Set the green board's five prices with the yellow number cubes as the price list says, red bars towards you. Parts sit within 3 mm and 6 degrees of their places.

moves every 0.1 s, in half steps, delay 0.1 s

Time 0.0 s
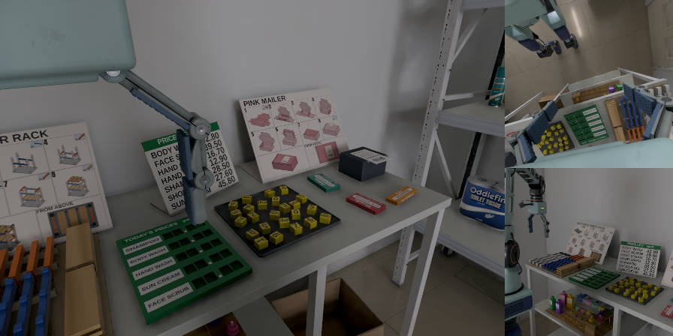C524 R472537293500600500411500455138e549443256

hold
B502498500
B507494501
B514488503
B520482504
B526476505
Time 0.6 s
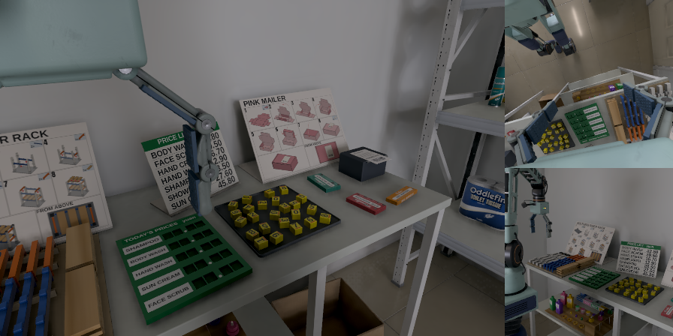C524 R474537299500600500411500454138e551443262

B531472506
B535469507
B538467508
B540465508
B540465508
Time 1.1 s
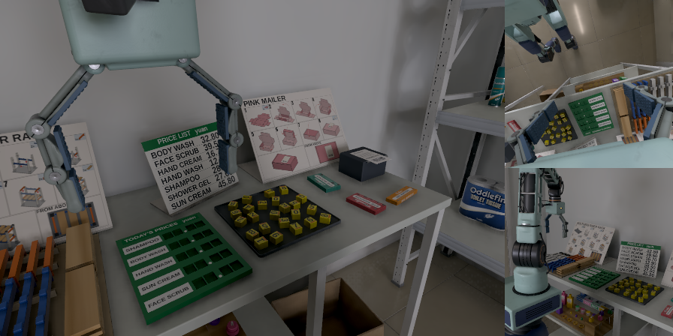C524 R478537321500600500412500452138e557443287

B539466507
B537468507
B533470507
B529474506
B524479505
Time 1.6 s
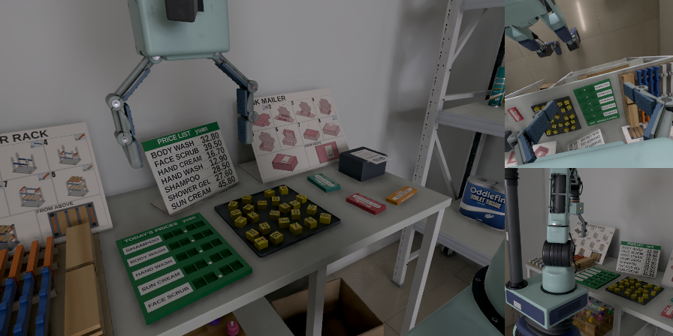C524 R483537344500600500414500450138e562443311

B517485503
B510491502
hold
hold
hold
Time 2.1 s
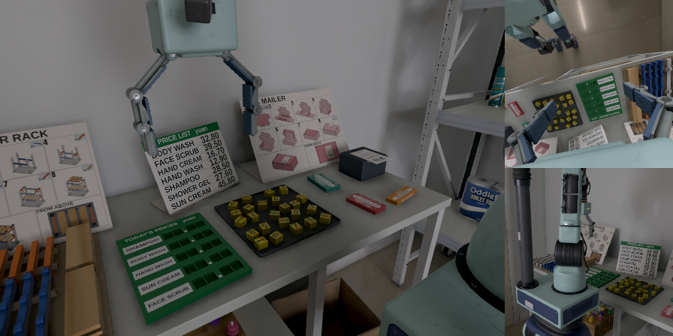C524 R483537350500600500414500449138e563443318

hold
hold
hold
hold
R505514517500490500460
R510530538500476500460
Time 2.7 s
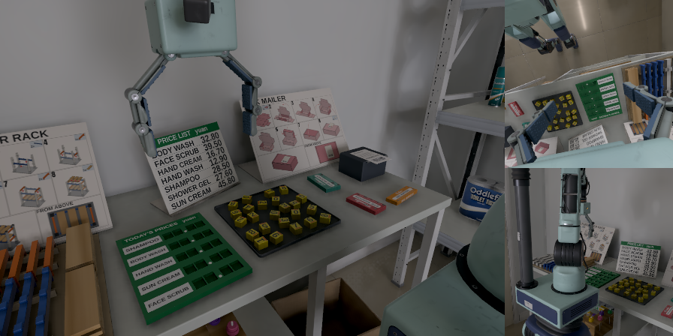C524 R483538350500600500414500448138e562443318

R514548561500462500460
R516562576500454500460
R519570588500448500460
R520572591500444500460
R519568586500446500460
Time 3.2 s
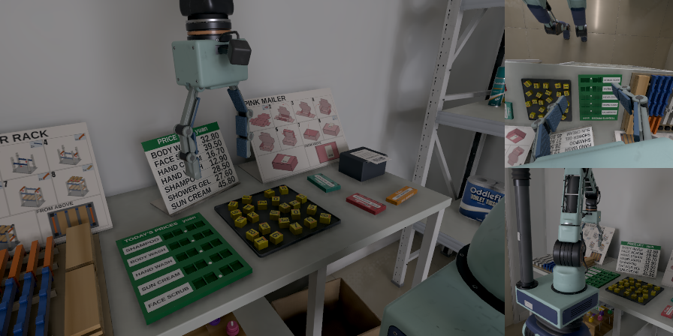C524 R488553369500600499442500419098e554446327

R518562579502450501460
R515546559502462501460
R509530540502474501461
R504514518502488501500
hold
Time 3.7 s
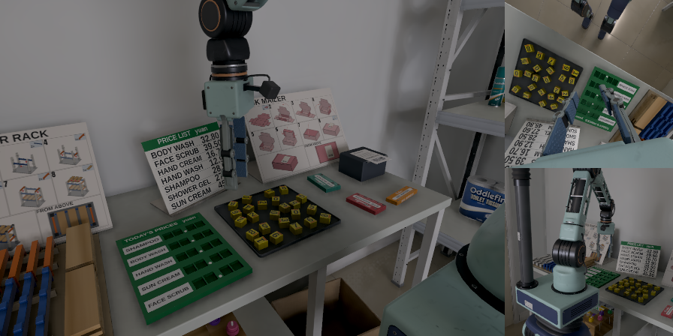C524 R491566385500600499474499404036e549450337

hold
hold
R513514516500498500500
R529532532500494500500
R548552550500490500500
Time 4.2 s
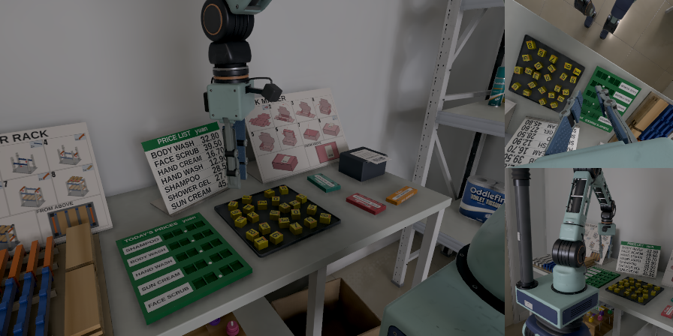C524 R494568388500600500475500403033e549451339

R562566563502488501500
R570574571502488501500
R572576576500486500500
R573578578500486500500
R574576576502486501500
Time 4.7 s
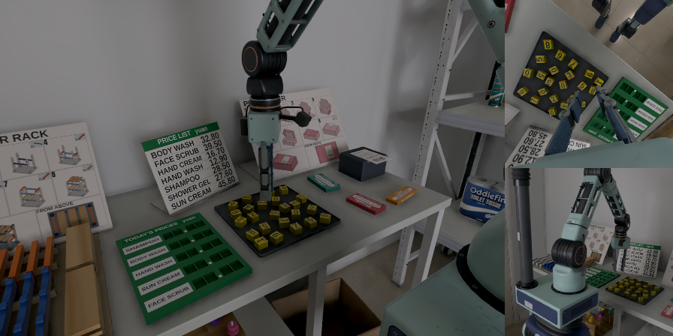C524 R511587406500600499487499401033e549459355

R568572570502486501500
R563566566503488499500
R547550552503492499500
R531532531502494501500
R514514514
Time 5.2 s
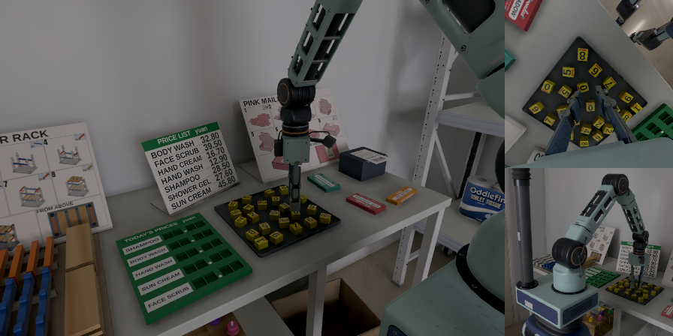C524 R527605423500600500498500400033e553468370

hold
hold
hold
hold
hold
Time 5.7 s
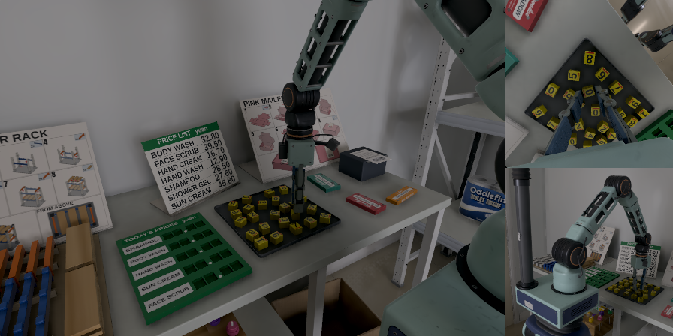C524 R528606424500600500498500400033e553469371

R499512502
R500522504
R500526504
R499520502
R500512500
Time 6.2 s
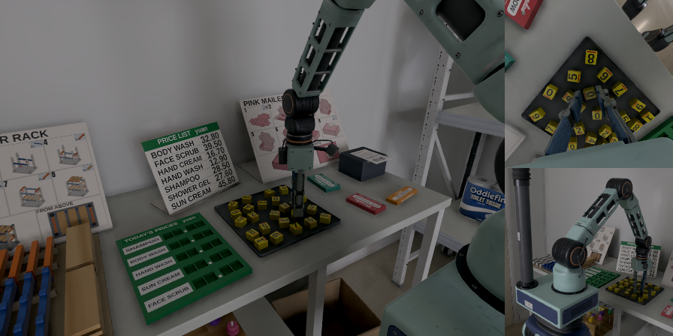C524 R528610425500600500498500400033e552472373

hold
hold
hold
R501500498498500499486
hold
R500500500500500500500
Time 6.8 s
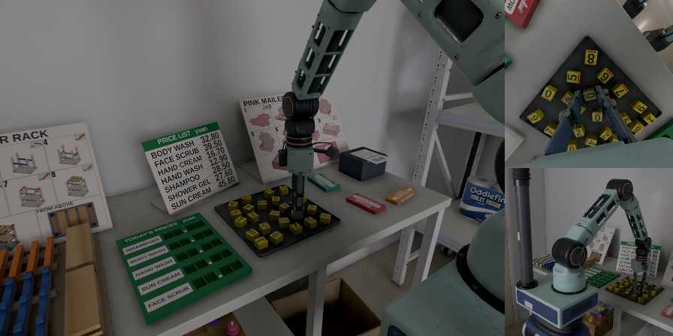C524 R528611425500600500498500400026e552472374

hold
hold
hold
R500484500500500500490
R500456500
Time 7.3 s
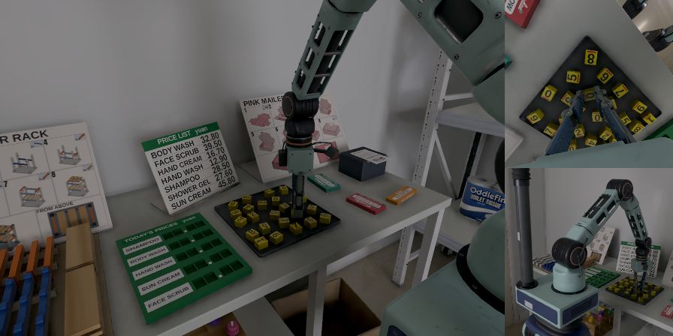C524 R528610425500600500498500400025e552471373

R495448492500510500500
R484464479500530500500
R470482465500552500500
R459490451499574497500
R449494436499590497500
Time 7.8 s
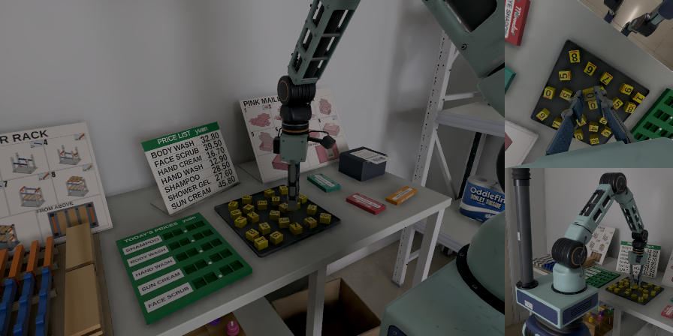C524 R521601415500600500454500411025e548465364

R445496430500600500500
R445498430500602500500
R445498430500602500500
R445500430498602499500e445498435
R445500430498602499500
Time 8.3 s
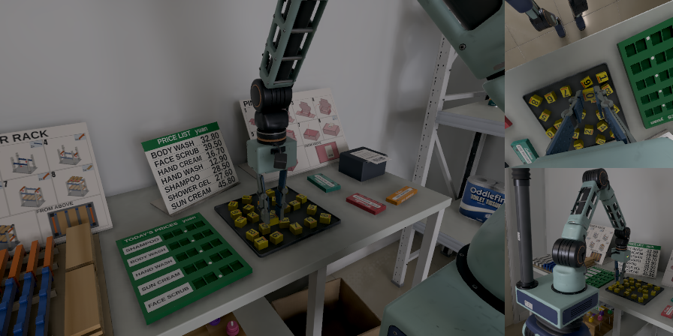C524 R507600398500600500403500477025e533462347

R444502432500604500500
R445504430500604500500
R447504431500600500500
R449504436500594500500
R457508448500578500500
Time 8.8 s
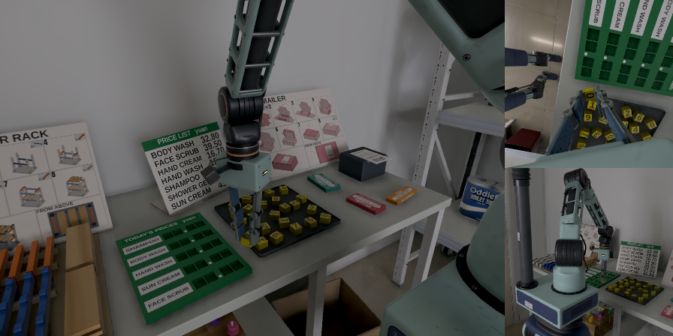C524 R493601380500600500424500565025e521464329

R471514464500556500500
R484512479500532500500
hold
R498502499499504502500
hold
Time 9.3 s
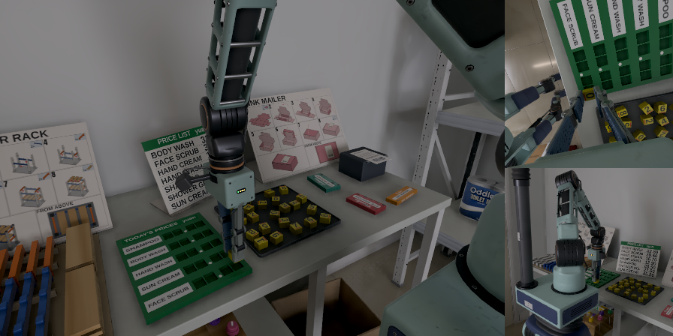C524 R488603374500600500446500584025e518466324

R500500500
R501506498
R503520499
R502528501
R502524501
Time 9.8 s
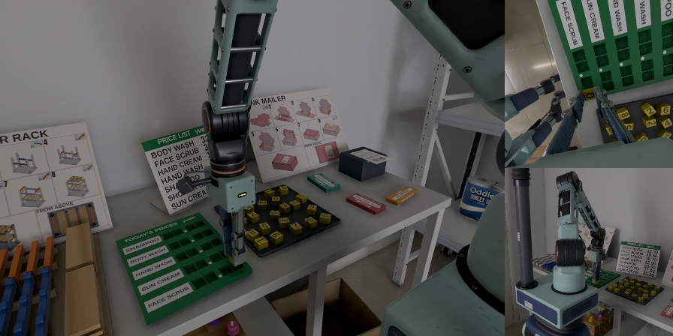C524 R489607374500600500446500584025e516468326

R500518500
R500514500
R500510500
hold
hold
R500502500501500498510
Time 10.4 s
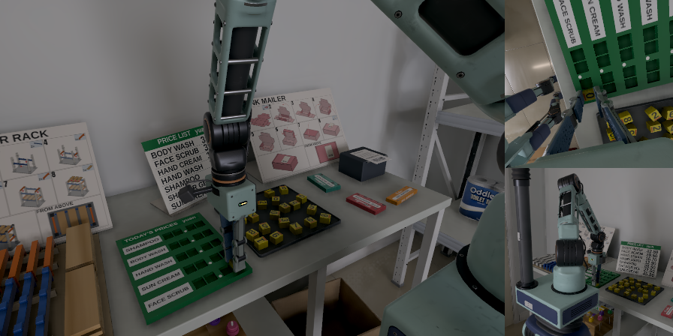C524 R489610374500600500446500584025e515470327

R500502500501500498507
hold
hold
R500488500
R500468500
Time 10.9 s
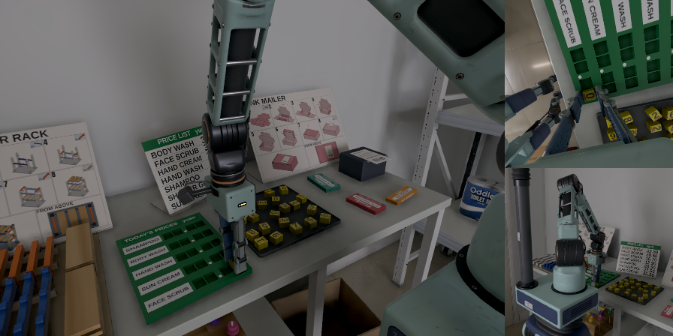C524 R489610374500600500446500584032e515470326

R510462508499490502500
R523472524499472502500
R544484548498448499500
R562492568500426500500
R574494583500410500500
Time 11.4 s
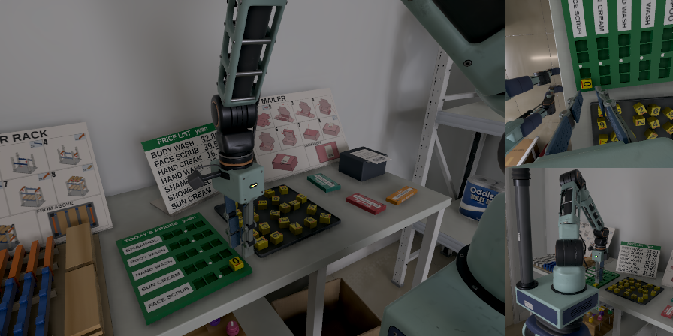C524 R495603382500600500424500565032e523464334

R581496587500402500500
R582500590500400500500
R584502591500398500500e555504576
R586502591500396500500
R584504591500398500500
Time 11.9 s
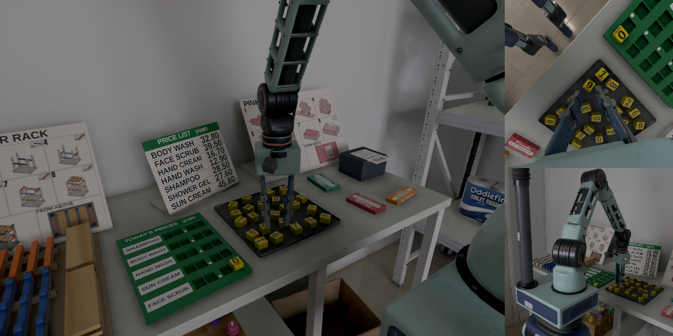C524 R518602406500600499402500478032e539464356

R581504587502404501500
R576506582502408501500
R562510568500422500500
R544516548500446500500
R526514529503468499500
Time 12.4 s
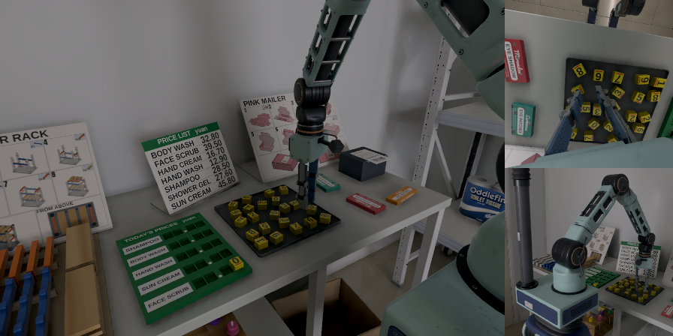C524 R537604427500600499449499414032e555469372

hold
R500500500502498501500
R500500500
R502500501500500500500
hold
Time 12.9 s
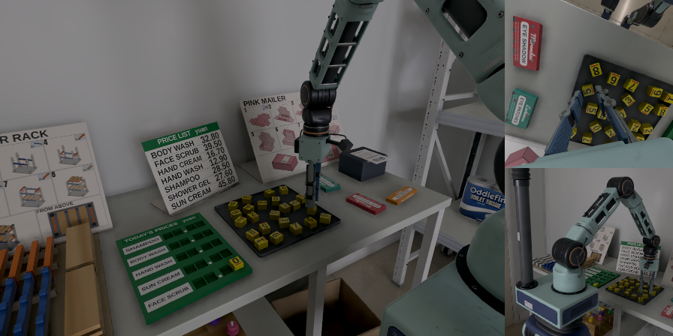C524 R539606430500600500458500409032e556470373

R500506500
R499516502
R499522502
R499522502
R500516500
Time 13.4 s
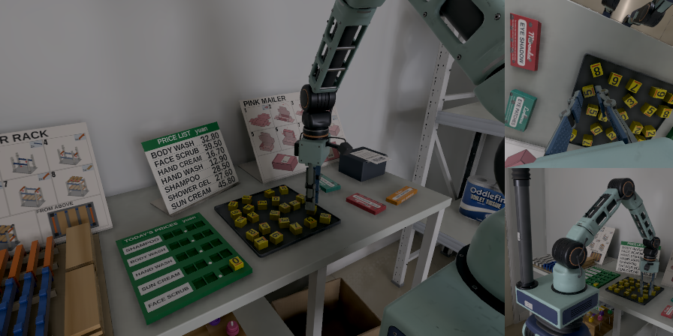C524 R539609430500600500458500409032e555472375

hold
hold
hold
R500500500500500500486
hold
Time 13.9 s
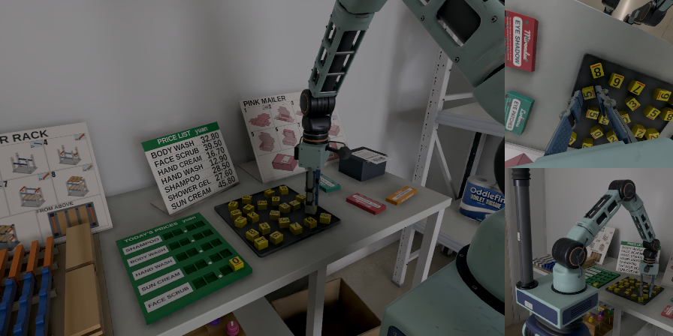C524 R539611430500600500458500409031e555473375

hold
hold
hold
hold
R500484500500500500490
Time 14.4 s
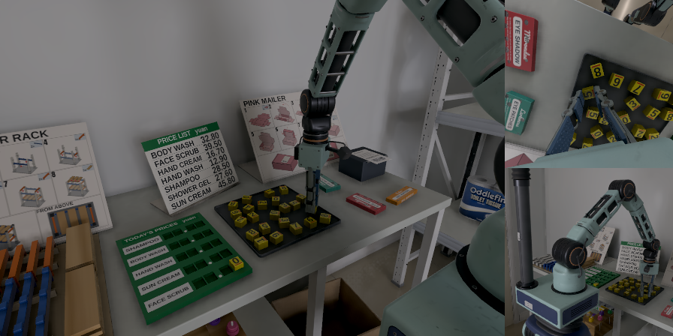C524 R539611430500600500458500409025e555473375

R500458500
R491448490500496500500
R474462471500486500500
R452482450500476500500
R430490429498464499500
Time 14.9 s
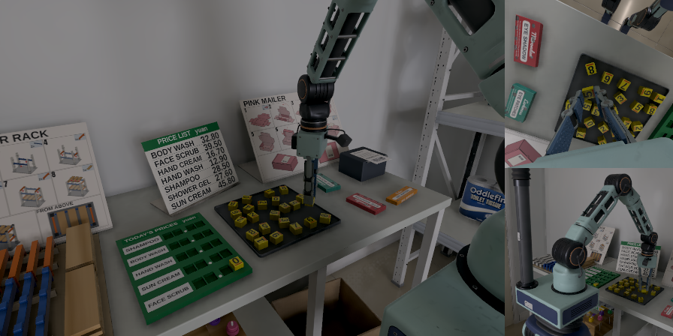C524 R534601424500600500467500406025e555466368

R419494414498456499500
R413496408500454500500
R410498405500454500500
R408500404498452499500
R409502406498452499500
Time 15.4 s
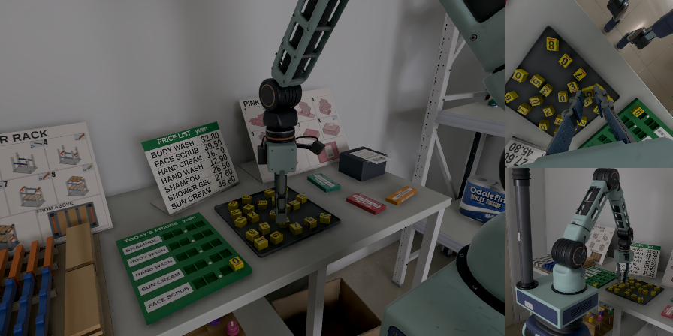C524 R510600399500600500509500400025e546461357

R410504405497452501500e458496463
R413504408499454502500e457500465
R417504414499456502500
R432508430499464502500
R451514448499474502500
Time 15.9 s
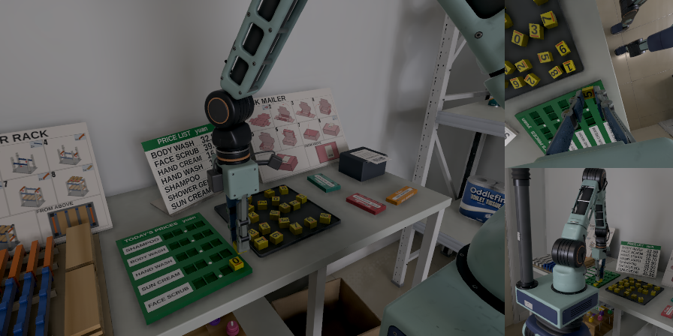C524 R488602375500600500549500413025e535462349

R471514470499486502500
hold
hold
R502498501500500500500
hold
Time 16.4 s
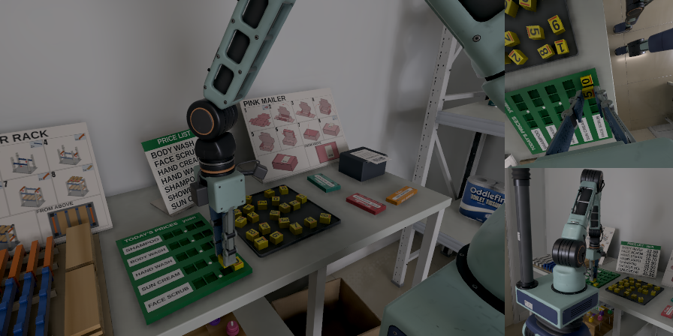C524 R484603371500600500554500416025e533463348

R500500500
R500508500
R499520497
R497524497
R498522499
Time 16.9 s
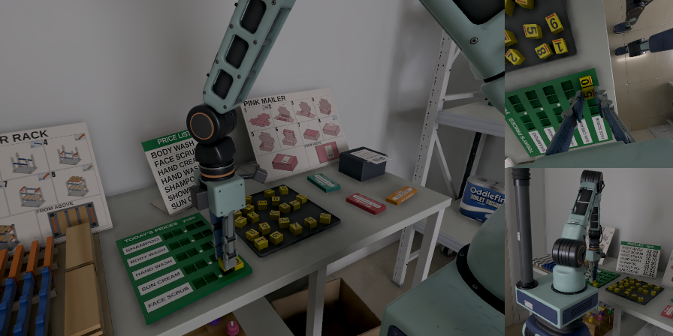C524 R484607371500600500554500416025e531465349

R500516500
R500514500
R501510498
R500504500
hold
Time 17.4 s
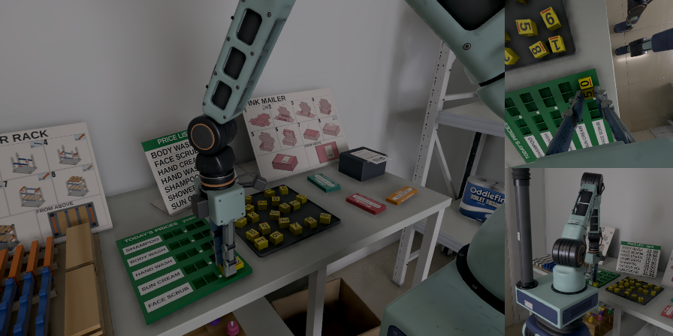C524 R484610371500600500554500416025e529466350

hold
R500502500500500500510
R500502500500500500507
hold
hold
R500488500
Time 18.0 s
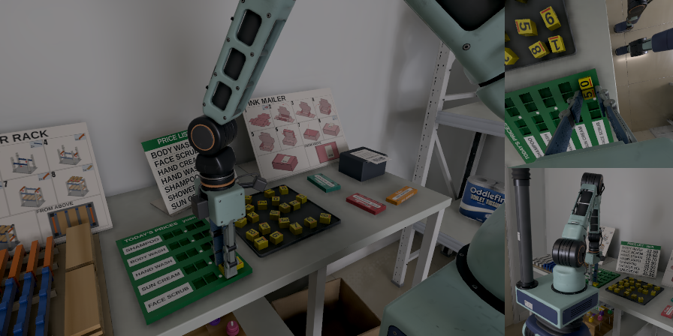C524 R484610371500600500554500416032e529467350

R500468500
R510460508500498500500
R527468525500496500500
R550482550500494500500
R572492576498490499500
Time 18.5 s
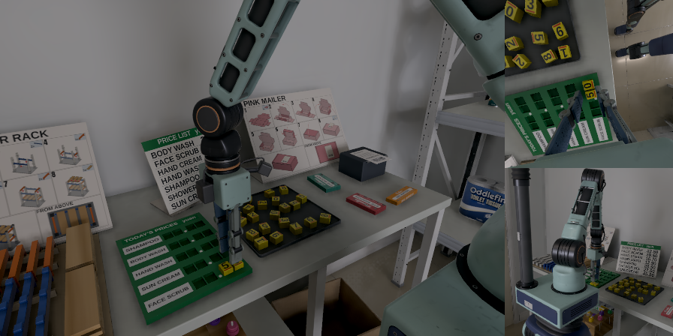C524 R490602376500600500557500418032e537462350

R588500590498488499500
R592506592500490500500
R580514579501492498500
R555520552501492498500
R529518530
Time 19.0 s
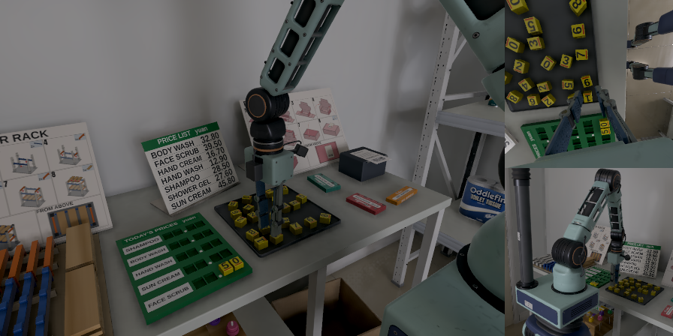C524 R511605398500600499564499424032e549463363

R510508512
hold
hold
hold
hold
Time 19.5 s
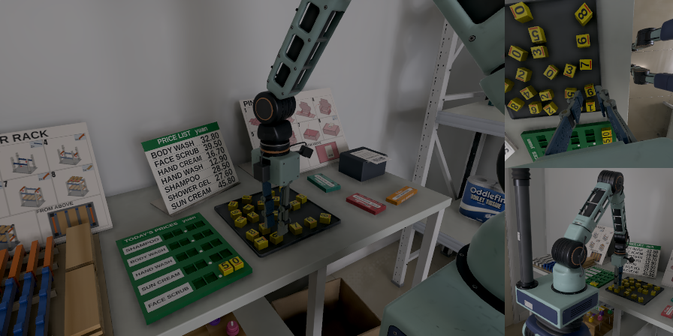C524 R512606399500600500564500424032e550464364

R501510498
R500520496
R500524496
R501520498
hold
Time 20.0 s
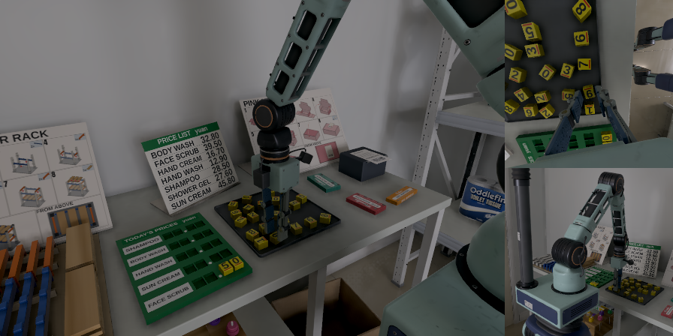C524 R512610399500600500564500424032e548466365

R500504500
hold
R500500500
R500500500500500500482
hold
R500500500
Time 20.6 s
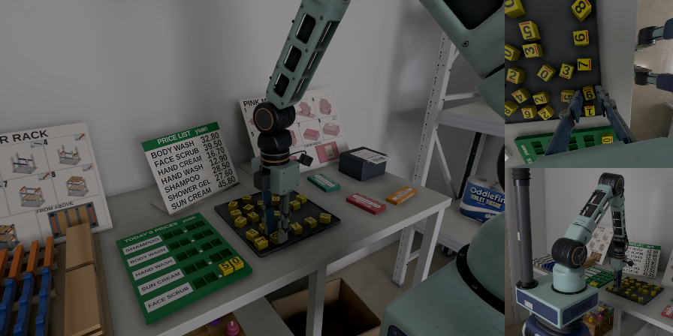C524 R512611399500600500564500423028e547467366

hold
hold
hold
R500494500
R500470500500500500490
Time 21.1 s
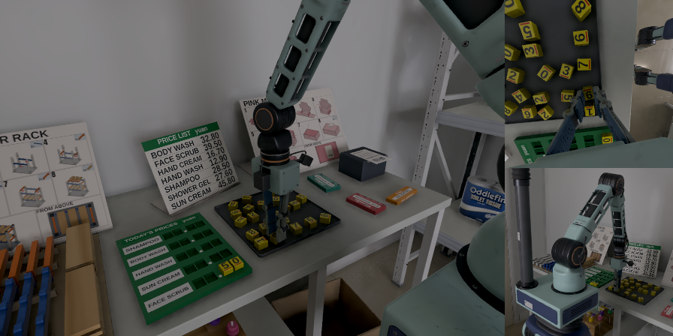C524 R512611399500600500564499423021e548466365

R498448499500502500500
R484454496500518500500
R466472494500538500500
R446488491500562500500
R431492490500582500500
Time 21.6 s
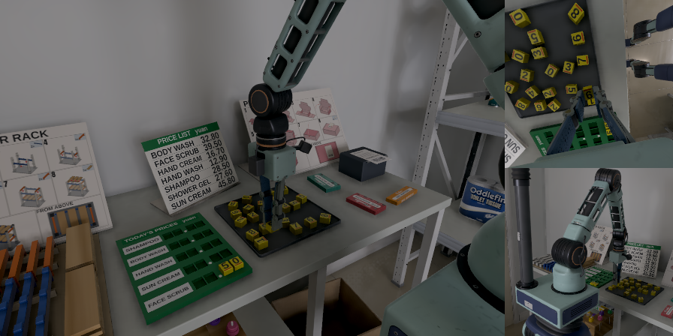C524 R507601398500600500548500412021e546462359

R422496486500592500500
R416498486502596501500e430518464
R418500487502596501500e431522462
R416502486502598501500
R422504486502592501500
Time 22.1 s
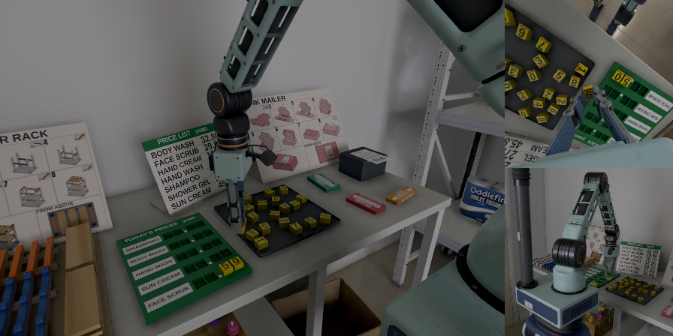C524 R485600394500600500463500407021e528468350

R430506487500584500500
R446512491499566502500
R463518495501544503500
R484512498501522503500
hold
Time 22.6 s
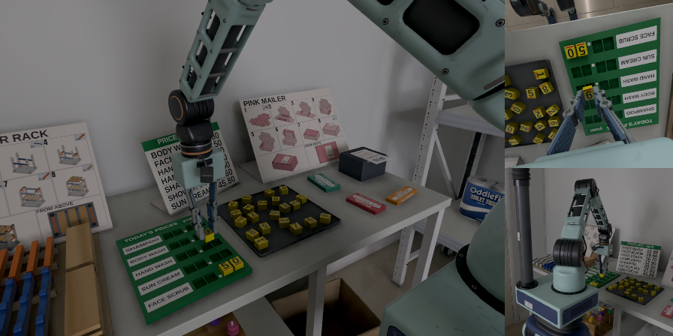C524 R471604391500600500417500445021e518474345

hold
R500500500
R498502499
R500514500
R501526498
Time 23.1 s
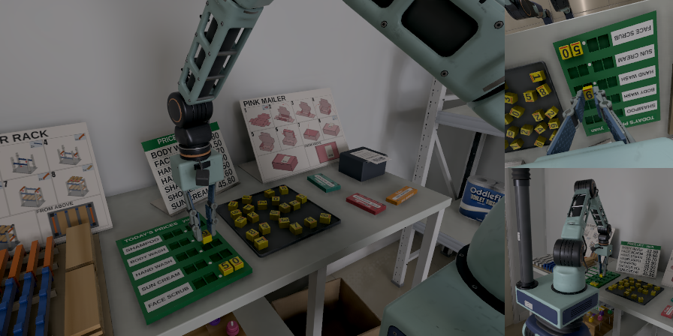C524 R470604391500600500416500445021e518475346

R501526498
R500520500
R500514500
R500512500
hold
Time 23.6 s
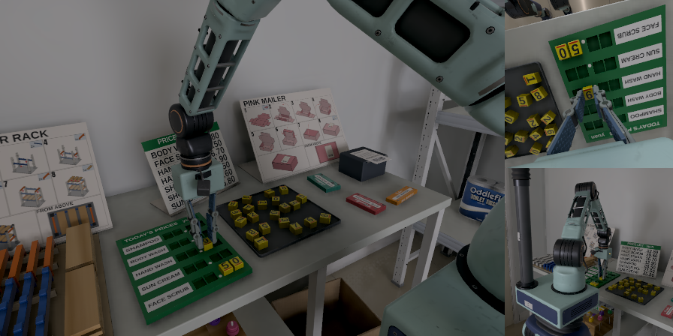C524 R470610391500600500416500445021e516477347

R500502500
hold
hold
R500502500501500498511
hold
R500502500500500500500
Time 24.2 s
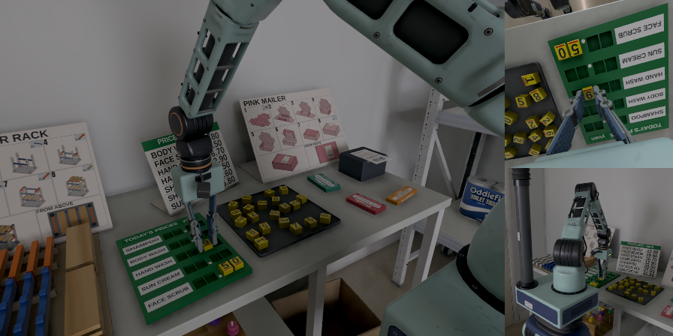C524 R471610391500600500416501445032e516478347

hold
R500488500
R500468500
R507460509500496500500
R523470525500488500500
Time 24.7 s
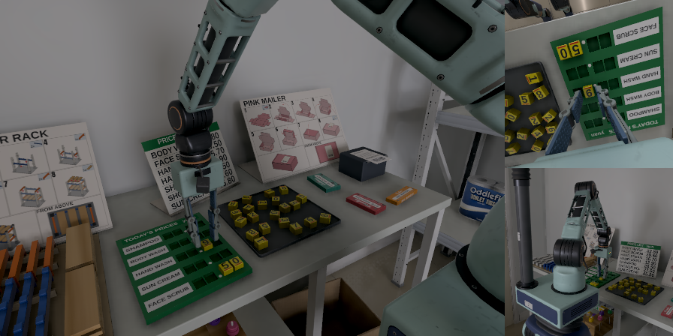C524 R471605392500600500417500444032e518475346

R539484544498478499500
R554492563498468499500
R566496576500462500500
R574498583500460500500
R575500585500458500500
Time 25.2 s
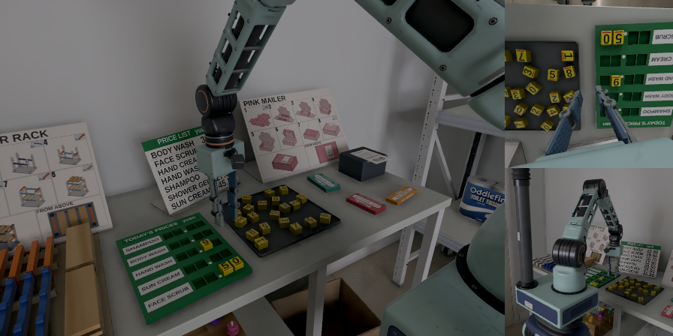C524 R488602411500600500440500420032e528473358

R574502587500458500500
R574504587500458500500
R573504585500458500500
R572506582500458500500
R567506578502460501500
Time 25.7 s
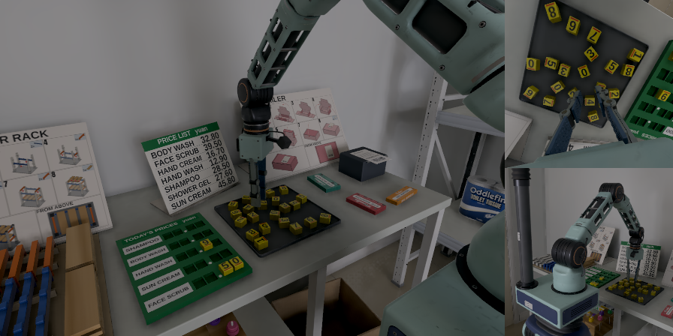C524 R506603432500600499472499404032e541478373

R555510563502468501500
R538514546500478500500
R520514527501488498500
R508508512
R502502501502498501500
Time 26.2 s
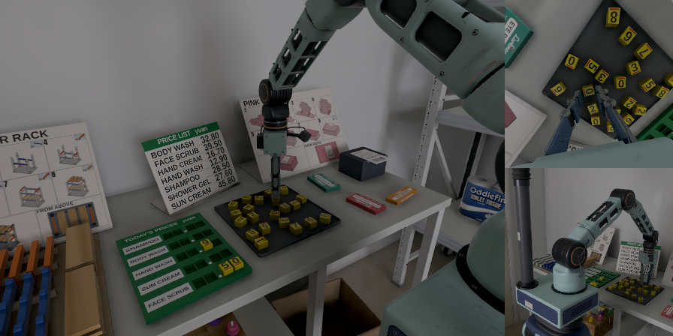C524 R515606443500600500490500401032e547483380

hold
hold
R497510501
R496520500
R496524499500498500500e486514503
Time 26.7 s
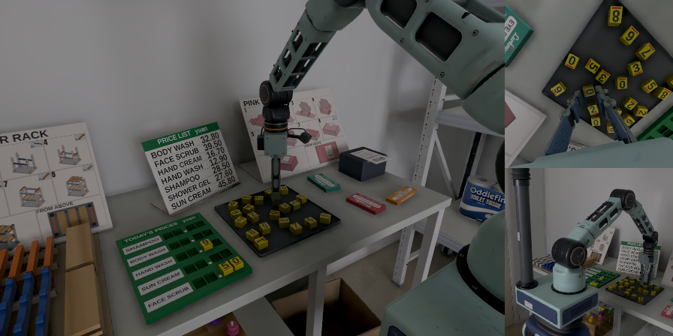C524 R515608443500600500490500400032e547484381

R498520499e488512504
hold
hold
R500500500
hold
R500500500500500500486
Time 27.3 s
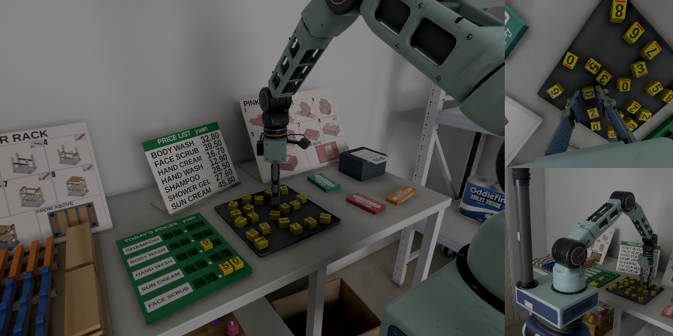C524 R515611443500600500491500400032e545485381

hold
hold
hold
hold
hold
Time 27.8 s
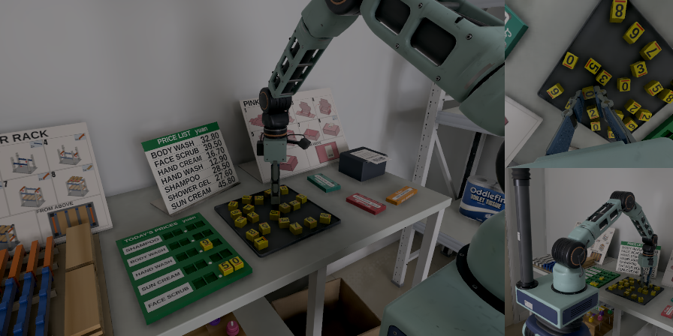C524 R515611443500600500491500400025e545485381

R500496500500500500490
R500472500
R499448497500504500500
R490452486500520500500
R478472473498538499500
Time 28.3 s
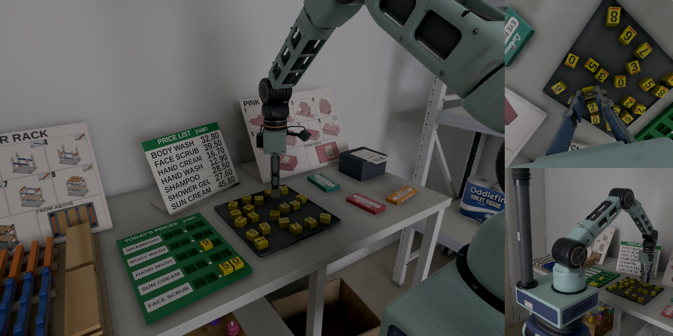C524 R514603442499600500485500401025e546480378

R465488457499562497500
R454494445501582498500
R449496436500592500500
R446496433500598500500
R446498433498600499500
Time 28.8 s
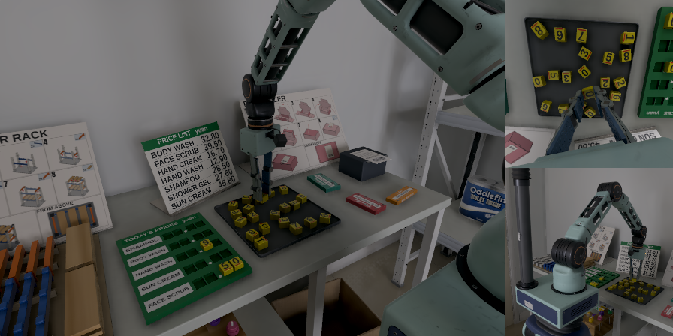C524 R502601427500600500421500438025e534475366

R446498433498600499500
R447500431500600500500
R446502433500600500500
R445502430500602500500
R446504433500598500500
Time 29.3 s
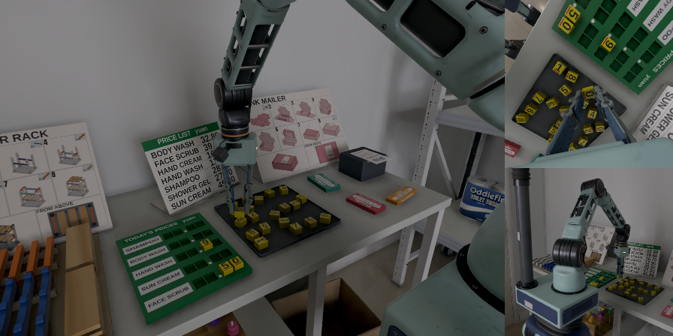C524 R486601407500600500407500536025e521474350

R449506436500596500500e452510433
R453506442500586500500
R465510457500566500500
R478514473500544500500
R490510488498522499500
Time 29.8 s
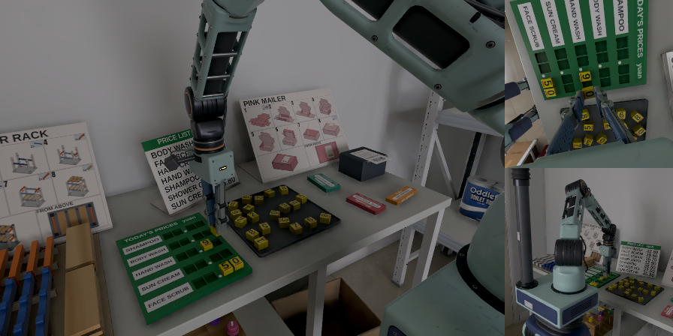C524 R476603395500600500443500582025e511477336

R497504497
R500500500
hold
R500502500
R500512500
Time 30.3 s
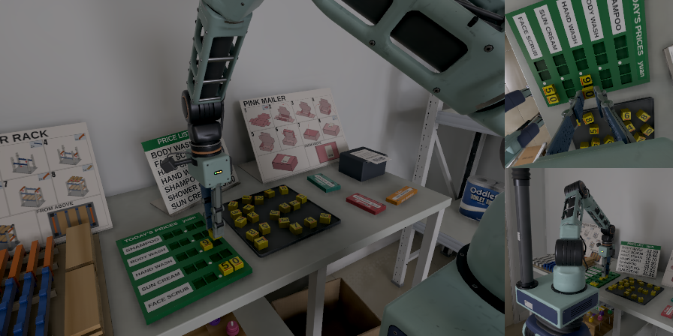C524 R476604394500600500445501584025e511477336

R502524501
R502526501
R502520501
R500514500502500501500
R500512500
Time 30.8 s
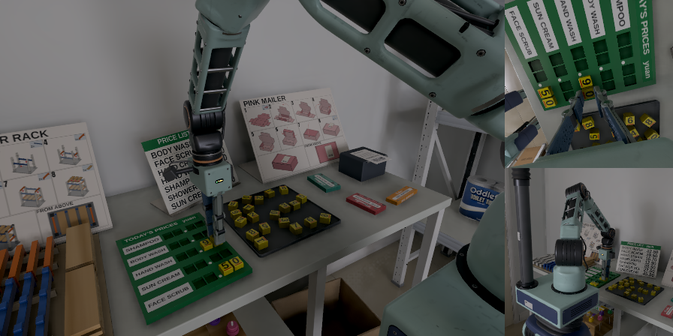C524 R476609394500600500445500584025e509480338

R500508500
hold
hold
R500502500500500500510
R500502500500500500507
hold
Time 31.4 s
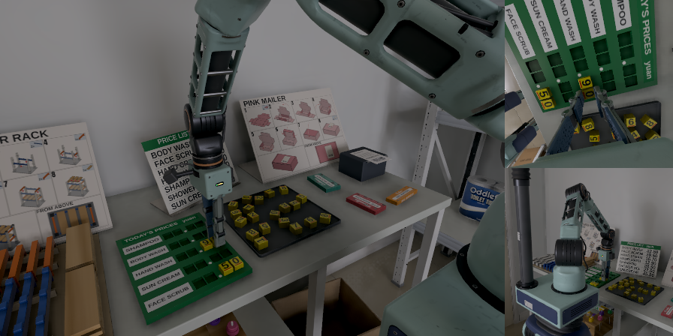C524 R476610395500600500445500584033e509481338

hold
R500488500
R500468500
R510460508
R527468520
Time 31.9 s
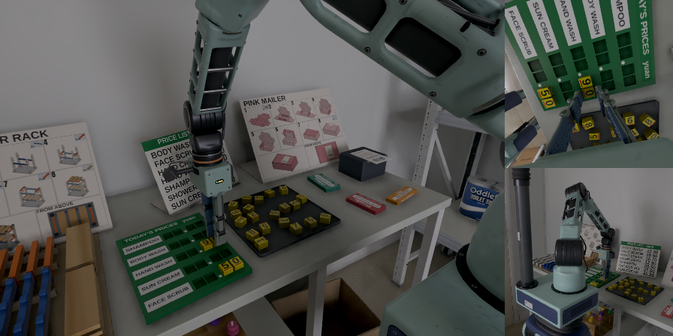C524 R476606395500600500445500583032e511478337

R547482539
R565492556
R579498568
R587500575
R587500575500502500500
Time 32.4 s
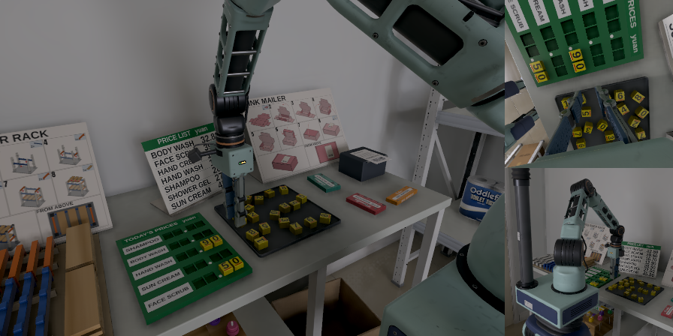C524 R493602409500600500445500584032e518475347

R587502575
R586506574
R579508570
R568510559
R547516539
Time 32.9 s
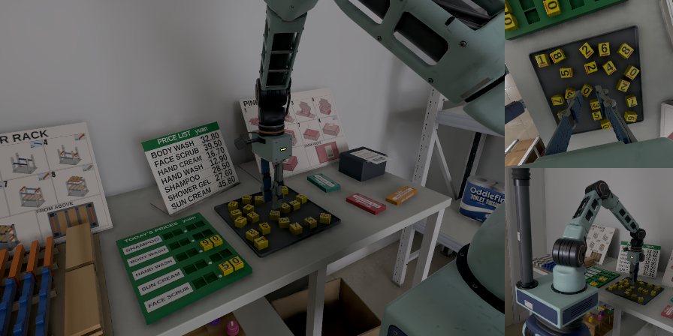C524 R515604428500600500446500584032e527478362

R526514522
hold
R501500503
hold
R500500500
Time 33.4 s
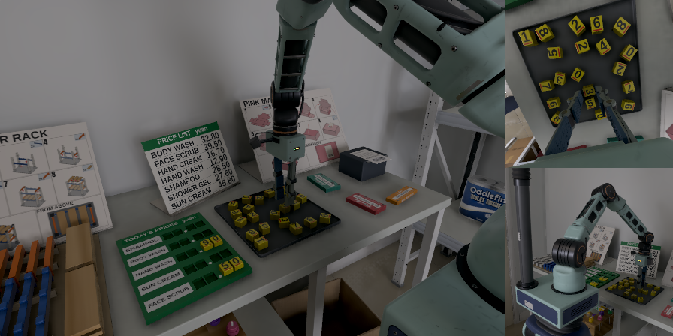C524 R520606433500600500446500584032e528479365

R500506500
R502516501
R502522501
R502522501
R502516501e492512504
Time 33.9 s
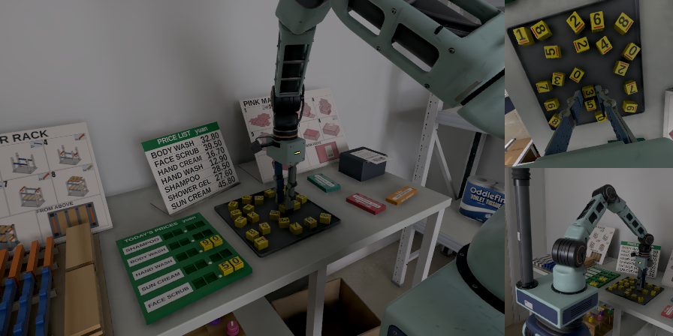C524 R521610433500600500446500584032e528482367

hold
R498500499
hold
hold
R500500500500500500486
hold
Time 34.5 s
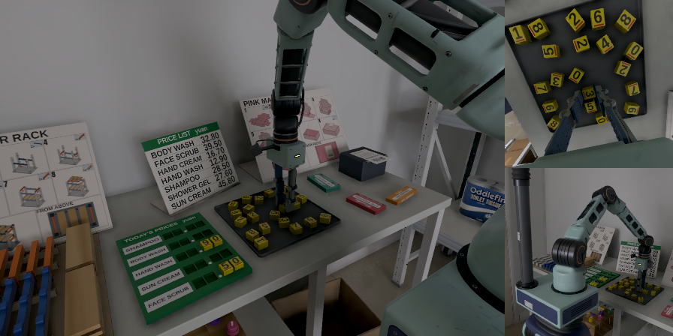C524 R521611433500600500446500584032e527482366

hold
hold
hold
hold
R500486500500500500490
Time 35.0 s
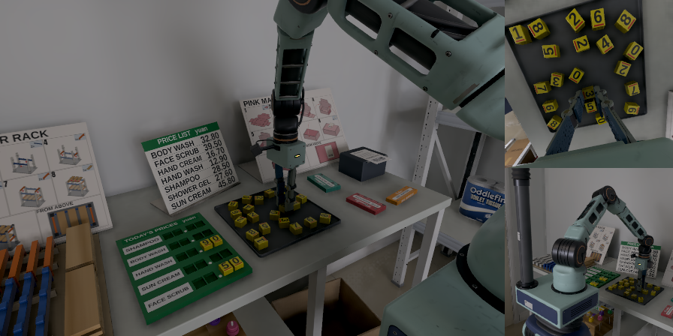C524 R521611433500600500446500584025e527482366

R500458500
R493448489
R481462472
R464482448
R447492429
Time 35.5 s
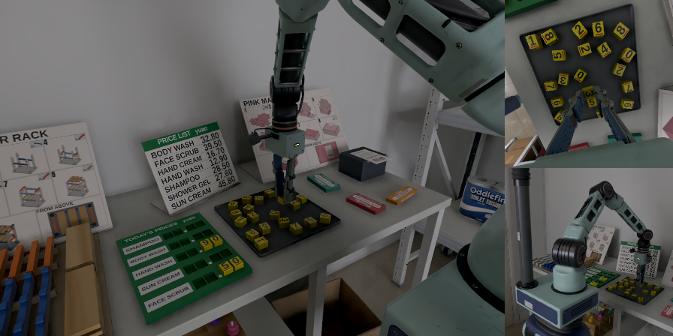C524 R518602429500600501446499584025e527475359

R438496413498498499500
R433496405
R430498401
R432500402
R431500404
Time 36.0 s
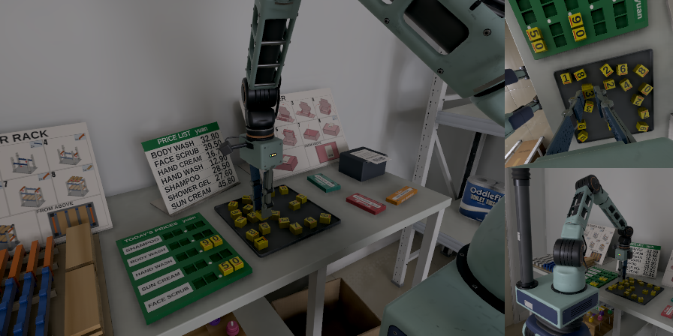C524 R499601401500600500445500584025e521469342

R431500404
R432502402
R430504401
R431506404e479504435
R436506412
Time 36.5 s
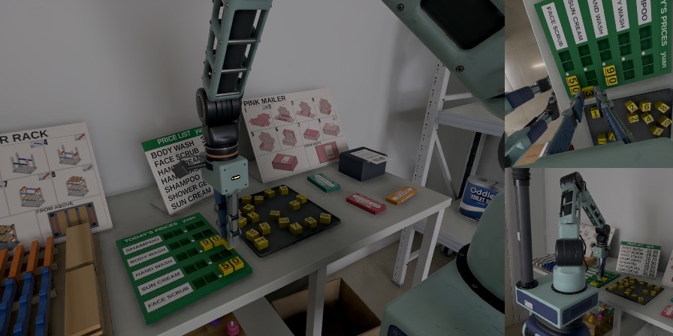C524 R482601377500600500445500584025e515468324

R449508430
R463512450
R479512471
hold
R499502497
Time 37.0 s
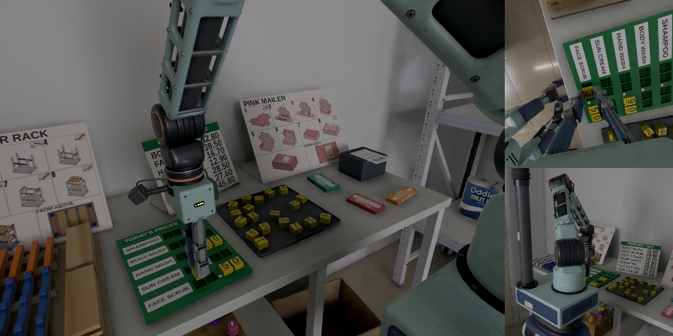C524 R471604362500600500445500584025e513470317

R500500500
hold
R500506500
R502518501
R502524501
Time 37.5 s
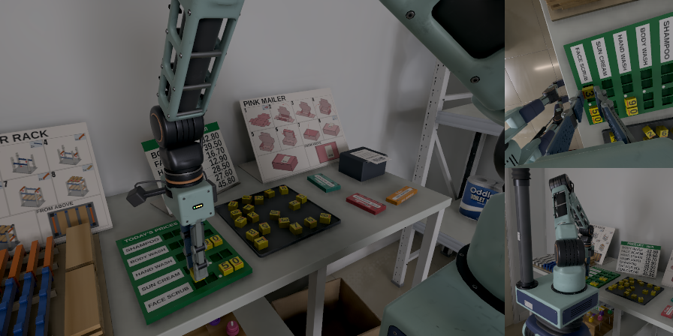C524 R471605362500600500445500584025e512471318

R502520501
R500516500
R500514500
R500512500
hold
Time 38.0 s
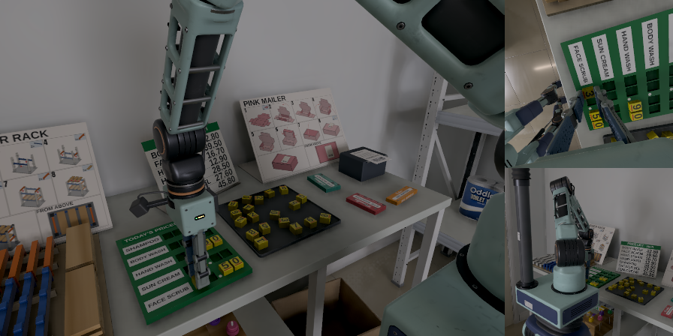C524 R471610362500600500445500584025e510473319

hold
R500500500
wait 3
R500500500500500500510
R500500500500500500507
hold
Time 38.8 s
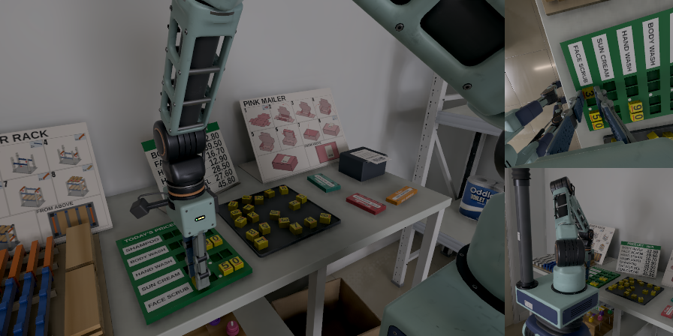C524 R471610362500600500445500584032e510473319

hold
R500492500
R500474500
R506464502500494500500
R516470514500478500500
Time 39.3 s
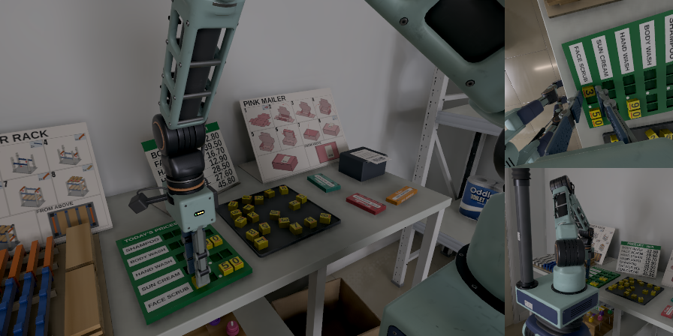C524 R472605363500600500444500583032e512471318

R529482530500460500500
R545490545500440500500
R555496554500424500500
R561500561500416500500
R561502561500414500500
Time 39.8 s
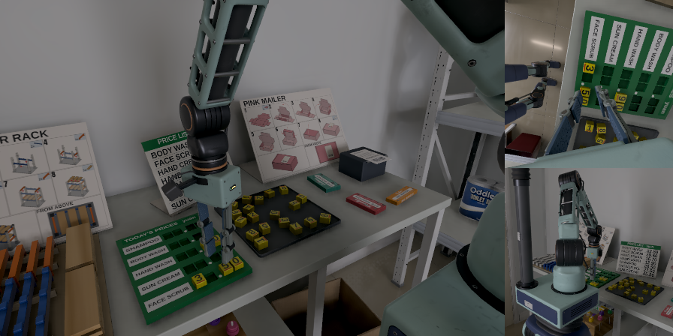C524 R484602375500600500407500538032e521465331

R563502562500410500500
R563504562500412500500
R559506558500418500500
R550510550500430500500
R535516537501448498500
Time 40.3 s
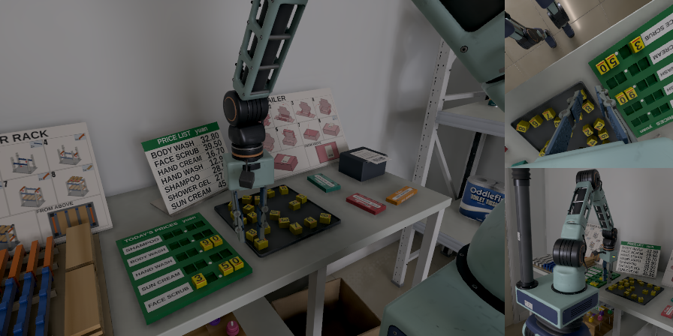C524 R500604391500600500407499463032e532463348

R522516521501468498500
R509508510500486500500
hold
hold
hold
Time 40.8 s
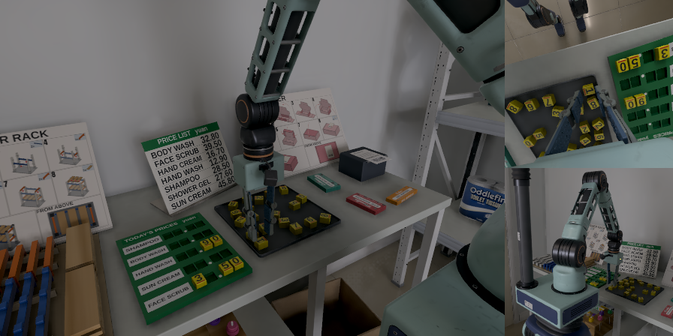C524 R503606394500600500414500449032e533465351

R501510498
R501520498
R501522498
R500518500
R500512500
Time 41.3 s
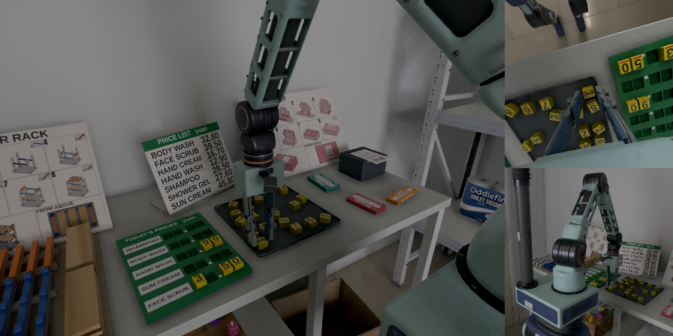C524 R503611394500600500414500450032e532467353

hold
hold
hold
R500500500500500500486
hold
hold
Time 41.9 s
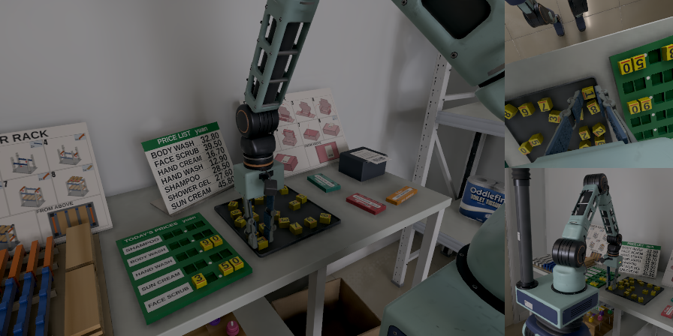C524 R503611394500600500414500450026e531467353

hold
hold
hold
R500484500500500500490
R500456500
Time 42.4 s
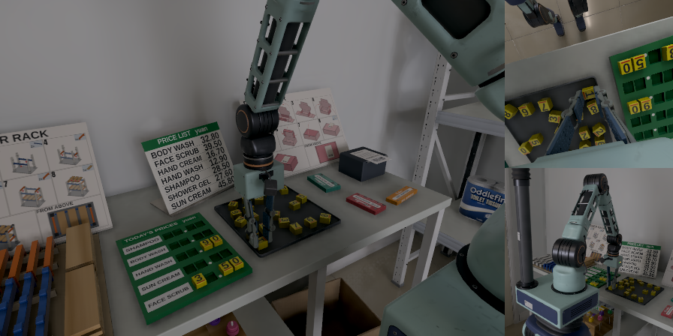C524 R503610394500600500414500450025e532466353

R492448497500510500500
R475462493500526500500
R451480488500544500500
R433492486501564498500
R420496481501578498500
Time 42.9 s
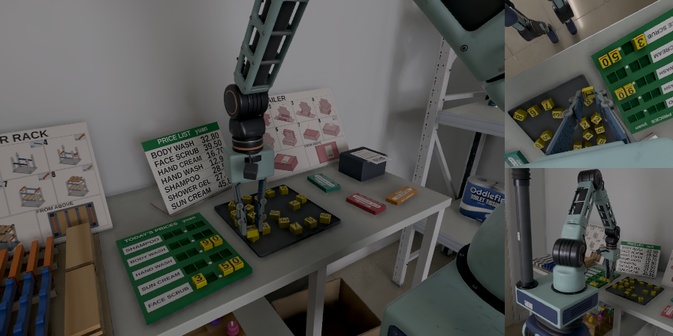C524 R493601391500600500402500480025e528464345

R414498479500584500500
R412500478501586503500
R410502477502588501500
R412504478500586500500
R418506480499580502500
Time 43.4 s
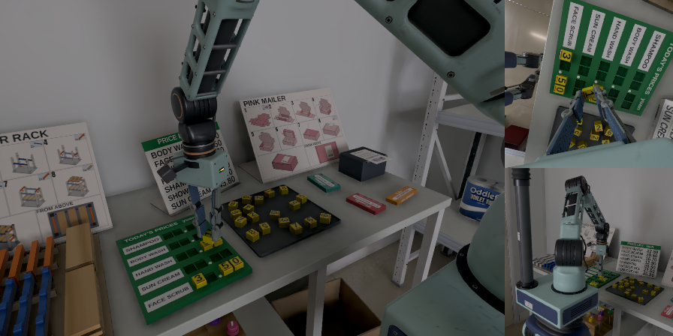C524 R469601385501600500418501557025e513474334

R433510484501566503500e459540468
R453514489502548501500
R472514494500528500500
hold
R498502499
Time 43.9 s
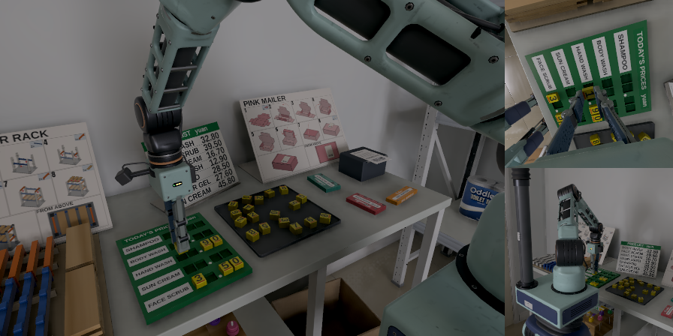C524 R458604382501600500445501584025e505482329

hold
R500500500
R500506500
R500520500
R500526500
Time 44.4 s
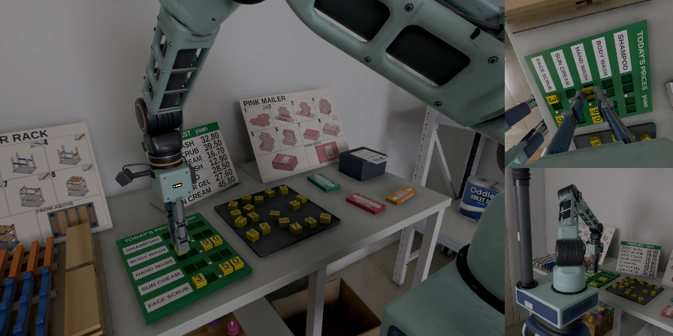C524 R458606382500600500445500583025e505483329

R500524500
R501518498
R500514500
R500510500
hold
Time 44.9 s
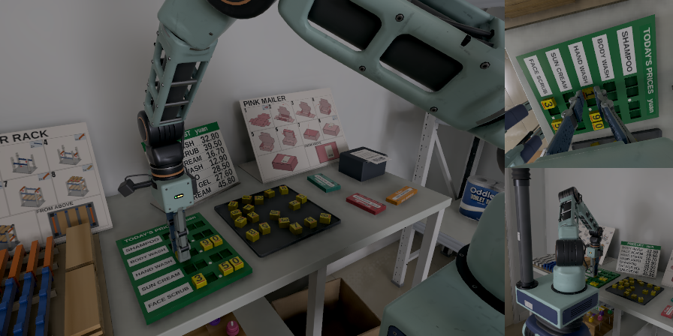C524 R458610382500600500445500583025e504485330

hold
R500500500500500500500
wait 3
R500500500500500500510
R500500500500500500507
hold
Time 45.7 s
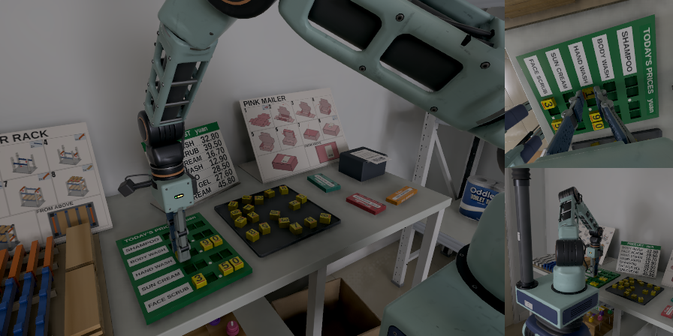C524 R458610382500600500445500583031e504485330

hold
R500494500
R500476500
R508462503
R526466512500498500500
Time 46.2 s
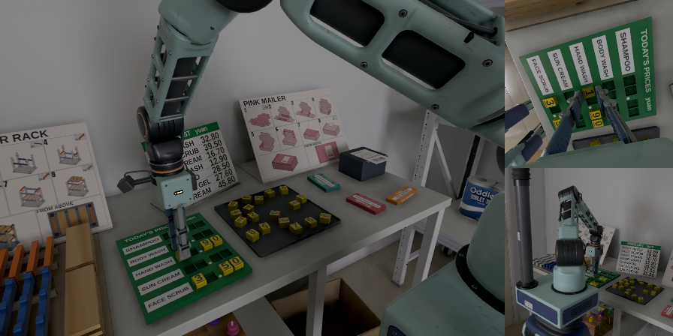C524 R458605382500600500445500583032e505482329

R549480523500494500500
R572490535500490500500
R591494542500490500500
R598500545498488499500
R598504547498488499500
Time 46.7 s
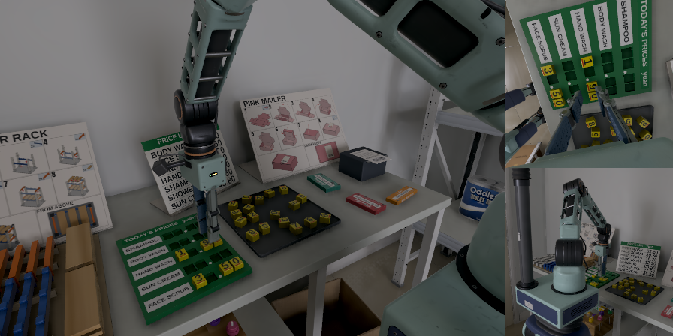C524 R478602392499600500438500578032e514474336

R594506546501488498500
R582508539501490498500
R559514526500494500500
R536516518500496500500
R514510507
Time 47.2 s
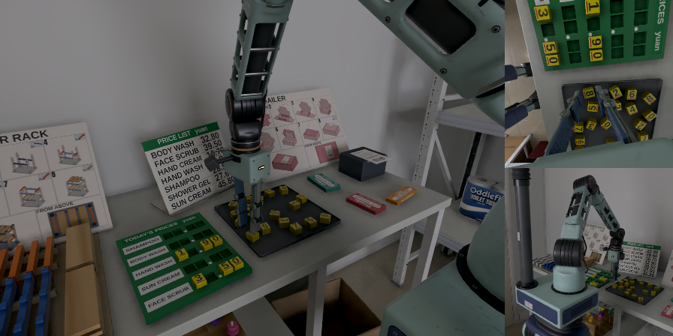C524 R497605401499600500432500573032e521471345

hold
hold
hold
R502510501
R502520501
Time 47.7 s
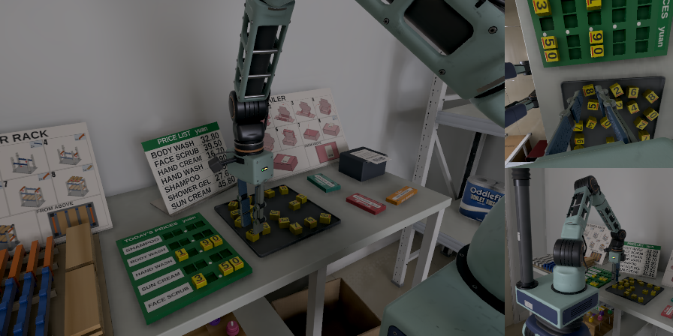C524 R498607401500600500432500573032e521472346

R500524500
R500520500
R500512500
hold
hold
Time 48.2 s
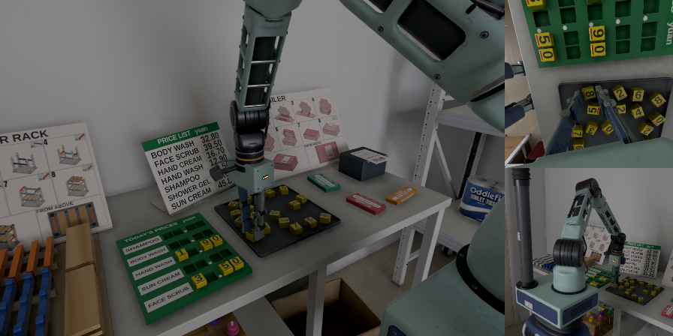C524 R498611401500600500432500573032e520474348

hold
R500500500500500500486
hold
hold
hold
hold
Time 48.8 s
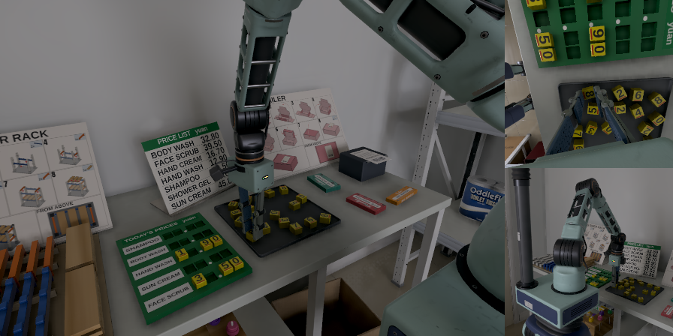C524 R498611401500600500432500573025e520474348

hold
R500484500500500500490
R500456500
R490446498500502500500
R469460497501504498500
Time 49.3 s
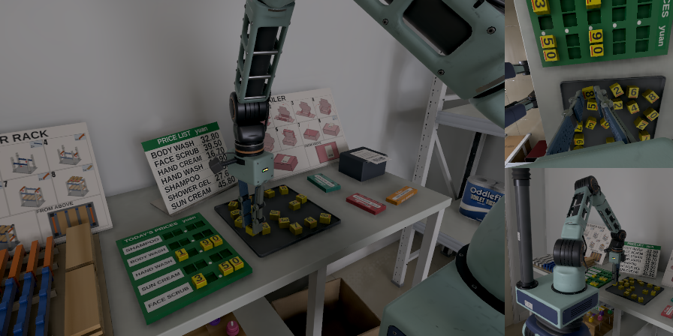C524 R497603401499600500432500574025e522470345

R441480499501508498500
R411492499500514500500
R394498499500516500500
R390504498500516500500
R406510499499512502500
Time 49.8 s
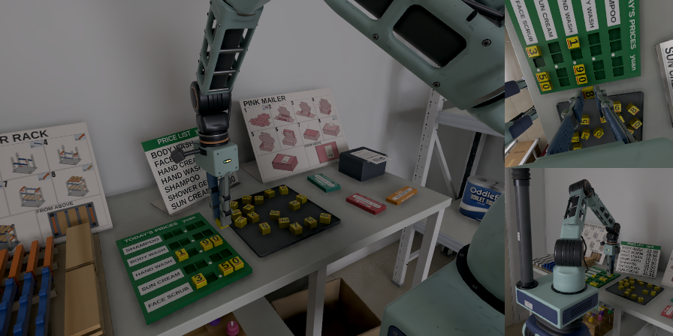C524 R474601401501600500442501581025e512479341

R434518499501508503500
R466516500501506503500
R485508499
hold
hold
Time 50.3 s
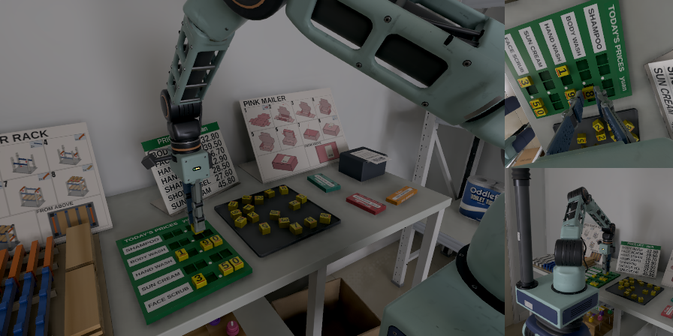C524 R464604400500600500446500584025e507485341

hold
R502512501
R501526503
R499526502
R499520502e490514498
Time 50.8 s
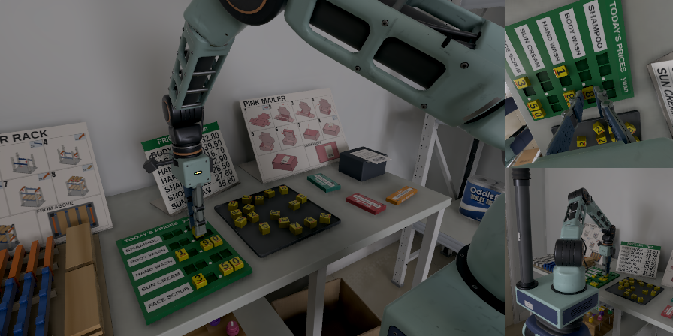C524 R464608401500600500445500584025e507487342

R500514500
R500514500
hold
hold
R501502498500498500510
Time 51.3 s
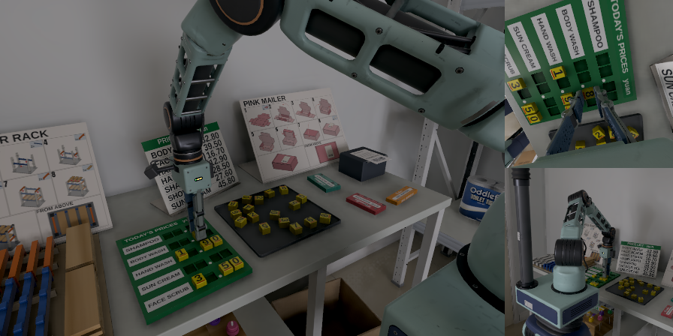C524 R464610401500600500445500584025e505489342

R501502498500498500507
R500502500
hold
R500496500
R500478500
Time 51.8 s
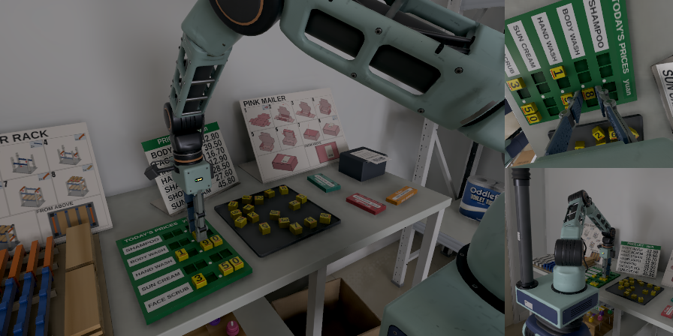C524 R464610401500600500445500583032e505488342

R504462501
R519464511
R540476525500498500500
R564490541
R581494551500496500500
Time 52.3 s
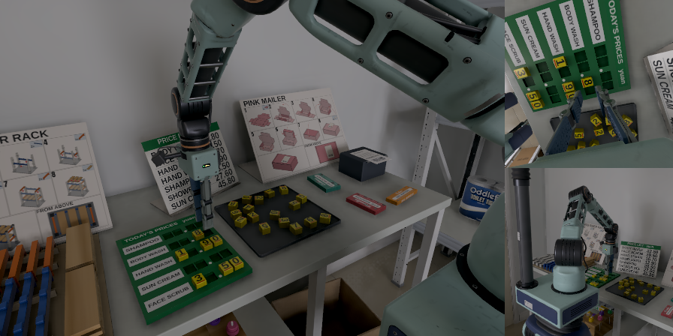C524 R472603406500600500444500583032e510482344

R594496556500494500500
R597496560500494500500
R600498563499494497500
R599500562499494497500
R599502560500494500500
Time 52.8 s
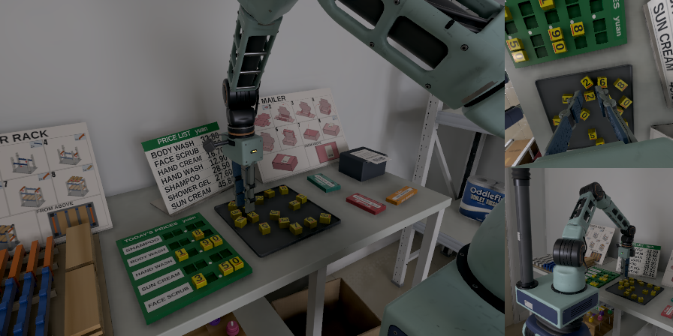C524 R498602423500600500439500580032e521478356

R597502560500494500500
R599502562501494498500
R597504561
R592506556500496500500
R583506552502494501500
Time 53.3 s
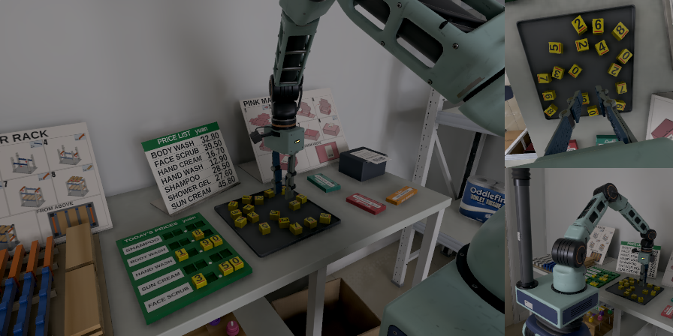C524 R525603439500600499436500577032e533480369

R564510541e525516531
R542514526500498500500
R519510511
R507504505
R500500500
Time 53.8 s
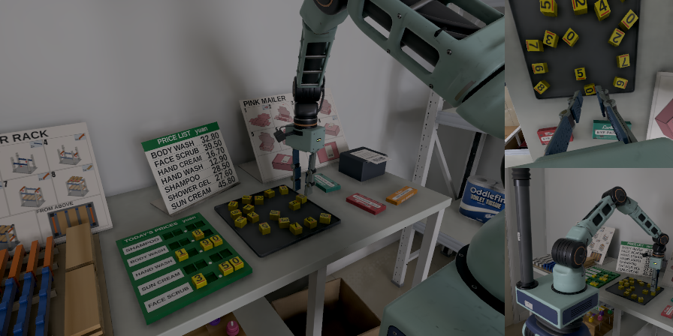C524 R535605445500600499434500575032e537483375

hold
R499502502
R497512503
R496524505
R497526503
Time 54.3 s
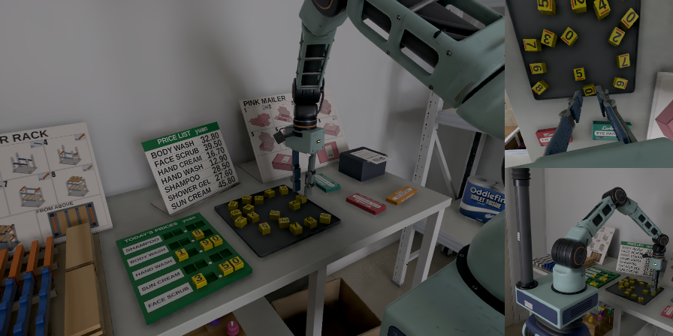C524 R535608446500600500434500575032e537485376

R499522502
hold
hold
R501500498
hold
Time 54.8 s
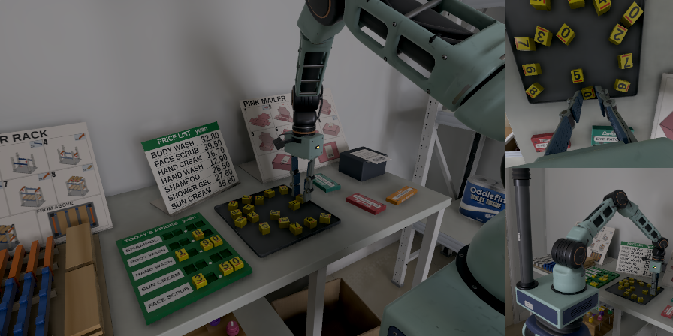C524 R535611446500600500434500575032e537486377

R500500500501500498486
hold
hold
hold
hold
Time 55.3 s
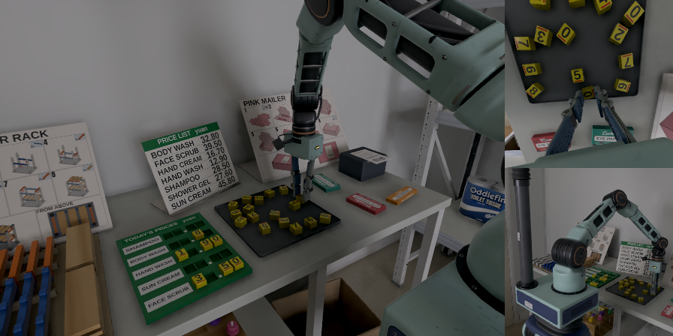C524 R535611446501600500434500575025e536486376

hold
R500496500500500500490
R500472500
R496448499499496502500
R485452490499480502500
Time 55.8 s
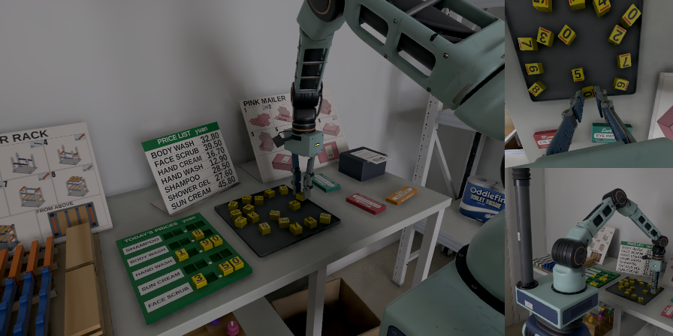C524 R534605446500600500433500574025e537483375

R469474480500458500500
R448488468501434498500
R436492459501416498500
R428496452498404499500
R423498450497396501500
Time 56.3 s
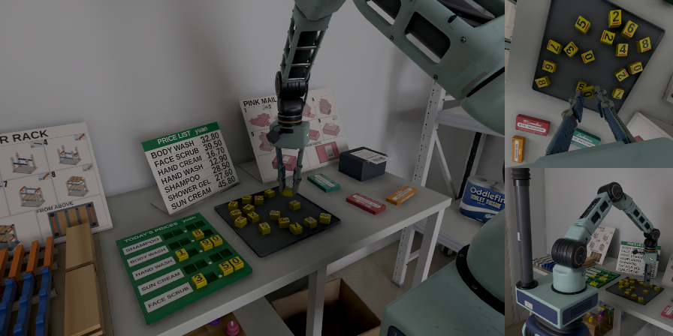C524 R520601437500600500402500519025e536477369

R420498451499394502500
R422496452500396500500
R423498450500396500500
R421500449499398502500
R423502450497398501500
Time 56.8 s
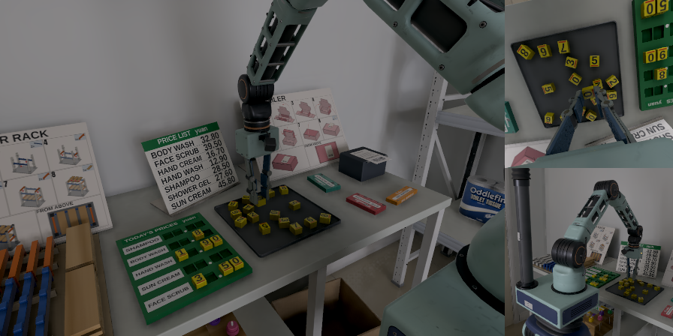C524 R499601423500600500430500428025e535474365

R421502449500394500500
R422504452500396500500e479508492
R422504452499398502500
R427506454499402502500
R434506459500412500500
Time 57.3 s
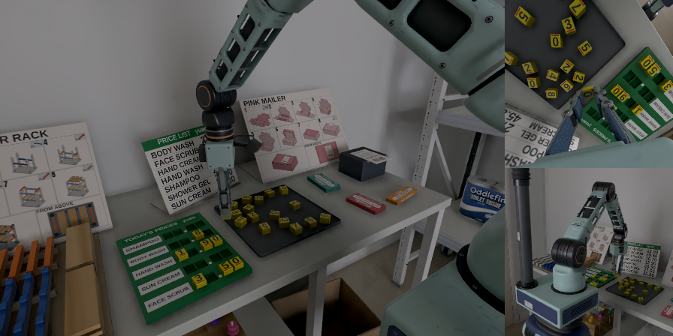C524 R476602408500600500529500404025e530477364

R450508469500434500500
R467512479499456502500
R485510490499476502500
R494504498
hold
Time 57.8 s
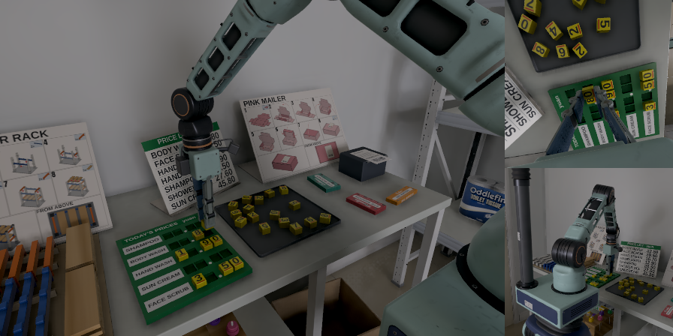C524 R469604404500600500555500417025e528480365

hold
R500512500
R500524500
R500526500
R500520500
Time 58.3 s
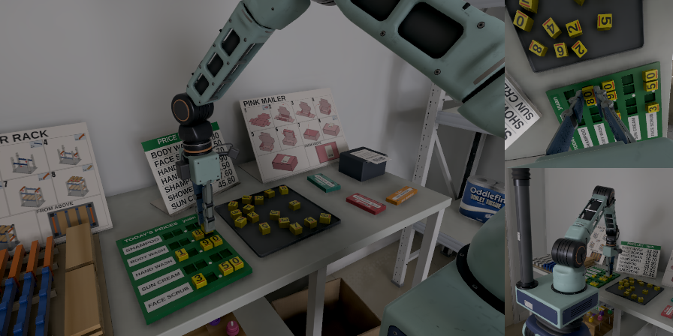C524 R469607404500600500555500416025e527482366

R500516500
R500512500
R500506500
hold
hold
R500502500501500498510
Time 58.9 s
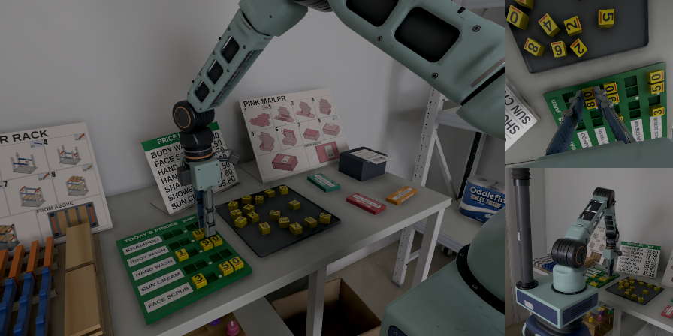C524 R469610404500600500555500416025e526483366

R500502500501500498507
hold
hold
R500488500
R501468498
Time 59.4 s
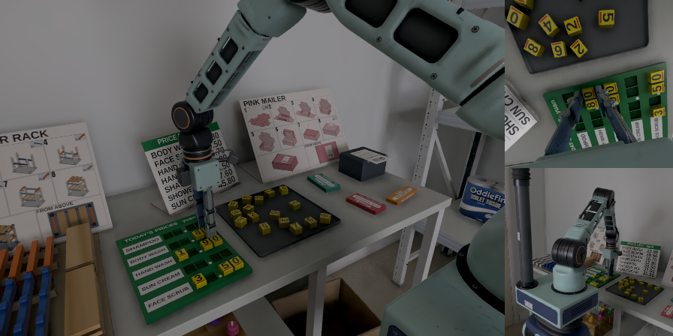C524 R469609404500600500555500416032e526483366

R507460511500506500500
R519468530500518500500
R532482557500532500500
R545492581499544502500
R557498600500554500500
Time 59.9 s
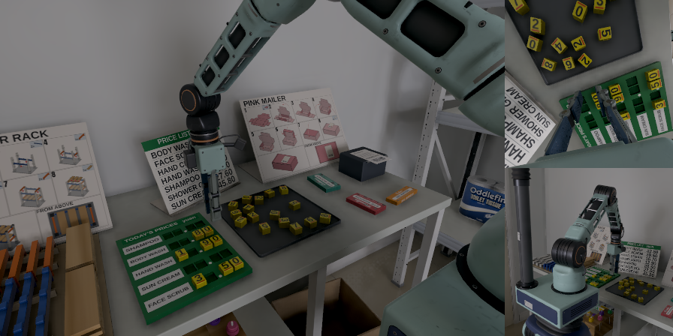C524 R475602415500600500535500406032e530481368

R562502608500558500500
R560506603500556500500
R558508598500554500500
R548512584502546501500
R532518559502532501500
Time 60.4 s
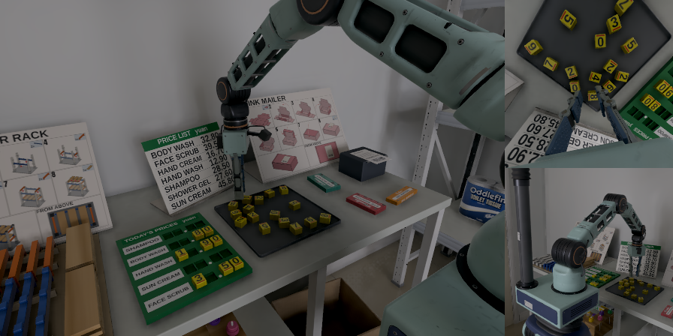C524 R491604443500600499485499401032e535491379

R518516532502518501500
R508508514
R501502503501502498500
hold
hold
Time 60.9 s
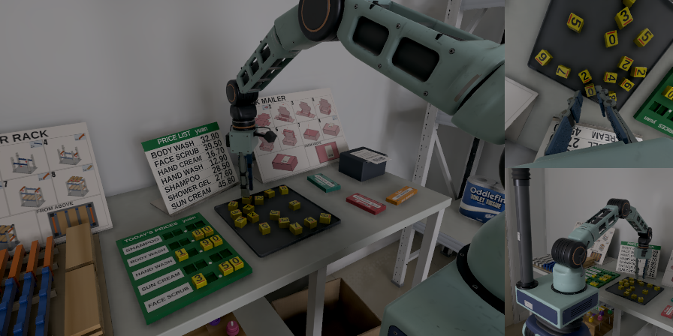C524 R493606447500600500476500403032e535495381

hold
R499508497
R498520495
R497524497500502500500
R498520499
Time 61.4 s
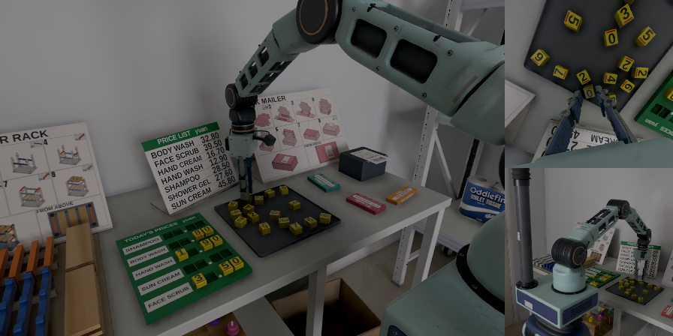C524 R493610446501600500475500403032e535496382

R500512500
hold
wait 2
R500500500500500500482
hold
hold
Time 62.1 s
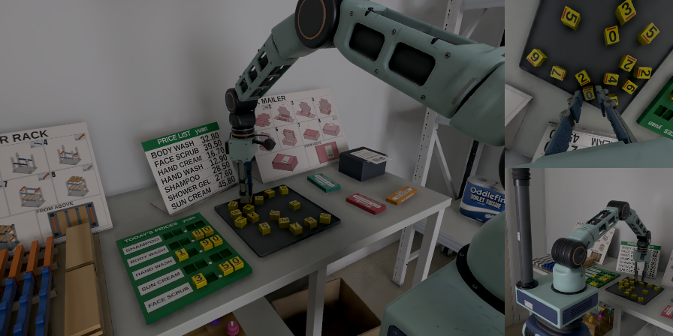C524 R493611446500600500475500403030e535497382

hold
hold
hold
R500484500
R500456500500500500490
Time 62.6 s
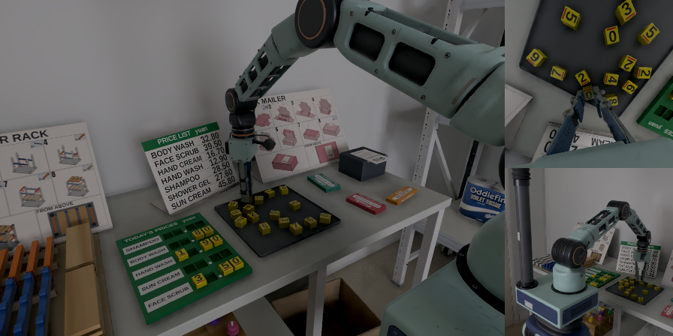C524 R493611446501600500475500403021e535496382

R493446491500506500500
R479460477500516500500
R458478457500528500500
R439490439500540500500
R429496427500548500500
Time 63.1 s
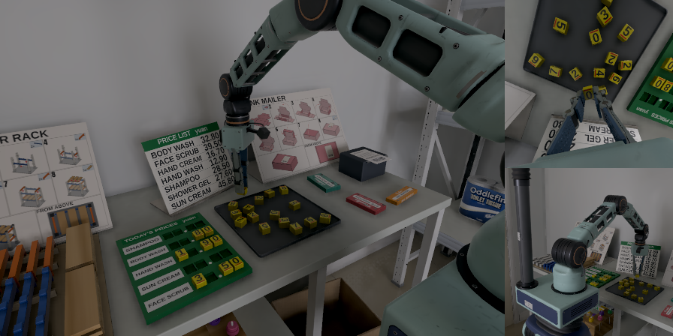C524 R487601440500600500461500408021e531489375

R423500420500554500500
R422500422500554500500
R427502426500552500500
R440510437500542500500
R460518458499530502500
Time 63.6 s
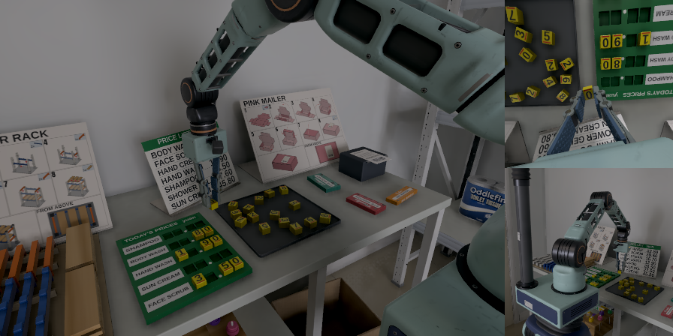C524 R467601419500600500423501437021e518488362

R477516476499518502500
hold
hold
hold
R500514500
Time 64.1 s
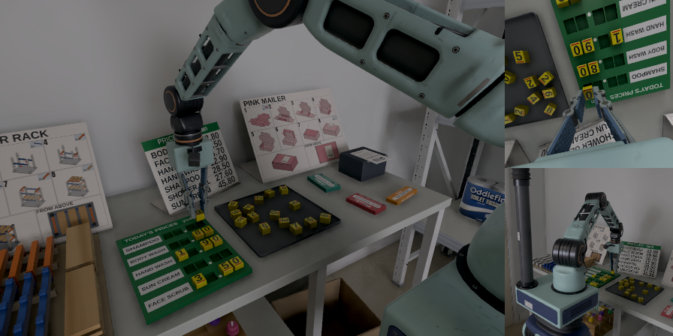C524 R463604414500600500416500446021e516488360

R501526498
R500528500
R500518500500498500500
R500514500
R500512500
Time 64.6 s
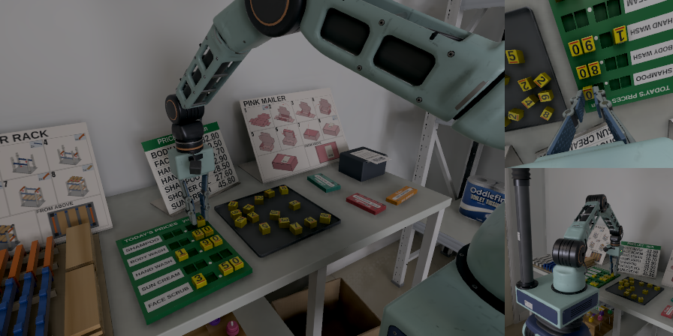C524 R463609414500600500417500445021e515492361

R500508500
hold
hold
R500502500500500500510
R500502500500500500509
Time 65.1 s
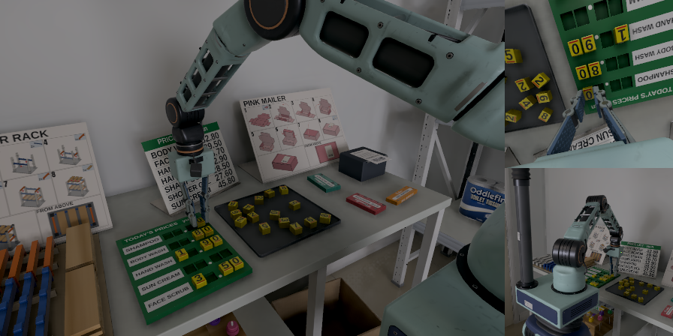C524 R463610414500600500417500445021e515492362

hold
hold
R500488500
R500468500
R511460504500498500500
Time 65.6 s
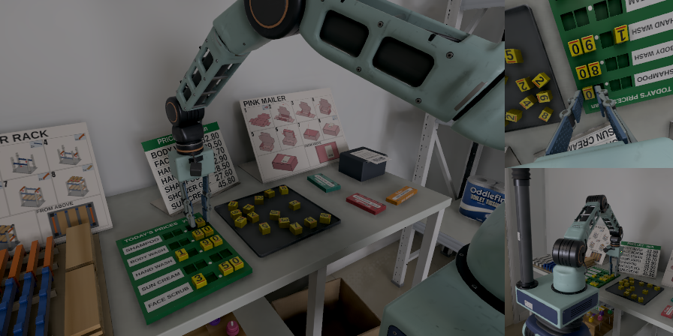C524 R463607414500600500417500445030e516490361

R530468516500492500500
R559482530500482500500
R588490545500472500500e543472522
R606498552498468499500
R608504553498468499500
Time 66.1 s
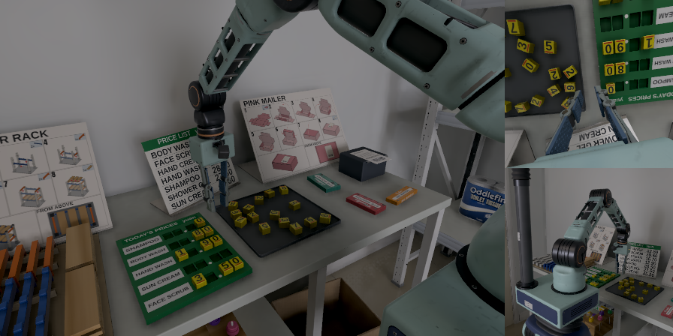C524 R481602423500600500428500430030e526483365

R593512547500472500500
R563520532500480500500
R532518516501488498500
R513510505
hold
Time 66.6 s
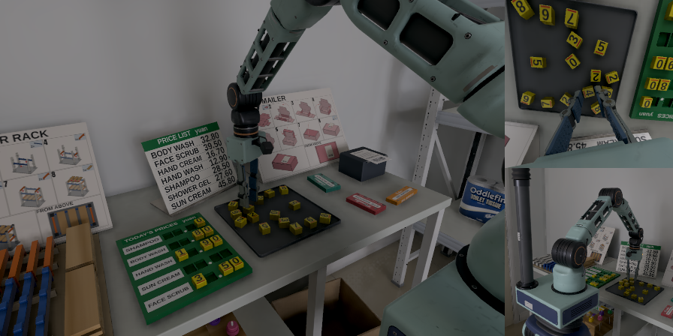C524 R496606431500600500441500419030e534482372

R500500500500500500500
hold
hold
R499510502
R501520503
R502524501
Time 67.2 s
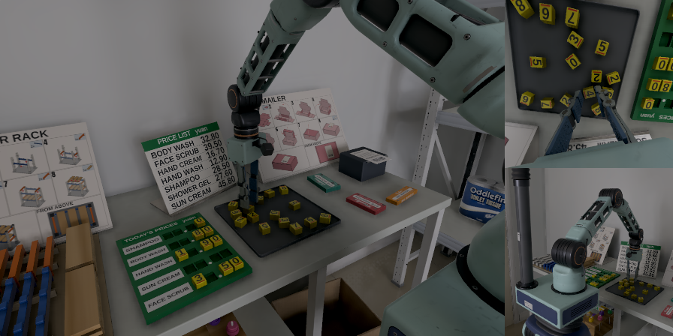C524 R496609431500600500441500419030e533484372

R500520500
R500512500
hold
hold
hold
R500500500500502500488
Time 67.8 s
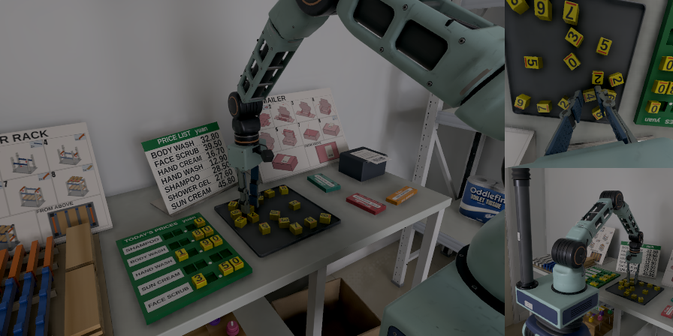C524 R496611431500600500441500419030e533485373

hold
R500500500500500500500
hold
hold
hold
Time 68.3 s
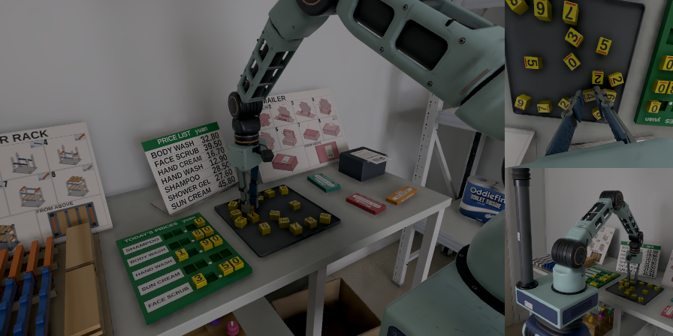C524 R496611431500600500441500420025e533485373

R500484500500500500490
R500456500
R495446490500510500500
R485462471500526500500
R470484448500546500500
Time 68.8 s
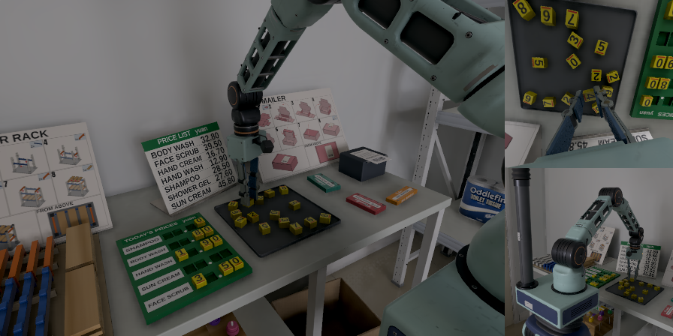C524 R495603430500600500436500423025e533479369

R457492426500566500500
R450494411500580500500
R446496403499588497500
R446498403498592499500
R445502401498594499500
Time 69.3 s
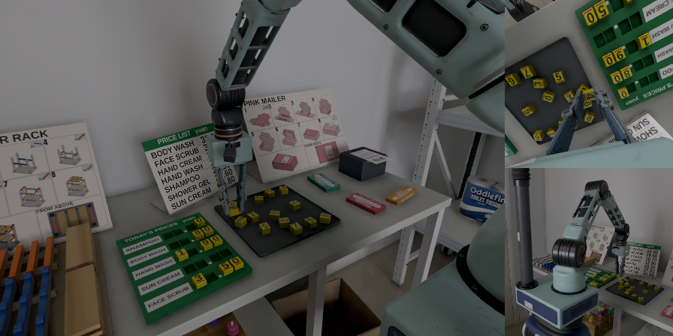C524 R483601408500600500402500481025e522474351

R445502401500592500500
R443502400500594500500
R446504403500592500500
R452506412498584499500
R461510428500568500500
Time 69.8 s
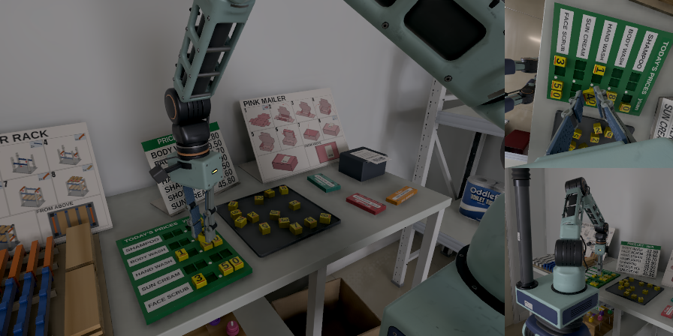C524 R468601381500600500421500562025e512474330

R470514448500550500500
R483514470499530502500
R493508489499512502500
hold
hold
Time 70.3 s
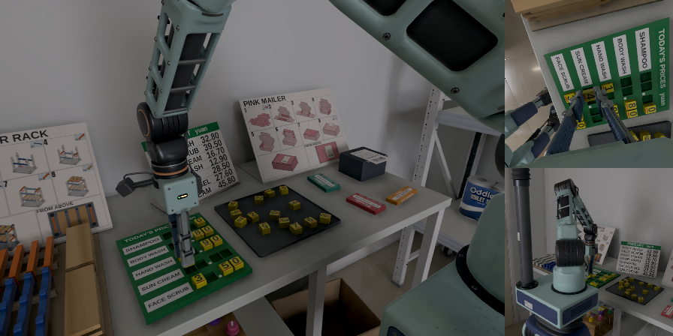C524 R463604372500600500445500584025e509476324

hold
R503504499
R507510498
R504514500
R502516501
R500516500
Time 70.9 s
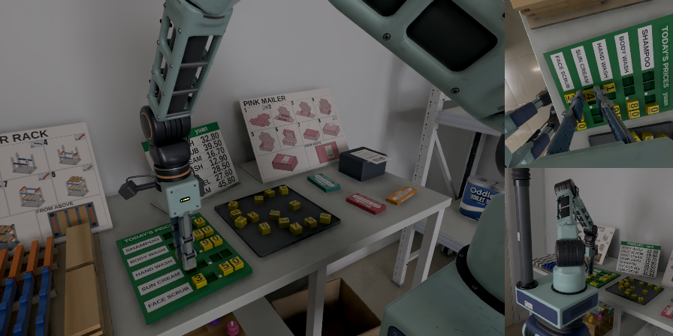C524 R464606371500600500445500584025e509476325

R500518500
R500516500
R502514501
hold
hold
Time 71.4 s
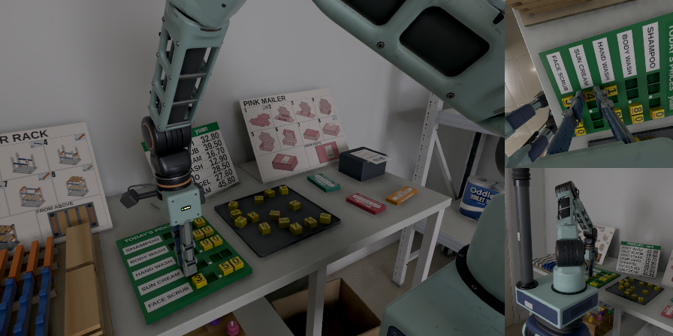C524 R463610371499600500445499584025e507478325

R500500500500500500500
hold
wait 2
R500500500500500500510
R500500500500500500507
hold
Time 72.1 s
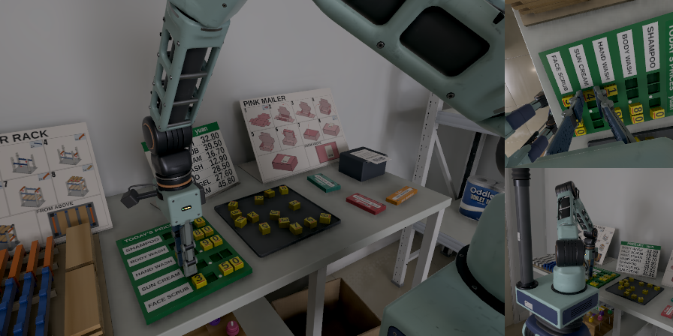C524 R464610371499600500445499584034e508478325

hold
R500492500
R500474500501500498500
R507464505
R522468517500502500500
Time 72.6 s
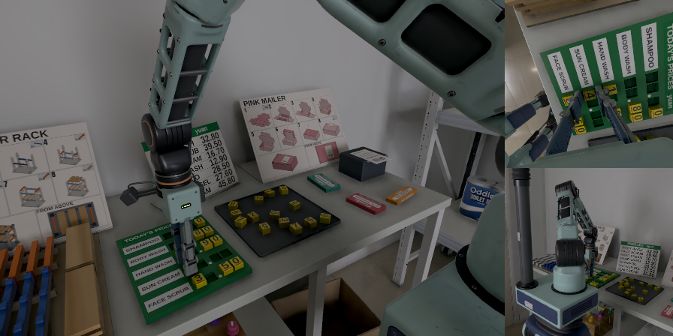C524 R464606372500600501445499584032e509476324

R539480534498506499500
R557490553498510499500
R573496563500512500500
R582498571500512500500
R582502571500512500500
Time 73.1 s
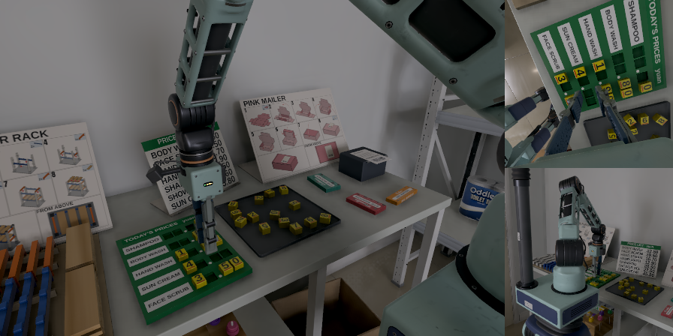C524 R478602384500600500452500588032e515471333

R584504574500512500500
R582504573500512500500
R577506569501512498500
R564510558501510498500
R547514541500508500500
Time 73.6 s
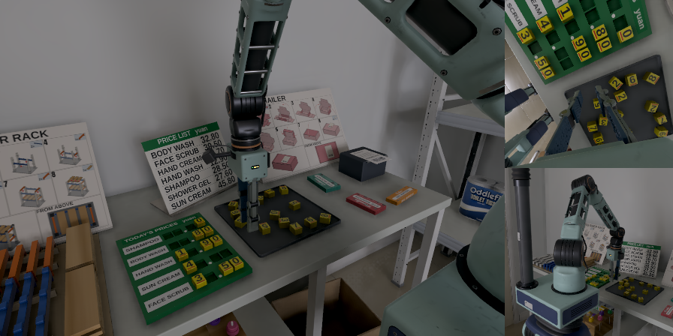C524 R500604404500600500462500592032e521471346

R529516526
R513510511
hold
hold
hold
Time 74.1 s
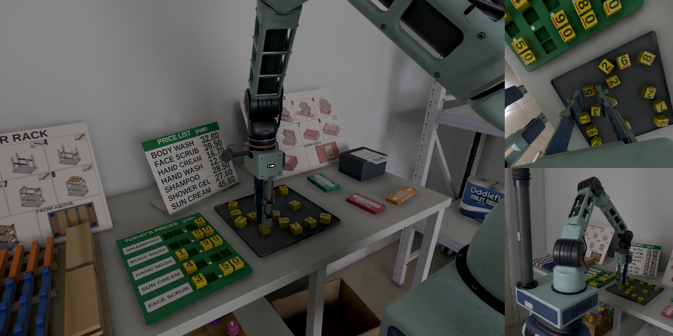C524 R505606408500600500464500593032e522472349

R502510501
R504518501
R504522501500502500500
R501520503
R500512500
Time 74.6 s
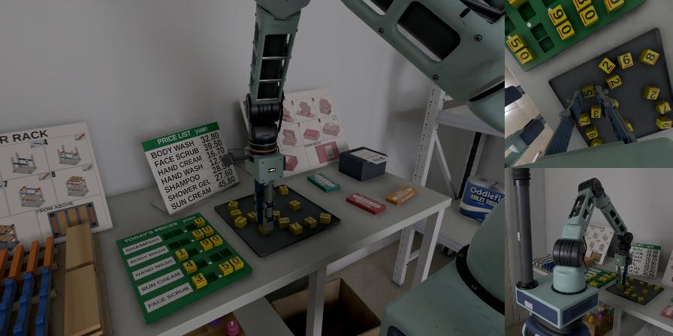C524 R506610409500600500465500594032e521475351

hold
hold
hold
R500500500500500500486
hold
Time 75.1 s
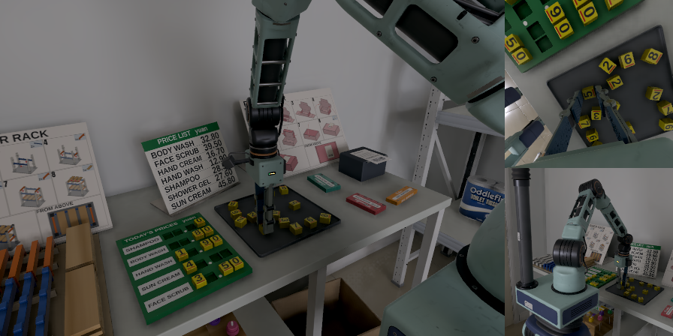C524 R506611409500600500465500594032e521475351

hold
hold
hold
hold
R500496500500500500490
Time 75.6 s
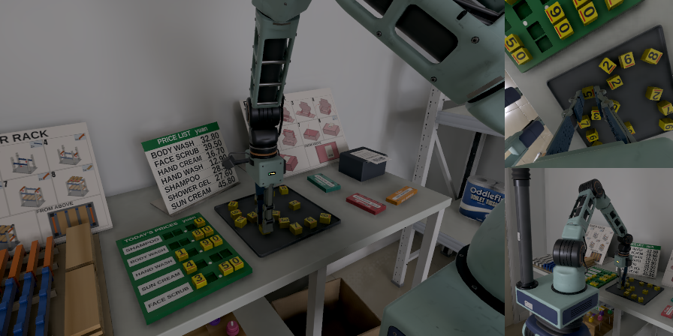C524 R506611409500600500465500594025e521475351

R500472500
R498448499500496500500
R492454493500480500500
R486476486501460498500
R476490478501436498500
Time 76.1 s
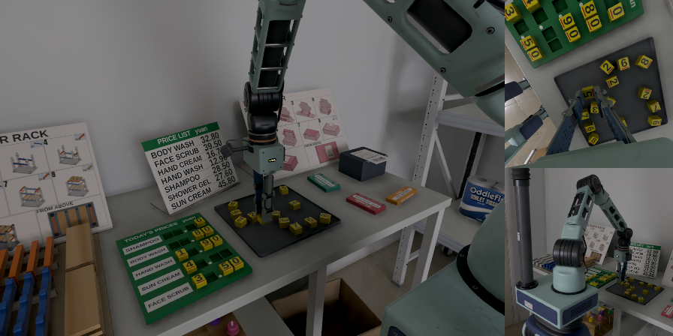C524 R504602407500600500451500587025e524469347

R467494473500416500500
R465494468500404500500
R462496465498398499500
R462498465497396501500
R461498466499396502500
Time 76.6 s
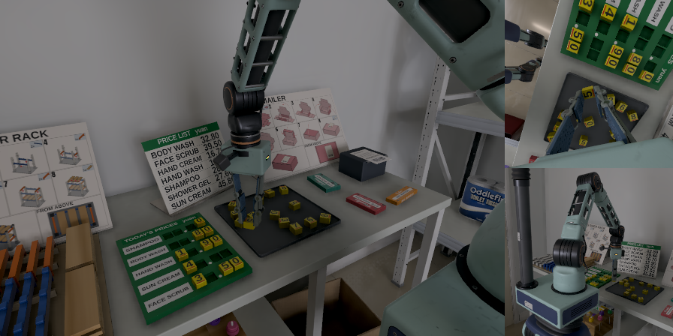C524 R494601398500600500401500516025e528466347

R463498467499398502500
R462500465500398500500
R461500466500398500500
R461500466500396500500
R462502465500396500500e499504504
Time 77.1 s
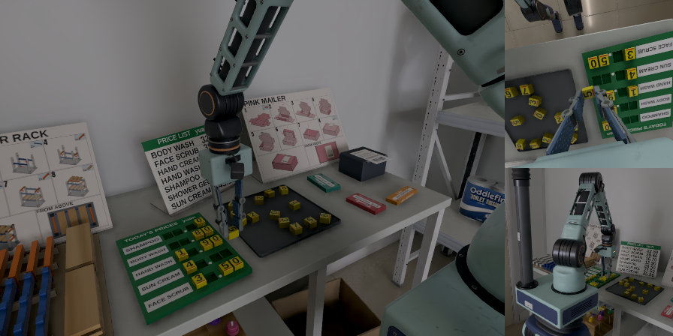C524 R484600389500600500432500427025e530466349

R464504465500398500500
R462504465500396500500
R463502467498398499500
R465504468498402499500
R468508471499414502500
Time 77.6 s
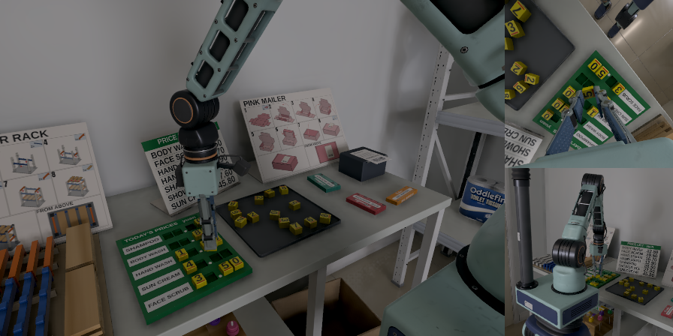C524 R474601379501600500521500402025e529468352

R474510478499432502500
R484512486500456500500
R492508493500478500500
hold
hold
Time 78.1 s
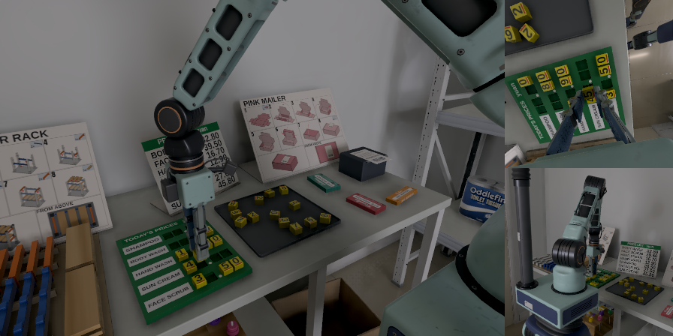C524 R470603376500600500555500416025e528470354

hold
R500514500
R498526499
R498526499
R500518500
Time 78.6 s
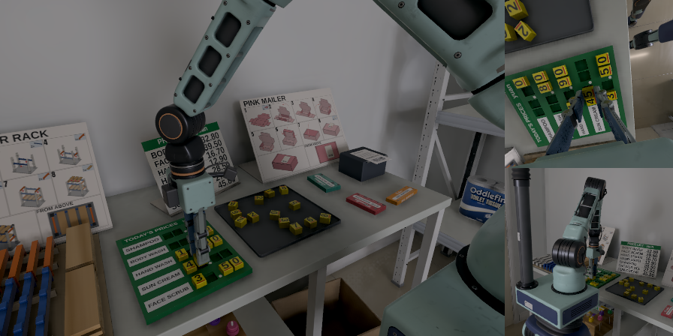C524 R470608376500600500554500416025e526473355

R500514500
R500512500
R500508500
hold
hold
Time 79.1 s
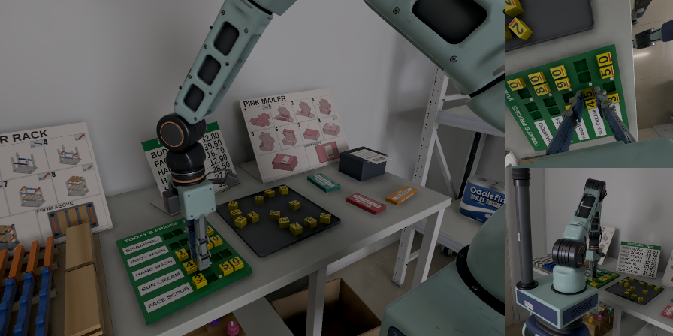C524 R470610376500600500554500416025e525474355

R500502500500500500510
R500502500500500500507
hold
hold
R500488500
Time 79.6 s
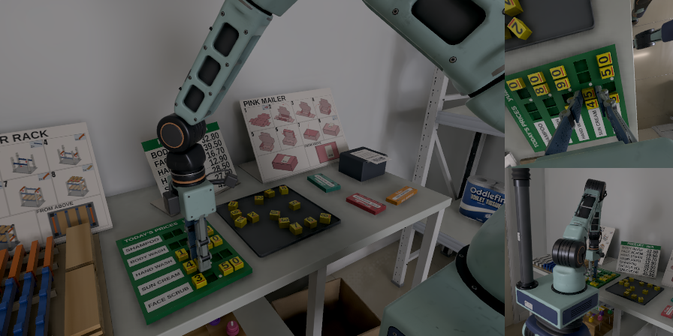C524 R470610376500600500554500416032e525474355

R500468500
R505460508
R518470526
R531484550500498500500
R543492569
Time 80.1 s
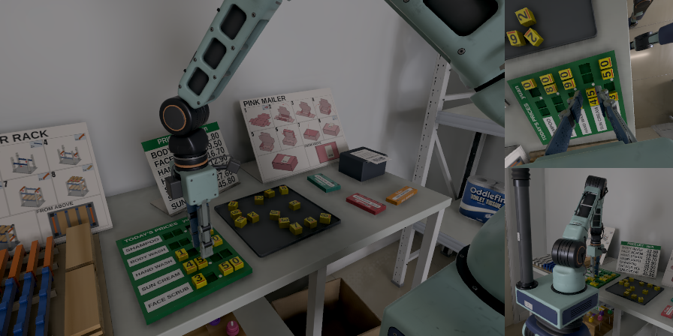C524 R473603381500600500555500416032e531470356

R552496583500498500500
R557498589500496500500
R557502594
R557504594500498500500
R557506589501498498500
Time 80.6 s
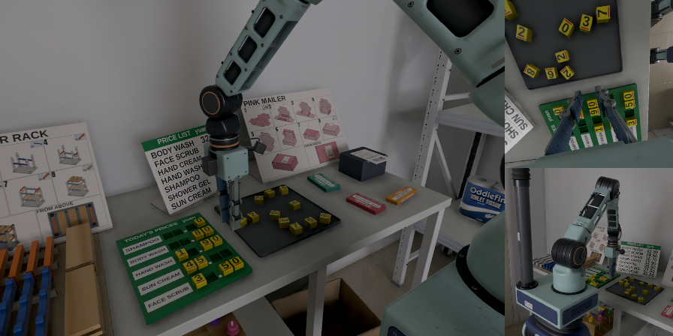C524 R488603405499600500557500418032e541472367

R552506583501498498500
R545510570500498500500
R531516550500498500500
R516514527
R507508511
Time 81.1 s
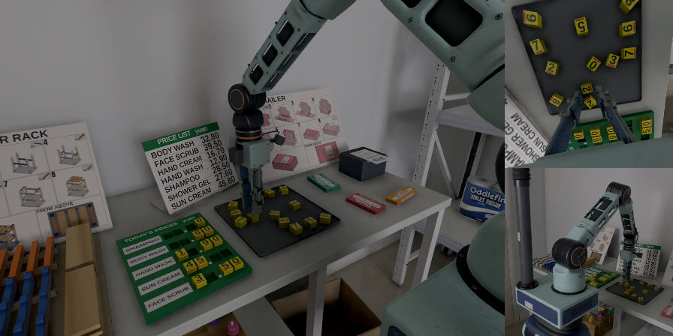C524 R498606421500600499558499419032e547477376

hold
hold
hold
R498510499
R496520499
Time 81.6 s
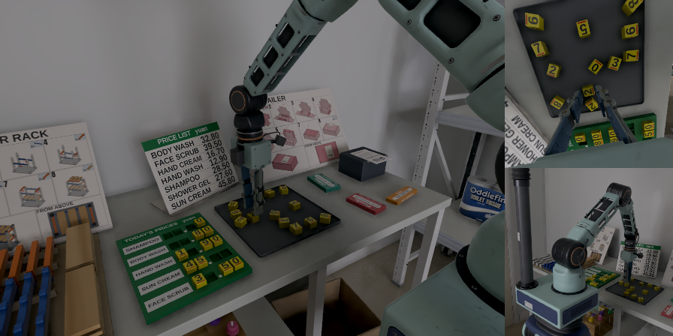C524 R498607422500600500558500419032e546478376

R496524500
R497520501
R501512498
hold
hold
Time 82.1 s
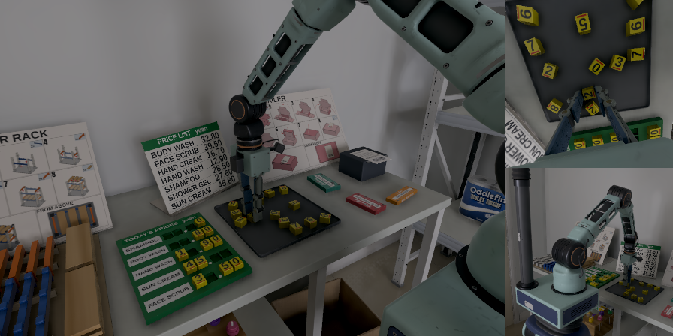C524 R498611422500600500558500419032e545480377

hold
R500500500500502500486
hold
hold
hold
hold
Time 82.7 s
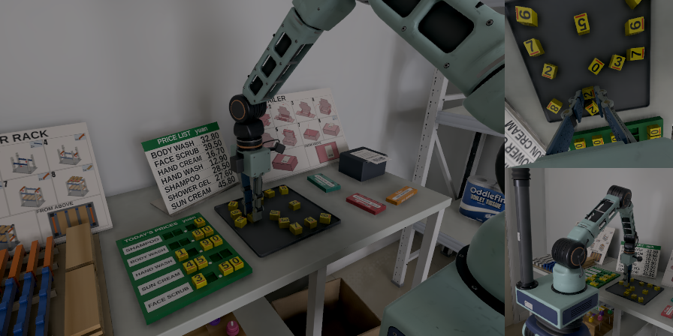C524 R498611422500600500558500418025e545480377

hold
R499496502500500500490
R500472500
R497448497
R484450481
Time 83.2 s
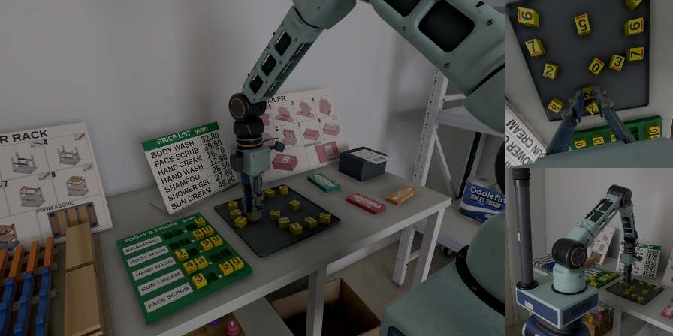C524 R498607422500600500558500418025e546477375

R465470463
R442486442500502500500
R425492425
R415496413500504500500
R413500412
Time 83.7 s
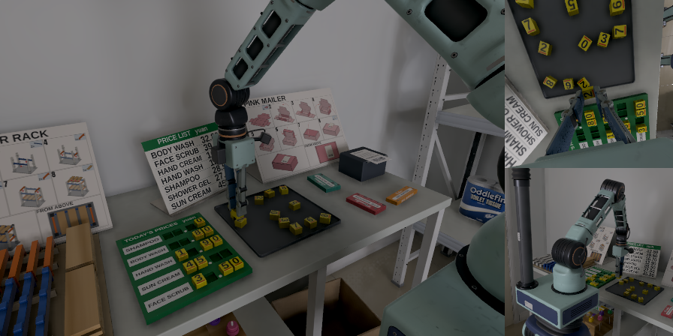C524 R484600407500600500557500418025e538473366

R418504416500502500500
R426506424499502502500
R443512441499502502500
R463518463
R481514482
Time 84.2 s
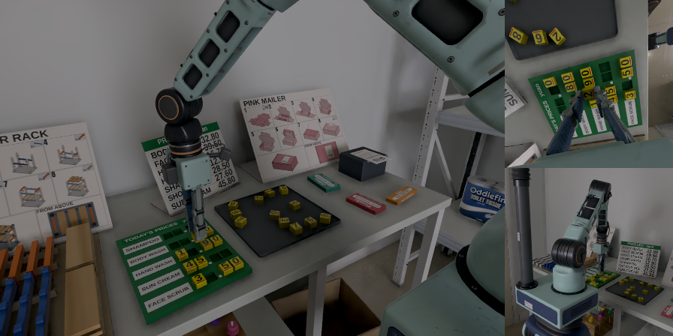C524 R465602387500600500555500416025e526476359

hold
R502498501500502500500
hold
R500500500
R500502500
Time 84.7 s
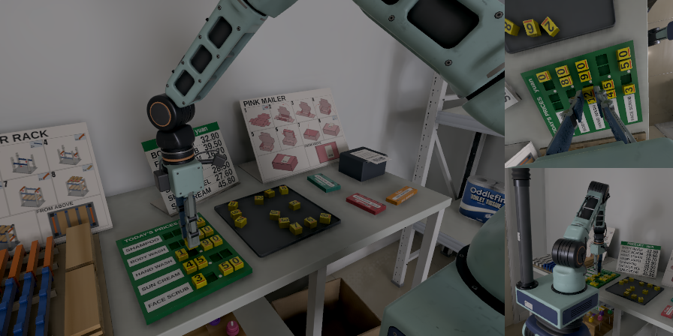C524 R463603386500600500554500416025e526476359

R500514500
R501524498500498500500
R501526498
R500520500
R498514499
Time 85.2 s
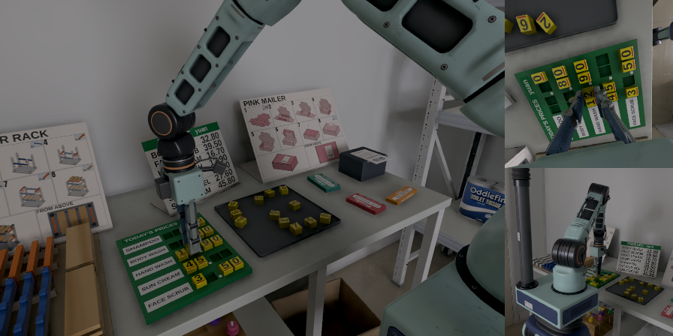C524 R463608386500600500555500416025e524479360

R500512500
R500508500
hold
hold
R500502500500500500510
R500502500500500500507
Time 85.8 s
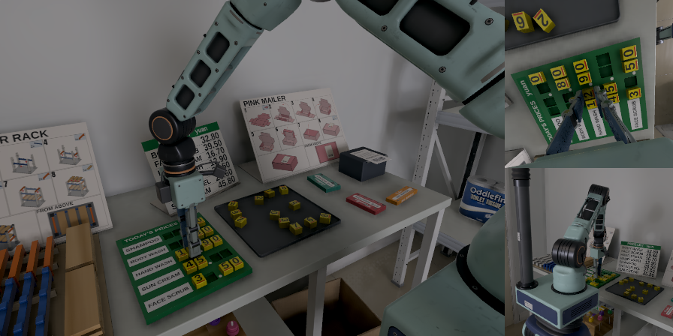C524 R463610386500600500555500416026e524480360

hold
hold
R500488500
R500468500
R509460510500502500500
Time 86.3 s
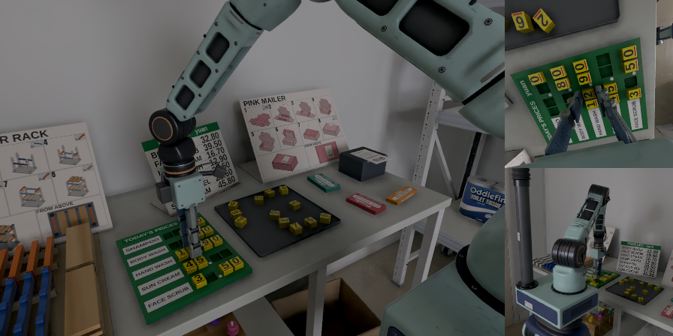C524 R463608386500600500555500416032e525478360

R524472528500504500500
R544484555500508500500e527488514
R561492576500510500500e533492525
R575494592500514500500e542496537
R582498601498514499500e544504542
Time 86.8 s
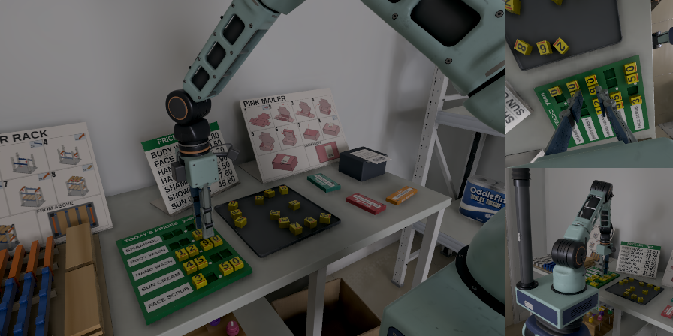C524 R474602399500600500549500413032e533475365

R583500603500514500500e544510542
R583500603500514500500
R583500603500514500500
R583502603500514500500
R584506601501514498500
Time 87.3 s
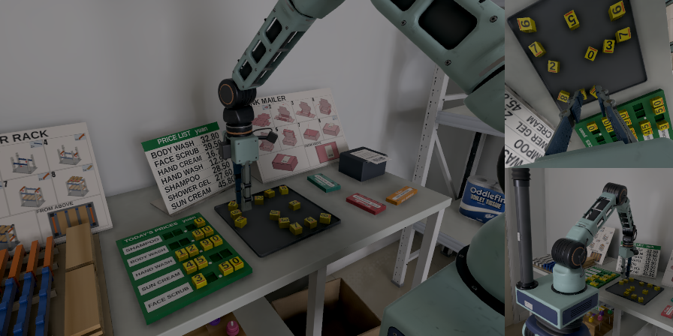C524 R496602427500600499537500407032e546479377

R585504604503516499500
R580506600502514501500
R576506594500512500500
R563510577500510500500
R542514554502508501500
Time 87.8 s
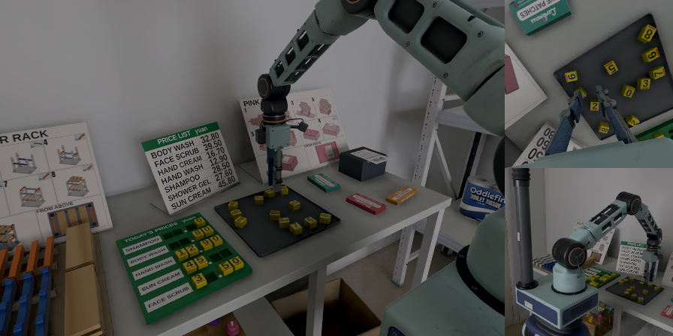C524 R518604454500600499525499403032e555490388

R525512531503506499500
R510506512
hold
R498500499
hold
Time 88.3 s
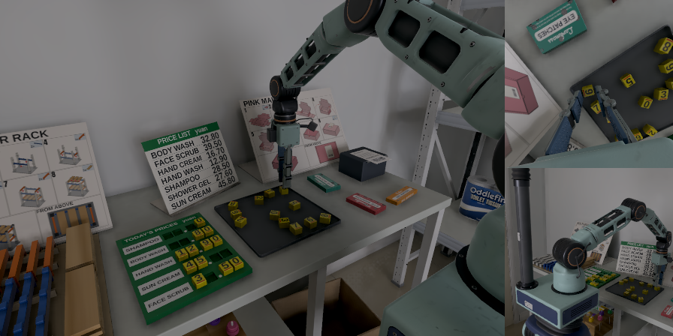C524 R523606460500600500522500402032e556493390

hold
R497510501
R496520505
R497524503500502500500
R500522500
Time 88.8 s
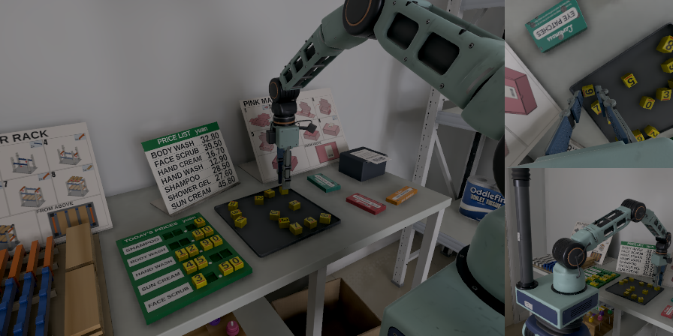C524 R522609460500600500522500402032e556496391

R500512500
hold
hold
hold
R500500500500500500486
hold
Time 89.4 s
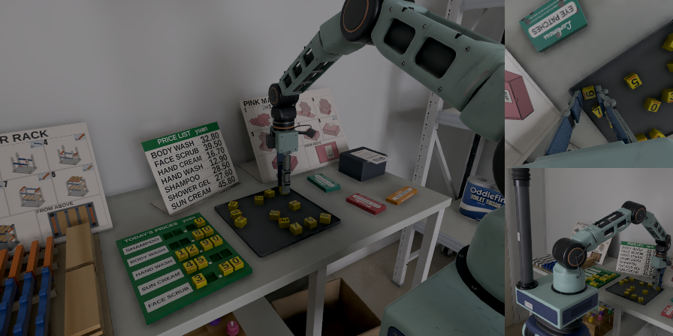C524 R522611460500600500521500402032e555497391

hold
hold
hold
hold
R500484500500500500490
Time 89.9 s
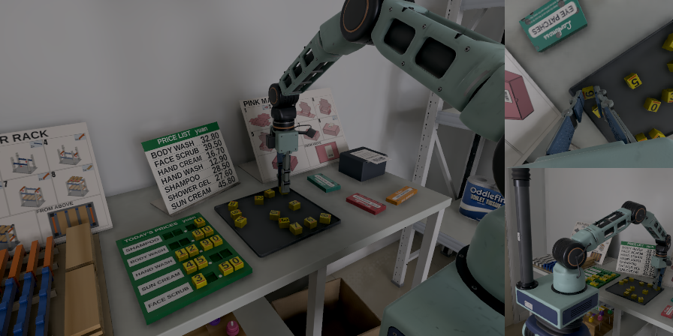C524 R522611460500600500521500402025e555497391

R500456500
R494446487500510500500
R485464467500528500500
R471484440500548500500
R457490416498570499500
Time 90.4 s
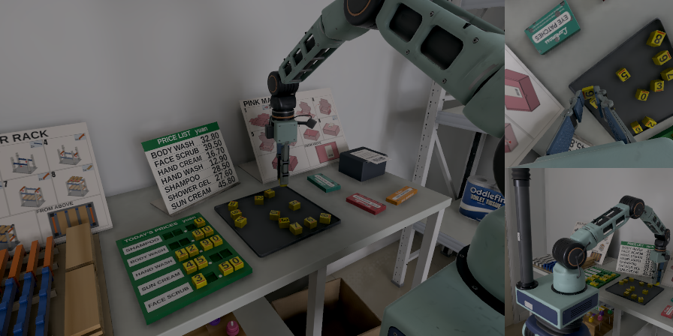C524 R520602455500600501506501400025e554486385

R450492398498586499500
R445496388498594499500
R445498384500598500500
R446498388500596500500
R444498386498598499500
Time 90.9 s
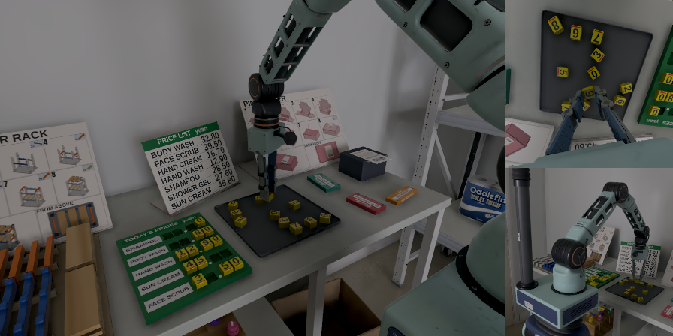C524 R506601427500600501431500428025e540472366

R442500385498600499500
R442502385498600499500
R445502388498596499500
R445502384500598500500
R444502386500598500500
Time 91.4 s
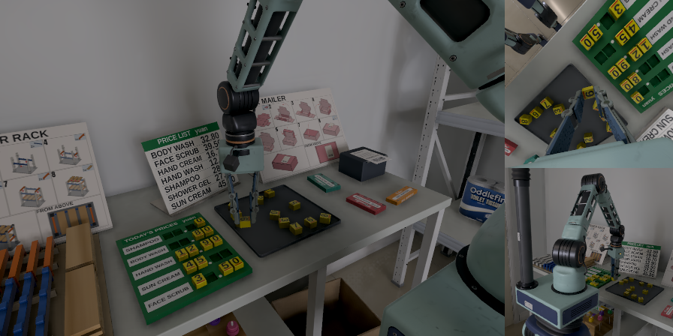C524 R491601395500600500401500512025e526466344

R445504390500596500500e457498409
R448506398498588499500e462502413
R457510414498572499500
R471514440500552500500
R483512466499532502500
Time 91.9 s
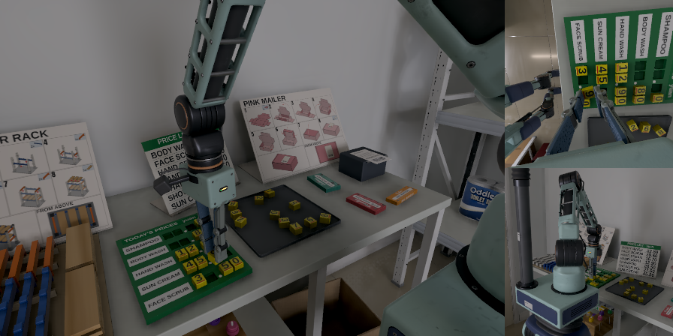C524 R477603368501600500438500578025e517467324

hold
R499500497
R500500500
hold
R502504501
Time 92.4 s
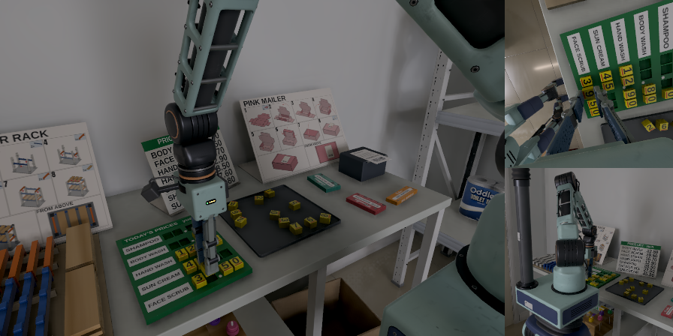C524 R476604366500600500446500584025e516467323

R504508501
R503512503
R501516503
R502518501
R502518501
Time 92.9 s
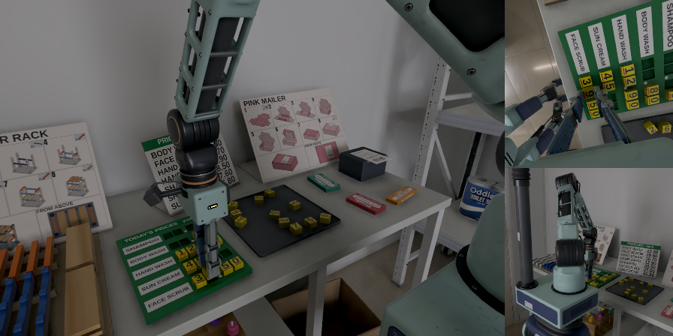C524 R477607366500600500445500584025e515469324

R500514500
R500514500
R500510500
R500504500
hold
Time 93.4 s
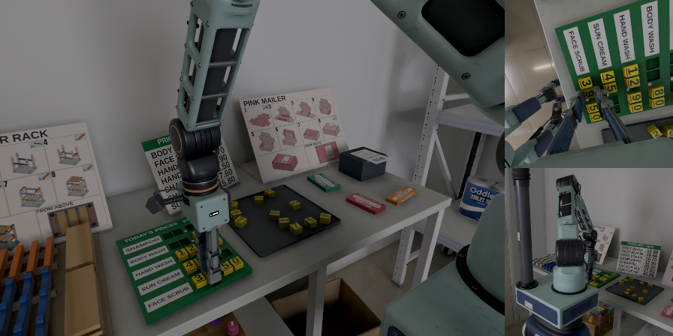C524 R477610366500600500445500584025e514471325

hold
R500502500500498500510
R500502500500498500507
hold
hold
R500488500
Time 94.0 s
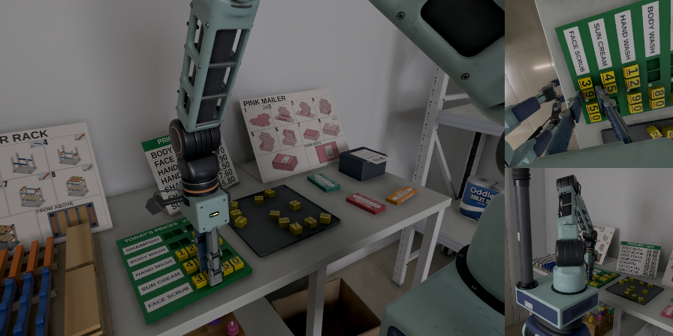C524 R477610366500600500445500583032e514471325

R500468500
R511462506500498500500
R527470519500494500500
R550484538501488498500
R572492554500482500500
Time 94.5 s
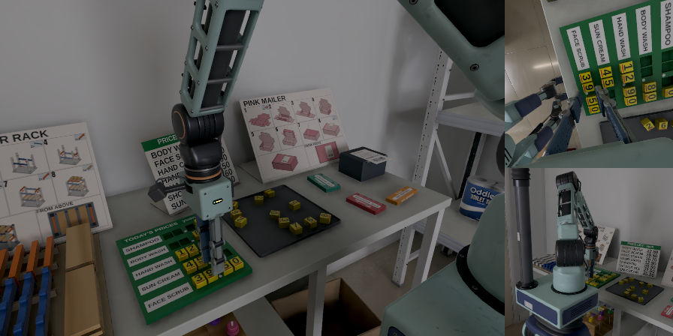C524 R481603369500600500442500581032e519465326

R587496564500480500500
R593498571500478500500
R595500571500476500500
R595500571501476498500
R597500572501476498500
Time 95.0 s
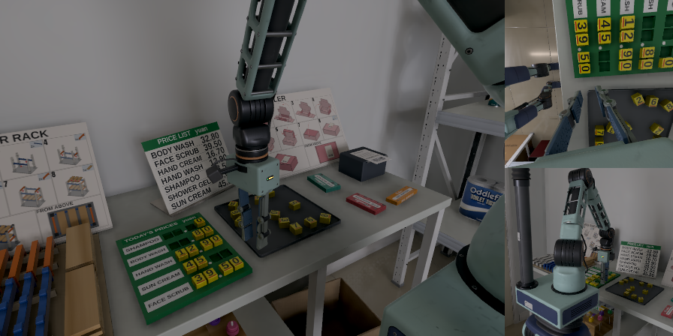C524 R507602389500600500425500566032e531461342

R596502570500476500500
R597504572500478500500
R595504572501478498500
R592506568501476498500
R586506566500478500500
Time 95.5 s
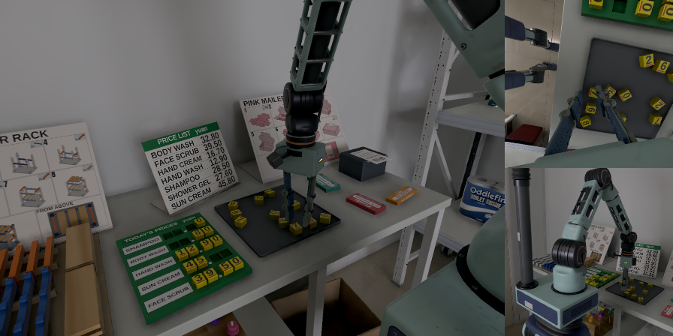C524 R531603407500600500414500550032e544462357

R573510555500482500500
R552514538503488499500
R528512521503492499500
hold
hold
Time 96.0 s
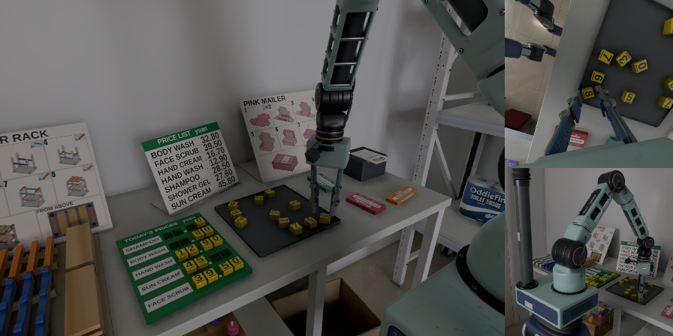C524 R546606418500600500408500539032e550465365

hold
R500500500
hold
R503504503
R506508507
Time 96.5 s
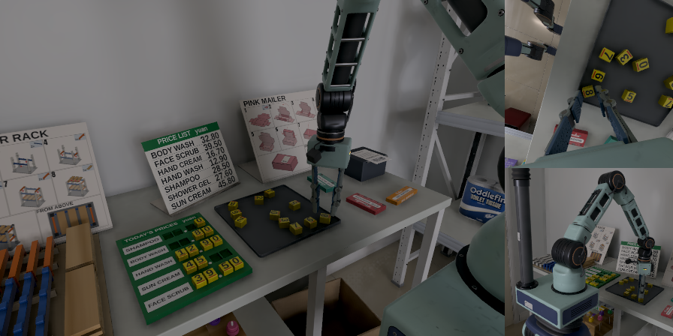C524 R546606418500600500408500539032e550465365

R505512504
R502514501500502500500
R500516500
R500518500
R500512500
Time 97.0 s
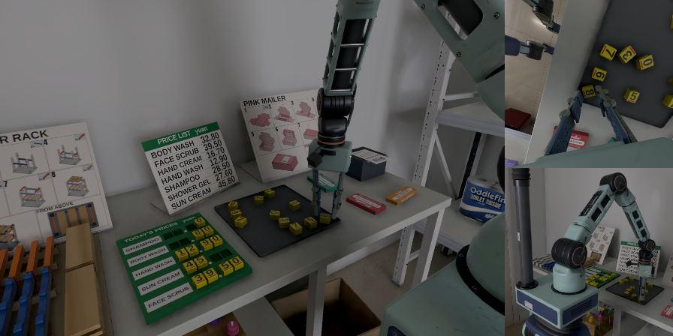C524 R547610419500600500408500540032e550468368

hold
hold
R500500500500500500486
hold
hold
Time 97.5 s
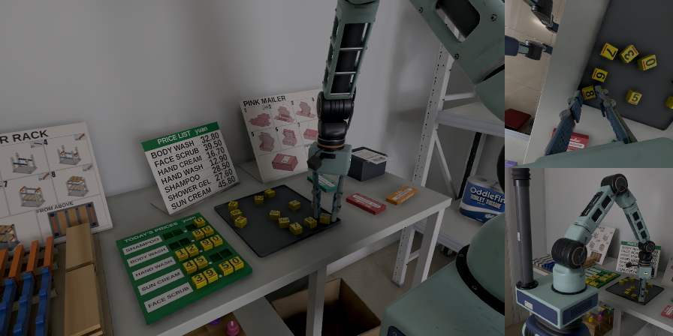C524 R547611419500600500408500540026e550468368

hold
hold
hold
R500496500500500500490
R500472500
R496448499
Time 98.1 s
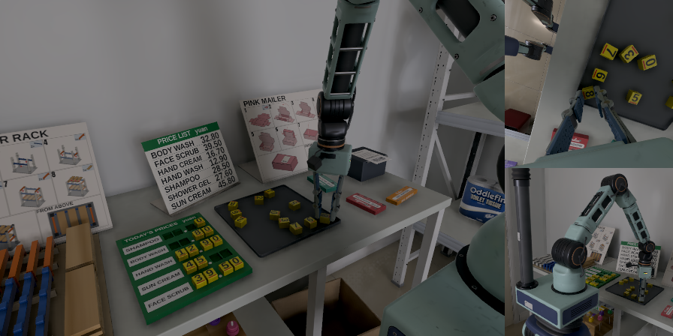C524 R547610419500600500408500540025e550466367

R479452488500504500500
R456472475498510499500
R427488460498518499500
R408494449500524500500
R394496441500526500500
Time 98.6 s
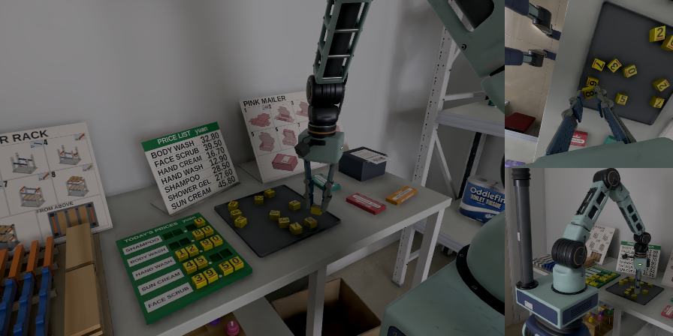C524 R535601412500600500413500549025e543462356

R388498439500526500500
R386500439500528500500
R384500438499528502500
R387500441499528502500
R389502442499528502500
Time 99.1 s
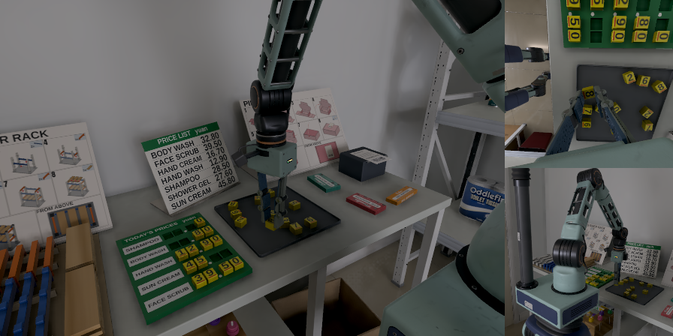C524 R504600395500600500428500569025e528464342

R395504444499526502500
R406508448500522500500
R425512460500518500500
R451514476499512502500
R478510490499506502500
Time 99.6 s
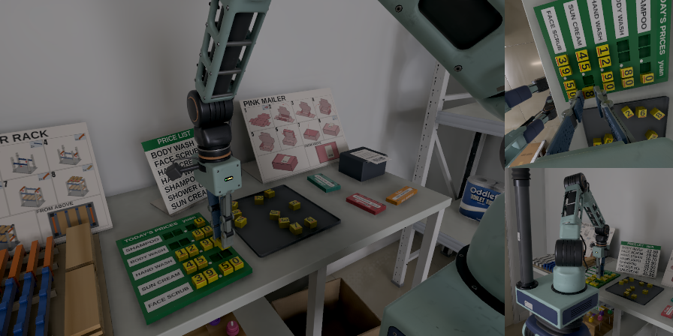C524 R479603382501600500444500583025e516470332

hold
R500500500
hold
R500502500
R500514500
R499524502
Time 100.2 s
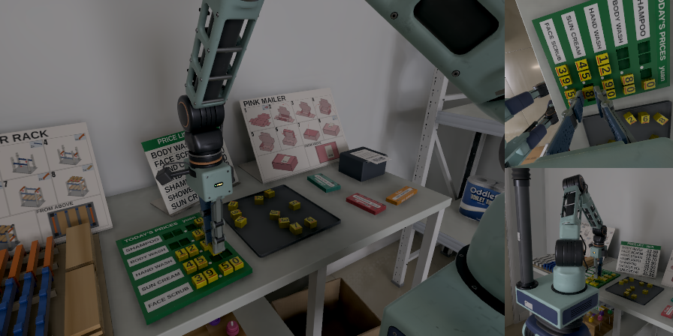C524 R478604381500600500445500584025e516471333

R499524502
R498520499
R500516500
R500512500
hold
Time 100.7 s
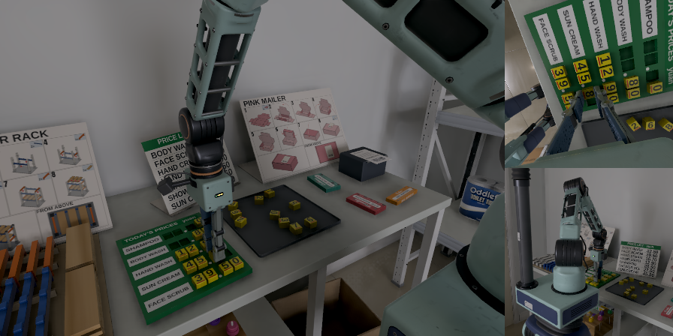C524 R477610381500600500445500583025e514474334

R500502500
hold
hold
R500502500500500500510
R500502500500500500507
hold
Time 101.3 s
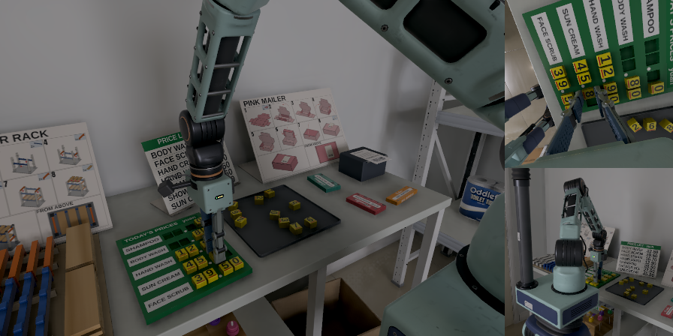C524 R477610381500600500445500583035e513474334

hold
R500488500
R500468500e508484484
R507460509500496500500
R521470523500488500500
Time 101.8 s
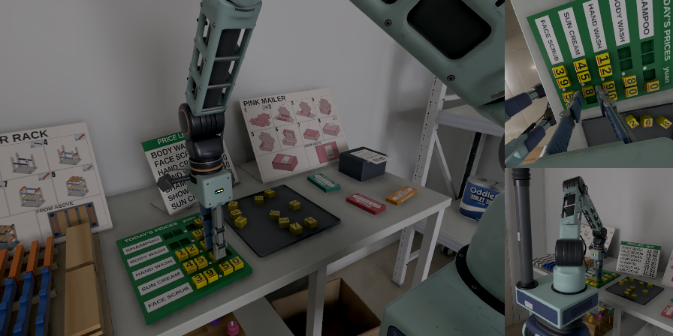C524 R478605381500600500444500583032e515471332

R540482547500478500500
R553492564500470500500
R565496577500464500500
R569500583500460500500
R572502587500458500500
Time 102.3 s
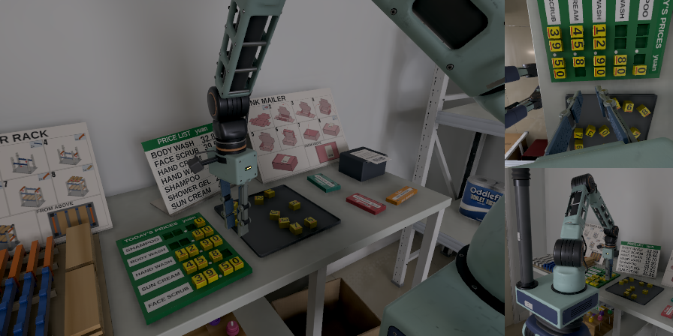C524 R493602399500600500423500563032e524469345

R572504587500458500500
R568504583500460500500
R567506578500462500500
R554510563500468500500
R538516546501478498500
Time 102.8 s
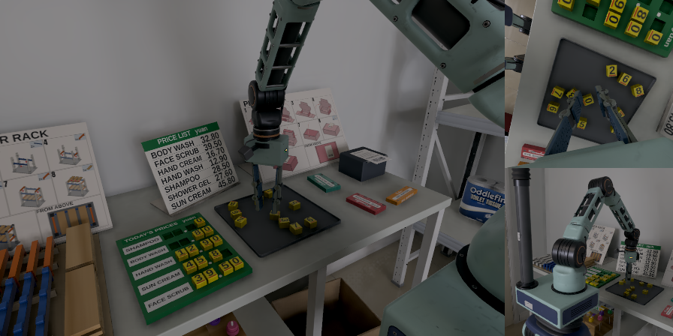C524 R511604421500600499405500532032e534472362

R522514527503488499500
R508508512
R501500503500498500500
R498500499
hold
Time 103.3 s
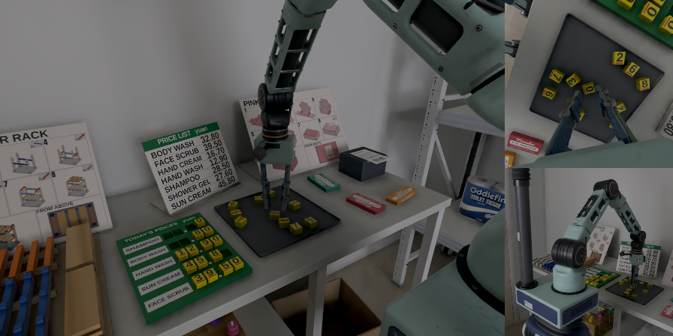C524 R513606424500600500404500526032e535474365

R499506497
R498516495
R498522495
R499522497
R500516500
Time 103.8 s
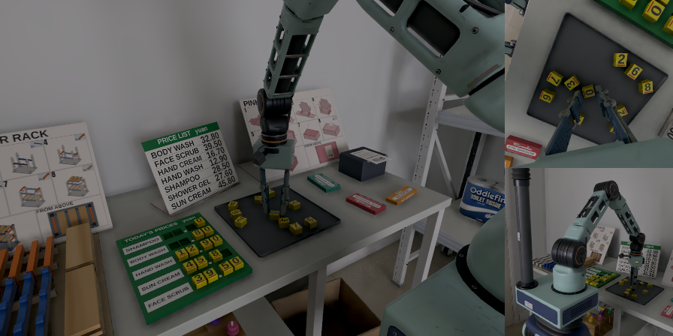C524 R513610424500600500404500526032e534476366

hold
hold
R500500500
hold
R500500500500502500486
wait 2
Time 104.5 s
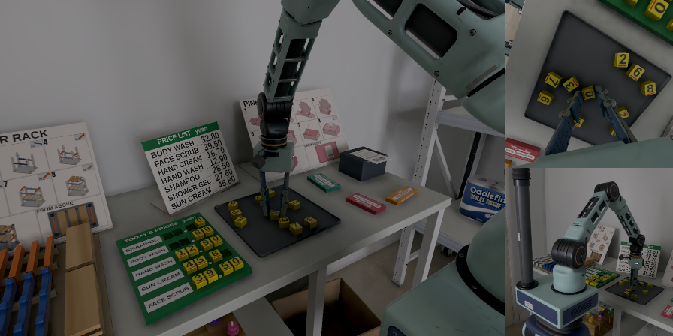C524 R513611424500600500404500527028e534476366

hold
hold
hold
R500486500500500500490
R500458500
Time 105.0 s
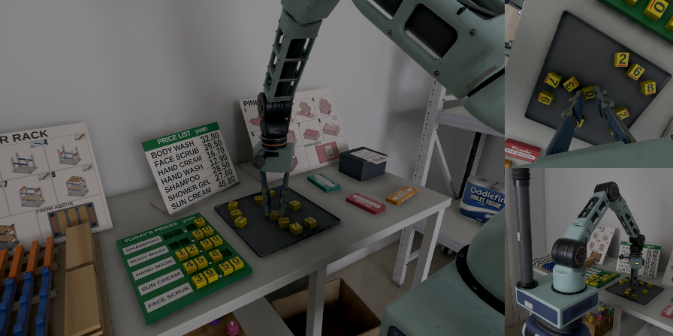C524 R513611424500600500404500527025e534476366

R493446489500504500500
R480460469500514500500
R460480447500528500500
R440490427500540500500
R429496410500546500500
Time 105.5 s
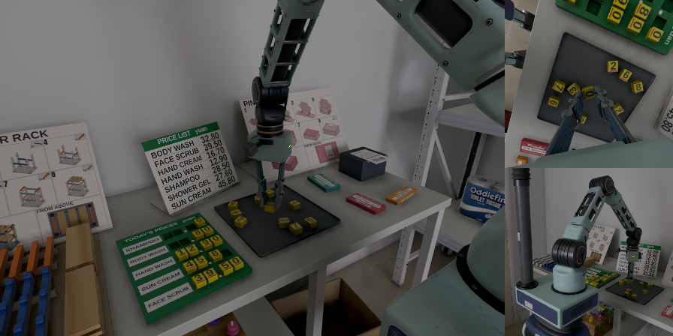C524 R507601416499600500409499541025e531469355

R425498404499550497500
R427502405498550499500
R428504407498550499500
R442508425500542500500
R459516449500530500500
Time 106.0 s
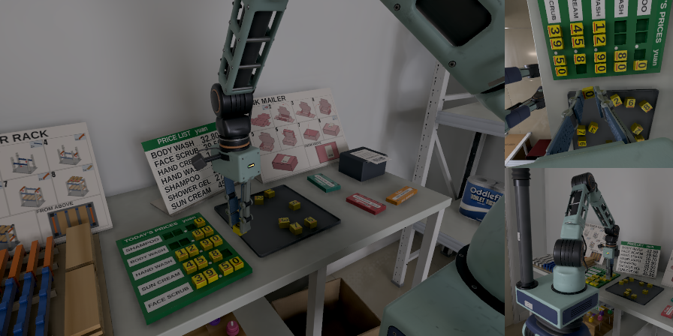C524 R487601390500600500436500577025e520468337

R475518469499516502500
R492508488499506502500
hold
hold
hold
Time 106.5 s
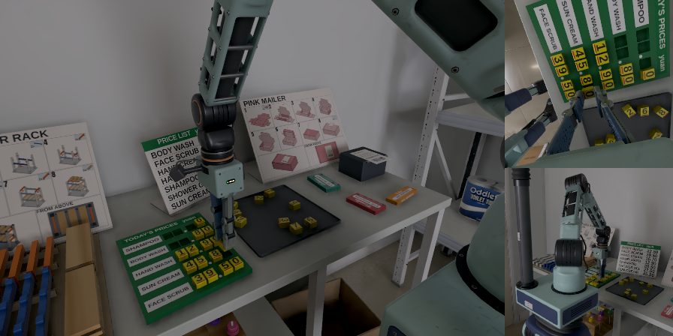C524 R483603384500600500445500584025e518469335

R498514499
R499524502
R499526502
R500520500
R500514500
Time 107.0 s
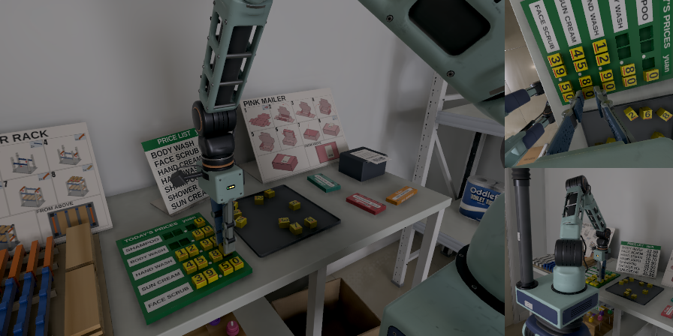C524 R483608385500600500445500584025e516472337

R500512500
hold
R500502500
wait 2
R500502500500500500510
R500502500500500500507
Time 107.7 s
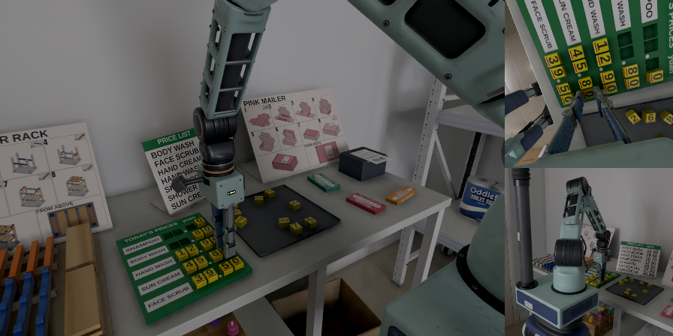C524 R483610385500600500445500584025e516473337

hold
hold
R500488500
R500468500
R510460508500492500500
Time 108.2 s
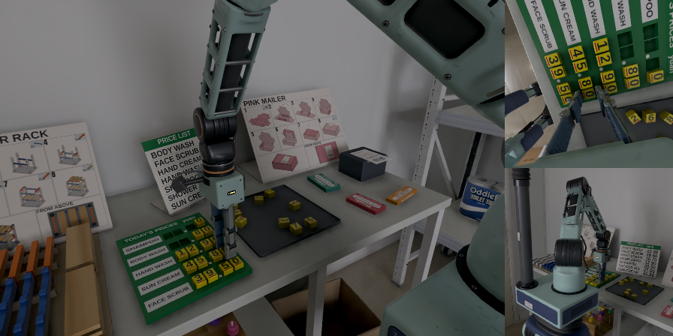C524 R483608385500600500445500584032e517471336

R527468520500478500500
R549484540500460500500
R568492557500442500500
R583498569500430500500
R589502576500424500500
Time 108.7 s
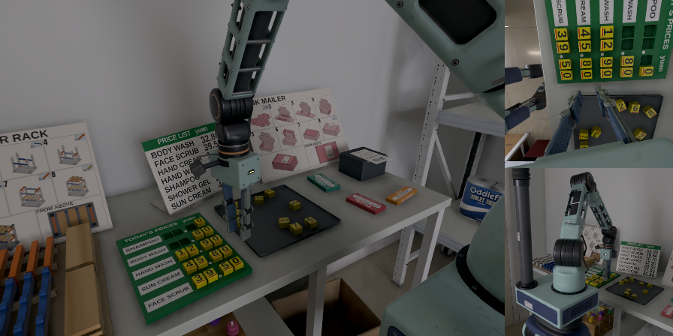C524 R495602395499600500420499560032e527466346

R590504574501422498500
R583506569501426498500
R566510557500440500500
R549518541500458500500
R528516523500476500500
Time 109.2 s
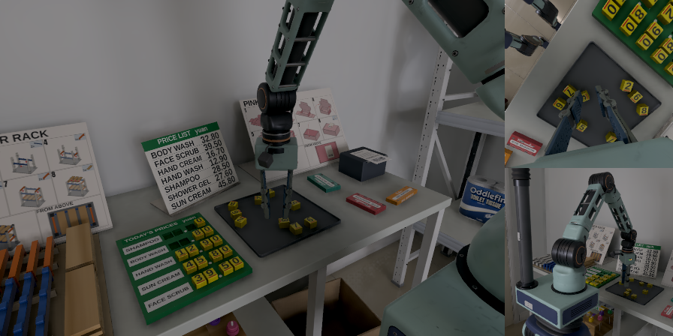C524 R516604413500600500400500500032e540467361

R510508508500490500500
hold
hold
R499510502
R501520503
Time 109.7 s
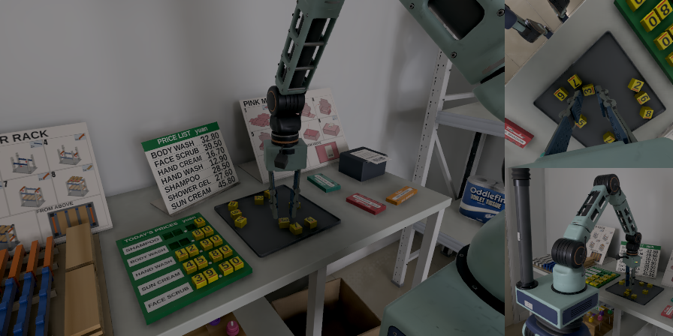C524 R518606415500600500400499493032e541468363

R502524501
R500520500
R500510500
R500504500
hold
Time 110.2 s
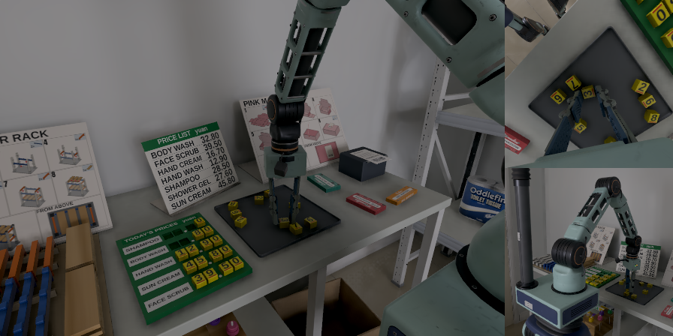C524 R518611415500600500400500493032e540470365

hold
R500500500501500498486
hold
R500500500500500500500
hold
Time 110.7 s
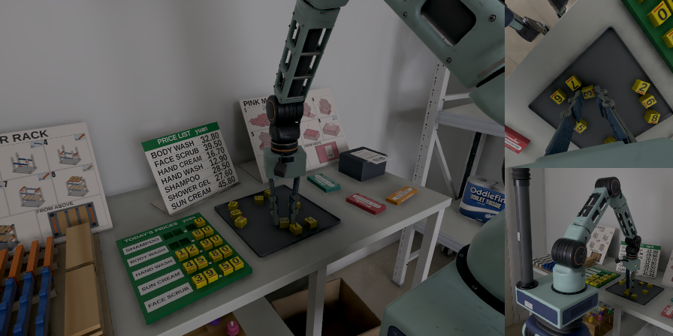C524 R518611415500600500400500493026e540471365

hold
hold
R500494500500500500490
R500470500
R496448499500498500500
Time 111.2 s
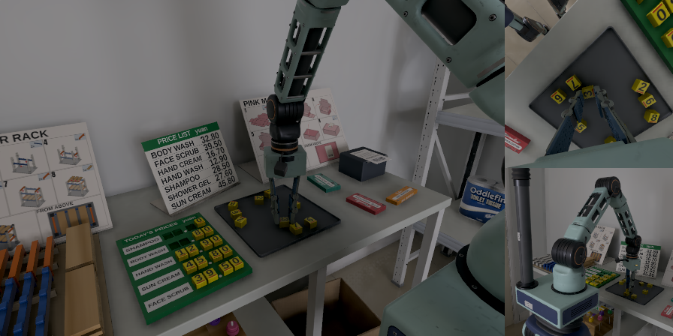C524 R518607415500600500400500493025e540469364

R479452492500482500500
R456474486500462500500
R427488477500438500500
R409492470500420500500
R395496467500406500500
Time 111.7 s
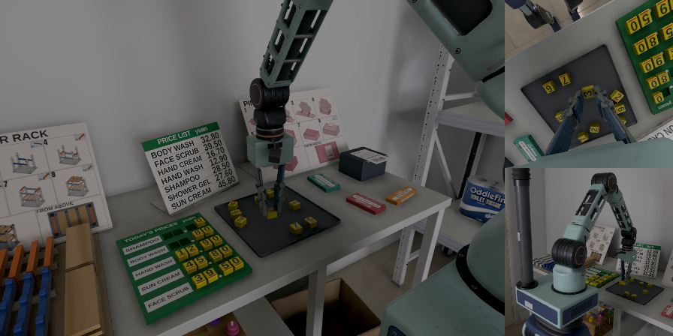C524 R504601410500600500413500451025e539467360

R391500466500404500500
R387500465500402500500
R389500465500402500500e461530501
R385500464499400502500
R389504465499404502500
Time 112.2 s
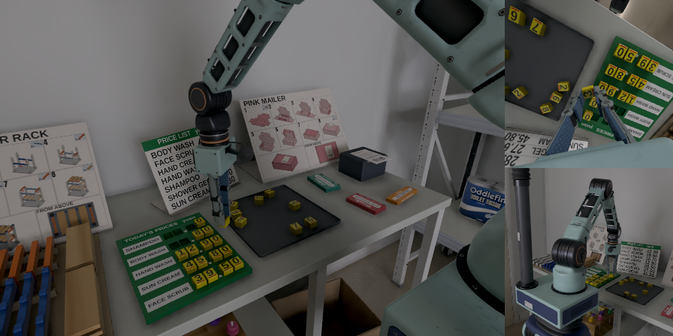C524 R471601399501600500496500400025e529474360

R397504468499408502500
R407508470501416503500
R428512475501436503500
R452514485499458502500
R477510494499478502500
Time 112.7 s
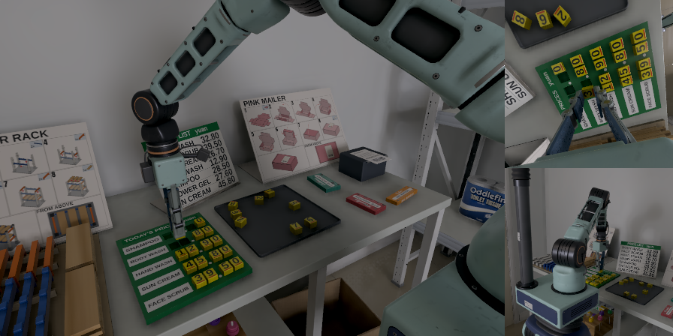C524 R452603393500600500552500415025e520486362

hold
hold
hold
R500506496
R498512493
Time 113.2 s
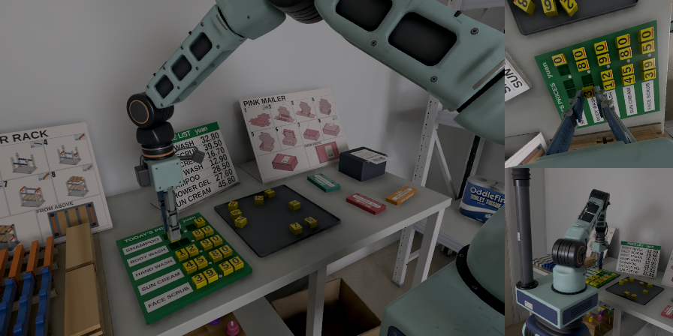C524 R451604392499600500555500416025e520486362

R498516495
R501516498
R500516500
R500516500
R500514500
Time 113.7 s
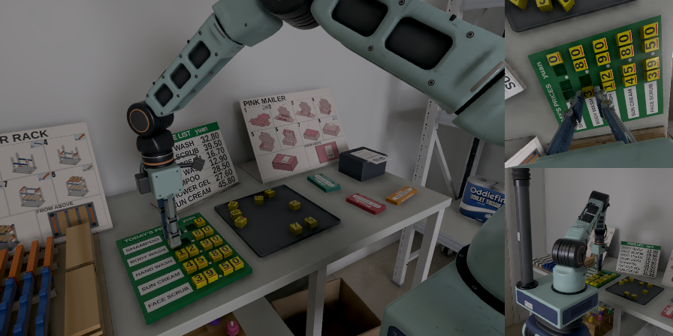C524 R451608392500600500555500416025e519489363

R500512500
R500510500
hold
hold
R500502500501500498510
R500502500501500498507
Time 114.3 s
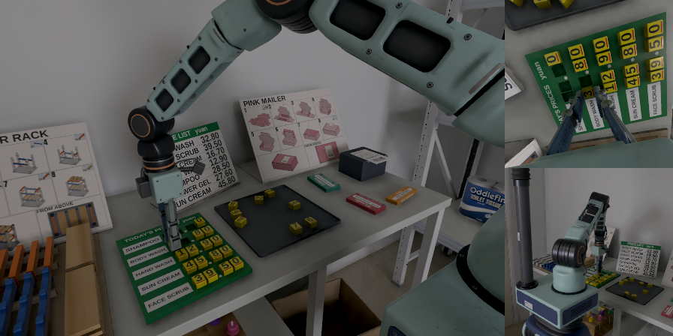C524 R451610392499600500555500416025e518490363

hold
hold
R500486500
R500468500
R511460506500508500500
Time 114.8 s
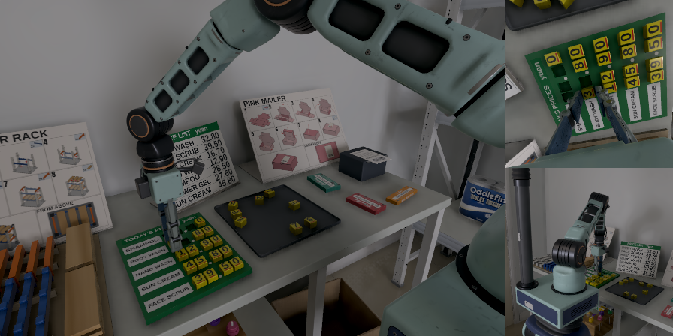C524 R451608392500600500555500416032e519488362

R529468519500524500500
R553480535500544500500
R576490549499562502500
R590498557499574502500
R599502562498580499500
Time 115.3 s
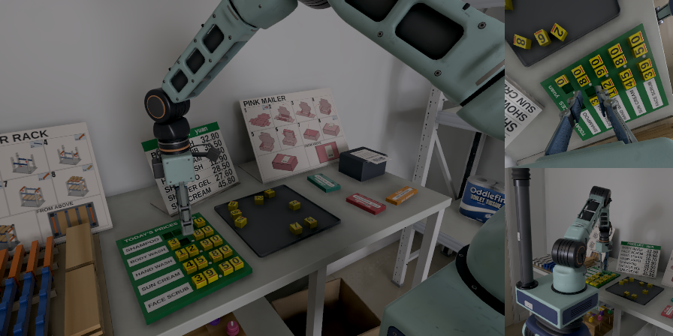C524 R464602400499600501520501402032e527479363

R597504561498580499500
R590506557500576500500
R574512547501562498500
R555516535501546498500
R532516523501526498500
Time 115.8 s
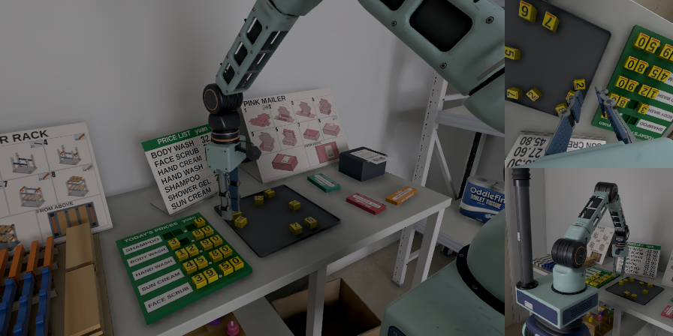C524 R487604415500600500454500411032e534477367

R512508509500510500500
hold
hold
hold
hold
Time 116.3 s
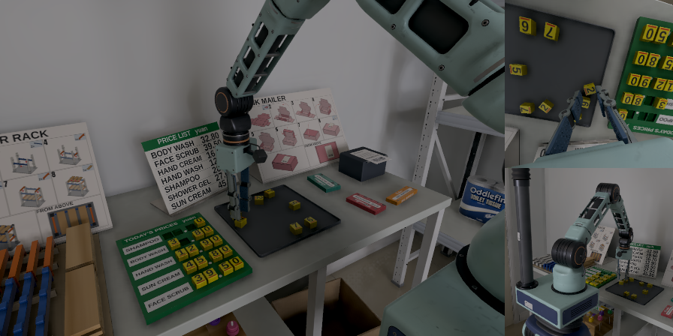C524 R490606417500600500447500415032e534477368

R499510497
R498522495
R500526496
R500520500
R500510500
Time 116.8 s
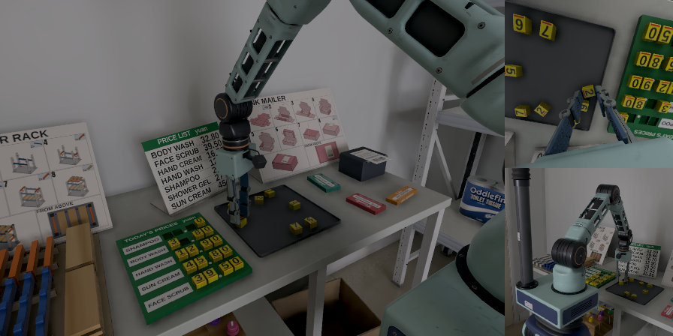C524 R490610416500600500447500415032e533479369

R500504500
hold
hold
R500500500500500500486
hold
hold
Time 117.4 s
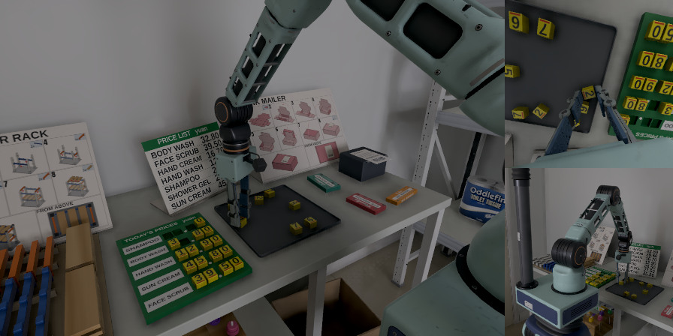C524 R490611416500600500447500415026e533480369

hold
hold
hold
R500484500500500500490
R500456500
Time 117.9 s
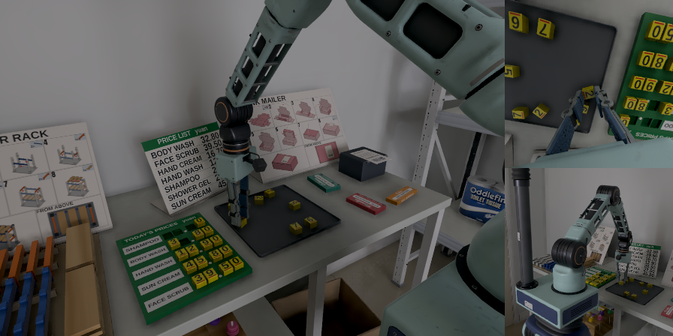C524 R490610416500600500447500415025e533479368

R495448496500510500500
R485464490500528500500
R470482483500550500500
R460490475500570500500
R452494469500584500500
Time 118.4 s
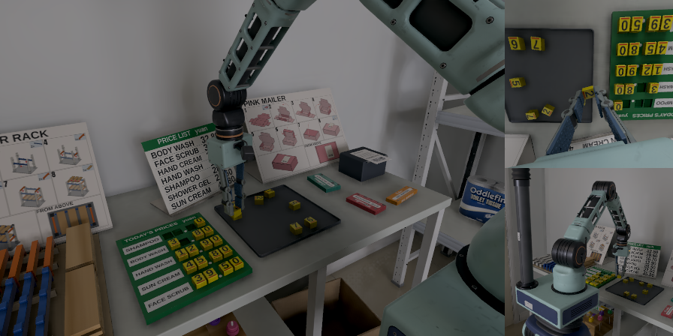C524 R483601412500600500417500445025e530475362

R446496467500592500500
R444500467500596500500
R446500467500596500500
R444500467500596500500
R444502467500596500500
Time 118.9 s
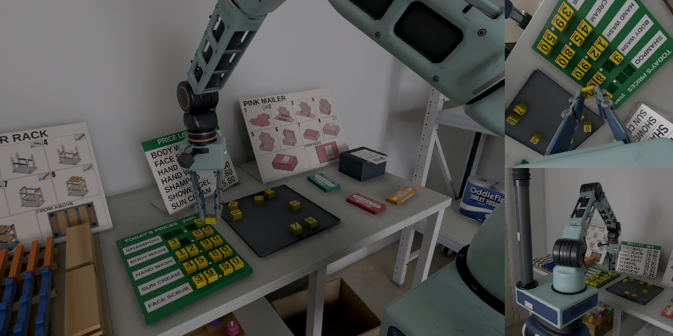C524 R469600404500600500402500522025e517479350

R446504467500592500500
R450506469500588500500
R460508477501572503500
R472514483501552503500
R485512490500532500500
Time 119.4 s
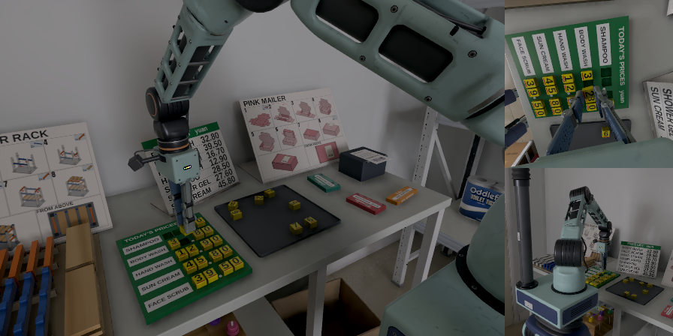C524 R457603396500600500441499581025e508484342

R493508495
hold
hold
hold
R502514501
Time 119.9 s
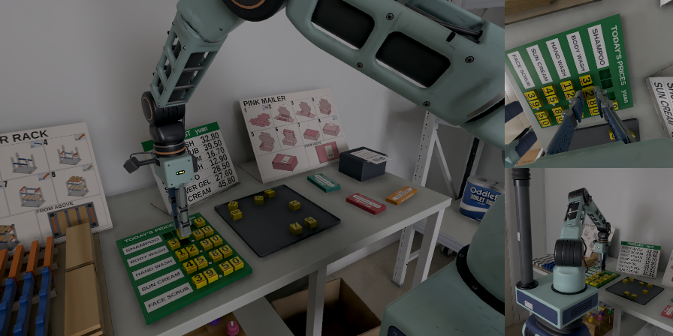C524 R456604396500600500446500584025e507486341

R502526501500498500500
R502526501
R500520500
R500514500
R500512500
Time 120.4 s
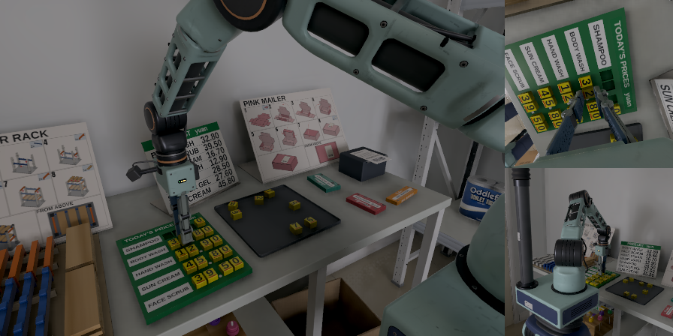C524 R457609396500600500445500583025e506489343

R500508500
hold
hold
R500502500500500500510
R500502500500500500507
hold
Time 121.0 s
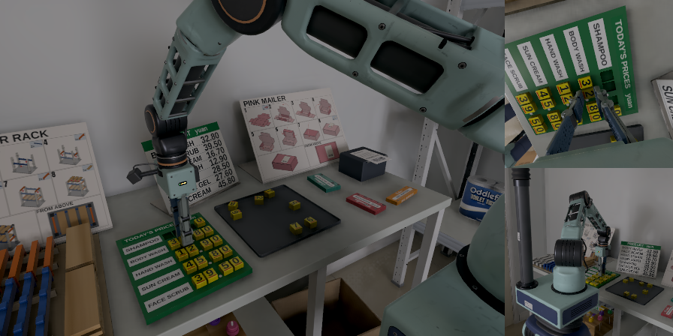C524 R457610396500600500445500584032e506489343

hold
R501488498
R501468498
R512460507500492500500
R534468519500478500500
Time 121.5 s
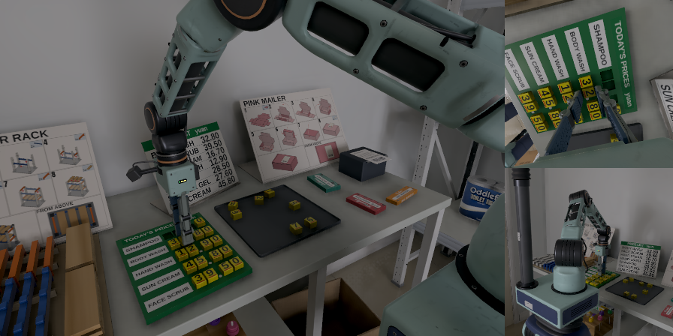C524 R457606396500600500444500583032e508486342

R562484534500462500500
R587492547500446500500
R606496559500434500500
R615498564500428500500
R615500564498426499500
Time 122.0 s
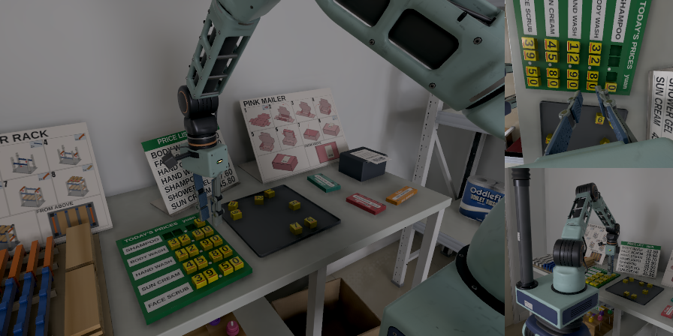C524 R478602408499600500413499549032e521476353

R617500565499424497500
R617502565501424498500
R619504563500424500500
R614506561500428500500
R606508559500432500500
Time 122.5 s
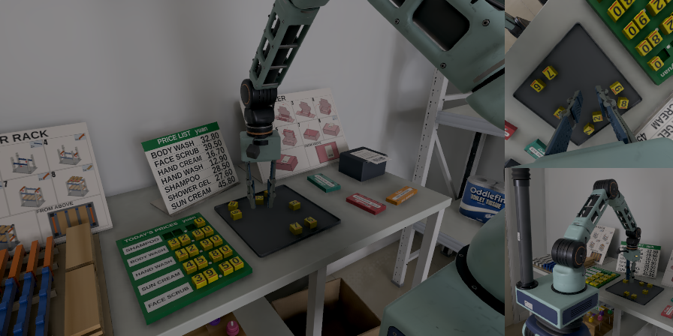C524 R511603426500600500402500481032e542473369

R587510547500444500500
R564514534501458498500
R535514520501476498500
R512506507501490498500
R502502501500498500500
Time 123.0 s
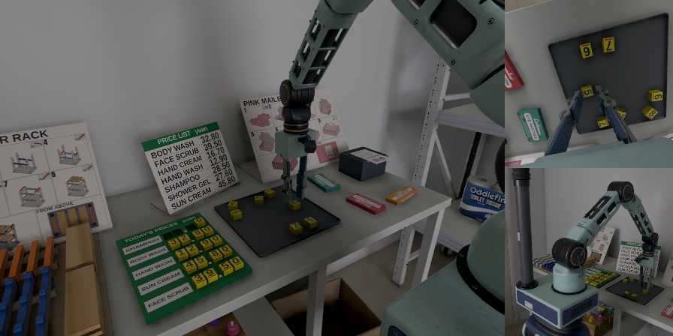C524 R528606435500600500417500445032e552475376

hold
R500500500
R499504502
R498514506
R498522506
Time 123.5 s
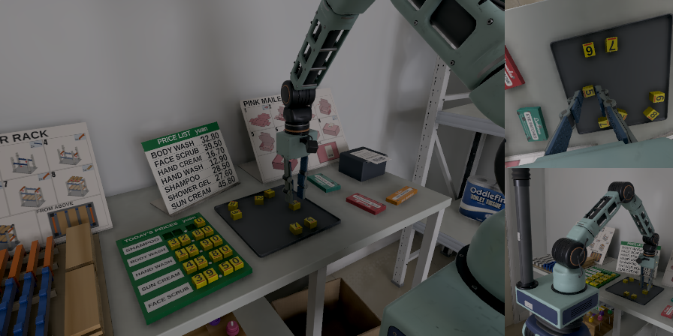C524 R528607436500600500417500444032e551476377

R499524504
R499516502
hold
hold
hold
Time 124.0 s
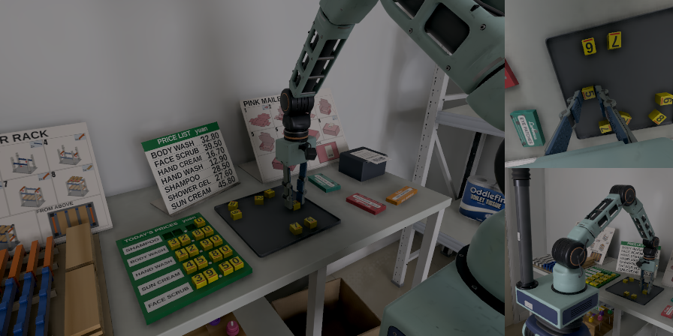C524 R528611436500600500417500444032e551478378

R500500500500500500486
hold
hold
hold
hold
hold
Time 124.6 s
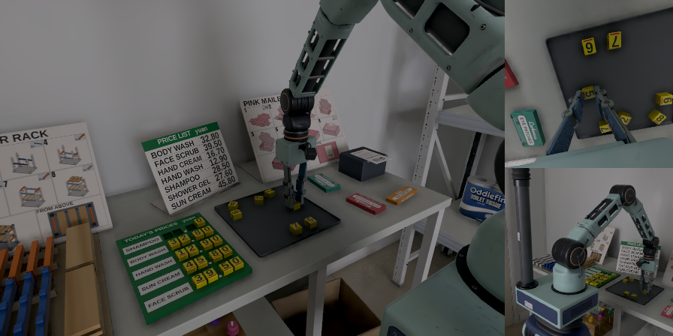C524 R528611436500600500417500444025e551478378

R500484500500502500490
R500456500
R487448495500508500500
R466462487500520500500
R439482480500538500500
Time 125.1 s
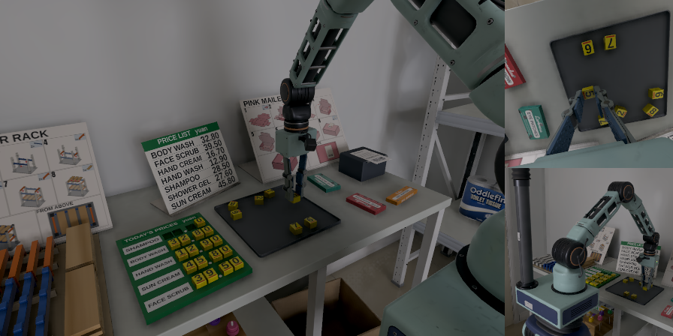C524 R526603436499600500414500449025e550473374

R415490471501554498500
R399494462501566498500
R387498458500572500500
R383500459499576502500
R385500459500574500500
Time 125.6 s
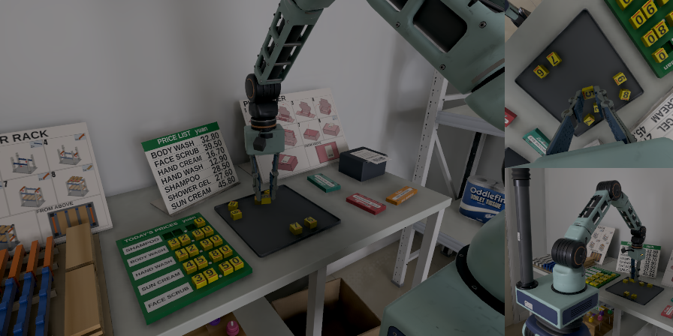C524 R500601426500600500400500503025e532476364

R383500459500576500500
R383502459502576501500
R389504461501572503500
R398506464501566503500
R413510470501558503500
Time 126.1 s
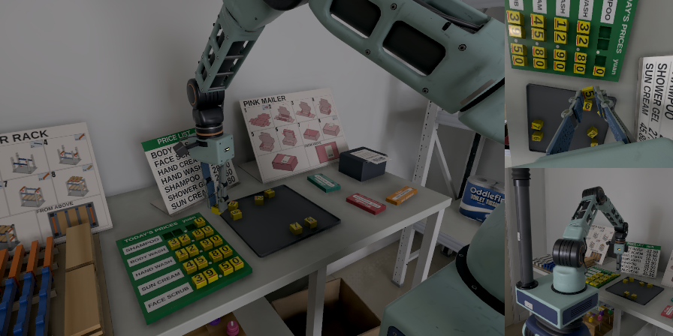C524 R469601415500600500425500566025e513486354

R437514479500540500500
R464512489499524502500
hold
R500502500
R500500500500500500500
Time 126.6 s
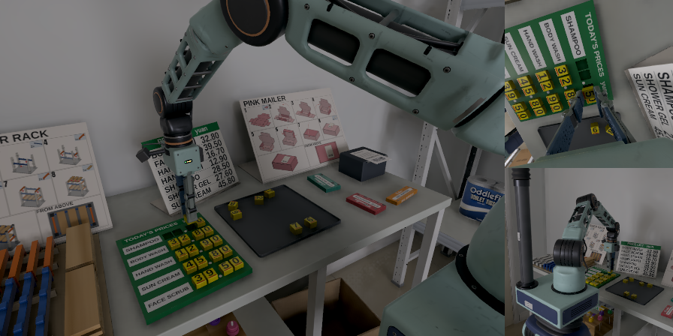C524 R458604411500600500445500583025e509492352

R500500500
hold
R502506501
R500520500
R498528499
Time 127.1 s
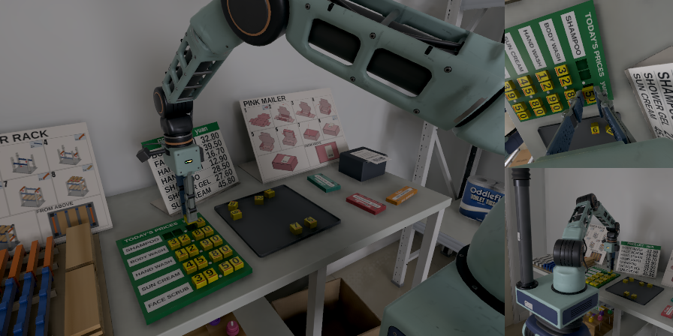C524 R458605411500600500445500584025e508493352

R499522502
R500516500
R500514500
R500510500
R500504500
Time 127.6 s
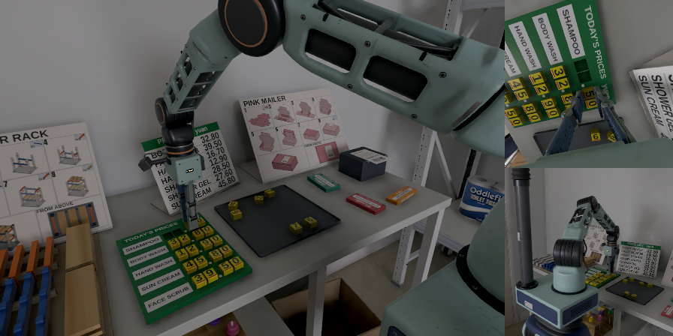C524 R457610411500600500445500584025e507495353

hold
hold
R500502500500500500510
R500502500500500500507
hold
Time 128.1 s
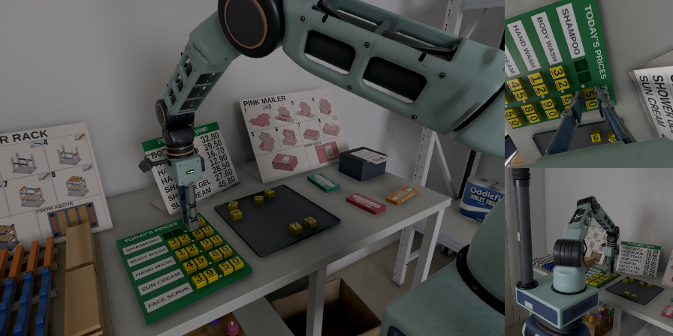C524 R458610411500600500445500584032e507496353

hold
R500488500
R500468500
R510460508500494500500
R527468519500484500500
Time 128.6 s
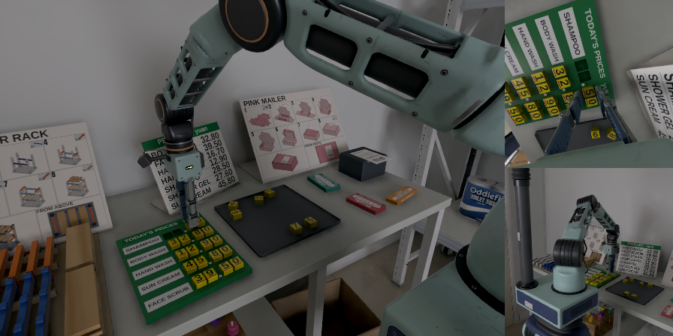C524 R458605411500600500444500583032e509492352

R548482537500472500500e522480517
R567490550500458500500
R580496561500450500500
R590498568498446499500
R590502568499446497500
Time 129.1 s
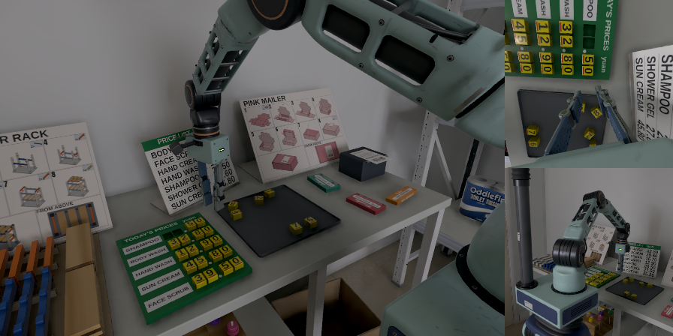C524 R477602425500600500416500555032e518487361

R589502569500444500500
R586504566500444500500
R585506564500446500500
R567512550500458500500
R548516537500470500500
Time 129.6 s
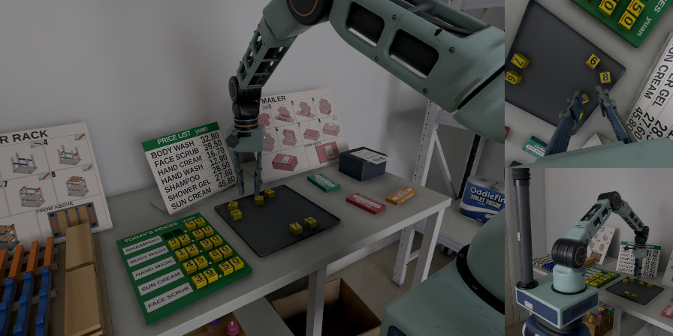C524 R499604442500600500401500510032e532488374

R528514523501482498500
R510506508
R502502501502498501500
hold
hold
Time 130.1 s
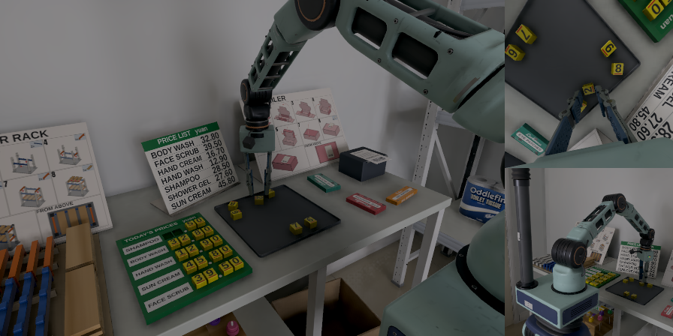C524 R503606445500600500400500501032e534489377

R499512497
R500522496
R499526497
R498520499
R500512500
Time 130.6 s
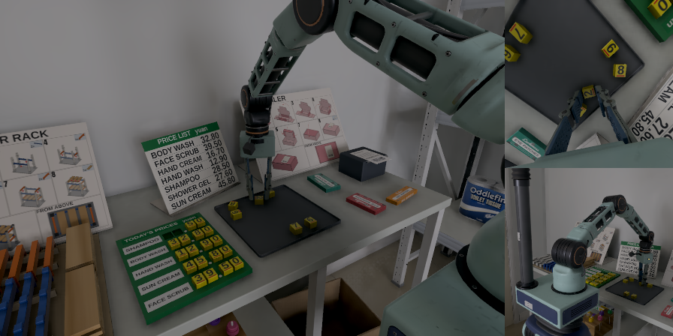C524 R502610445500600500400500502032e533491378

R500504500
hold
hold
R500500500500500500486
hold
hold
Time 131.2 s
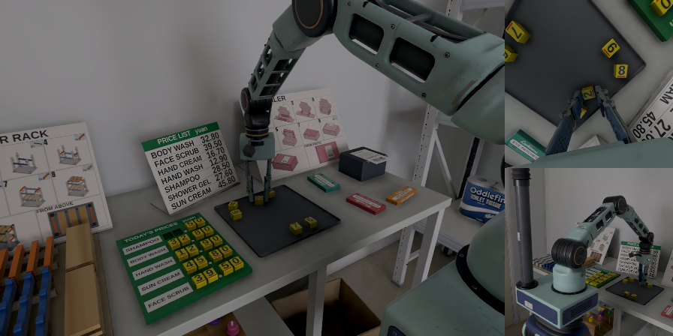C524 R502611445500600500400500502026e533491378

hold
hold
hold
R500484500500500500490
R500456500
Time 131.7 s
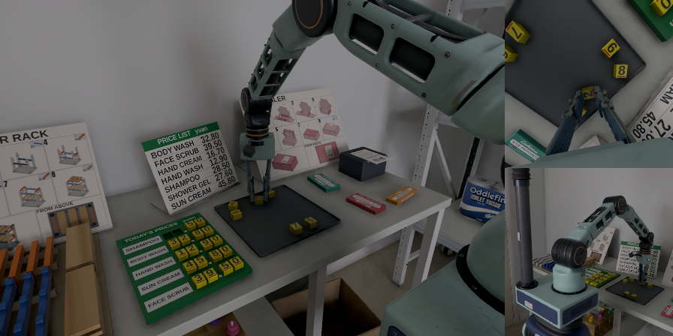C524 R502610445500600500400500502025e533491377

R490446492500490500500
R473462480498470499500
R449482464499446497500
R430492448501426498500
R417494437500410500500
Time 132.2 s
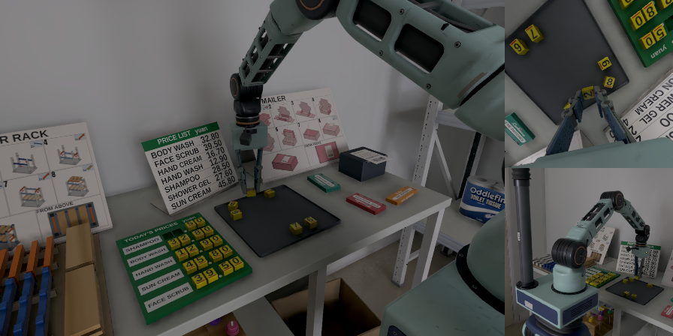C524 R492601437500600500406500465025e532485373

R407496434500402500500
R405500433500400500500
R402502430497396501500
R404500430497396501500
R405502433500400500500
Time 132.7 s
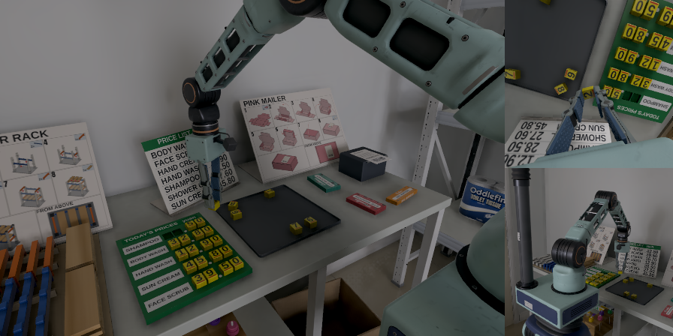C524 R464601417500600500484500401025e525487368

R407504434500402500500
R411506435499406502500
R428510448499422502500
R451514465499446502500
R470514478499468502500
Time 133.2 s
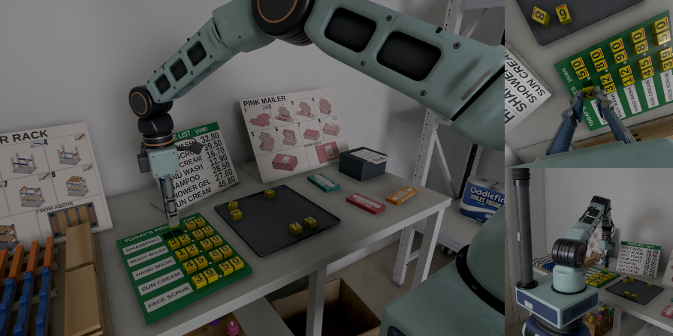C524 R446603403500600500550500413025e516495365

hold
hold
R502498501500500500500
R500500500
hold
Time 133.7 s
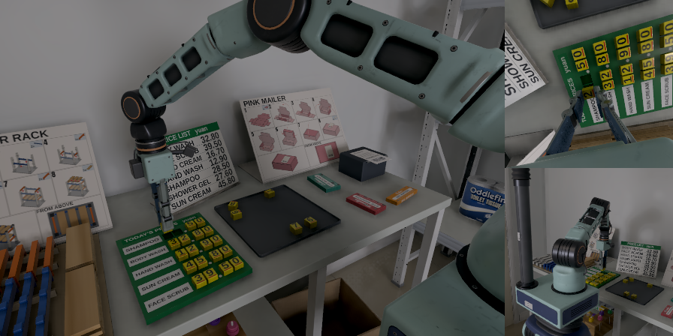C524 R444604402500600500554500416025e516496365

R500508500
R501518498
R501524498
R501522498
R500516500
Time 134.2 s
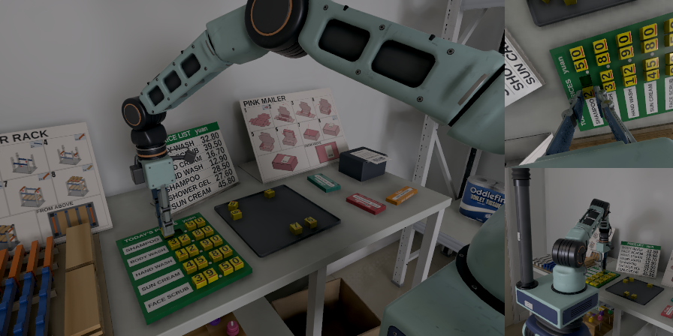C524 R445608402500600500554500416025e515498365

R500512500
R500512500
hold
hold
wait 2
R500502500500500500510
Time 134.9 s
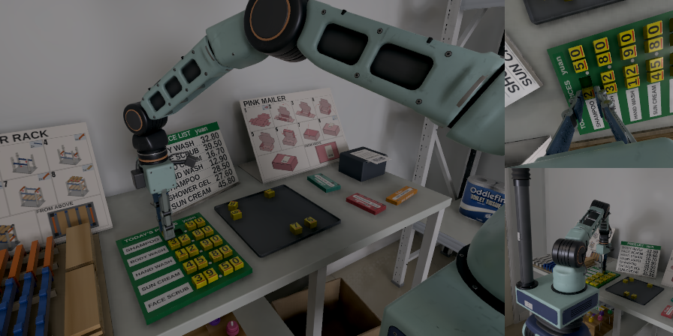C524 R445610402500600500554500416025e515499366

R500502500500500500507
hold
hold
R500488500
R500468500
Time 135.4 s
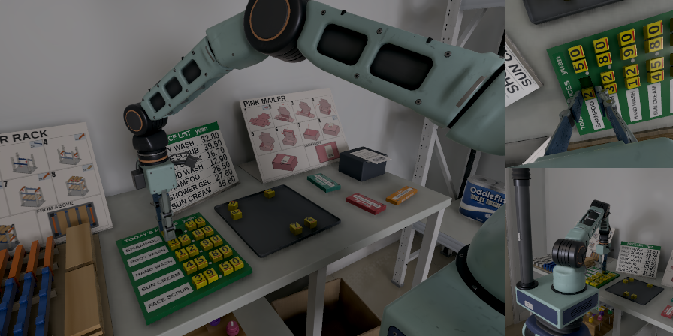C524 R445610402500600500554500416032e515499366

R510460508500506500500
R529466526500518500500
R552482549501532498500
R572492569500546500500
R589498582500556500500
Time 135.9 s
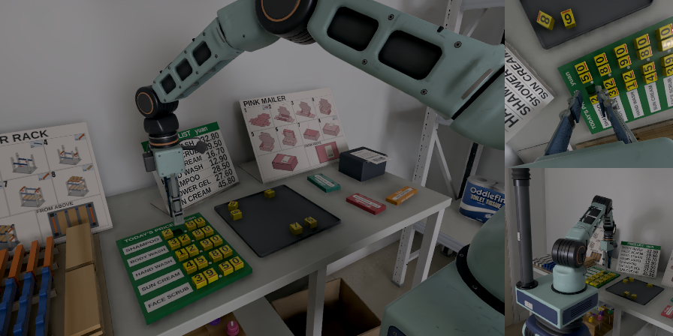C524 R455603412500600500534500406032e521492368

R597500589500562500500
R598504587500562500500
R591506583500558500500
R575510568500548500500
R554518550500534500500
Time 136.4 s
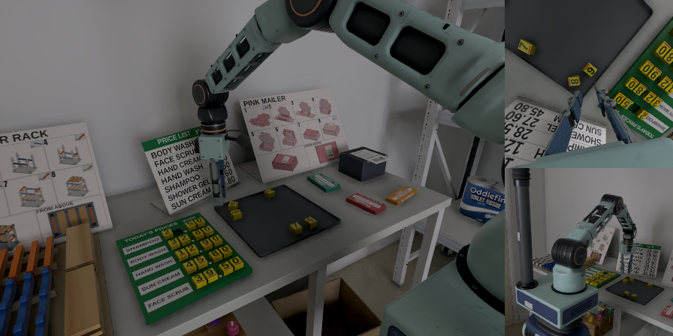C524 R479604434499600500481500402032e532491377

R530518528501520498500
R513510511
hold
hold
hold
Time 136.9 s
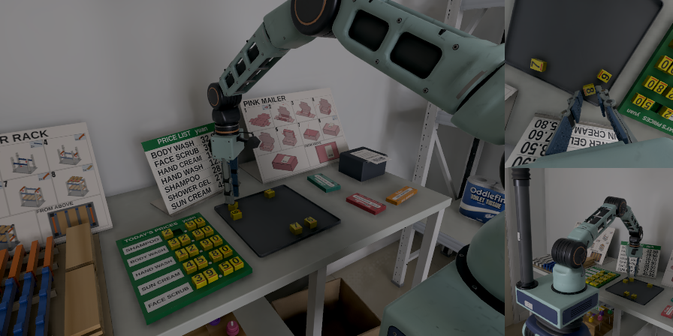C524 R483606438500600500472500404032e533493378

R498510499
R499520497
R499524497
R500520500
R500512500
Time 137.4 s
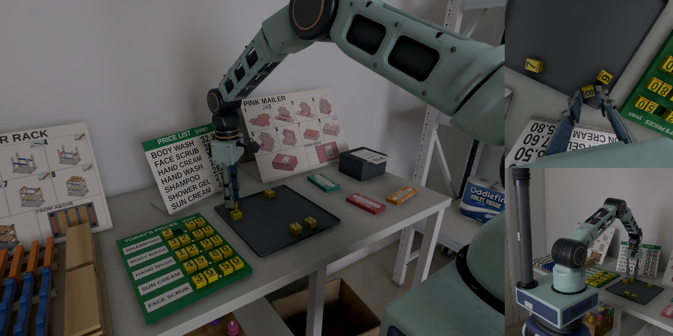C524 R483610437500600500472500404032e532495379

hold
hold
hold
R500500500500500500486
hold
hold
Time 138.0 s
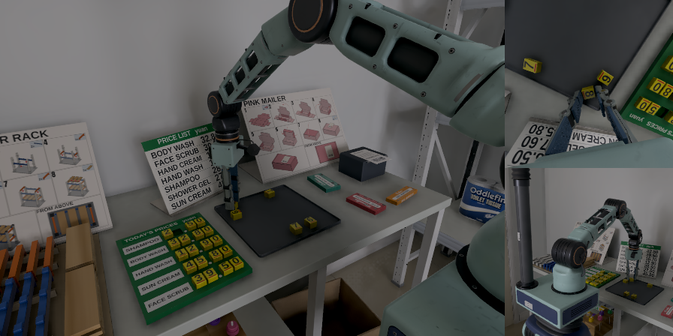C524 R483611437500600500472500404026e532495379

hold
hold
hold
R500484500500500500490
R500456500
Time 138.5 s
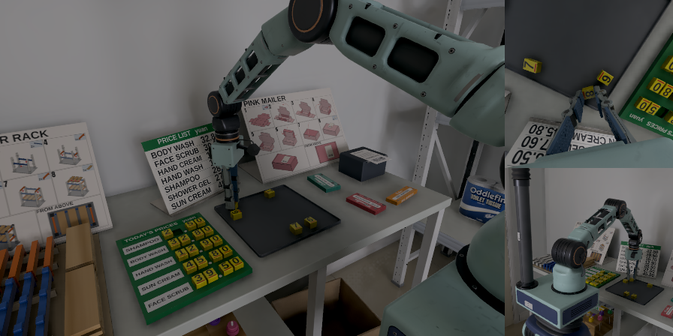C524 R483610437500600500472500404025e532494379

R495448496500510500500
R487462489500526500500
R477484476500548500500
R465492468500568500500
R459494461500580500500
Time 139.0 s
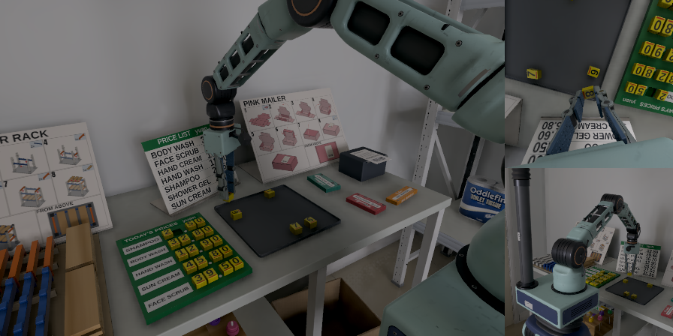C524 R478601433500600500442500418025e529489373

R454496457500590500500
R453498455500592500500
R455500455500592500500
R455500455500592500500
R454502457500592500500
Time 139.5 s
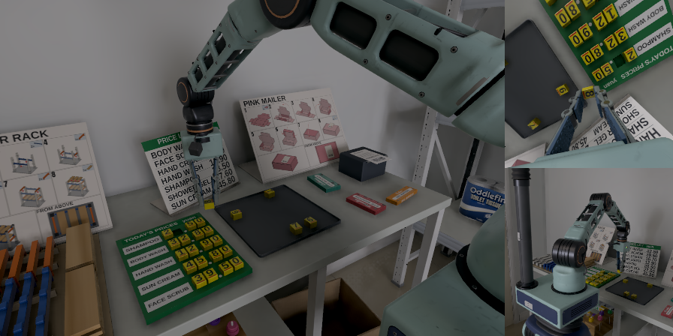C524 R466601421500600500401500490025e518489363

R454502457500592500500
R453504455500594500500
R454504457501590503500
R459506461502584501500
R467508469500570500500
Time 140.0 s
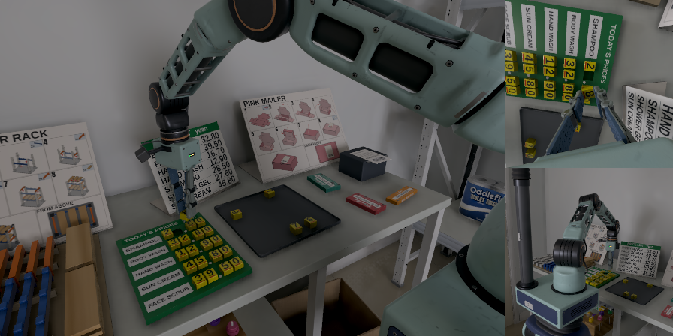C524 R454602409500600500426500568025e509492352

R474512478500550500500
R485512488500528500500
R496508494499512502500
hold
hold
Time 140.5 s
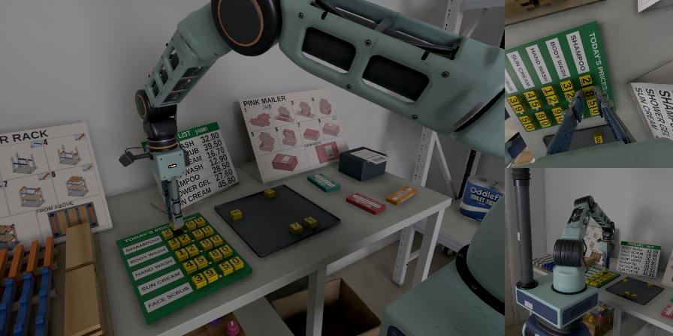C524 R450604406500600500446500584025e506494350

hold
R499512502
R500524500501498498500
R500526500
R500520500
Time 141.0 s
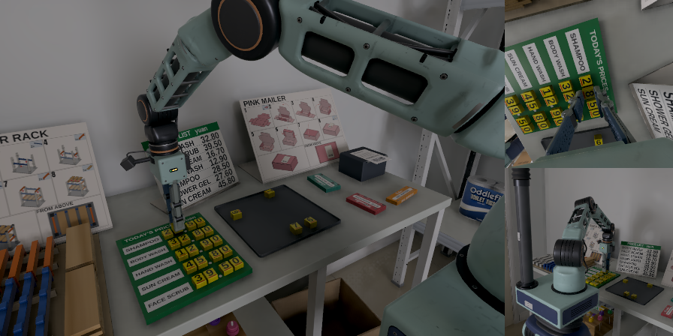C524 R450608406500600500445500584025e505497350

R502516501
R500512500
R500506500
hold
hold
R500500500
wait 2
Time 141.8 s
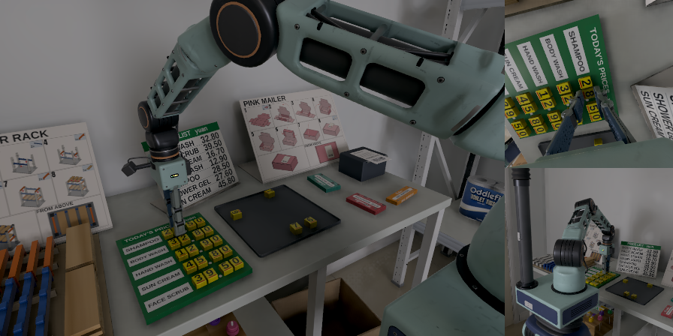C524 R450610406500600500445500584025e505498350

hold
R500500500500500500511
hold
hold
hold
R500494500
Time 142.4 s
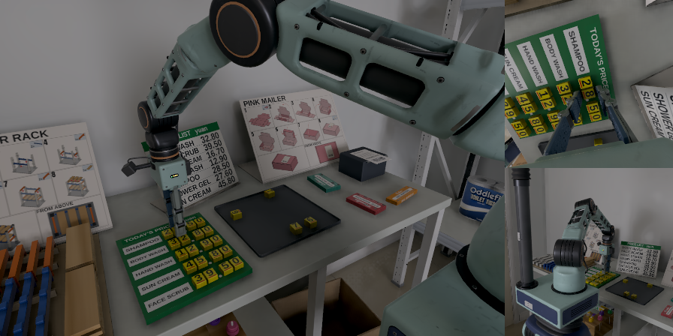C524 R450610406500600500445500584036e505498350

R500474500
R503420499
R513324494
R527284484
R545350476
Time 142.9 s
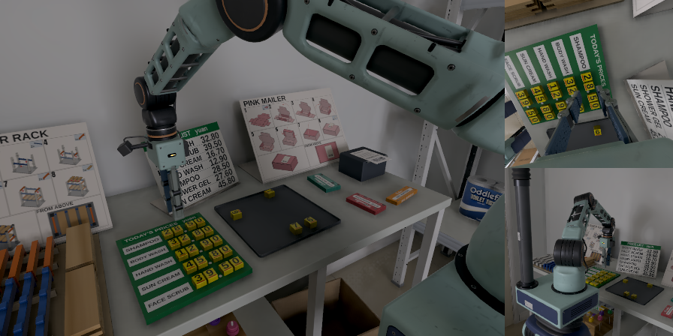C524 R452584405500600501445499584036e513480345

R550446474
R551482476
R548488475
R537500482
R521510489
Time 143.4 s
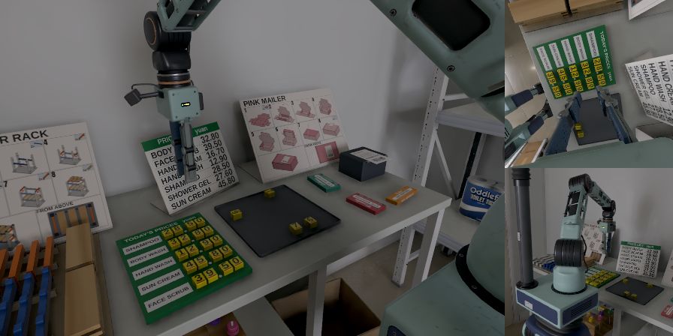C524 R464569398500600501445499584036e522467338

hold
hold
hold
R500502500
hold
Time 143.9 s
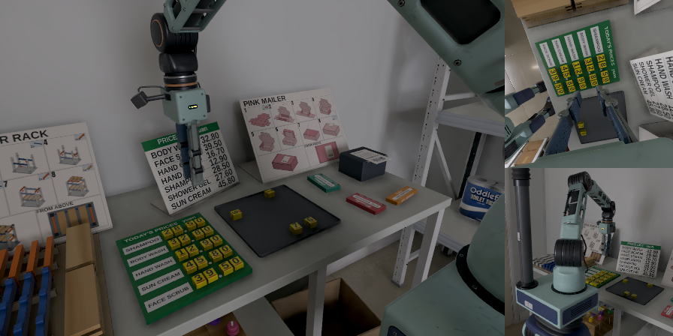C524 R466571398500600500445500584036e522467338

hold
hold
hold
hold
hold
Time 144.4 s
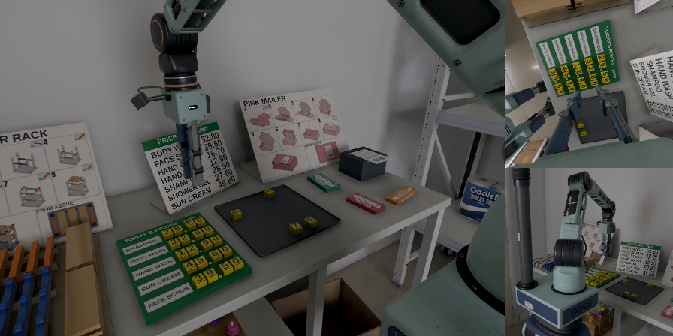C524 R466571397500600500445500584036e522467338

hold
hold
hold
hold
hold
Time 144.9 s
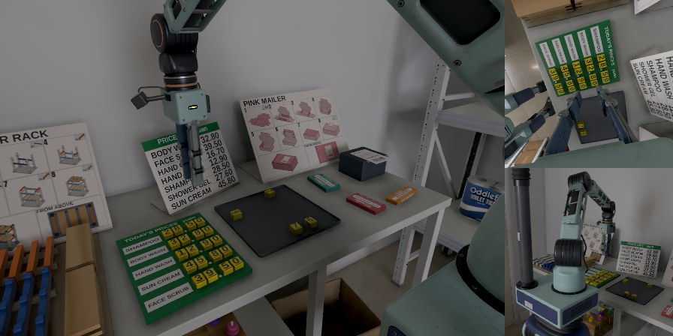C524 R466571397500600500445500584036e522467338

done
